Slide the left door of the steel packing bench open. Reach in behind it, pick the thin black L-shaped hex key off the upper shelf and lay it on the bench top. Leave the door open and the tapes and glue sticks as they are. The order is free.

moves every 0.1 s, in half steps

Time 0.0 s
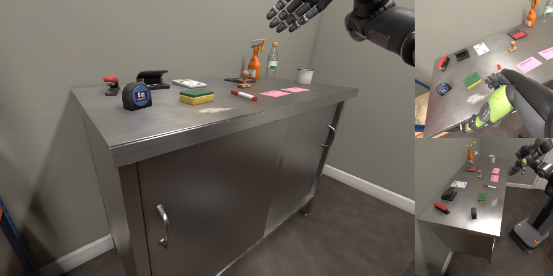C524 R539476366425561474497536593084t516498613i525600610m507602614r489602610l471598591e615474408

R500500498
R497504494504496497500t500501500m500499500
R494510489509492494500
R491518483517486491500t500503500i500499500r500498501l500499501
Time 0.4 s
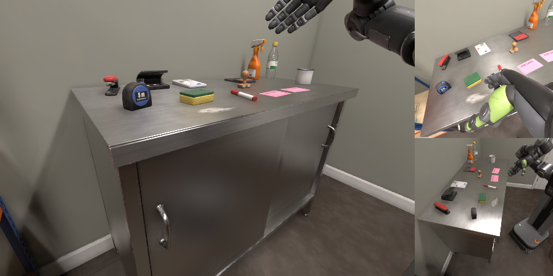C524 R538477364428564474494532595084t516499613i525600610m507601614r489602610l471597591e615473407

R485526476522480488500t500508501i500496501m500498500r500497501l500498501
R483530473526476487500t500501500i500499500m500499500
R482532471528474485500t500507501i500498501m500497501r500498501l501498501
R483532473528474485500t500500499i500501500m500497500l500501500
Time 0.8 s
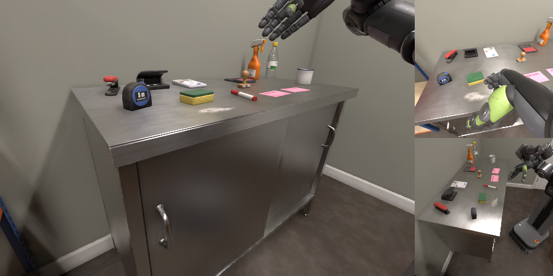C524 R535484359440576475480516597078t516505614i525598610m507599615r489599611l471595592e612470406

R483534473528474485500t500502500m500499500r500498500l500498501
R483532473528474485500t500510500i500496501m500497500r500498500l500498501
R482532471528474485500t500499500i500499500m500501500r500499500
R482532471528474485500t500506500i500497501m500498500r500500499l501500500
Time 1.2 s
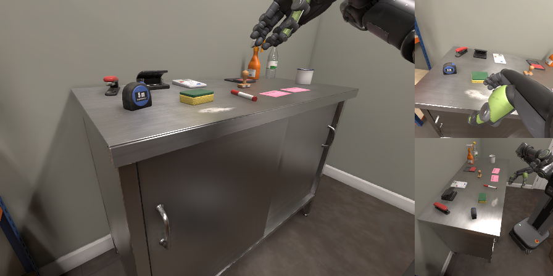C524 R532491354452586481464500593072t516508614i525596611m506597615r489593613l471592594e607466403

R482532471528474485500t500497499i500501500r500502499l500501500
R482534471528474485500t500499499i500499500m500496499r500501498l500499500
R482534471528476487500i500496501m500496500r500502498
R484534470528476487500t500501500i500498501m500497500
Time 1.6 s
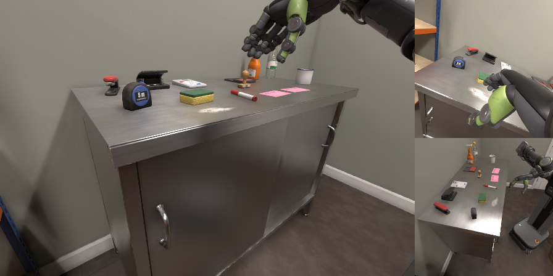C524 R529498349464593492447487584070t516508613i525594612m506593614r489593612l472589595e600461399

R484534470528474485500m500497500r500499499l499501500
R482534471526474485500t500502500i500497501r500498500l499501500
R482534471528474485500t500504500i500499500m500499500r500497500l499500500
R480538471528474485500t500511500i500496501m500498500l500499500
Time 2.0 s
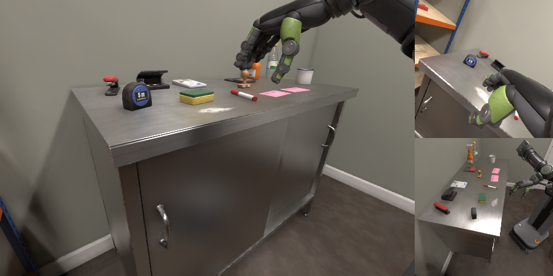C524 R525506344476597506431479569064t516511613i525591612m506591614r489590611l471589595e593457393

R480542471526474485500t500502500i500499500m500499500r500497500l500498501
R478546472526474485500t500508500i500496501m500497500
R476548470526474487500t500498500i500499500m500497500r500498500l500502499
R474550470526474487500t500502500i500498500m500499500r500498500l501498501
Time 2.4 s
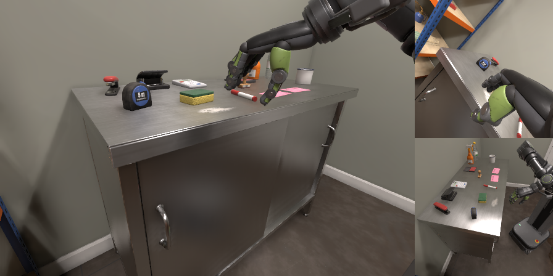C524 R521516339483597520417475550055t516516613i525587613m506588614r489588611l472588596e585455386

R472554473526474485500t500498500m500499500r500499500l500499500
R471558473526472485500t500501500i500499500r500498500l500498501
R469562473526472485500t500499500i501500500r500499500l500501500e454518460
R468564471526472487500t500500499i500501500r500497500l500499501
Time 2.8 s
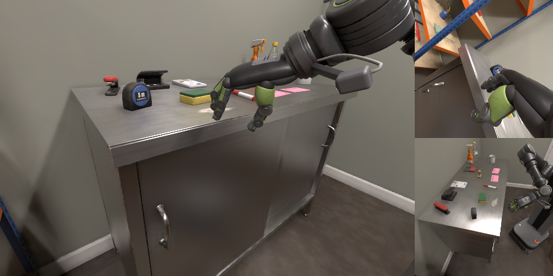C524 R515528334489593535407478529053t516516613i525582614m506588614r489586611l472587596e576457377

R466566472526472487500t500505499i500498500m500498500r500496500l500497501
R467564474524472487500t500502500i500501500m500497500r500497500l500498501
R469564473524472485500t500502500i500498500m500499500r500497500l500497501
R469566473524472485500t501508499i500495500m500498500
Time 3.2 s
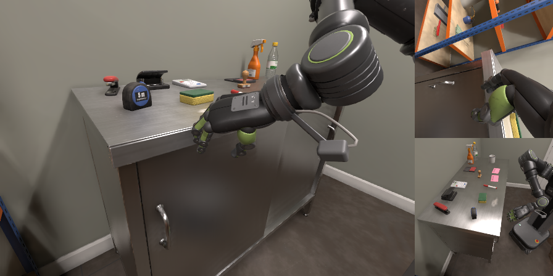C524 R508541329490586549401485506048t516519613i525581614m506586614r489582611l472583597e567462367

R467566474524472485500t500501500i500499500m500495500l500498501
R467566474524472487500t500500501i500501500r500498500l500498500
R469566473526472487500t500499501m501500500l500498500
R473558477522476488500t500508499i500498500m501500500l500499500
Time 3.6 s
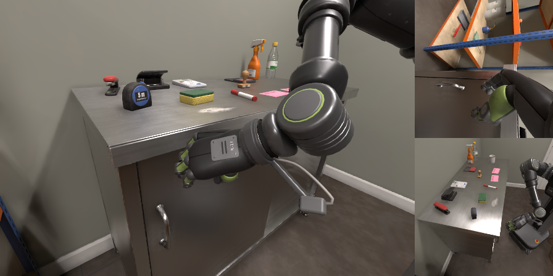C524 R501555324487577562401496485044t516521613i525580614m507582614r489580611l472580597e561470356

R479544484517480491500t500501500i500502500m500499500
R488526490509488496500t500507499i500498500m499496500
Rt500496500i500501500m500497500l500503499
R500500498500498500500i500499500l501498501
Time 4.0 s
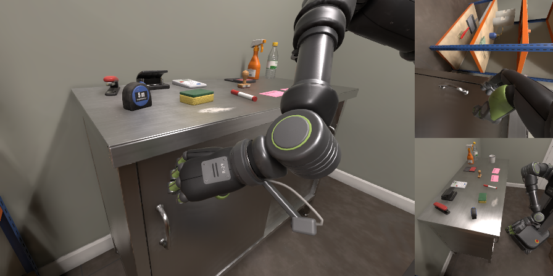C524 R498560322485574566402500478039t516524613i525580614m507579614r489580611l472582597e559474352

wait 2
Rl499500500
Rl499501500
hold
R504498499l500501500
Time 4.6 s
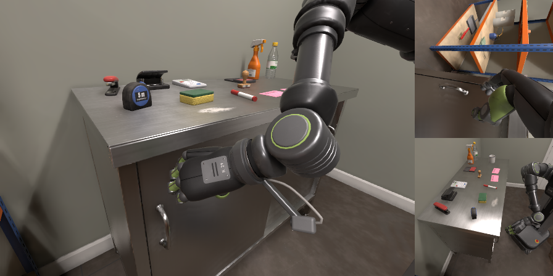C524 R498560322485574566403500477042t516521613i525579614m507579614r489580611l472580598e559474352

hold
hold
R500500498i500503500
R496516499504496501500t500501500i500502500r500499500
R490540500507488503500t500506500i500499500m500498500l500499500
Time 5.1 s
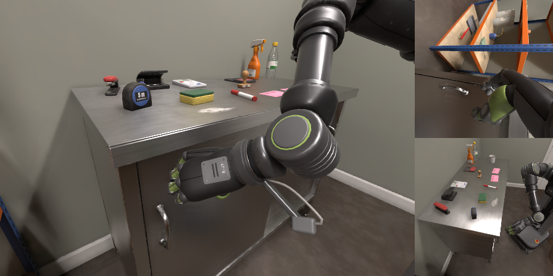C524 R498561322484573566403500477044t516521613i525582614m507579614r489580611l472580598e558475351

R482570503513478506500t500500501i500499500m499500500r500499500e487550484
R476590502516472507500t500504500i500498500m500498500r500499500
R474604503518468509500t500499500i501500500m500499500r500499500l500501500
R472602503518468509500t500502500i500502500r500498500l500499500
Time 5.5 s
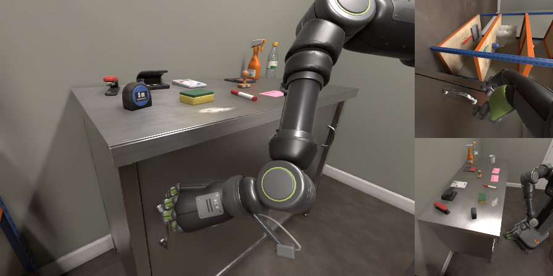C524 R493577323470565569408499460038t516524613i525579614m507578614r489579611l472580598e556487347

R472602505518468509500t500506499i500499500m500499500r500499500
R471594509516472509500t500501500i500497500r500498500
R473576517511478506500t500499500m500499500l500501500
R474558525507486503500t500499500i500498500m500498500r500498500
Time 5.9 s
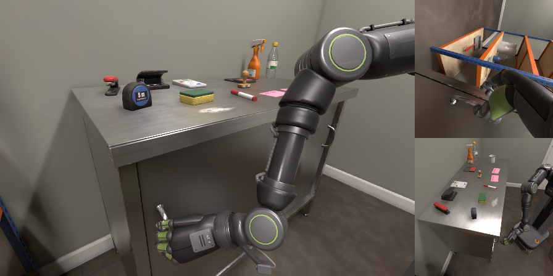C524 R486596325454556569417500444035t516526613i525578614m507577614r489577611l472579598e557504342

R473542531r500498500
R474534535500498502500i500499500m500498500r500498500l500499500
R479524530i500499500l500498500
R486516523i500499500
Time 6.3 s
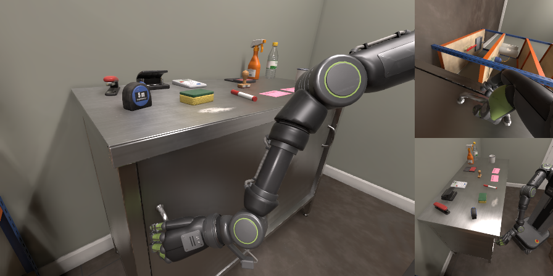C524 R481604332451554568419500442034t516526613i525577614m507574614r489575611l472578598e559513342

R492508512i500499500l500501500
Rt500502500i500502500m500499500l500498501
Rt501508498i500499500m500497499
Rt500503500m500497500r500497500l500501500
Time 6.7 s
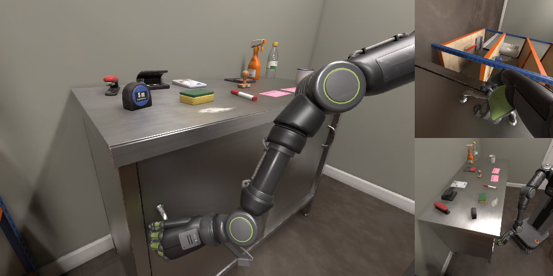C524 R480605333451554568419500442031t517528613i525577614m507573614r489575611l472577599e560514343

Rt500502501m500496500r500495500l500497500
Rt499500501m500496500r500495500l500495501
Rt499502500i500499500m500496500r500495500l500497500
Rt500504500m500496500r500495500l500499500
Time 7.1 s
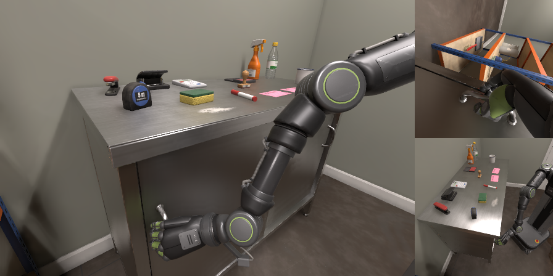C524 R480605333451554568419500442025t516530613i525575614m507568614r489569611l472573599e559514343

Ri500499500m500496500r500495500l500499500
Rt500503500i500499500m500496500r500495500l501500500
Rt500504500i500499500m500496500r500495500
Ri500504500m500496500r500495500
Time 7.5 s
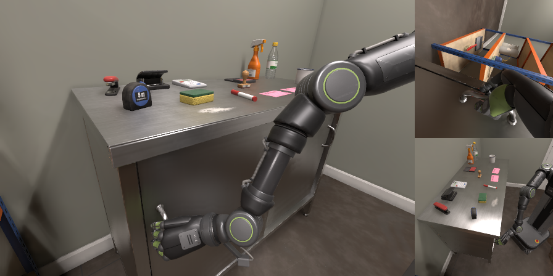C524 R480605333451554568419500442018t516534613i525574614m507564614r489563611l472573599e559514343

Rt500504500i500504500m500496500r500495500
Rt500504500m500496500r500495500
Rt500504500i500503500m500495500r500495500l499504500
Rt500504500i500503500m500495500r500496500
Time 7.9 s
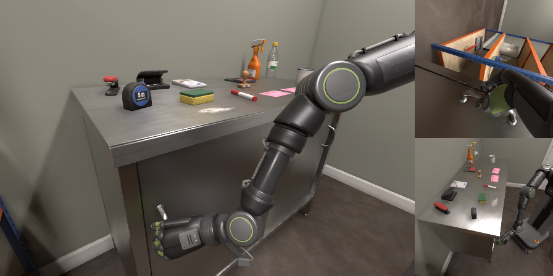C524 R480605333451554568419500442014t516539613i525578614m507559614r489557612l473574599e559514343

Rm500497500r500499500
Rt501508497i500497500m500500499r500508500
Rt503518492i499491500m500498498l500499500
Rt504527485i499486499m499495497
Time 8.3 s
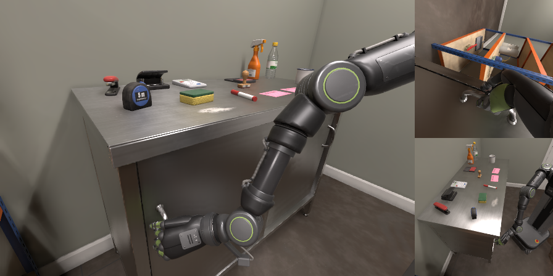C524 R480605334451554568419500442007t516543612i525577614m507556613r489561612l472576599e559514343

Rt504526485i499487499
R499496492t504525487i500490499m499494498r500499500l500501500
Rm500493498
Rt505524488i500495499m500492497r500497500
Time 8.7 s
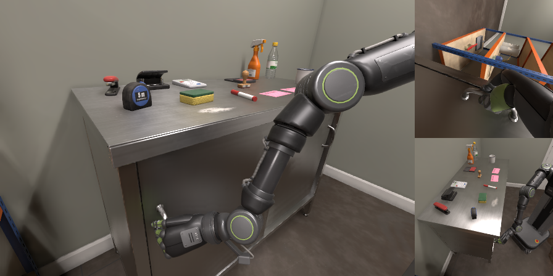C524 R481606335451554568419500442000t516548610i524565613m506554613r489563612l472577599e559514343

Rt505526487i499495499m500491497r500496500l500499500
Rt505527486m499490496
hold
Rt506528485i500494499l500501500
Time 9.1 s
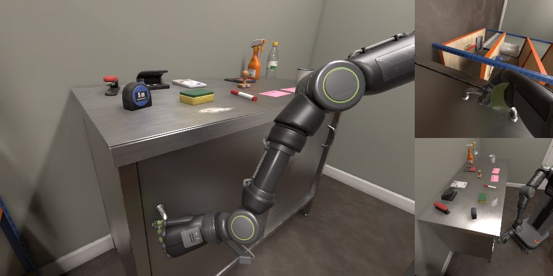C524 R481606335451554568419500442000t515548612i524565613m503552614r489558612l472576599e559514343

Rm503493497
Rt506528484
Rl500499500
R501496494
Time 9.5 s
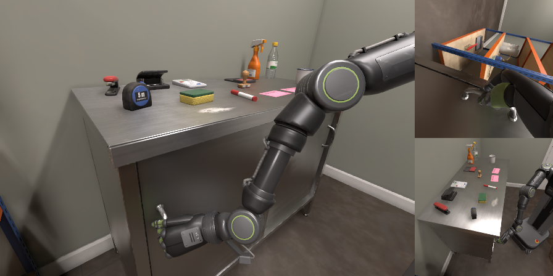C524 R481605335451554568419500442000t517548612i524564613m508554615r489559612l472576599e559514343

R517496505
R541498525500502500500m497489495l500501500
R572498548500506500500e489466539
R593498562500506500500t504525486i499490498m496486493e490464547
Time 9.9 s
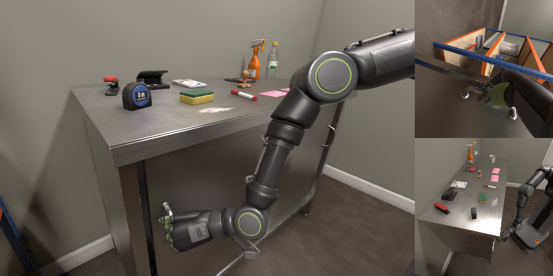C524 R487605339452554569418500443000t517550611i525567613m509557616r489559612l472577599e557509347

R598498569500506500500e495468548
R596498567500506500500l500498500
R594498566502508500500
R593498564502506500500
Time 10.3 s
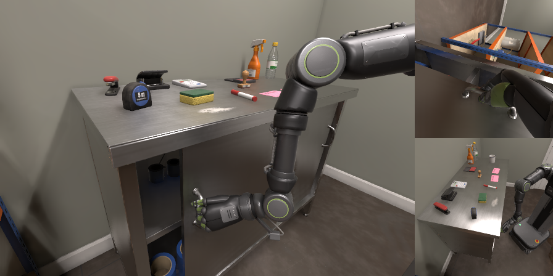C524 R505605353455554571416500446000t517550611i525567613m509556615r489559612l472575599e557504356

R593498564500506500500l500502500
R594498566500506500500
R594498566500508500500
R596498567502508500500
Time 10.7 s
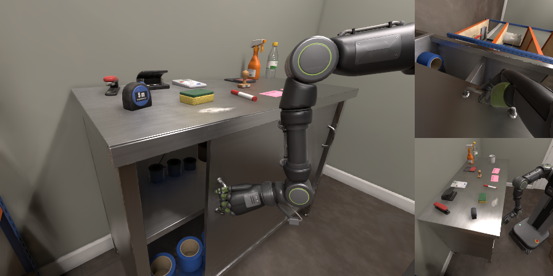C524 R522605366457555572414499450000t517550611i525567613m509556615r489559612l472577599e558502363

R594498568502508500500m497486493l500498500e512504541
R594498568e516512544
R594498568500506500500e516510540
R596496569500508500500m500487495l500502500
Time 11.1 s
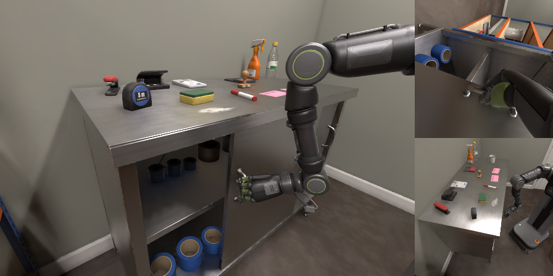C524 R540605380460555574412500453000t516551611i525568614m504555614r489559612l472575599e561504371

R594496568502508500500
R592496566502508500500
R591498562m496484492l500499500
R582498556500506500500
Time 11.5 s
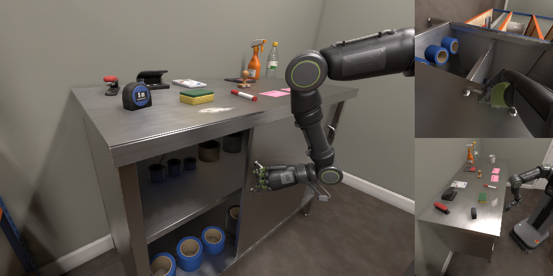C524 R557605393464554576410500457000t518551611i525568614m509557616r489559612l472577599e564508377

R567498544
R551498533502504500500
R539496523502504500500m499486494l500502500
R525496516
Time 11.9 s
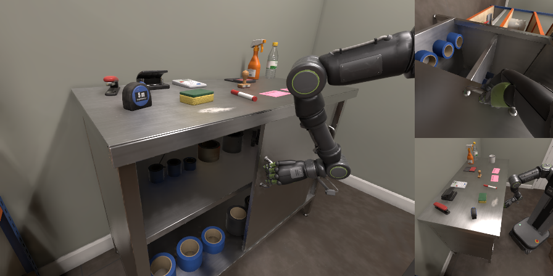C524 R567605401466554577409500459000t517551611i525568614m506556615r489559612l472577599e567512380

R516496507
Rt504525485m499485492l500498500
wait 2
R502498498t504524486l500503500
hold
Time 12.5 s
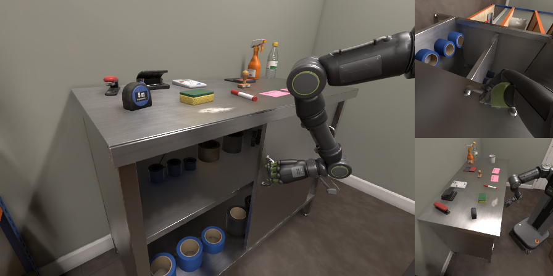C524 R568605402466554577409500460000t517551611i525568613m506555615r489559612l472577598e568512380

hold
hold
R500498498
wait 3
Rt502518491i499493499m500491496
Rt501505497i500498499m500498499
Rt501499499i500501500m499501500r500501500l500501500
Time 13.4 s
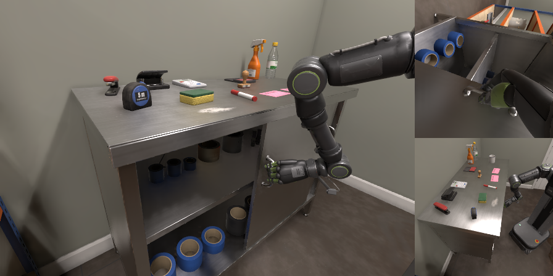C524 R568605402466554577409500460000t517550611i525568614m506556615r489559612l472579598e568512380

Rt501498499i500501500m499502500r500502500l500502500
Rt500498499i500502500m499503500r500503500l500502499
Rt500498499i500503500m500503500r500503500l500502499
Rt499490501i500508500m500509500r500506500l500505499
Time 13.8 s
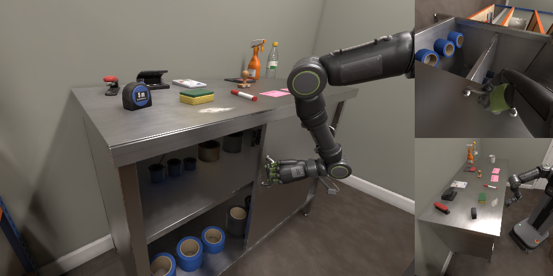C524 R568605401466554577408500460001t517547610i525569614m505559615r489562612l473580598e568512380

Rt499486502i500512500m501510500r500506500
Rt499487503i500512500m501510500r500507500l499506498
Rt500491502i500507500m501505500
R503498495t500493501m501504500r500505500l499504499
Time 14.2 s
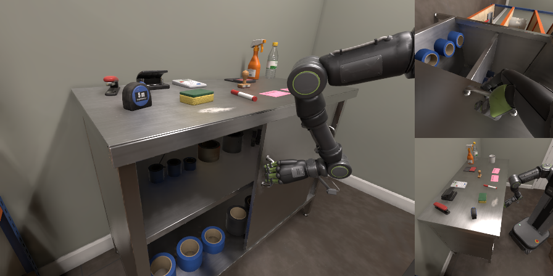C524 R568605402466554577408500460025t516533613i524578614m506569615r489569612l472584597e568512380

R510498488i501500500l499503499
R515496473t500494500i500501500m500504499r500504500l500504499
R515490450498504498500t500493501i500504500m500506500r500506500l500504498
R504480432496510499500t500495500i500502500m500504500r500504500l500502499
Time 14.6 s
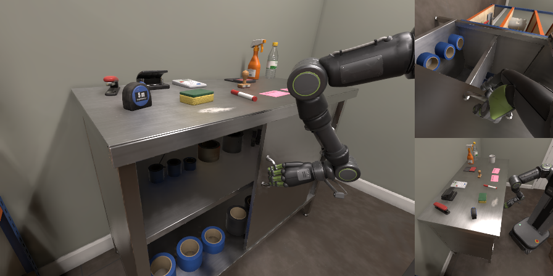C524 R571604395468555577408500461035t516526614i525580614m506574614r489575612l472588596e568513379

R471466430492520500500t500494500i500504500m500506500r500505500l500503499
R441452434489528498500t500496500i500501500m500504500l499503499
R425446439487532498500t500495500i500503500m500505500r500505500l499504498
R424444441487534498500i500502500l500502499
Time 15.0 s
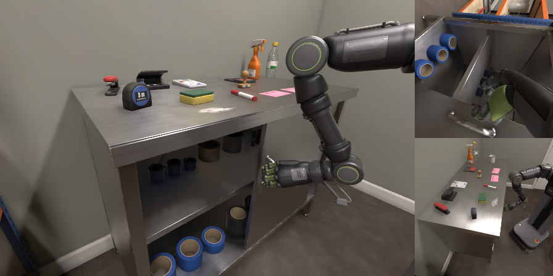C524 R560595382484561577402499480044t516521613i525582614m506580614r489580612l472589595e564500378

R423446445489532498500t500496500m500504500r500504500e504430511
R421446450492530500500t500497500
R418444454496528501500l500501500
R415444459502526500500l499500500
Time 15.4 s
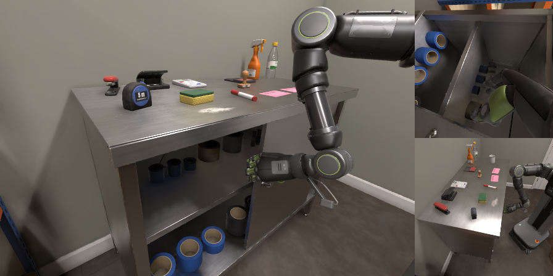C524 R544584372501565576400499502049t516518613i525583614m506583614r489583612l472590595e564488379

R412444466506524501500l500498501
R417448471508520500500l500497501
R435458478508516500500l500497501
R454470484506512501500l500497501
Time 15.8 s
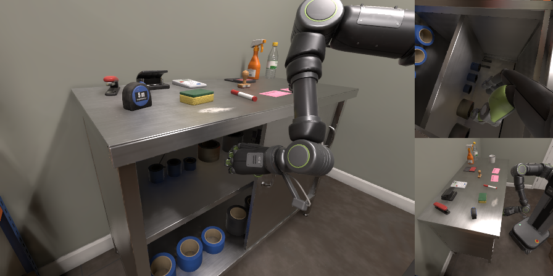C524 R529574367512561578401499515049t516517613i525583614m506583614r489583612l472586596e562484375

R476484492l500497501
hold
hold
hold
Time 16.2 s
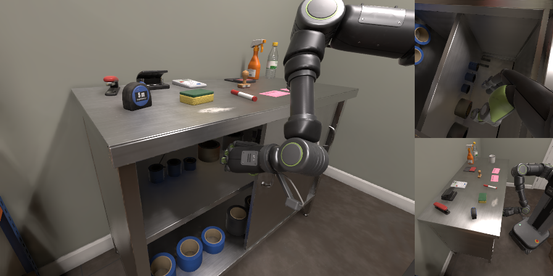C524 R527573366513560579401498517049t516517613i525583614m506583614r489583612l472584597e562483373

hold
R497500494498498500500e501504506
R487500486491494506500e504502509
R475500474482490512500e507498513
R462500458473484517500
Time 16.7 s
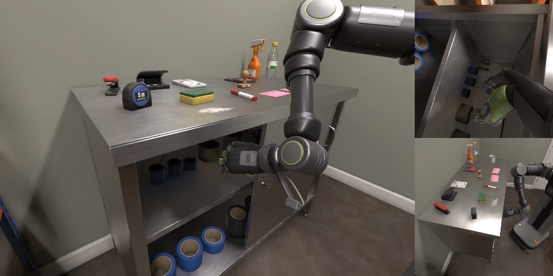C524 R524574364507566575401496513050t516517613i525583614m506583614r489583612l472584597e562483375

R450496442465476521500
R441488424458470524500
R436478406450464528500
R438464387442456527500
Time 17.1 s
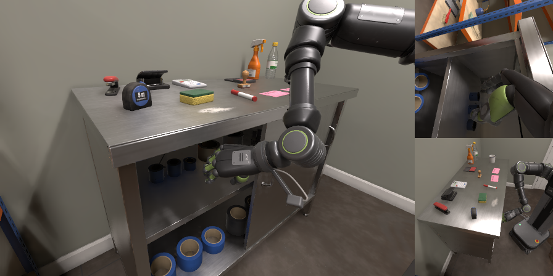C524 R511572348482583552402481497050t516517613i525583614m506583614r489583612l472584597e564481377

R448448375440450526500
R462428361437442524500
R486418358443434519500
R512406357448428514500e529486537
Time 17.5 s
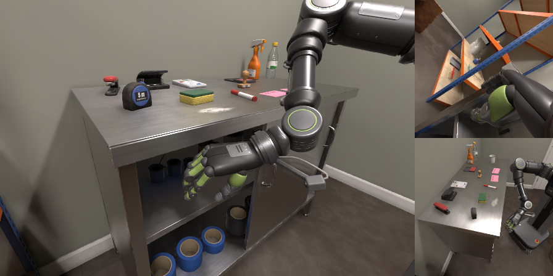C524 R503560320458591503413460472050t516517613i525583614m506583614r489583612l472584597e568479383

R539406371457424508500e528488531
R564412388468420504500e531490533
R585426413482420501500e533494535
R597446441498424498500e535494536
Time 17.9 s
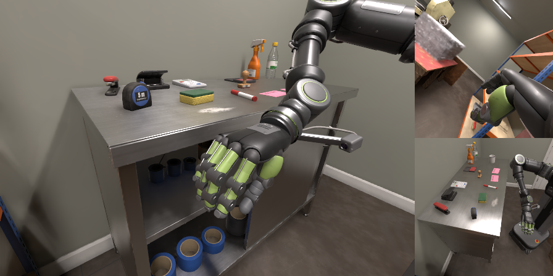C524 R514542296465585461438448441050t516517613i525583614m506583614r489583612l472584597e574476389

R600466471514430497500e534496530
R592486501530440496500
R575502529540452499500e537500532
R554512551549464501500e534506528
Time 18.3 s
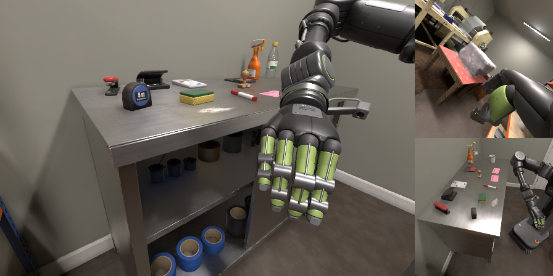C524 R533538295483592465468462413050t516517613i525583614m506583614r489583612l472584597e581474395

R533518569556476504500e531504525
R513516581556488508500e528502517
R496512586555498510500e525502516
R485504584551506513500e523500514
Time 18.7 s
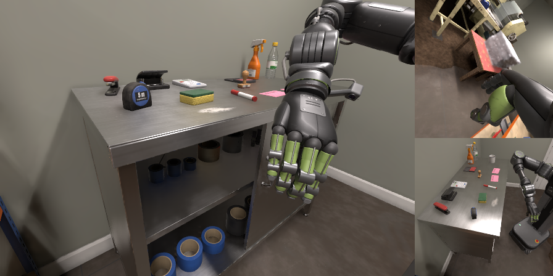C524 R536542312481598500479496402050t516517613i525583614m506583614r489583612l472584597e587475399

R478496579545510514500e521500512
R477490572537514513500e518500509
R479488559531514513500e514500508
R482486546525512512500e509500504
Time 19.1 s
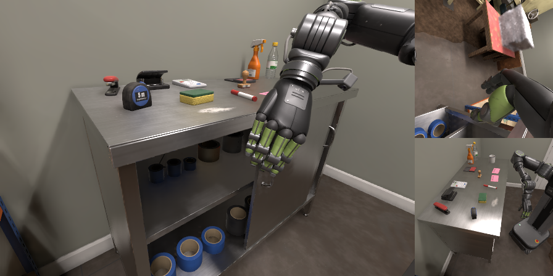C524 R532540328473592528470519406050t516517613i525583614m506583614r489583612l472584597e591475402

R489490529516508507500
R494494513509504504500
hold
hold
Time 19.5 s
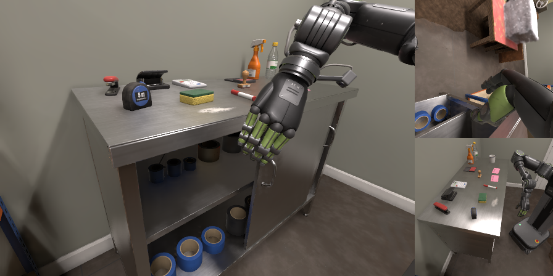C524 R530539332470589535466525409050t516517613i525583614m506583614r489583612l472584597e592475402

hold
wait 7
Re502508500
hold
R500498498e504512501
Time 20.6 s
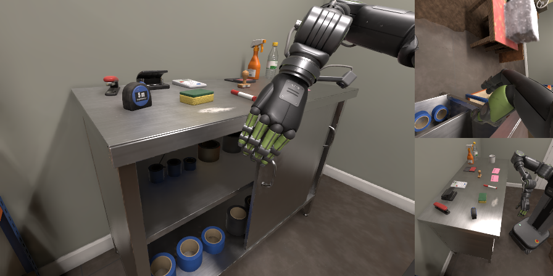C524 R530539332471589536466525409050t516517613i525583614m506583614r489583612l472584597e592476402

Re504510501
Re504514501
Re504514501
Re504518499
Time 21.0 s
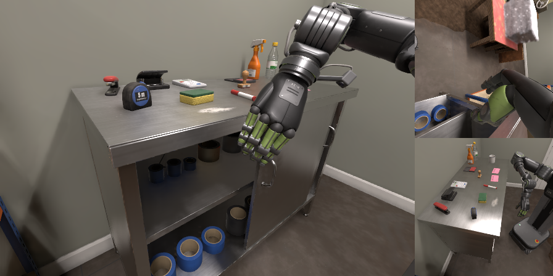C524 R530539332471589535466525409050t516517613i525583614m506583614r489583612l472584597e593478402

Re504518499
Re504520499
Re504522499
R502498498e506524499
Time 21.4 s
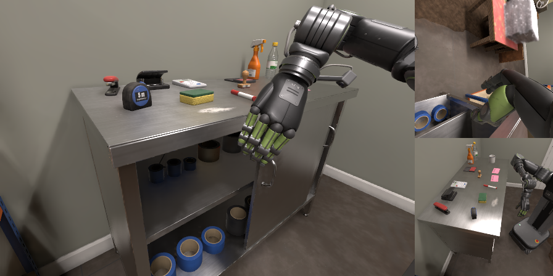C524 R530539332471589536466525409050t516517613i525583614m506583614r489583612l472584597e594483402

Re506524499
Re504526499
Re504528497
Re504530497
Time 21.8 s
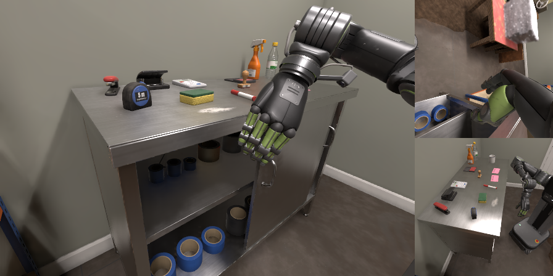C524 R530539332471589535466525409050t516517613i525583614m506583614r489583612l472584597e595488402

R500498498e504530497
Re503528495
Re503530495
Re503532495
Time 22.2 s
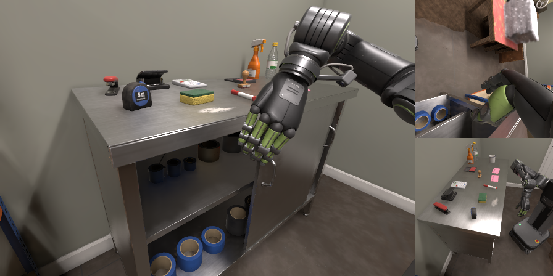C524 R530539332471589536466525409050t516517613i525583614m506583614r489583612l472584597e595494401

Re501532496
Re501530494
Re501530494
Re501530494
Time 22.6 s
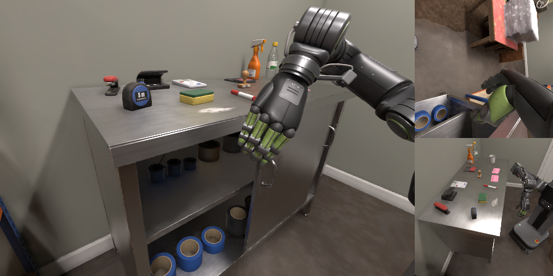C524 R530539332471589536466525409050t516517613i525583614m506583614r489583612l472584597e596501400

Re501530494
Re500530492
Re499530492
Re499528492
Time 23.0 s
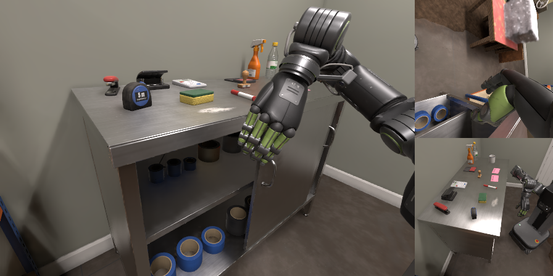C524 R530539332470589536466525409050t516517613i525583614m506583614r489583612l472584597e596507398

Re499528492
Re498528490
Re498528490
Re498528490
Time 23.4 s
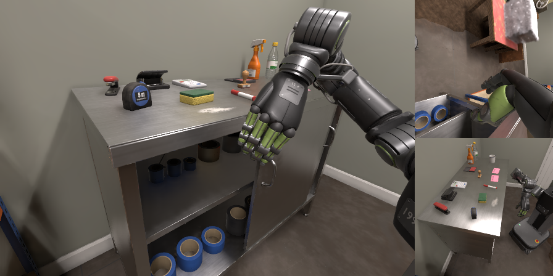C524 R530539332471589536466525409050t516517613i525583614m506583614r489583612l472584597e596513397

Re498528488
Re498530488
Re497530486
Re497530486
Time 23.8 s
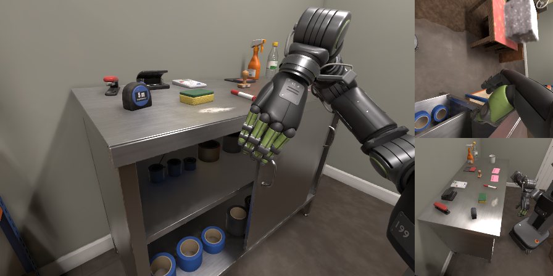C524 R530539332471589536466525409050t516517613i525583614m506583614r489583612l472584597e595518394

Re497530486
Re497528484
Re497528484
Re497528484
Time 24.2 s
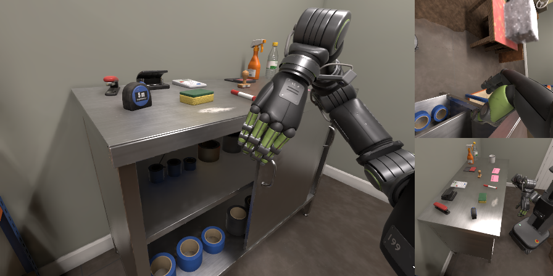C524 R530539332471589536466525409050t516517613i525583614m506583614r489583612l472584597e594524391

Re495528485
Re497528482
Re496528480
Re496528480
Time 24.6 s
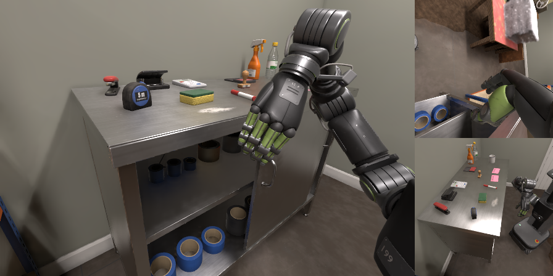C524 R530539332471589535466525409050t516517613i525583614m506583614r489583612l472584597e594530387

R500500498e496528480
Re496528478
Re496526478
Re496524480
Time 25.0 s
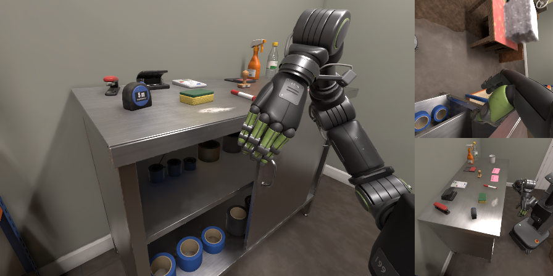C524 R530539332471589535466525409050t516517613i525583614m506583614r489583612l472584597e593536383

Re497520482
Re497518482
Re497518484
Re497516484
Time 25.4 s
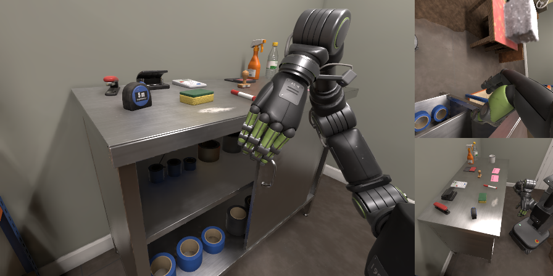C524 R530539332471589536466525409050t516517613i525583614m506583614r489583612l472584597e592539379

Re499514486
Re500512488
R502502498e498512490
Re498510490
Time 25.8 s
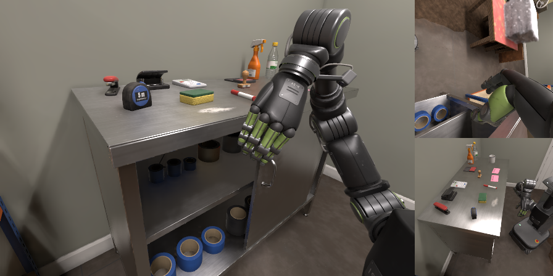C524 R530539332471589536466525409050t516517613i525583614m506583614r489583612l472584597e591542377

hold
Re499506494
hold
hold
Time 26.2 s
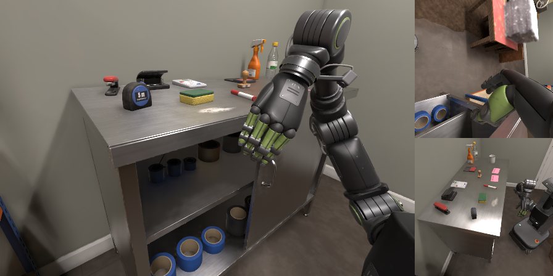C524 R530539332471589536466525409050t516517613i525583614m506583614r489583612l472584597e591543375

hold
R500500498
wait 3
Rt500498500i499502500m500497499
Rt500493501i497508499m499483492r499488497l500496501
Rt500486501i495513497m499472477r498470484l501478499
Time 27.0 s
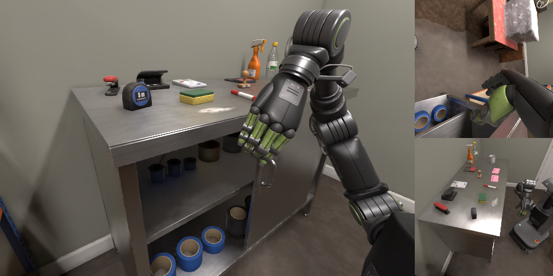C524 R530539332471589536466525409050t516513614i523587613m506571609r488575610l472581598e591543375

Rt500484500i495515496m500473463r499466466l503462484
Rt500488499i495511496m501485467r500478458l502466466
Ri498505498m500496481r501492472l502485466
Ri498502499m500499493r500500486l500499478
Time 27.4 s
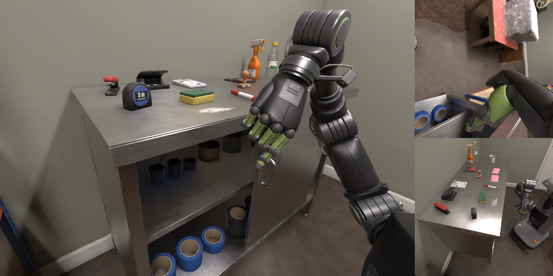C524 R530539332471589536466525409059t516499614i518597610m506550573r488546568l474543564e591543375

Rm500500497r500501496l500501493
R500498500t500501500i499501500r500501497l500500496
R504492511501504504500
R509486525504510509500t500502500i500498501
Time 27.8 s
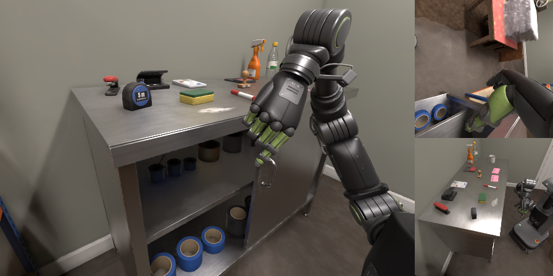C524 R530538334470588537464525410058t516500613i517598610m506550571r488547564l474544558e592543376

R515474548507516517500t500502500i500499500
R518464566508522521500t500511501i500491502m500500498r500500498l500500499
R522460575509524525500t500503500i500498501m500499500r500499500l500501500
R523462579511524526500t500503500i499497501m500500501l500500501
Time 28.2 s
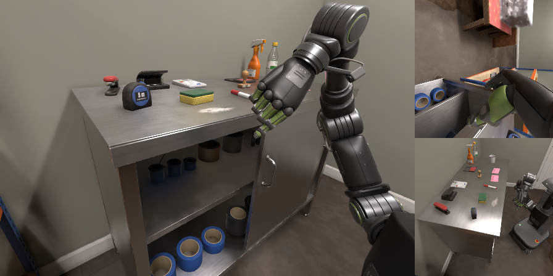C524 R534531348463581546447523418048t516506614i517591612m506550570r488546563l474544558e599543381

R521466581511524524500t500501499i499499500m500500501l500500501
R520468586511526524500t500504500i499496501e534516530
R519472588511526524500t500503500e531522533
R519478588511524524500t500505500i500496501e523528536
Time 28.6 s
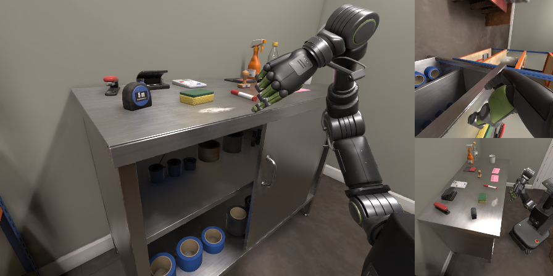C524 R538525366459570558430517430044t516509614i516587612m506550571r488546564l474544558e607546388

R517484588510522522500t500500499e516534542
R515490591510522521500t501509500i501490501m500500499r500501499l500500498e512538541
R513494591508520521500t500501500i500496500m501500500r500501500l500500499e515538538
R513496591508520521500t500505500i500496500m500500501e513542536
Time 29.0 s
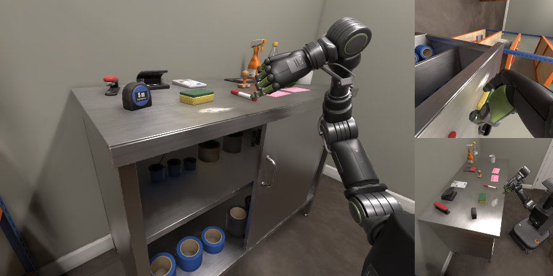C524 R541523385458560568419509443035t517513614i517579613m507550570r488547563l474544557e610553396

R513494593510520521500m500500501l500500501e513542534
R513496589510520519500t500505500i500500501e506542529
R510496573507516515500e506534523
R508498553504512511500t500505500e507524515
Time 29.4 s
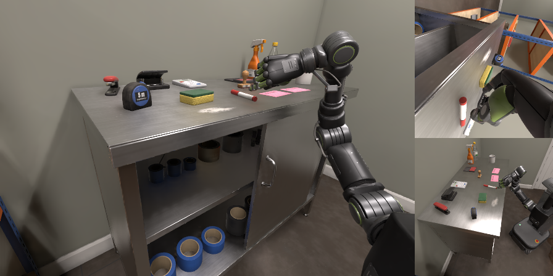C524 R543522403460551576412501453030t517518613i517577613m506550571r488547563l474544558e612562402

R505496526t500501500i500502500
R501498508502504502500t500509498i500493500m500500498r500500499l500500499
Rt499502500i499504500m500500499r500499500l501500500
Rt500502500i500502500l501500500
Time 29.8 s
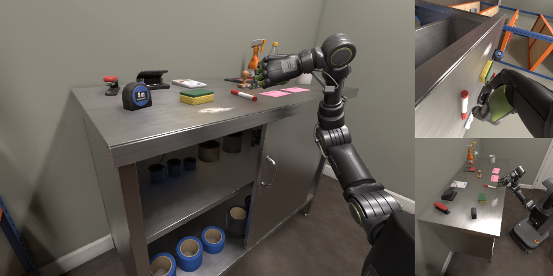C524 R544522405462550578410500456025t516523613i517578613m506550570r488546563l474544558e613563403

Rt500499501i500502500m500500501l500500501
R498502498t500501500l499500500
R496510503502498502500t500505499i500494500m500500499r500500499l500500499
R494520509505498503500t500502500i500498500m499500500r500501500l500500499
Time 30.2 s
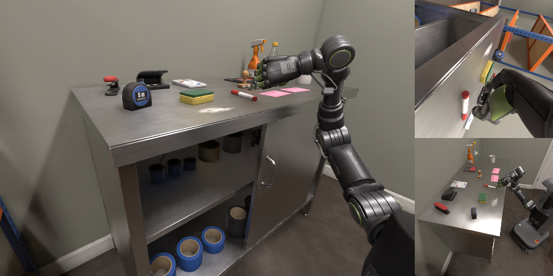C524 R543523406461549578411500455022t516525613i517576613m506550570r488546563l474544558e613564403

R489532518509498504500t500503500m499500500
R487538519509498504500t500499501i500499500m500500501r500500501l500500501
R492536514t500501500
R497526505t500505499i500494500m501500499r500500499l500500499
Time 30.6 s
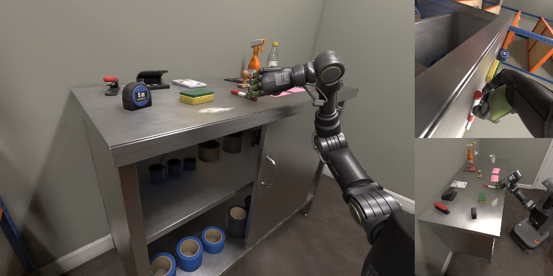C524 R541530409459544580411500454020t516526613i518574613m506550571r488546564l474544558e616571407

R498516498t500501500i500501500m501500500r501500500l500500499
R500508498t500505499i500497500m500500499r500500499
R500504498t500499500i500501500m500500501r500500501l500500501
Ri500501500
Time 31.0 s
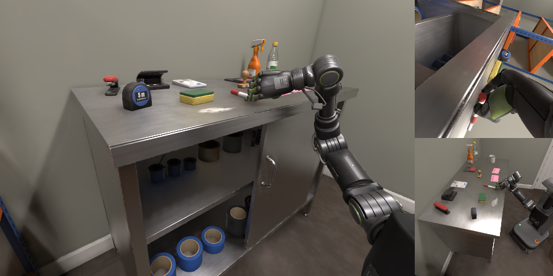C524 R541532409459544580411500454016t516528613i518572613m507550571r488546564l474544558e616573407

hold
Rt500503501i501495500
hold
Rt500504500i501494499
Rt500506500i501495499
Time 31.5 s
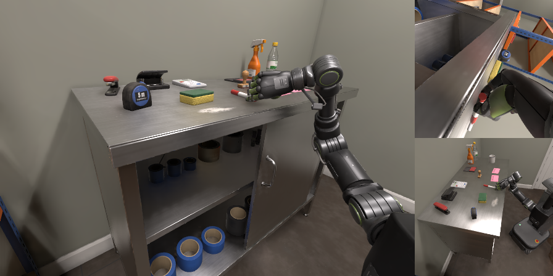C524 R541532409459544580411500454011t516530614i519566613m507550571r488546564l474544558e616573407

R500498500502500500500i501495499
Rt500502500i500498500
Rt501505498i500496499m500500499r500500499l500500499
Rt502510496i501493498m500499497r500500497l500500498
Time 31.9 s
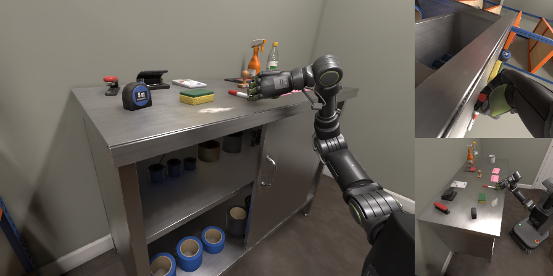C524 R541532409459544580411500454008t516532614i519562612m507550571r488546564l474544558e616573407

Rt501507498i501494499
Rt501505499i501496499m500500497l501500498
Rm500500497r500500498l501500498
Rr500500498
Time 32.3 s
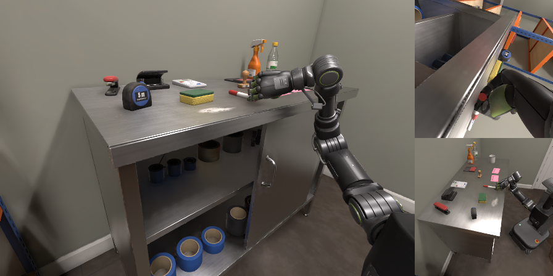C524 R541532409459544580411500454007t516533613i520562612m507550567r488546561l475544555e616573407

Rm500500498r500500498
R501500496
R506500489
R510498478500498500500
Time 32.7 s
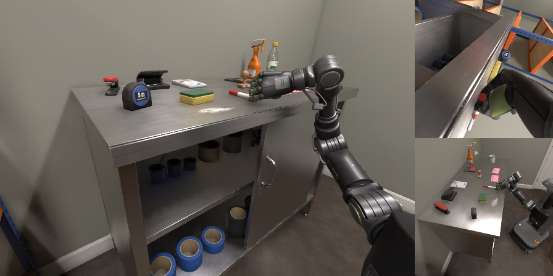C524 R542532408459544580411500454007t516533613i520562612m507550565r488546559l475544555e616573407

R518498464
R526498452500498500500e496500501
R530498445500498500500
R528500446500496500500t501506498i500494499m500500499r500501499l500501499
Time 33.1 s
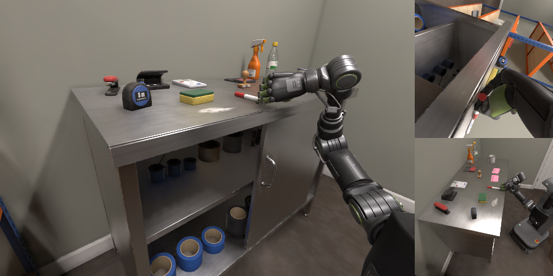C524 R547532399457544579412500453007t516533613i520562612m507550565r488546559l475544554e616573407

R528498446t501508497i500493498r500501498l500500499
R528498446500496500500t501505499i500495499l500500499
R528498446t501506498l500500499
R529500448t502507498i500498499
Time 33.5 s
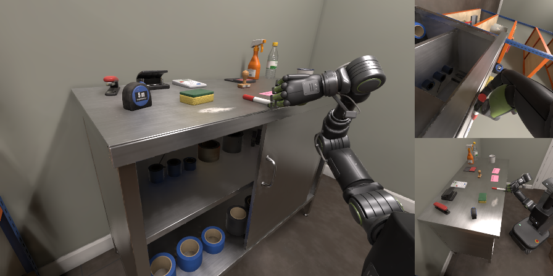C524 R553532388456543578413500451007t516532613i519560612m507550564r488547557l475544553e616570406

R524500455500498498500
R518498468t501505499
R509498482t500502500i500499500
Rt499500500i500501500
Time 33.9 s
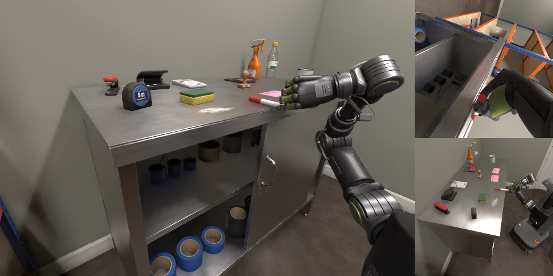C524 R556532383455544578413500450008t516530614i520560612m507550564r488547557l475544553e616568405

Rt500500499i500502501
Rt500499500i499503501
R500500498t500498500i499504501
Rt500496500i499506501m500500501r500500501l500500501
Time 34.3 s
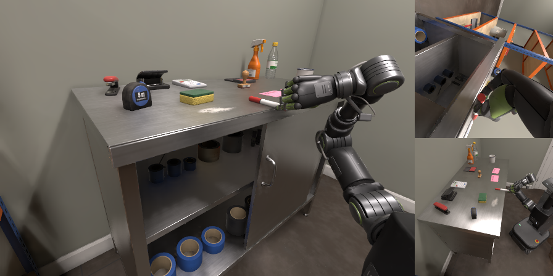C524 R556532383455544578413500450012t516529614i519563612m507550564r488547557l475544553e616568405

Rt500494500i498511501m500500503l500499502
Rt501496500i499509501m500500505r500501503
Rt501500500r500501503l500499502
Rm500501503r500500502
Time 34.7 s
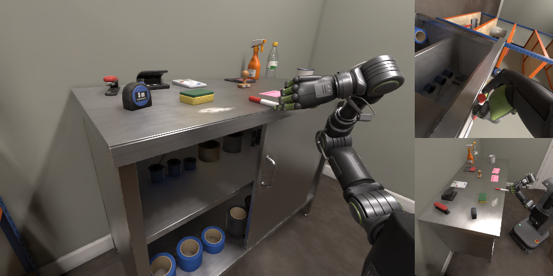C524 R556532383455544578413500450020t516525613i518573613m507549569r488548560l474543555e616568405

Rt500502500r500499503l500501503
hold
Rr500499502
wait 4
R498498498
hold
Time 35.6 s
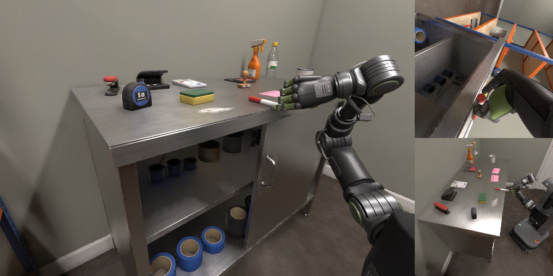C524 R556532383455544578413500450019t516527613i518573613m507550570r488546563l474544558e616568405

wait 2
Ri500501500m500500501
Rt500494501i501508500m499499509
Rt500485501i503517499m499506527
Rt500476500i506523497m499531540
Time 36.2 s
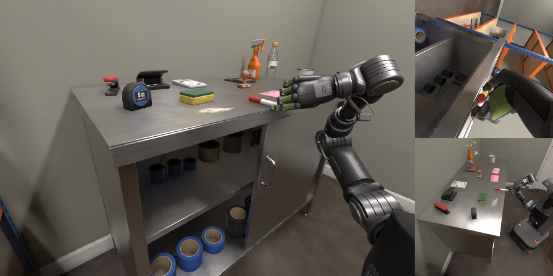C524 R556532383455544578413500450035t516517615i520585613m505552590r488546563l474544558e616568405

Rt500477499i506519497m501547533
Ri505511497m501540516
Rm501523502
Ri501502499m501512499
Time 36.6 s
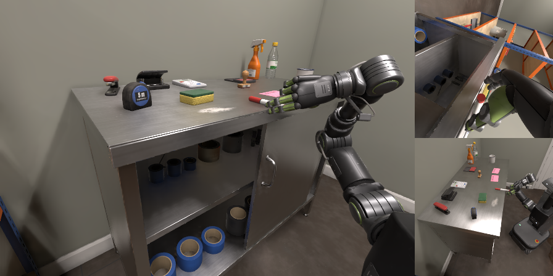C524 R556532383455544578413500450084t516499613i526599610m507597615r488546563l474544558e616568405

hold
R500500498502498502500t500505500i500497502m500494500
R500500498509496506500t500511500i500491503m500488500
R500502498518496511500t500511500i500491503m500489500
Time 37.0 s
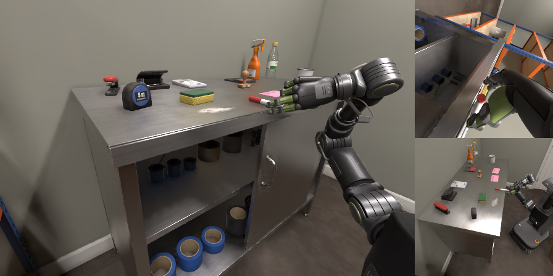C524 R556532383453539579414500449072t516506614i526595611m507592614r488546563l474544558e617569406

R502504498527494513500t500510500i500493502m500489500e506530511
R502506498534492516500t500510500i500491502m500488500
R500508498536492518500t500510500i500489502m500488500
R500506498534494516500t500509500i500489501m500489500
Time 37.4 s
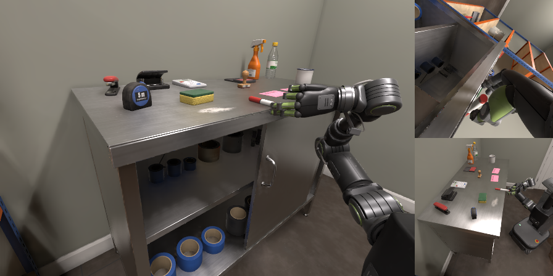C524 R556533383446515583417502445047t516517614i526583614m507578615r488546563l474544558e619576408

R500506500527494511500t500509500i500488501m500494500
R500502500518496507500t500509500i500494500m500497500
Rt500504500i500497500m500499500
Rt500500499i500501500m500499500
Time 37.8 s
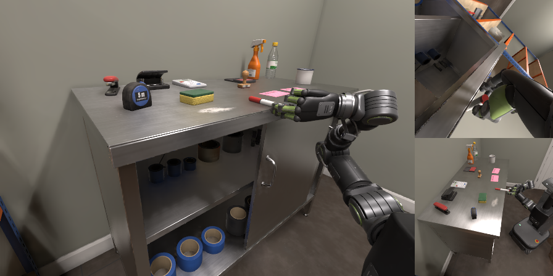C524 R556533383444503582418505443033t516525614i526574614m507574615r488546563l474544558e622581409

Rt500504499i500498500m500497499
R500500498t500502500i500499500m500498500
Rt500504500i500495500m500495500
Rt500504500i500495499
Rt500504500i500495500m500495500
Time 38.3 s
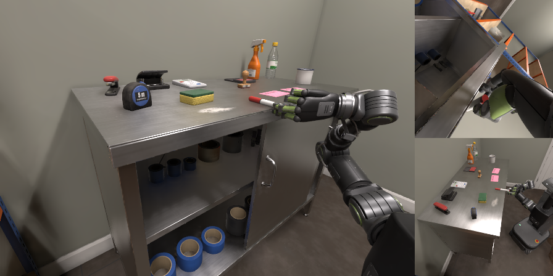C524 R556533383444504582418505443024t516529613i525569614m507569614r488546563l474544558e622581409

Rt500504500m500495500
Rt500504500i500500501m500495500
Rt500504500i500498500m500495500
Rt500504500i500497500m500495500
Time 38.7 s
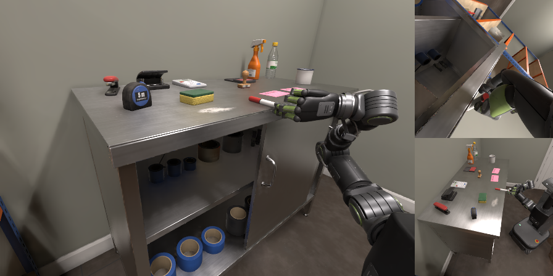C524 R556533383444504582418505443016t517533613i525567613m507563615r488546563l474544558e622581409

Rt500504500i500495499m500494500
Rt500499500i500496499m500499499
Rt500499500m500500499
Ri500499500
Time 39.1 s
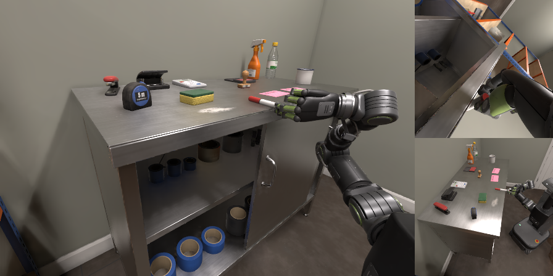C524 R556533383444504582418505443013t516533614i525562612m507562614r488546563l474544558e622581409

hold
hold
Ri500497499
Ri500496499
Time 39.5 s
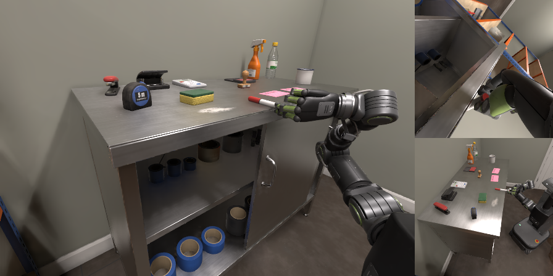C524 R556533383444504582418505443013t516533614i525561612m507562614r488546563l474544558e622581409

Ri501500500
Rt501512496i499499500m499495498r500500499l500500499
Rt502519493i499496499m499492497r500500498l500500498
Rt501515495i499495499m499494498
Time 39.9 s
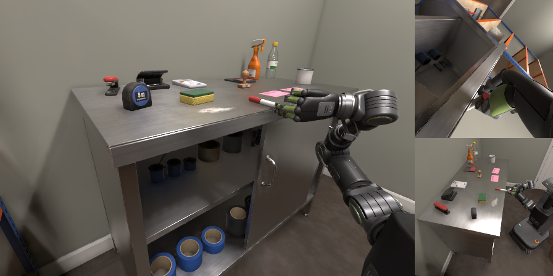C524 R556533383444504582418505443009t516536613i525562613m506561614r488547562l474544557e622581409

Rt502515495i499492498m500492497r500500498l500500498
Rt502517493i498491497m500491496r500500498l500500498
Rt503518493m500491496r500500498
Rt503520492i498491497m499489495r500500498l500500498
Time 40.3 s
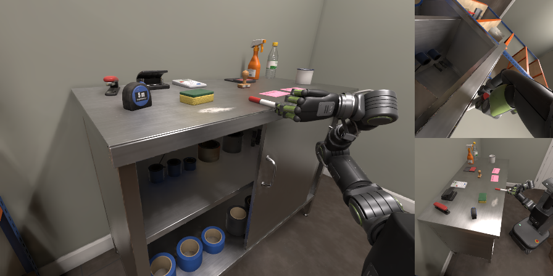C524 R556533383444504582418505443008t516536613i525560612m507561614r488547560l474544555e622581409

Rt503521492i499490497r500500498
R500498498r500500498l500500498
R497486494t503521491m499488495r500500498
R494472491t503522491i498490497r500500498l500500498
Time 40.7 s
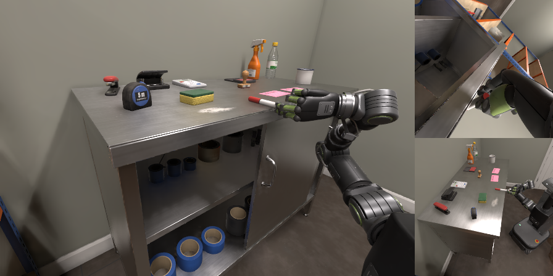C524 R556532383444504582418505443007t516537613i526560612m506561614r488547557l474544552e621580409

R494464489i498490497l500501499
R496464489500500502500t503523490r500501498
R496476491t503524489m500488494
Rt504525489i498490497
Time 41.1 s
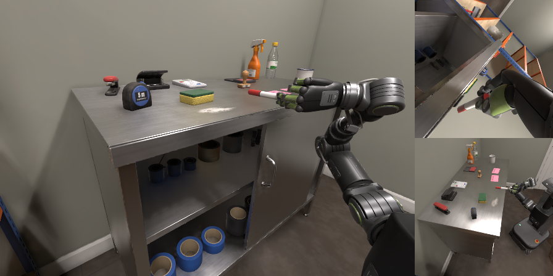C524 R555526381444504582418504443007t516536613i526559612m507560614r488547555l474545551e619574408

R500498498
Rt504526488m498486493
R500498498
R501494494500498498500t505527487i497490496
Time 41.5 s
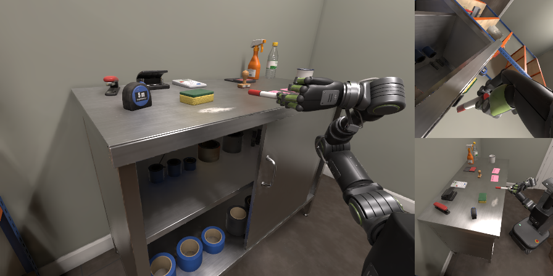C524 R555526381444503582418504443007t515536613i526559612m507560614r488547555l474545551e619574408

R501486486495494495500
R505476471490488492500
R508464456486480488500e478458482
R510456447483476485500
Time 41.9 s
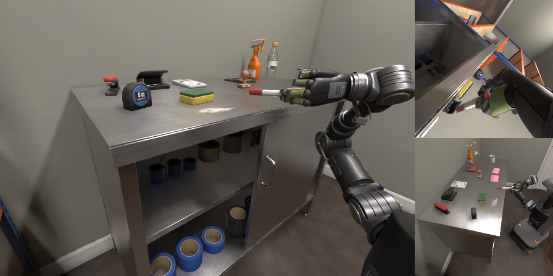C524 R556521376437512577423505437007t516537613i525560612m507561614r488547555l474545551e616568405

R510454445481474483500
R510450443481474483500
R510450443481474483500
R508452444481474483500
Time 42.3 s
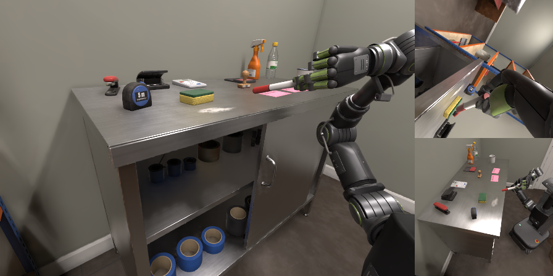C524 R557512364427530562436504423007t516537613i525560612m507561614r488547555l474545551e612557399

R508454446481474483500
R507458452483478485500
R505466460486482488500t504525489i499487496m499485493
R503480475491490494500
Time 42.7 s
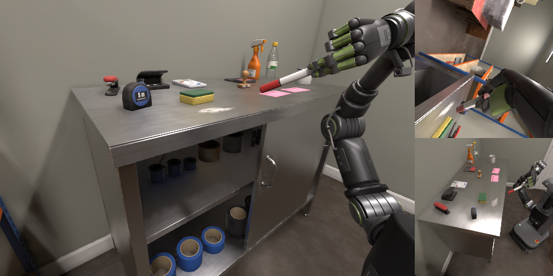C524 R559504354423545545450500414007t516537613i526560612m508561614r488547555l474545551e609548391

R502490489
Rt505527488i497491497m495484492
hold
hold
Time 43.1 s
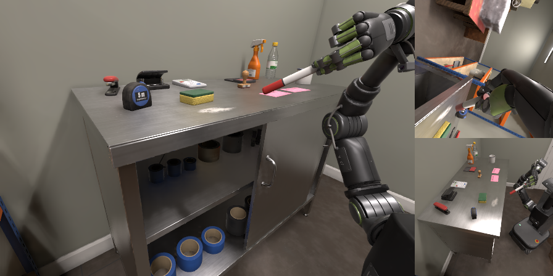C524 R559503353423547543451499413007t516536613i526558612m510560614r488547555l474545551e609547389

hold
R495502495t506528487
R481510485500502498500
R462520471497506496500
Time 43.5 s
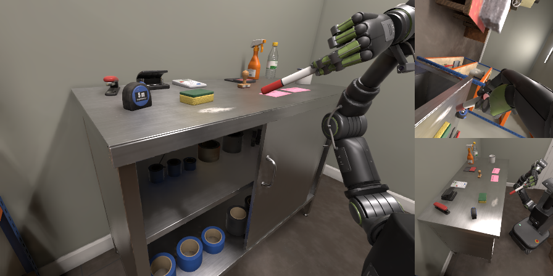C524 R558504352423547543451499413007t516536613i526558612m509560614r488547555l474545551e608547389

R442532454495510495500
R426546443495514493500e482492489
R414562435494518491500e485488483
R406576434492524491500e485486476
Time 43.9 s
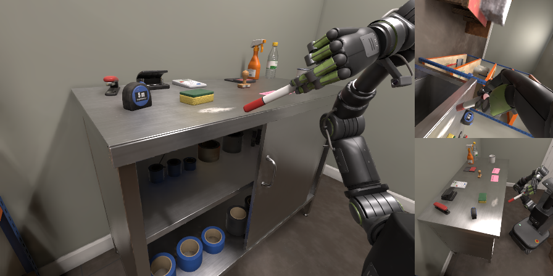C524 R544513341430552548442498418007t516536613i526558612m509560614r488547555l474545551e605546387

R405588437490530490500e484482470
R403600441488534490500e484476460
R405612447486540490500e487472452
R405622459484544493500e485472440
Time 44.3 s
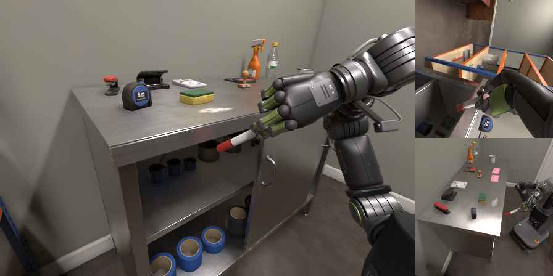C524 R525533330447561559425498434007t516536613i526558612m509560614r488547555l474545551e602541379

R409628470484550493500t507528487m496484491e482470428
R414632486482554493500e478474417
R421628503481558495500e473480409
R426624518479560498500m498486493e467492411
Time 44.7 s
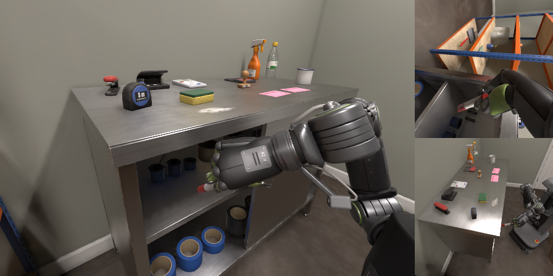C524 R508560327474571566406496467007t519536613i526559612m507559613r488547555l474545551e597536363

R433614533480560500500e462502416
R441602546482560501500e459512422
R449584554482556503500t503527488i497488496m502493497e458518437
R458564557485550505500m502496498e461522452
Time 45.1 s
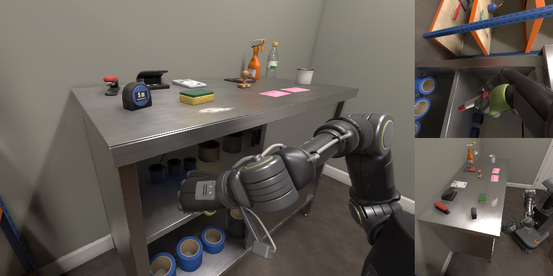C524 R497582335501579561400495509004t519537613i526561612m504554612r488547555l474545551e588538347

R467544553487542507500e465522468
R476526543491532506500t501525488i498487496m500493496e474520479
R482514534493524503500e481514485
R490508520496514503500t500525488i497485495
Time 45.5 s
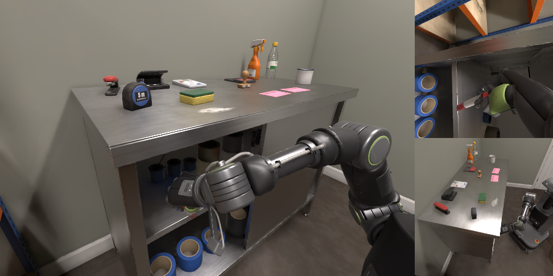C524 R491589345513584552406494533004t519538613i527561612m505555612r488547555l474545551e582542342

R496502509498506502500
hold
hold
hold
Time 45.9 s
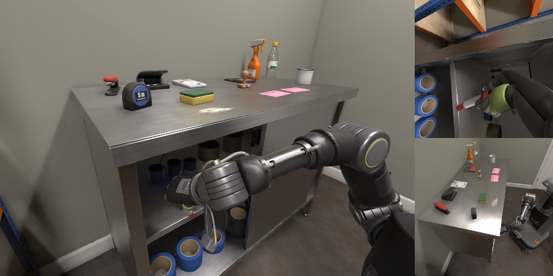C524 R490590346514585551407493536004t517538613i527561612m505556613r488547555l474545551e582542342

hold
hold
R504498499
hold
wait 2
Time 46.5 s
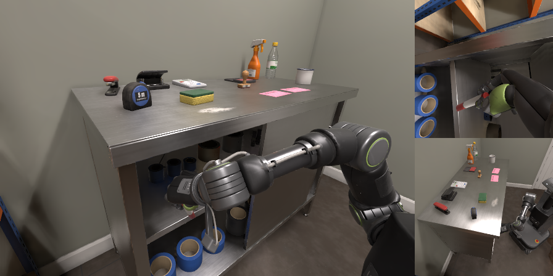C524 R491589346514585551407493536004t517538613i527561612m505556613r488547555l474545551e582542342

R493496518505502505500t501523489i497488496m501493496
R485494537510504512500t500521490i497489496m501494497
R475494562516506521500t500520491
R468492577519508527500t500515494i497490497m500494498l500500499
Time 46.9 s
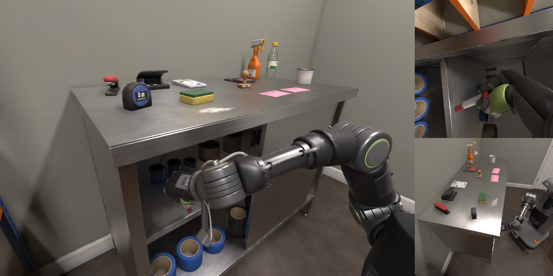C524 R488589353509582556409484537005t516539612i527562612m506558613r488547555l474545551e582542341

R463492586522508530500t500511496i497491498m500495498r500501500
R460490591522508530500t500513495i497488496
R460492591524508532500t500515494i497487496m500493497e479518498
R462490589524508532500t501518493i498491497
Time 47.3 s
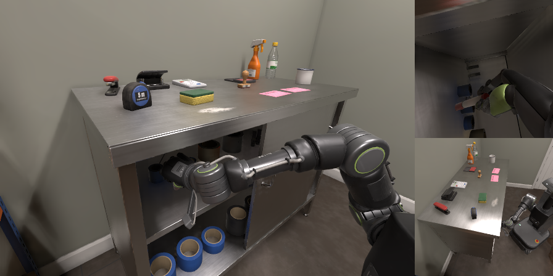C524 R479587372496573568417460539006t515536613i526559612m506557613r488548555l474545550e579544340

R462492589524508532500t503519493m500495498e467528506
R462490589522508532500e463534517
R460492591522508532500e457542520
R458492591524506532500e453552519
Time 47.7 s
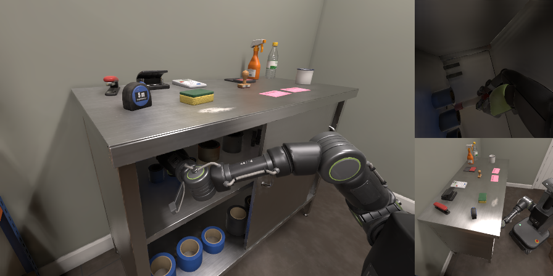C524 R471585390486560579430437535006t514536613i527558612m506558613r488548555l474545550e572551343

R452494592522498530500
R448496593519488527500
R448498591515478524500
R451502587507472517500t505519493
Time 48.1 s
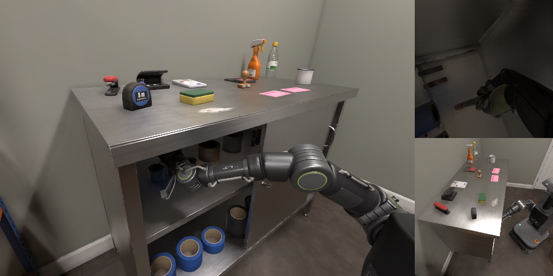C524 R460584409471545584442422522006t514536613i527558612m506558613r488548555l474545550e564562350

R468510577493472507500
R485520570480474500500
R497526562473478495500
R505526558470480491500
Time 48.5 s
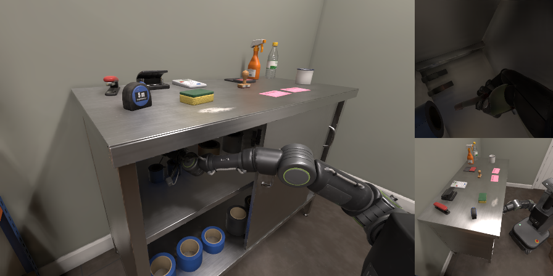C524 R455589423457554572439423520006t515536613i527559612m506557613r488548555l474545550e563566360

R506528554468480490500i497492498
R508528553467482488500
R508528545473486489500
R504516530482488493500t504518493i497489496
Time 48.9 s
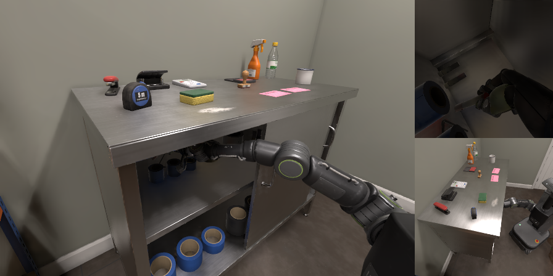C524 R457596434454571554430434528006t516537613i526561612m506558613r488548555l474545550e565568370

R500502512t503514495i497489497m501496499
Rt503511496i498491497m501498499
R500494498500500500500t502511496i498492498
Ri498490497
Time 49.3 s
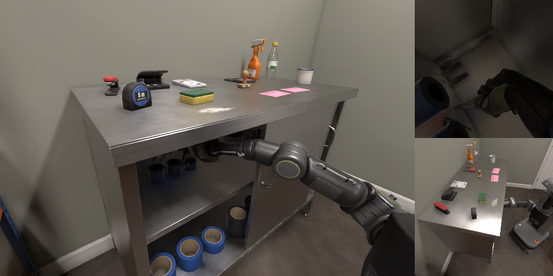C524 R456596435453573550429436528007t517537613i526562613m506558613r488548555l474545550e565569372

hold
hold
R502500500t501513495i497489496
R504504499m500497499
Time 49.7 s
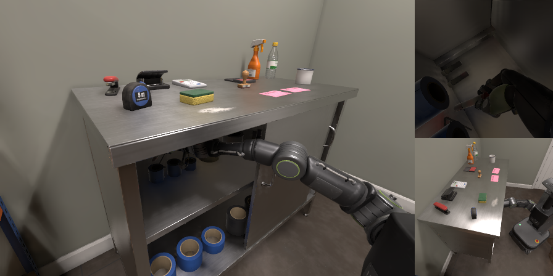C524 R456597436453573549429436528007t517537613i526561612m506558613r488548555l474545550e565570372

R506508501
R506510501
R506508499
R504506499
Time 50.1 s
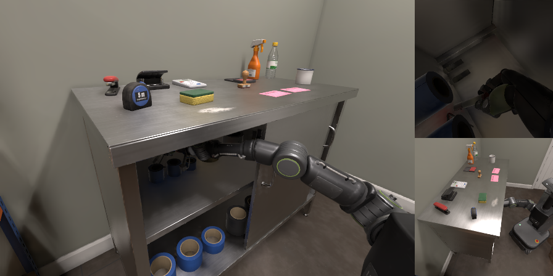C524 R457599436454574549429436528007t517537613i525561612m506557613r488548555l474545550e566569372

R502504498
R502506498
R502506498
hold
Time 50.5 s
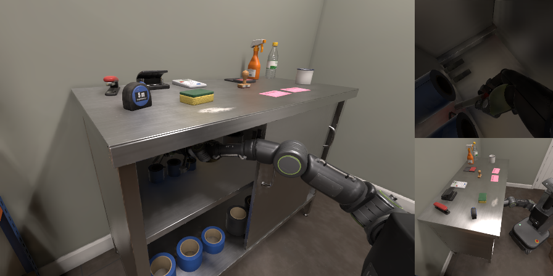C524 R457600436453573550429436528007t517537613i525561612m506557613r488548555l474545550e566569374

R502496498t500514495m501498499
hold
hold
hold
hold
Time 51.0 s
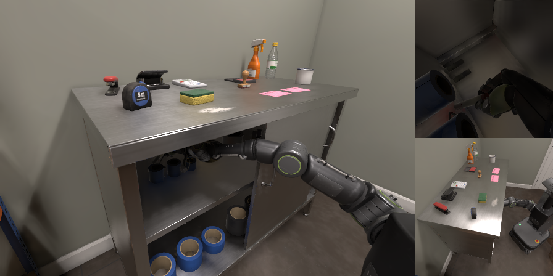C524 R457600436453573549429436528007t516537613i525561612m506558613r488548555l474545550e566569374

R500498500
R502498500498502500500
R506496499496508501500
R510492498494516501500
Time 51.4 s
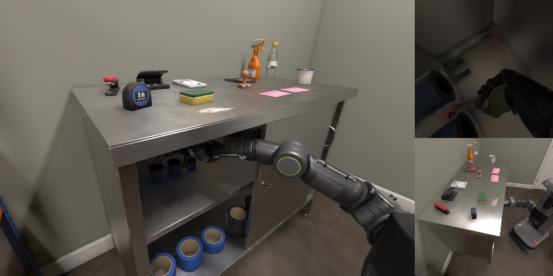C524 R458600436454574549430436531007t516536613i525561612m506558613r488548555l474545550e566569373

R516490499490524500500
R518490501486528499500
R521492502484530499500
R521492504486532499500
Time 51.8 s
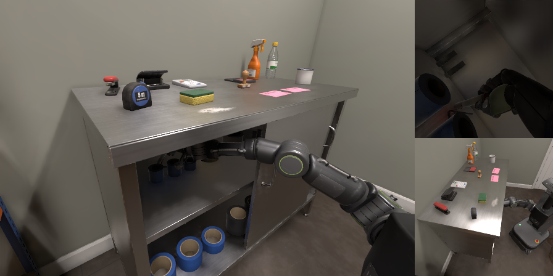C524 R461599437464578550437440549007t516536613i525561612m506558613r488548555l474545550e566568372

R519490503486532501500t500514495m500499500
R519490505486530501500
R520492507488530500500
R520492507491528498500
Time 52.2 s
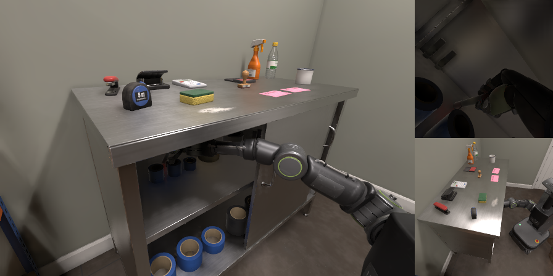C524 R465597438474583549450445567007t515537613i525561612m506559614r488548555l474545550e565571372

R519496505497522496500i499489497m501497499
R521498504501518496500
R521500504505516495500t501515495m500496498
R519500505505516495500
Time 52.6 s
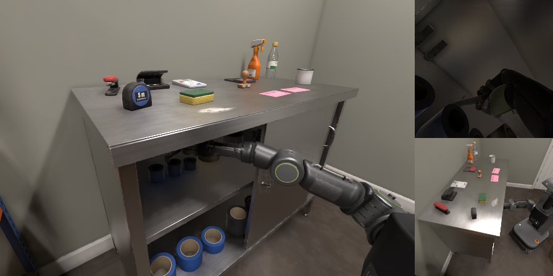C524 R469597439483584552458447574007t514536613i526559612m507559614r488548555l474545550e563574370

R519500505507516495500t503517494
R522500506507514495500m500495498
R520500507507512495500t505518493
R520500510507512497500i497491497
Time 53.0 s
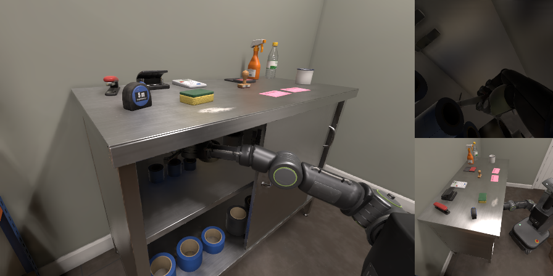C524 R473598441492582557464445575007t514536613i526558612m506559614r488548555l474545550e562576369

R518502511507512497500t505519493
R518502511506510497500
R516502507504508497500m500494498
R511500504t505521492
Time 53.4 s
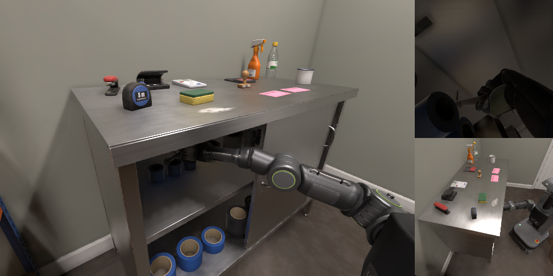C524 R476598443497580560468442575007t514536613i525559612m506558614r488548555l474545550e561578369

R504498501502502500500i499490497
Rt505522491
Ri498489496m500494497
Ri497489496
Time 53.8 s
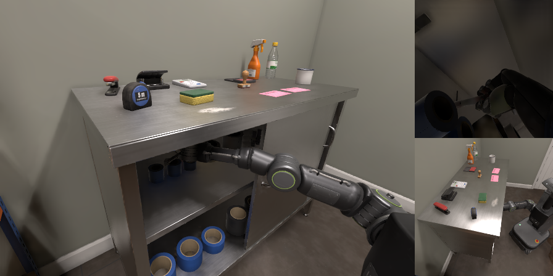C524 R477598444498579561468442575007t515536613i526559612m507558614r488548555l474545550e561578369

hold
R503498493
R504498487
R505498483
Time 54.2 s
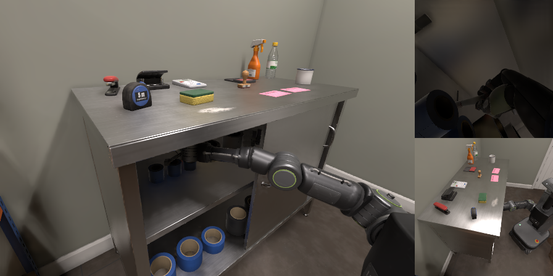C524 R477599443498579561468442575007t515536613i525560612m507558614r488548555l474545550e562576369

R507498484
R511498494
R517496503
R520496510
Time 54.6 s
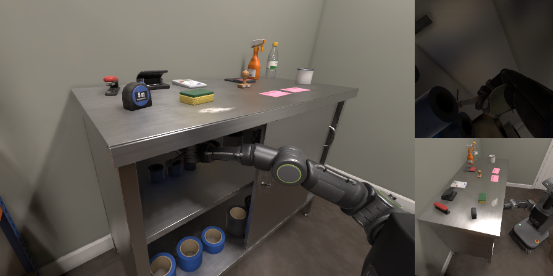C524 R479598441498579561468442575007t515536613i525560612m507558614r488548555l474545550e563570367

R519498513
R514500510
R511498506
R506496497504500499500
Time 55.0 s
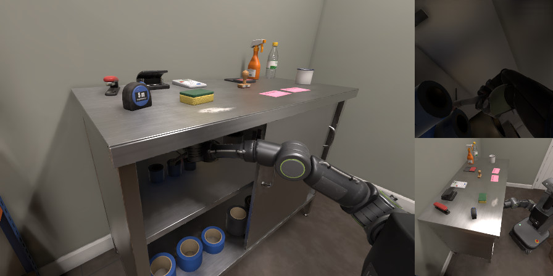C524 R482598443498579561468442575007t515536613i525560612m507558614r488548555l474545550e565567368

R502492491508500500500
R510492486511496506500
R522490486512492512500
R544494496509486517500
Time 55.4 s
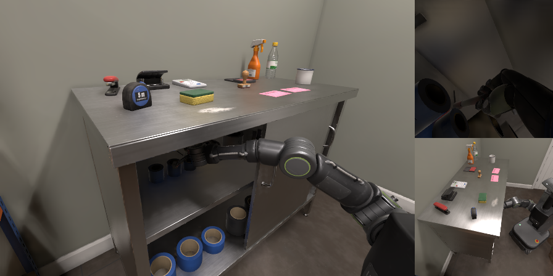C524 R484597442493575566469436570007t515536613i525560612m507558614r488548555l474545550e566561363

R558498507505482517500
R568502518499480516500e538444475
R563502521495480515500e536456485
R543502514494488509500t505521491i498487495e524474496
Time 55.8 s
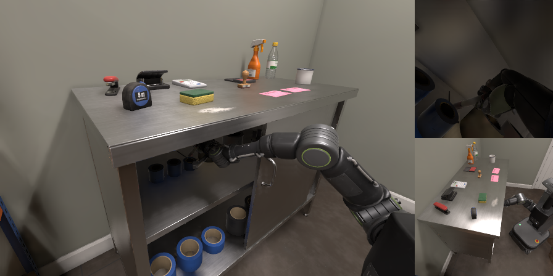C524 R495598445476572564467431565007t515536613i525560612m507558614r488548555l474545550e574550357

Re508492499
hold
hold
hold
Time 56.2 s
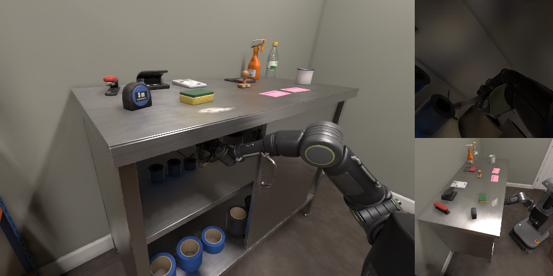C524 R497598445473573563467432565006t516537613i527560612m507559614r488548555l474545550e575549357

R500504500502496498500
R500508502501492494500
R501510504500492490500
R500504500500492490500
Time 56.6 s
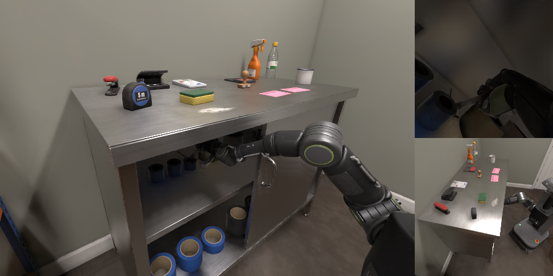C524 R497600446474574562462433564006t516537613i527560612m507559614r488548555l474545550e575549358

R503500495
R506496491497498496500
R510492488493498497500
R514490487491498498500
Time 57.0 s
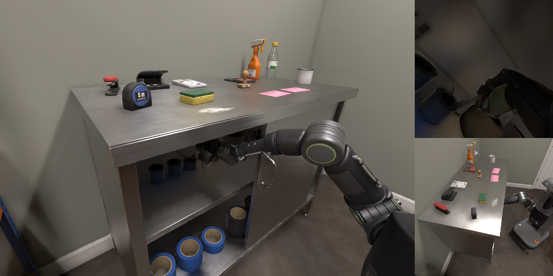C524 R498600445475576560458436564006t516537613i527560612m507559614r488548555l474545550e576548357

R516490487491498498500t505520492i496486495
R515492483491500498500
R517492481491500498500
R516492477493502495500i498486495
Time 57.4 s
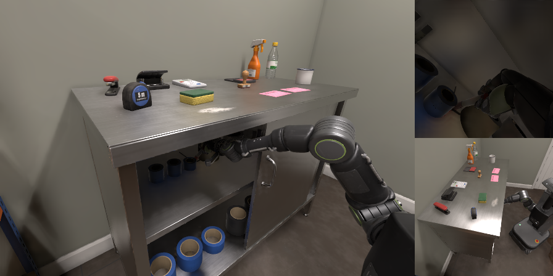C524 R501598441476580555456440567007t517536613i525561612m507558613r488548555l474545550e579544355

R518494474493504495500
R517494470495506495500
R518496468497510496500
R517496462501512494500
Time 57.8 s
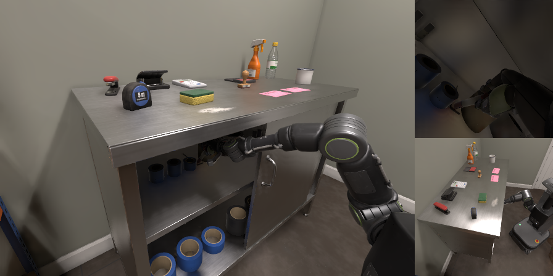C524 R505598436481582553457444571007t518536613i525561612m507558613r488548555l474545550e582542351

R515498459501514494500
R514498457501516494500t502520492i498485495m500495498
R514498457501516494500
R514496455500516492500
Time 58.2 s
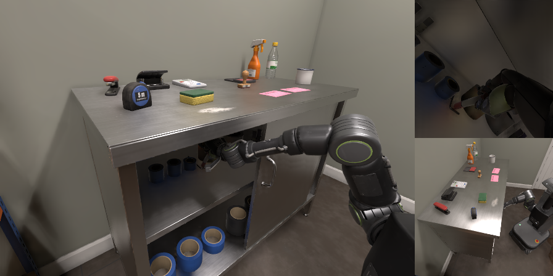C524 R508597428490583555463445575007t517536613i526560612m507558614r488548555l474545550e584541346

R513498461500514492500
R510498468501512494500
R507498480
hold
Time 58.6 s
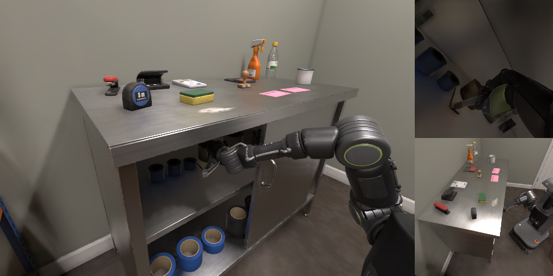C524 R510597421498583556467446577007t516536613i526559612m507558614r488548555l474545550e584541343

hold
hold
hold
R500498492500504498500
R501498484499506496500
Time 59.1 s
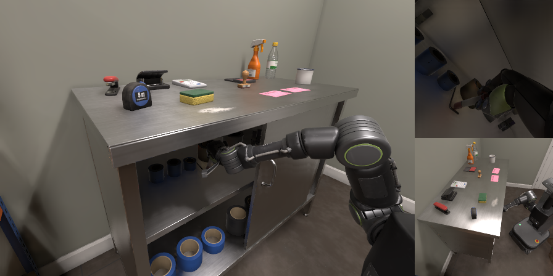C524 R510597420499583556467447578007t516536613i526559612m507558614r488548555l474545550e584541343

R501498473499510494500
R502498469499512494500
R501498463499512492500
R502498459499512492500
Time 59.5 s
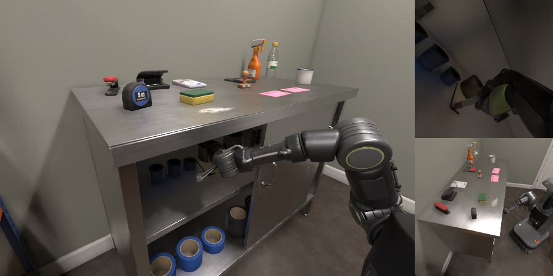C524 R510597414507583555471449581007t516536613i526559612m507558614r488548555l474545550e583541342

R501498453497510493500e499502494
R500498447497508494500e502498500
R498496445497506496500e503496504
R496498444e502500500
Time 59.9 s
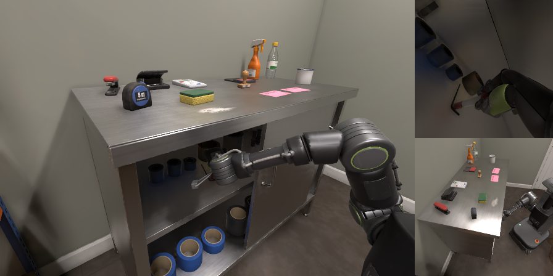C524 R510597404513584553474451583007t516536613i526559612m507558614r488548555l474545550e583541341

R490498445e498502500
R484498446500500498500e493504503
R478498449e488508500
R475498452498498500500e487510494
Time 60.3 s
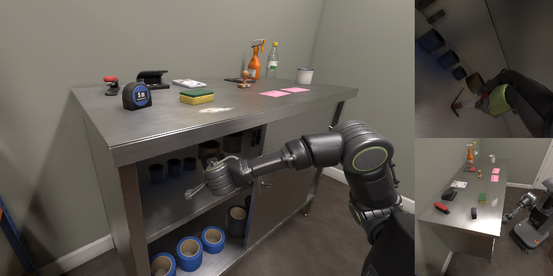C524 R507597393514584553473452583007t516536613i526559612m507558614r488548555l474545550e582542341

R471498453499496504500e487510498
R470498457499494504500e487508508
R468498461497494505500e487510507
R469496463497494505500
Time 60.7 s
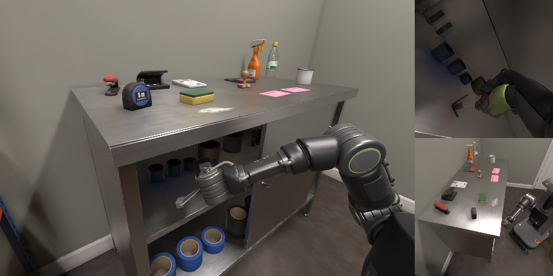C524 R500597384509585552472452583007t516536613i526559612m507558614r488548555l474545550e580544341

R469496463497492505500
R469496465499492504500
R474498470499494504500
R482498479499496504500
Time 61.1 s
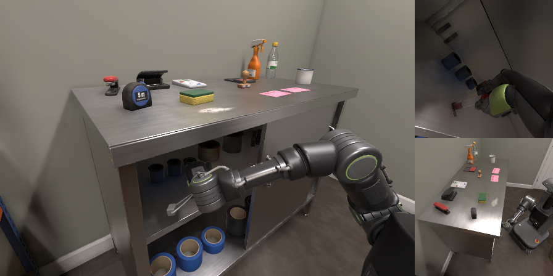C524 R494597378505586551469452582007t516536613i526559612m507558614r488548555l474545550e577547339

R490498488
R497496494
R504490499e503496507
R507482503502500502500e507492515
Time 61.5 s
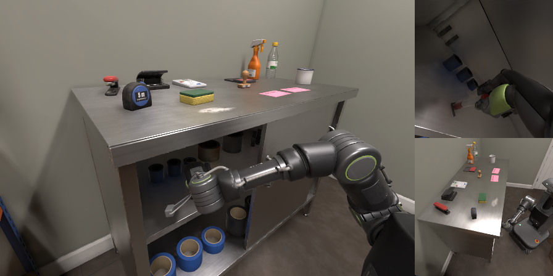C524 R494595377504586551469452582007t516536613i526559612m507558614r488548555l474545550e577547339

R506482521504500501500e504492524
R502488542506500501500e502494524
R500494565506500501500e501496526
R498500578507498503500e499498529
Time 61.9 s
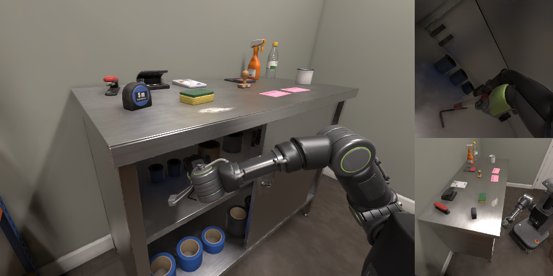C524 R494593387503584555469449580007t516536613i526559612m507558614r488548555l474545550e577546344

R501506579
R502508565504498501500
R501504536
R502500512
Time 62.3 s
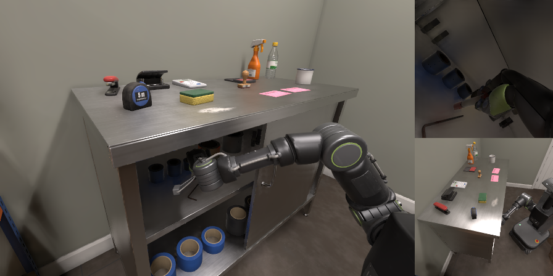C524 R494595398502583556469447579007t516536613i526559612m507558614r488548555l474545550e577546349

hold
hold
hold
R505502503
R510506508498500500500
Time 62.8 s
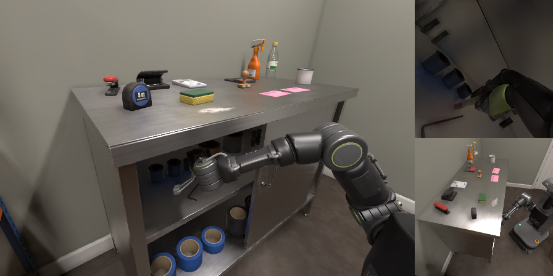C524 R494595398502582557469447579007t516536613i526559612m507558614r488548555l474545550e577546349

R520510510498500498500
R530508507497500496500
R536502497495500495500
R538496487495502493500
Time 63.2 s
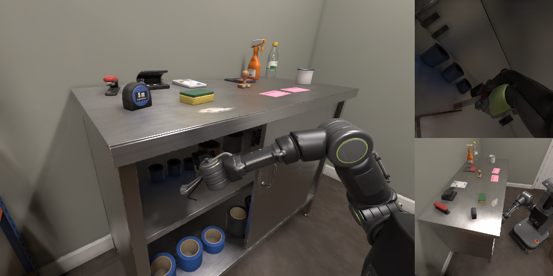C524 R499597400503584555468449580007t516536613i526559612m507558614r488548555l474545550e581543349

R536494475494504491500
R533496467496504491500
R528496464496504491500e513492495
R525498461496504491500e509494496
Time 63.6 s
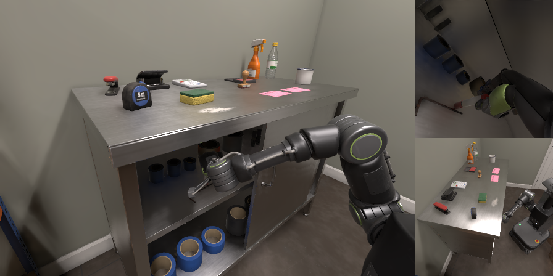C524 R506597394510585552467454582007t516536613i526559612m507558614r488548555l474545550e585540348

R519496460496504491500
R514496457496504491500
R510496453497504493500
R507498452497502493500
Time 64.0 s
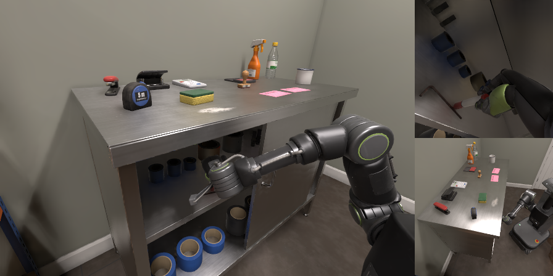C524 R509596386516585549466458584007t516536613i526559612m507558614r488548555l474545550e586540346

R504498458497500494500
R504498469497500496500
R503498483
hold
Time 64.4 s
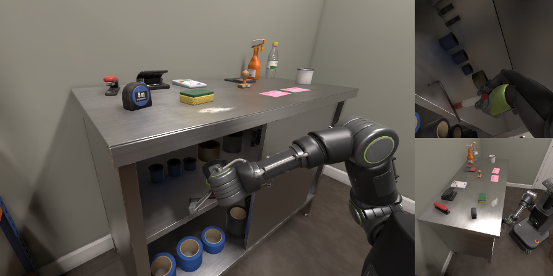C524 R510596379519586548465460585007t516536613i526559612m507558614r488548555l474545550e586540343

hold
hold
R500486502
R498472498500498498500
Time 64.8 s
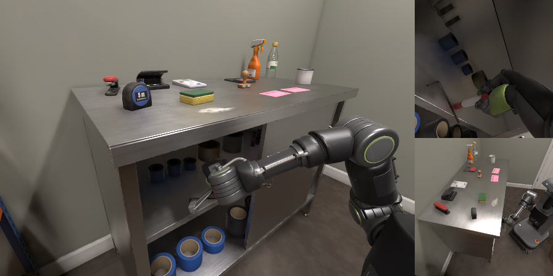C524 R510595379519586548465460585007t516536613i526559612m507558614r488548555l474545550e586540343

R485464474502488491500
R471464444503476483500e494504491
R464468425504468477500e487508486
R463470423503468475500e485512483
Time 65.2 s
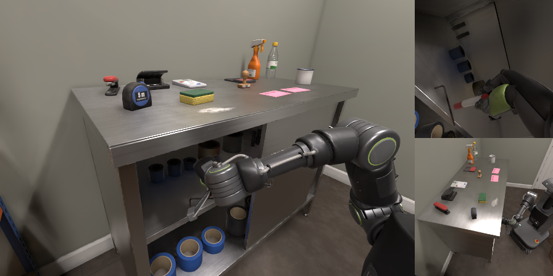C524 R504588369521582553447464577007t516536613i526559612m507558614r488548555l474545550e585540342

R463472423505468475500e482516479
R463472423506468477500e480518481
R463472423504468477500e474520491
R464472425504468477500e472522491
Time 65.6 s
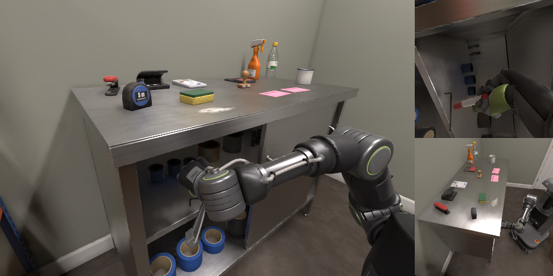C524 R497582353522577560426473561007t516536613i526559612m507558614r488548555l474545550e581544338

R468474429502468477500e477522486
R475474431500466478500e485518483
R489474443496466480500e501500494
R504476455491464485500e518482511
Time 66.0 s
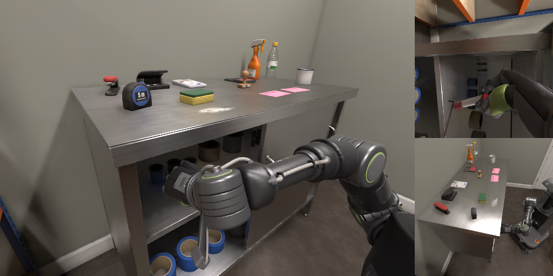C524 R492577340519574565410486542007t516536613i526559612m507558614r488548555l474545550e577547335

R521478474486466488500e539462533
R534482484482466491500e548456550
R541482490478468492500
R543484492476468492500
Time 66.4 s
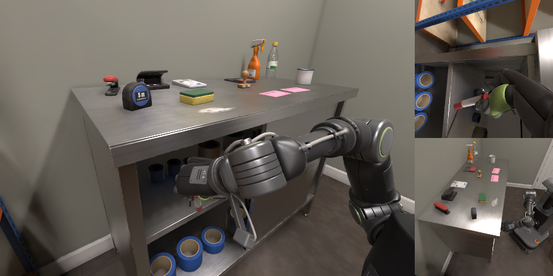C524 R499574337509581558402496520007t516536613i526559612m507558614r488548555l474545550e586539344

R544484494476468492500
R545486492476466492500e541488580
R543486492478468492500e525502589
R544484494478468492500e514516595
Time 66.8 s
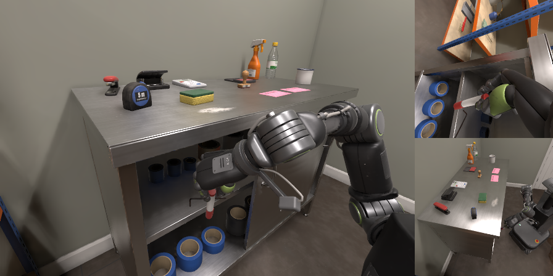C524 R507571335501589545400503497007t516536613i526559612m507558614r488548555l474545550e595536360

R542480496478468492500e507526590
R544474496480466493500e506534584
R546452497487464498500e507532570
R547430501497464505500e510528555
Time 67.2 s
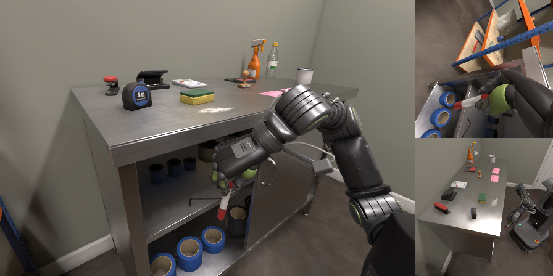C524 R516564334493594535404503472007t516536613i526559612m507558614r488548555l474545550e596542377

R546408508504464511500e515516536
R542400508511466516500e512510522
R540392509514470520500e512502510
R540392509516472519500e505500503
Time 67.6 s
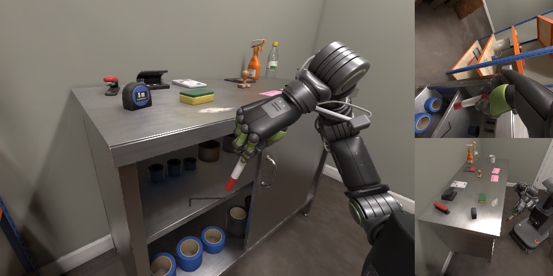C524 R524543337474589537413495450007t516536613i526559612m507558614r488548555l474545550e599545383

R539390511516470519500e507494497
R539392511516470519500e510490490
R539394511516470521500
R539398515518472521500
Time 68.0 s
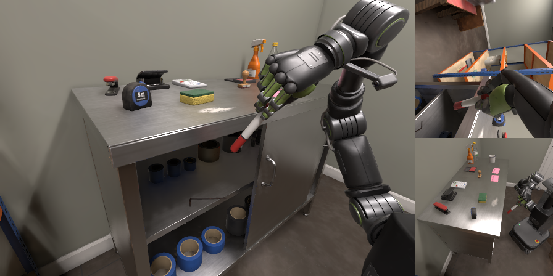C524 R532521340453579539427490432007t516536613i526559612m507558614r488548555l474545550e601543381

R537410534522478522500
R535428555527488523500e515498505
R527460578528502521500e513514528
R517492592530514519500e516526544
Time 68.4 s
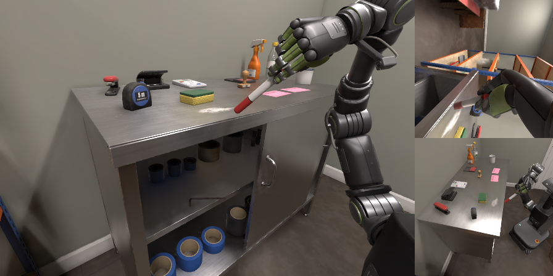C524 R538508353440563549432492427007t516536613i526559612m507558614r488548555l474545550e605542382

R512514597530520517500e514538552
R512520597529522515500e516544554
R510522596527524513500e514546552
R510522596527524515500e514550550
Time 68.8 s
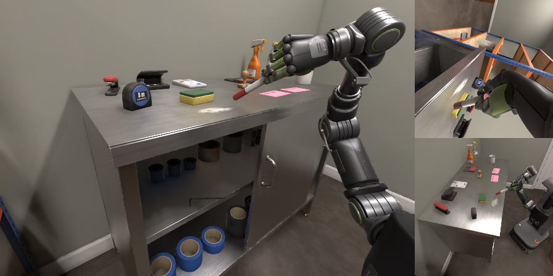C524 R540512374443544569422498437007t516536613i526559612m507558614r488548555l474545550e608551393

R508524598529524515500e517556548
R508524598529524515500e518560543
R508524596527524513500e518562539
R508522596527522513500e521564537
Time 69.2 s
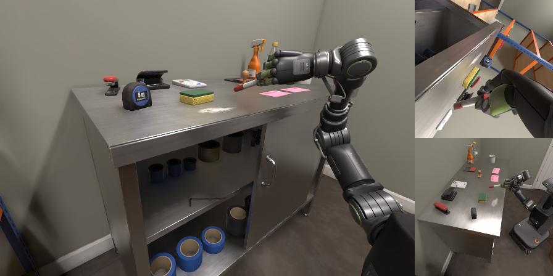C524 R542516395453523585413500451007t516536613i526559612m507558614r488548555l474545550e612563403

R507518578523518512500
R506512556516514509500
R503506528509508504500
hold
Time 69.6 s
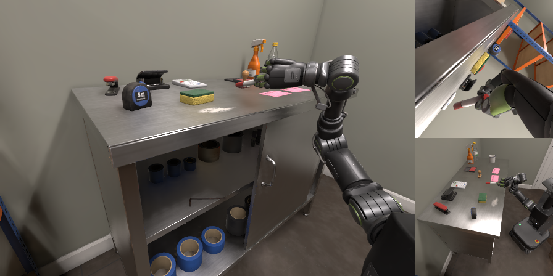C524 R544518405459512590409499458007t516536613i526559612m507558614r488548555l474545550e615571407

hold
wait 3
R497500496
hold
hold
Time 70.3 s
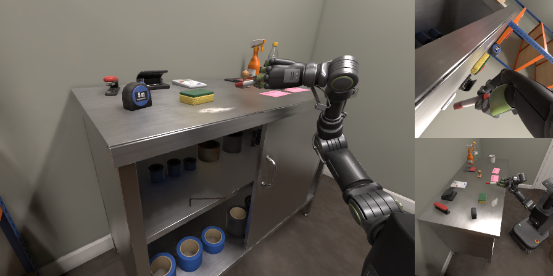C524 R543518405459512590409500458007t516536613i526559612m507558614r488548555l474545550e615571407

hold
R497510505
R494522511
R491532516
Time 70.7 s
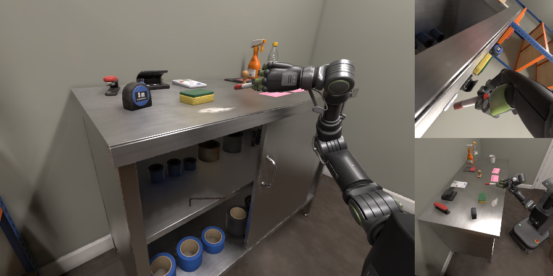C524 R543521407459512590409500458007t516536613i526559612m507558614r488548555l474545550e616573407

R492532514
R494528509
R495524507
R496520503
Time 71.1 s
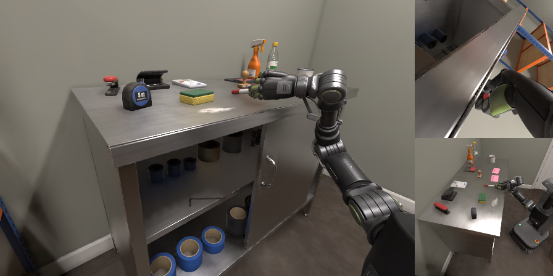C524 R541527409459512590409499458007t516536613i526559612m507558614r488548555l474545550e618578409

R498518500
R500514498i497487495m500496498
R500510500
R500506500
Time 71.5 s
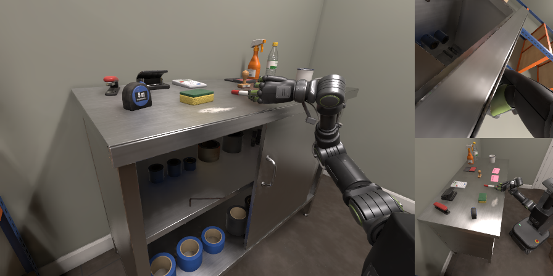C524 R541530409459512590409500458007t515535613i525558612m507558613r488548555l474545550e619581409

R498504498t504522491i499489496
hold
hold
R500500500
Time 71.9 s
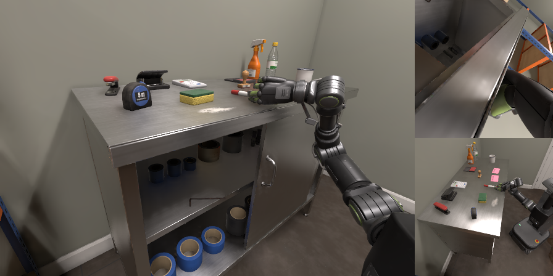C524 R541530409459512590409500459007t514535613i526557611m507558613r488548555l474545550e619581409

Rt506523491i497490496
hold
Rt503512496i498495498m500498499
Rt499500500i501500500m500500501
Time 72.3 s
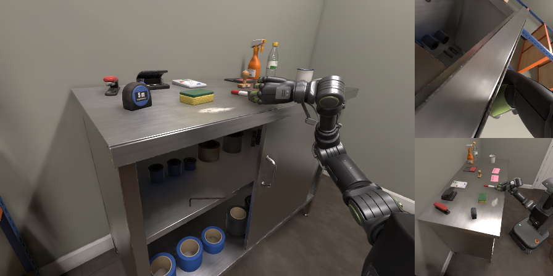C524 R541530409459512590409500459008t514534613i526558612m507558613r488548555l474545550e619581409

Rt500499500i501501500m500501500
Rt500499500i500502501m500502500
Rt501499500i500503501m500503500
Rt501499500i500504501m500504500
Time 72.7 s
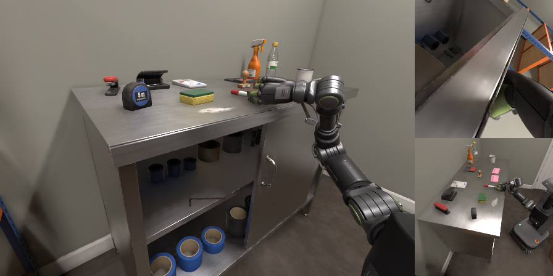C524 R541530409459512590409500458013t514531614i526560612m507561614r488548555l474545550e619581409

Rt501493500i501512502m500511501r500498502l500499502
Rt501492500i499515502m500512501r500499503l500499504
Rt501495500i499511501r500499505
Rt501499500i499504500l500500505
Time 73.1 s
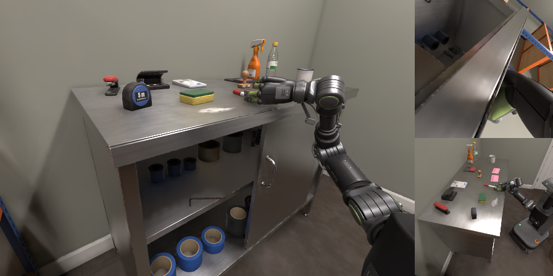C524 R541530409459512590409500458031t516525614i526572614m507572614r488547559l474544554e619581409

Rt501502500r500500504l500500504
Rr500499504
R500492498t500498500i500506500m500503500
R501482496
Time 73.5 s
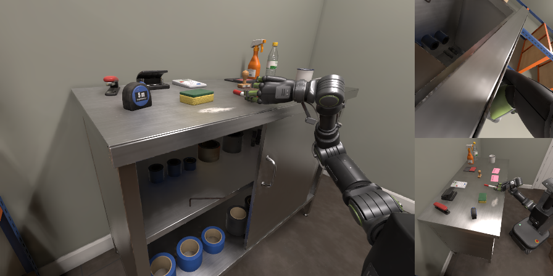C524 R541530409459512590409500458031t516525614i525571614m507575615r488546563l474544557e619581409

R504468489m500503500
R507454482t500496500i500507500m500504500
R510450478t500497500m500503500
R512452475t500495500i500509500m500505500
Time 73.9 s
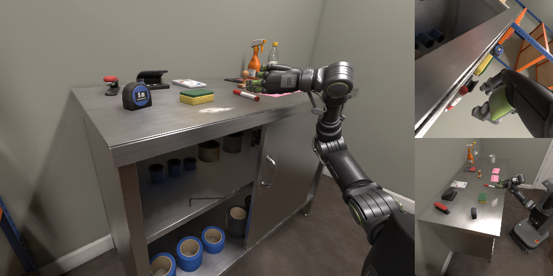C524 R543521406459512590409500458040t516522614i525576614m507579615r488546564l474544557e616574408

R508468480
R504484489
hold
hold
hold
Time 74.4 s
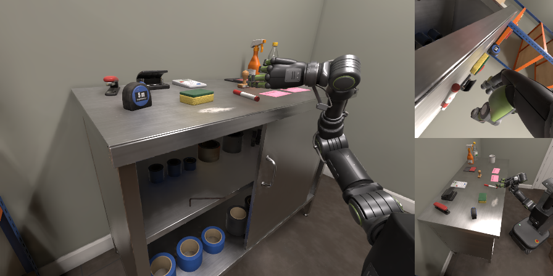C524 R544518404459512590409500458047t516519614i525582614m507582615r488546564l474544557e615571406

R501502508495500497500
R504506522489498494500
R508512541480496492500
R510518553475496488500
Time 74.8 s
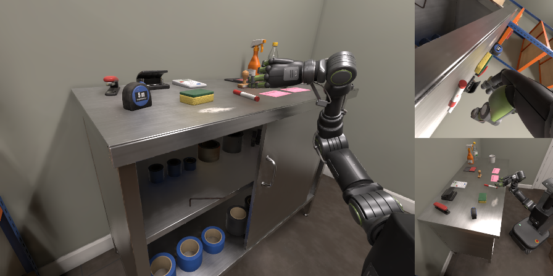C524 R545520410458523588410500457047t516519614i525582614m507582615r488546564l474544557e616571407

R511520559473496487500
R511520559473496485500
R509514547477496488500
R506510529484496493500
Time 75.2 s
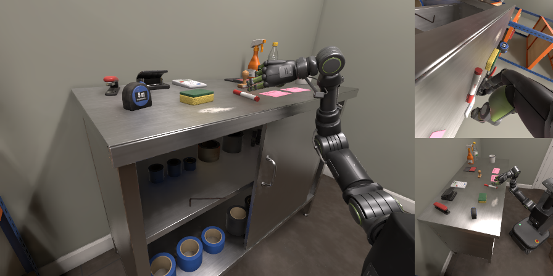C524 R547524421458542581411500454047t516519614i525582614m507582615r488546564l474544557e616572407

R503504514491498498500
hold
hold
hold
R497500496
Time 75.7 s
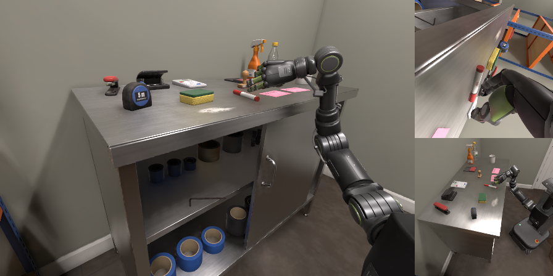C524 R547525422458544579411499454047t516519614i525582614m507582615r488546564l474544557e616572407

R497504496
R497506496
hold
hold
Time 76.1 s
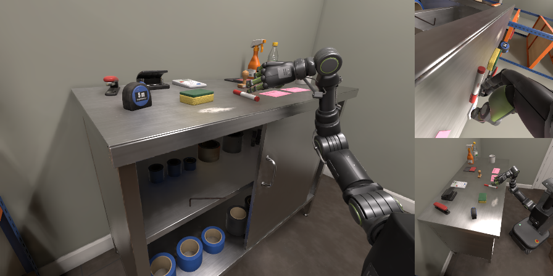C524 R547526422458544580411499454047t516519614i525582614m507582615r488546564l474544557e617572407

R500500498
R498502498
R495502497
R491502494
R488500492
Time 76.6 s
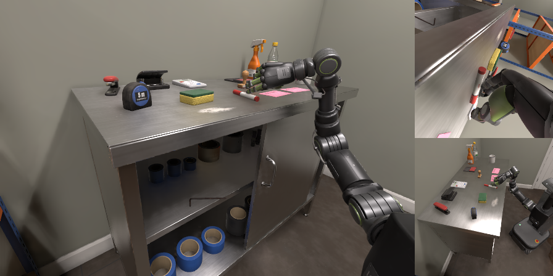C524 R546526421458544580411499454047t516519614i525582614m507582615r488546564l474544557e616573407

R488500492i501500500
R488500492
R488502492
R488500492i500499500
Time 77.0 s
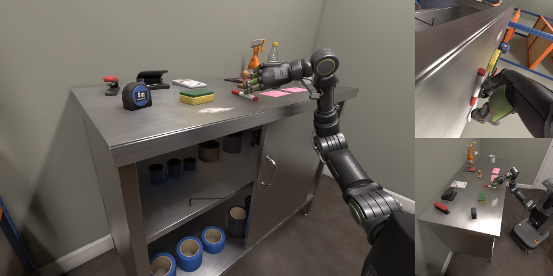C524 R543527420458544580411499454048t516518614i526582614m507582615r488546564l474544557e616572407

R491500494
R495498497
hold
Ri500501500
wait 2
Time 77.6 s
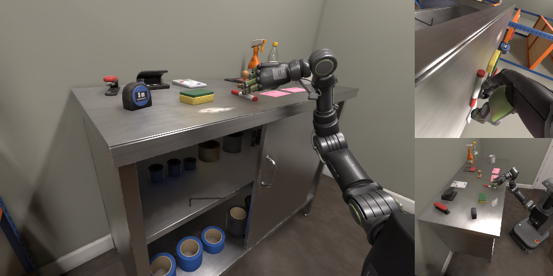C524 R542527420458544580411499454048t516518614i526582614m507582615r488546564l474544557e615572407

R500490498
R497482496
R498470488
R498462480
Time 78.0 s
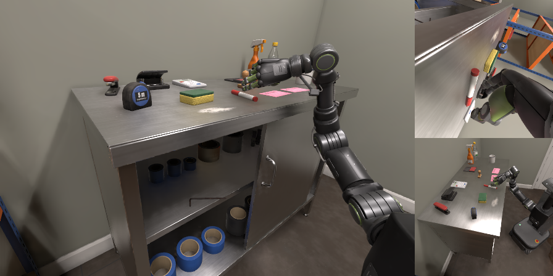C524 R542523419458544579411499454048t516518614i526582614m507582615r488546564l474544557e614569406

R501456471
R500460469
R500474480
hold
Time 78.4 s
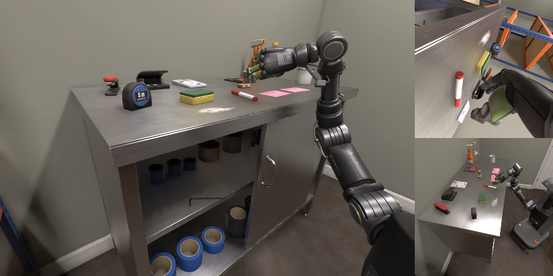C524 R542516414458544580411499454048t516518614i526582614m507582615r488546564l474544557e612562402

R500498498
R500500498
hold
Rt501499500i500501500
Rt500495500i498505499m499490496
Rt500488501i495512498m498474482
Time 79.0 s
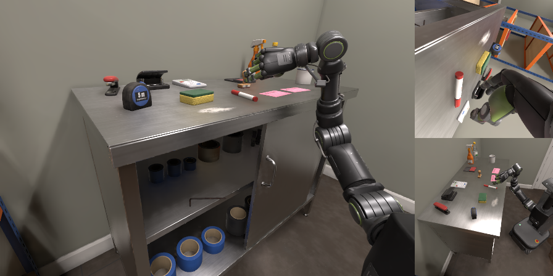C524 R542516414458544580411499454048t516516614i524584613m506575612r488546564l474544557e612562402

Rt500483500i495516496m499472468
Rt500485499i494514496m501481464
Rm501493477
Ri497504498m500499489
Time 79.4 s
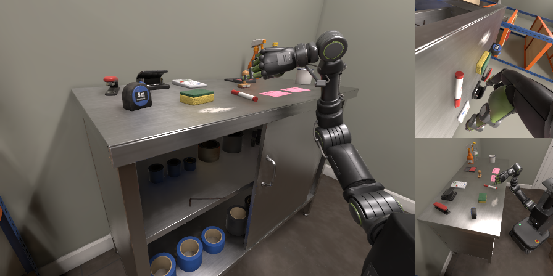C524 R542516414458544580411499454059t516499613i518599610m506550574r488546564l474544557e612562402

Rm500499495
Rm500500497
R500500488498500498500t500506500i499495501
R500504467492500500500t500510497i499493497
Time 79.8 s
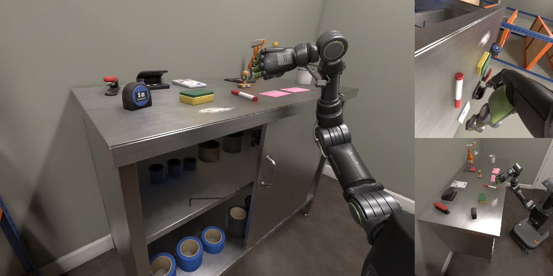C524 R542517413458545579411499454054t516502613i517593611m506550571r488546564l474544557e612562402

R500510437484502499500t501512492i502488487
R499514411477502498500t502512487i502490486
R500518394473500499500t502512487i502493490
R499518388471500499500t501511491i501491497e486486488
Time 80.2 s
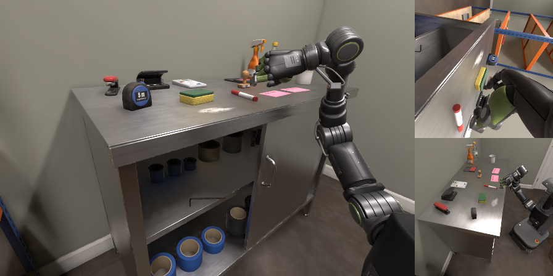C524 R542520395459557571411492455031t518518600i519580598m506550571r488546564l474544557e611560401

R500520390469500500500t500510496i501490500e481484487
R497522389469500498500t500510498i501489499
R496528393471504497500t501510499i501495499
R489538398473512499500i501495500
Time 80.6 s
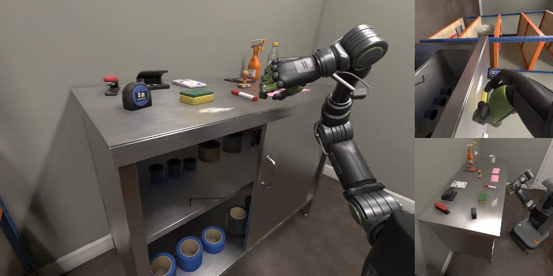C524 R542526372461571559410484460014t518530597i521569597m506550571r488546564l474544557e608556398

R477554409475520499500t500503500i500499500
R466568427481528497500t500497499i500496499m500500499r500500499e471490485
R461578442485534497500t500497500i500499500m500499500r500501500
R456582451489536496500t500502500m500500501
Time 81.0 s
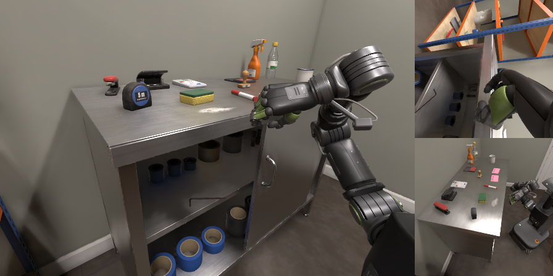C524 R535540358474579556403482481012t519530597i521567597m506550570r488546563l474544557e603553394

R455582456491538496500m500500501
R455584456491538496500t500502500i500499500
R456582461491538498500t501504498i501495498m500500498r500500499l500500499e466480460
R458586469492538500500t500501500i500500499m501500500r500499500l500500501e472480458
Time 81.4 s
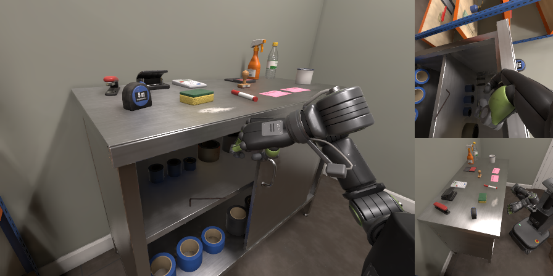C524 R526558350492583556402484509007t519534596i521564597m506550570r488547563l474544557e595550387

R459586485490538502500i500502500m500500501e475486466
R460590501491538506500m500500501e479492473
R461594518492538510500e480498481
R462596527494536511500e478506490
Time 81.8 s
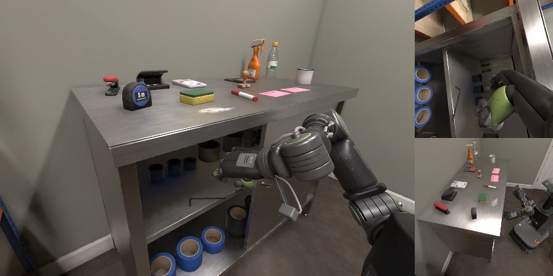C524 R518577351503586552408482536009t519534597i521567597m506550571r488546564l474544558e591548381

R464594533492536514500e479504488
R464594537492536514500
R465592539494536513500
R465592539494536513500
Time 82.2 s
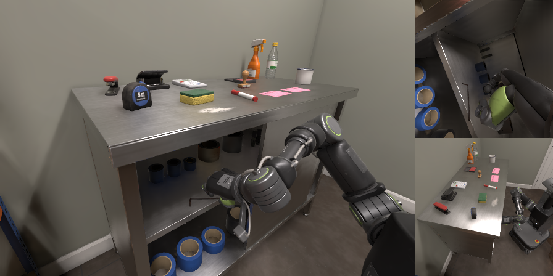C524 R511596359508588546422476558009t519534597i521567597m506550571r488546564l474544558e585550379

R466584537492538514500
R472572536490536514500e462532495
R478554537490536512500e470532502
R485536539488536510500
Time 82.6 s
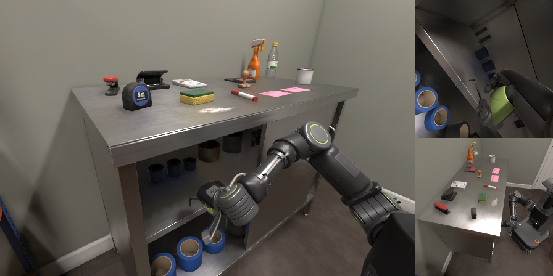C524 R506610366511592537443475578009t519534597i521567597m506550571r488546564l474544558e577556377

R491520538485536509500
R494512536485534509500
R496508535485534509500
R497508537483534509500e498502500
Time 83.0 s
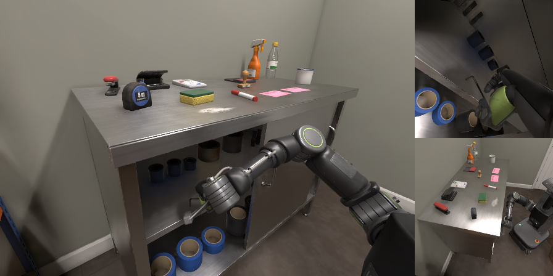C524 R504614374513596524465482592009t519534597i521567597m506550571r488546564l474544558e575559378

R497508537483534509500
R494506536485534509500
R494508536485536509500
R495508538483536509500
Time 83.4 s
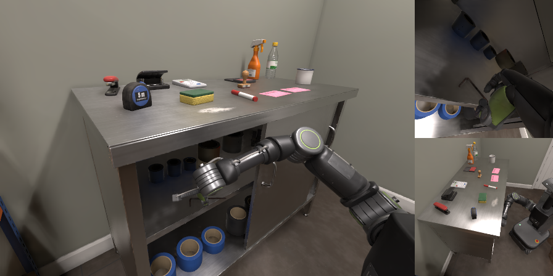C524 R503616381511599509490492599009t519534597i521567597m506550571r488546564l474544558e574560379

R497508537483534509500
R497508537485534509500
R498508531487530507500
R499506525489524506500
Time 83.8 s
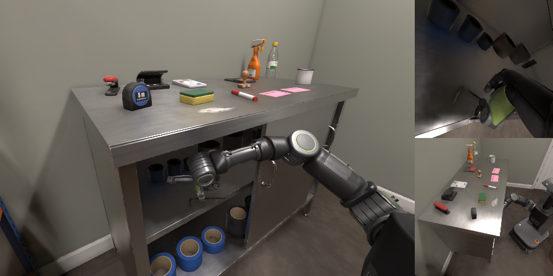C524 R502618388506600497513503599009t519534597i521567597m506550571r488546564l474544558e573564380

R501502514493516503500
R501500506
hold
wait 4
R502496500
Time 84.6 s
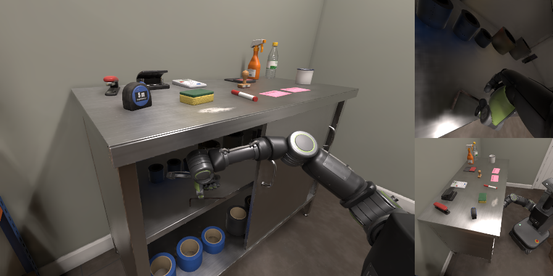C524 R502618390505600494518505598009t519534597i521567597m506550571r488546564l474544558e573565381

hold
hold
hold
R501508496
R501518494
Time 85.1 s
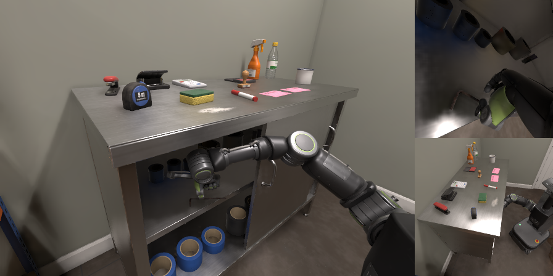C524 R502619389505600494518505598009t519534597i521567597m506550571r488546564l474544558e573565381

R501526494
R501524496e497514507
R500516498
hold
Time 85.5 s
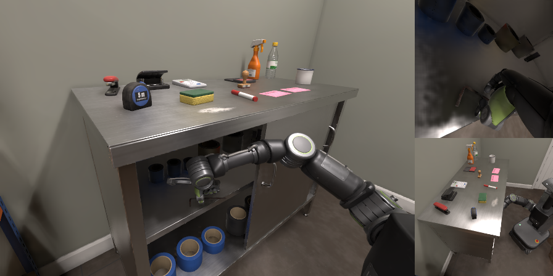C524 R502624389505600494518505598009t519534597i521567597m506550571r488546564l474544558e572567382

hold
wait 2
R502502500
R502504500
R502508500
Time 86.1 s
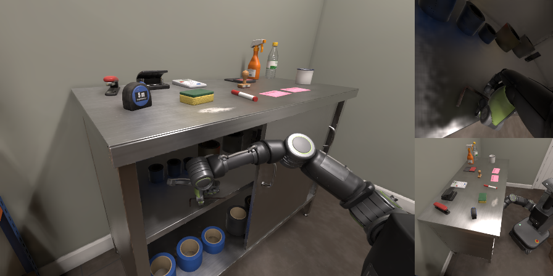C524 R502624389505600494518505598009t519534597i521567597m506550571r488546564l474544558e572567382

R502508498
R502510498
Rt500503500i500498500
Rt500505500i500496500
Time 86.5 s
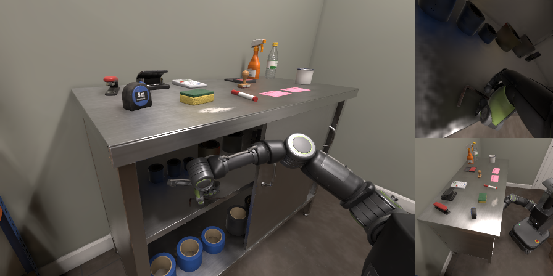C524 R502625389504600494518505598007t519535597i521567596m506550571r488546564l474544558e572567382

Rt500504501
Ri500496500
Ri501496500
hold
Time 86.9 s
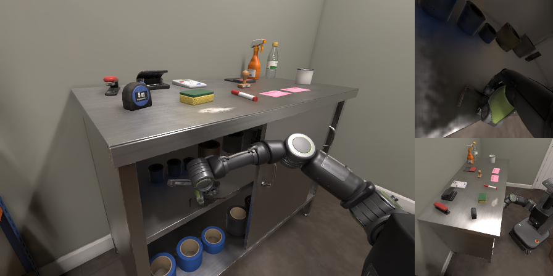C524 R502625389504600494518505598001t519539596i522562596m506550571r488546564l474544558e572567382

Rt499495501i500496500
Ri500496500
Ri500496500
R502508498t500500501i500499500l500500499
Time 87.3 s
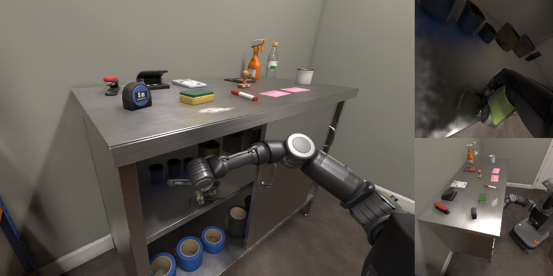C524 R502625389505600494518505598001t519536595i522558595m506550571r488546564l474544558e572567382

Rt500504500i500499499m500500498r500500498l500500498
Rt501505499i501498498m500499497l501500498
Rr500500497l501500498
Rm500500497l501500498
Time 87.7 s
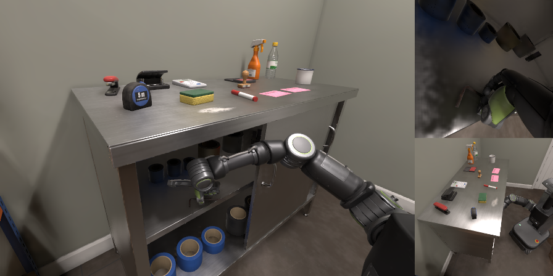C524 R502625389505600494518505598000t519539595i523558595m506549568r488546561l475544556e572567382

Ri500497499m500500497r500500498
hold
Rm500500497r500500498l500500498
hold
R502508500500502500500
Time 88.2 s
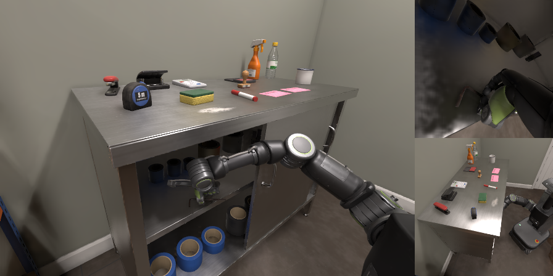C524 R502625389505600494518505598000t519539595i522558595m506549564r488546559l475544554e572567382

R504508499500508500500m500500498r500500498l500500498
R508508499500516498500
R512508498500526498500
R514508497500532498500
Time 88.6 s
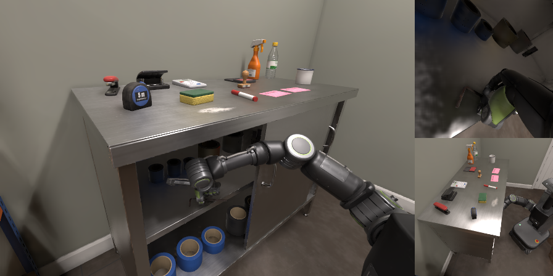C524 R503625389503600494527505596000t519538595i522558595m506549562r488546557l475544552e571567381

R516508499500534498500m500501499r500501499l500501499
R516508499500534498500
R516508499500534498500
R514508499500530498500
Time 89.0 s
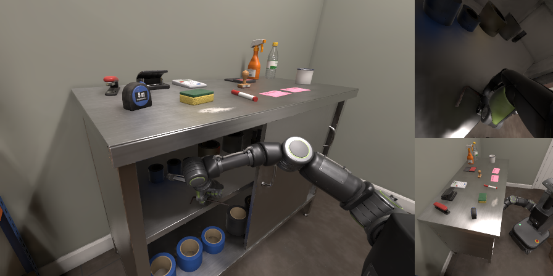C524 R505625389502600493549505587000t519538595i522558595m506550561r488547556l475545551e569569379

R510508498500522498500
R508508499500514498500r500501499
hold
hold
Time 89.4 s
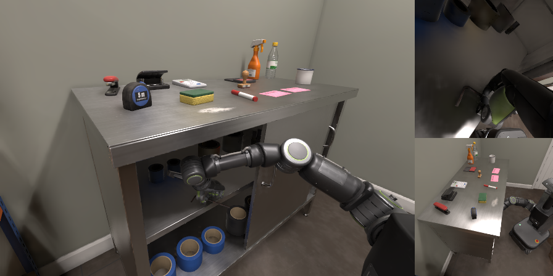C524 R507625389501600493558505581000t519538595i522558595m506550561r488547555l475545551e568569378

hold
R504502497t500502500i500498499
R504498497t499500500i500501500
R502492498t500499500e501490494
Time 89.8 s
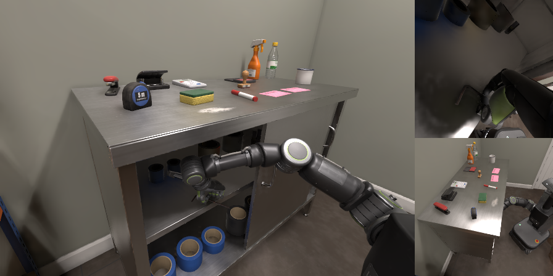C524 R507625389502600493558504581000t519538595i522559595m506550561r488548555l475545551e568569378

R504486497e503484493
R518484488501500504500e517470503
R535488479503500506500t500493501i499509502m500499504r500499504l500500502e532458510
R546492473505500505500t500494502m500500505r500499503l500499502e539454513
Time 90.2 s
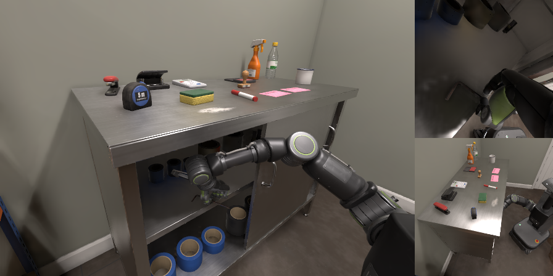C524 R511623386500600494558505581006t519535596i522563596m506550564r488547557l475545552e572564378

R545496471505500505500t500498502i499505502m500500505r499500504l500499505e536456507
R535506479t499500501i499502500m500500505r500500504l500500503e525470501
R520514488500500502500m500500505r500500505l500500505e512484498
R509516494r500500502l500500501
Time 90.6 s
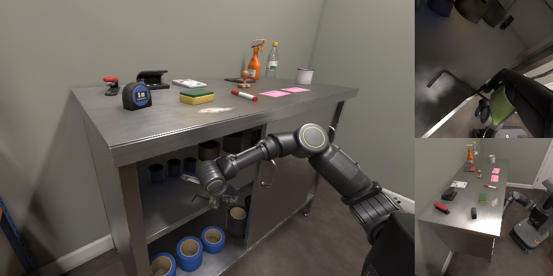C524 R517625383497600496558505582009t518534597i521567597m507550570r488547562l474544557e577557379

R504510497r500500502l500499502
hold
hold
R500498498t500502500i500498500
Rt500504500i500496500
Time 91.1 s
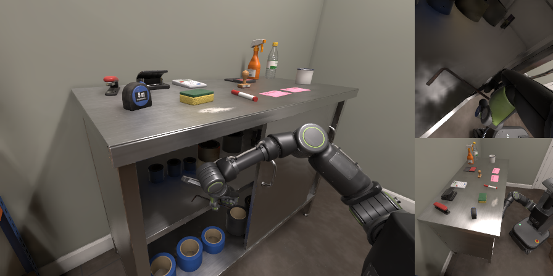C524 R517626383497600496558505582009t518534597i521567597m506550571r488547564l474543558e577557379

hold
Ri501496499
Ri501495499
Rt501501500
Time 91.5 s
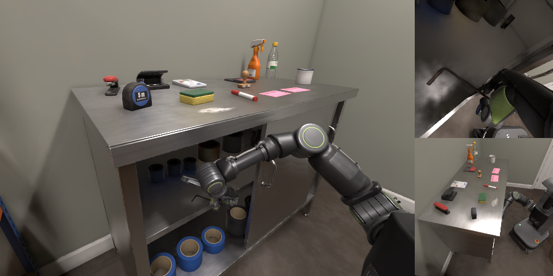C524 R517626382497600496558505582002t518537597i522562596m506550571r488547564l474543558e577557379

Rt500503500i500496499
Rt500504500i500496499
Rt500504500
Rt500501499i500499499
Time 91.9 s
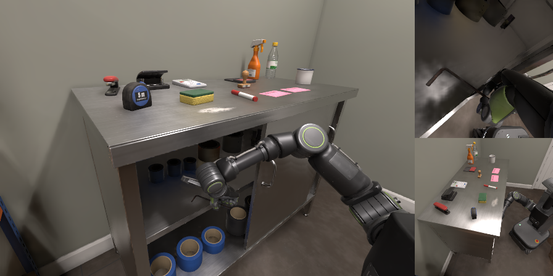C524 R517626382497600496558505582000t518539598i522558596m507550571r488547564l474543558e577557379

Rt501505496i501496497m500500498r500500498l500500499
Rt502508494i501493496m500499497l500500498
Rr500500498l501500498
Rt502509496i501493497m500500497r500500498l501500498
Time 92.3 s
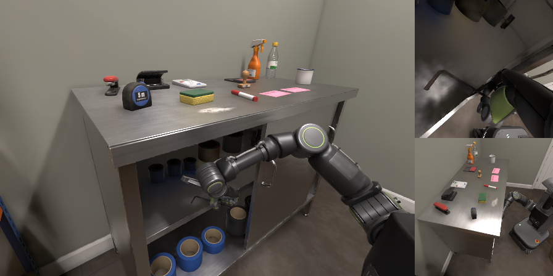C524 R517626382497600496558505582000t518540596i522557595m507549568r488547562l475543556e577557379

Rm500500497r500500498l501500498
Rt502509495r500500498l500500498
Rm500500497r500500498l500500498
hold
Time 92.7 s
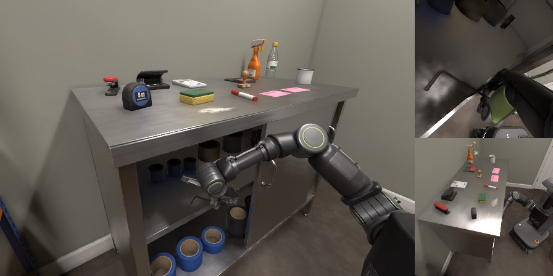C524 R517626382497600496558505582000t518541597i522557595m507550565r488547559l475544554e577557379

R504492497m500500498r500500498l500500498
R507480497m500500498r500500498
R510458486502494500500e515472483
R509434472504486499500m500501498r500500498l500501499e521458470
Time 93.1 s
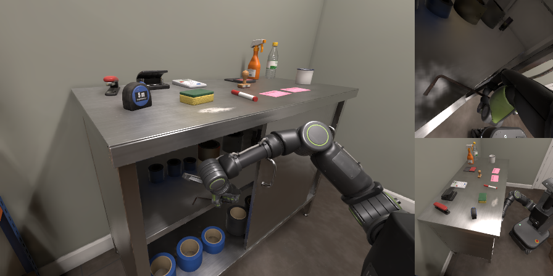C524 R519620381498600497555504583000t518541597i522557595m507550562r488547557l475544552e579555378

R504420455508476500500e524450455
R499420443510470500500e522454453
R494424438510464500500
R492424436510462500500
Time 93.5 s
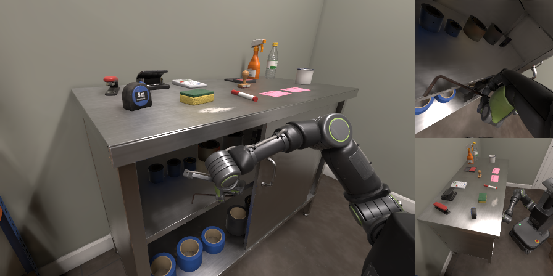C524 R518604370497600503536499593000t518541597i522557595m507551561r488547556l475544551e583546369

R492424434512462500500
R491424432512462500500
R492426436510462500500e514484469
R492426436510462500500e513486473
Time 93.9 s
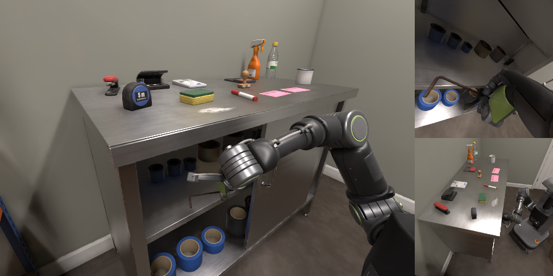C524 R516589357496599510509491599000t518541597i522557595m507551561r488547556l475544551e586541361

R492424436510462500500
R492426436512462500500
R493434442510466500500
R495448454508474500500
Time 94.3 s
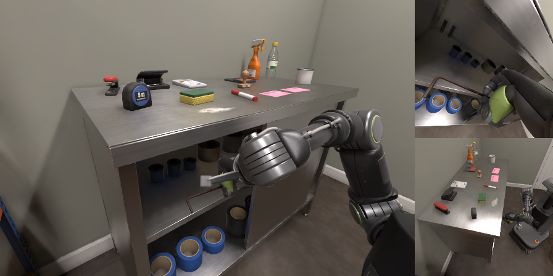C524 R515575345493598516485483597000t518541597i522557595m507551561r488547556l475544551e589538355

R497468472504482499500
R500486488
hold
hold
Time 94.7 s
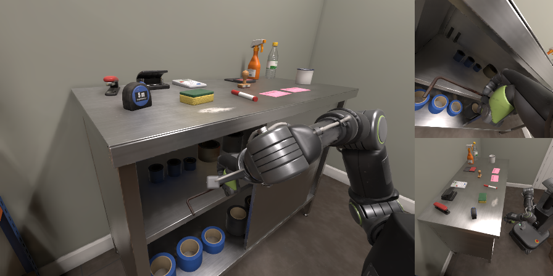C524 R514572343493598517479482596000t518541597i522557595m507551561r488547556l475544551e590537353

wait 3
R500500500
hold
hold
R500496500
R500488500e497490505
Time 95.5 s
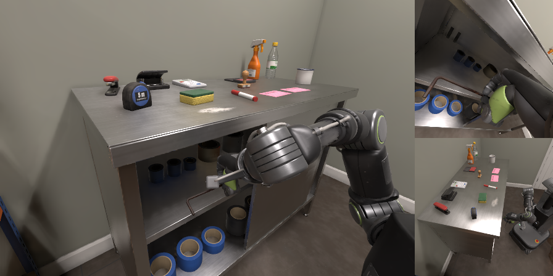C524 R514572343493598517479482596000t518541597i522557595m507551561r488547556l475544551e590537353

R502474498e497476505
R502460498e498462502
R502450498e502456498
R500442500t503509494r500501499l499501500e501454496
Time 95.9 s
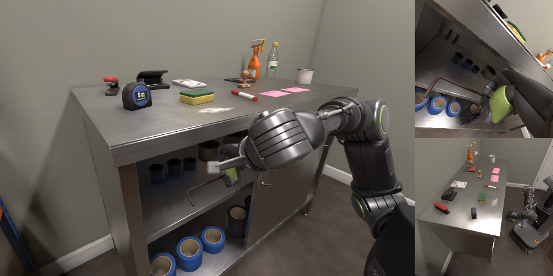C524 R514565343493598517479482596000t518541597i522557595m507551561r488547556l475544551e590531353

R500448500e502456498
R500454500e500458500
R502458498e500458500
R502458498e500456502
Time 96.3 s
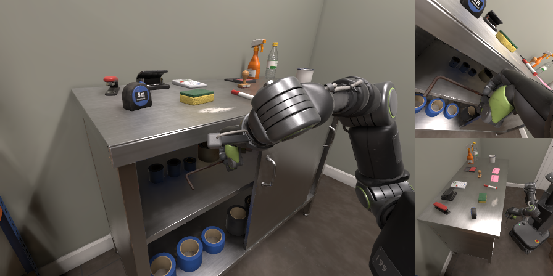C524 R514555343493598517479482596000t518541597i522557595m507551561r488548555l474545551e590522353

R502456498e500456500
R500454500e500456500
R500456500e500456500
R500456500e500456500
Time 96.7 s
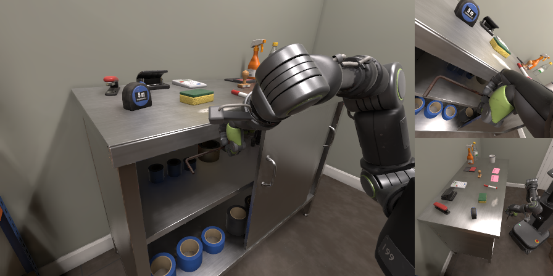C524 R514546343493598517479482596000t518541597i522557595m507551561r488548555l474545551e590513353

R502458498e500456500
R502456498e500456500
R502458498e500456502
R500464500e499456504
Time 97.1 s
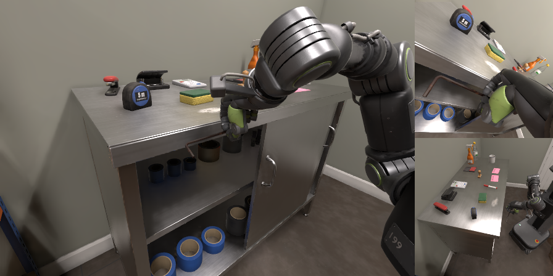C524 R514538343493598517479482596000t518541597i522557595m507551561r488548555l474545551e590504353

R500478500e499468504
hold
hold
hold
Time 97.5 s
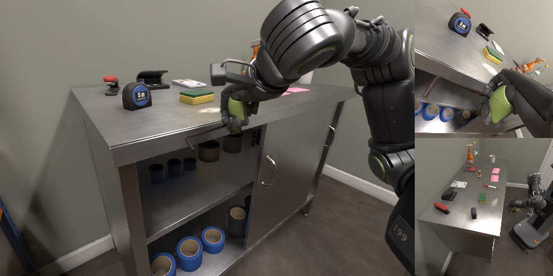C524 R514535343493598517479482596000t518541597i522557595m507551561r488548555l474545551e590500353

hold
R491480508502494502500
R480462522503486504500
R465454549496478501500
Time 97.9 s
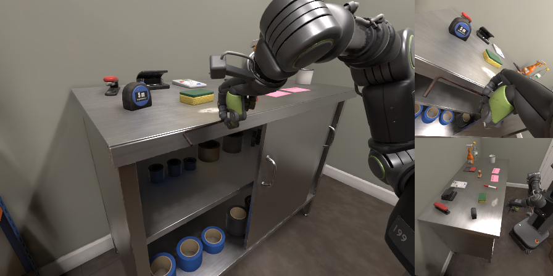C524 R512532345491598517475481595000t518541597i522557595m507551561r488548555l474545551e590500354

R453458576487476496500
R445476596478478492500
R444498600473480489500
R450520591475484488500t504509494e467536551
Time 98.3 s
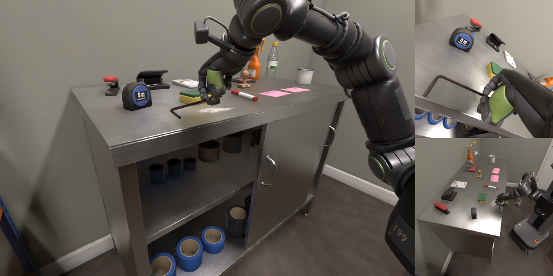C524 R502527362495600503460495592000t518541597i522557595m507551561r488548555l474545551e587503363

R459534573482490493500
R474538544491496498500
R487532519
R498524500
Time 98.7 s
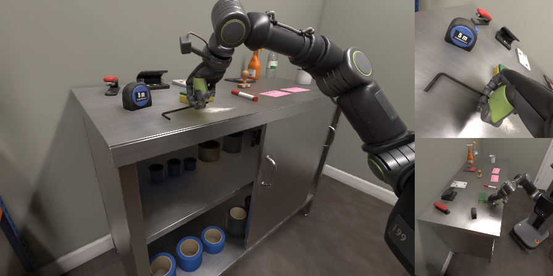C524 R496534373499600494456505590000t519540597i522557595m507551561r488548555l474545551e583508370

R502516498500500500500
hold
R500502498500500500500
R500502498
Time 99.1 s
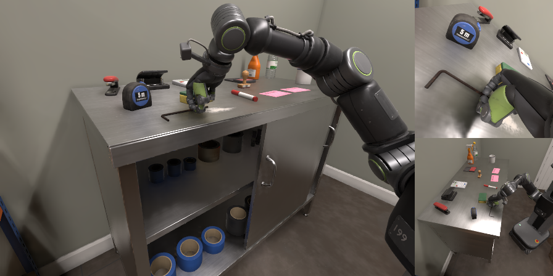C524 R496536373498600494456505589000t520541596i522557595m507551561r488548555l474545551e583508370

hold
hold
Rt501505497i501497498
Rt500500501i500499500
Rt500499500i500501500
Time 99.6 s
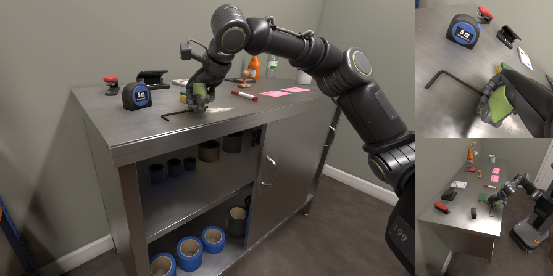C524 R496536373498600494456504589000t519540596i523558595m507551561r488548555l474545551e583508370

Rt500498500
Rt500497500i499501500
R502502498t500497500i499502500
Rt500494502i499507502m500499503r500500502l500500501
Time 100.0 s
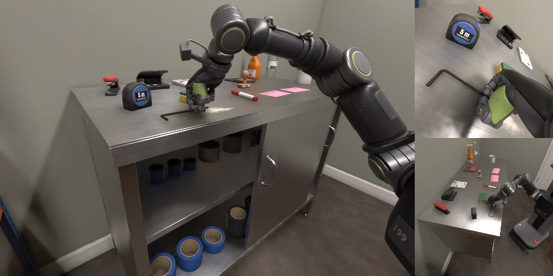C524 R496536373498600494456505589001t520538596i522559596m507551561r488548555l474545551e583508370

Rt499493502i499508501m500500505r500499503l500499504
Rt499493502i499508502m500500505r500499506
Rt499494502m500500505l500500504
R500492498t499492502i499507502m500500504r500500505l500499503
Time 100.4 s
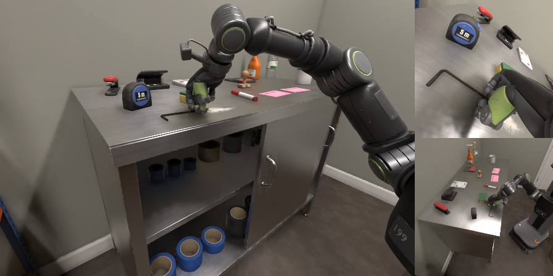C524 R496536373498600494456504589010t519532597i521566596m507550567r488546560l474545555e584508370

R502476498m500500503l500499503
R511454484t499491500i498509501m500500502
R531434460t500497499i499504500
R547428438t500496499i499505499
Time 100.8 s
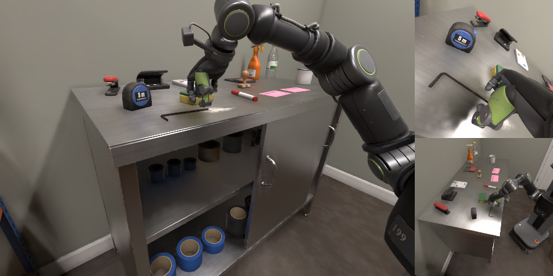C524 R498528370499600494456505590023t518523598i520575598m507550570r488547563l474544558e584506367

R555430427t501496500i500505499
R551444434t500495501i499506500e520482476
R541456446t500495502i499506501e513488481
R526474467
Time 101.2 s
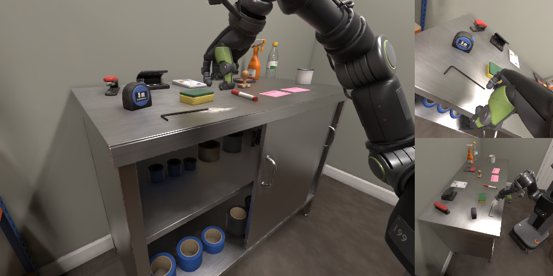C524 R508517357498600494456504590031t518519598i519581598m507550570r488547563l474544558e588502362

R513488483
hold
hold
hold
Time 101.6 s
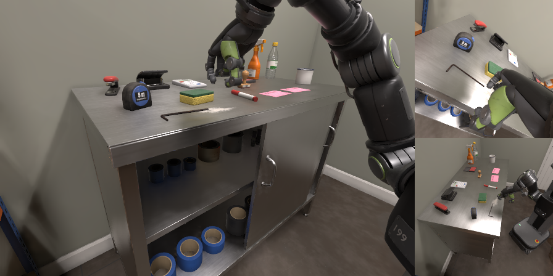C524 R510515355498600494456504590033t518517599i519583598m507550570r488547563l474544558e589501361

hold
hold
hold
hold
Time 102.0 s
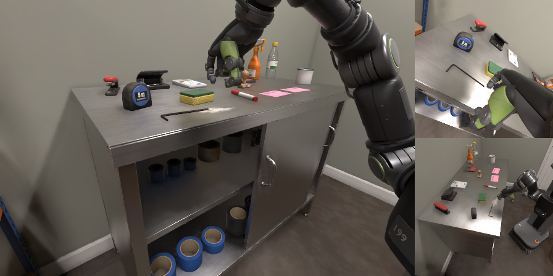C524 R510515355499600494456505590033t518517599i519583598m507550570r488547563l474544558e589502361

hold
hold
hold
hold
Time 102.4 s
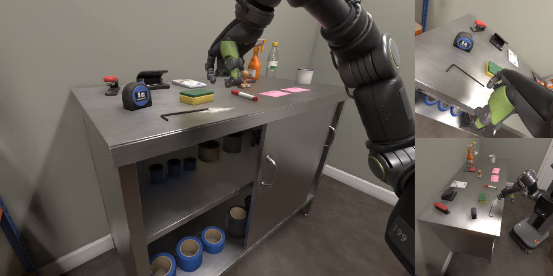C524 R510515355499600494456505590033t518517599i519583598m507550570r488547563l474544558e589502361

done
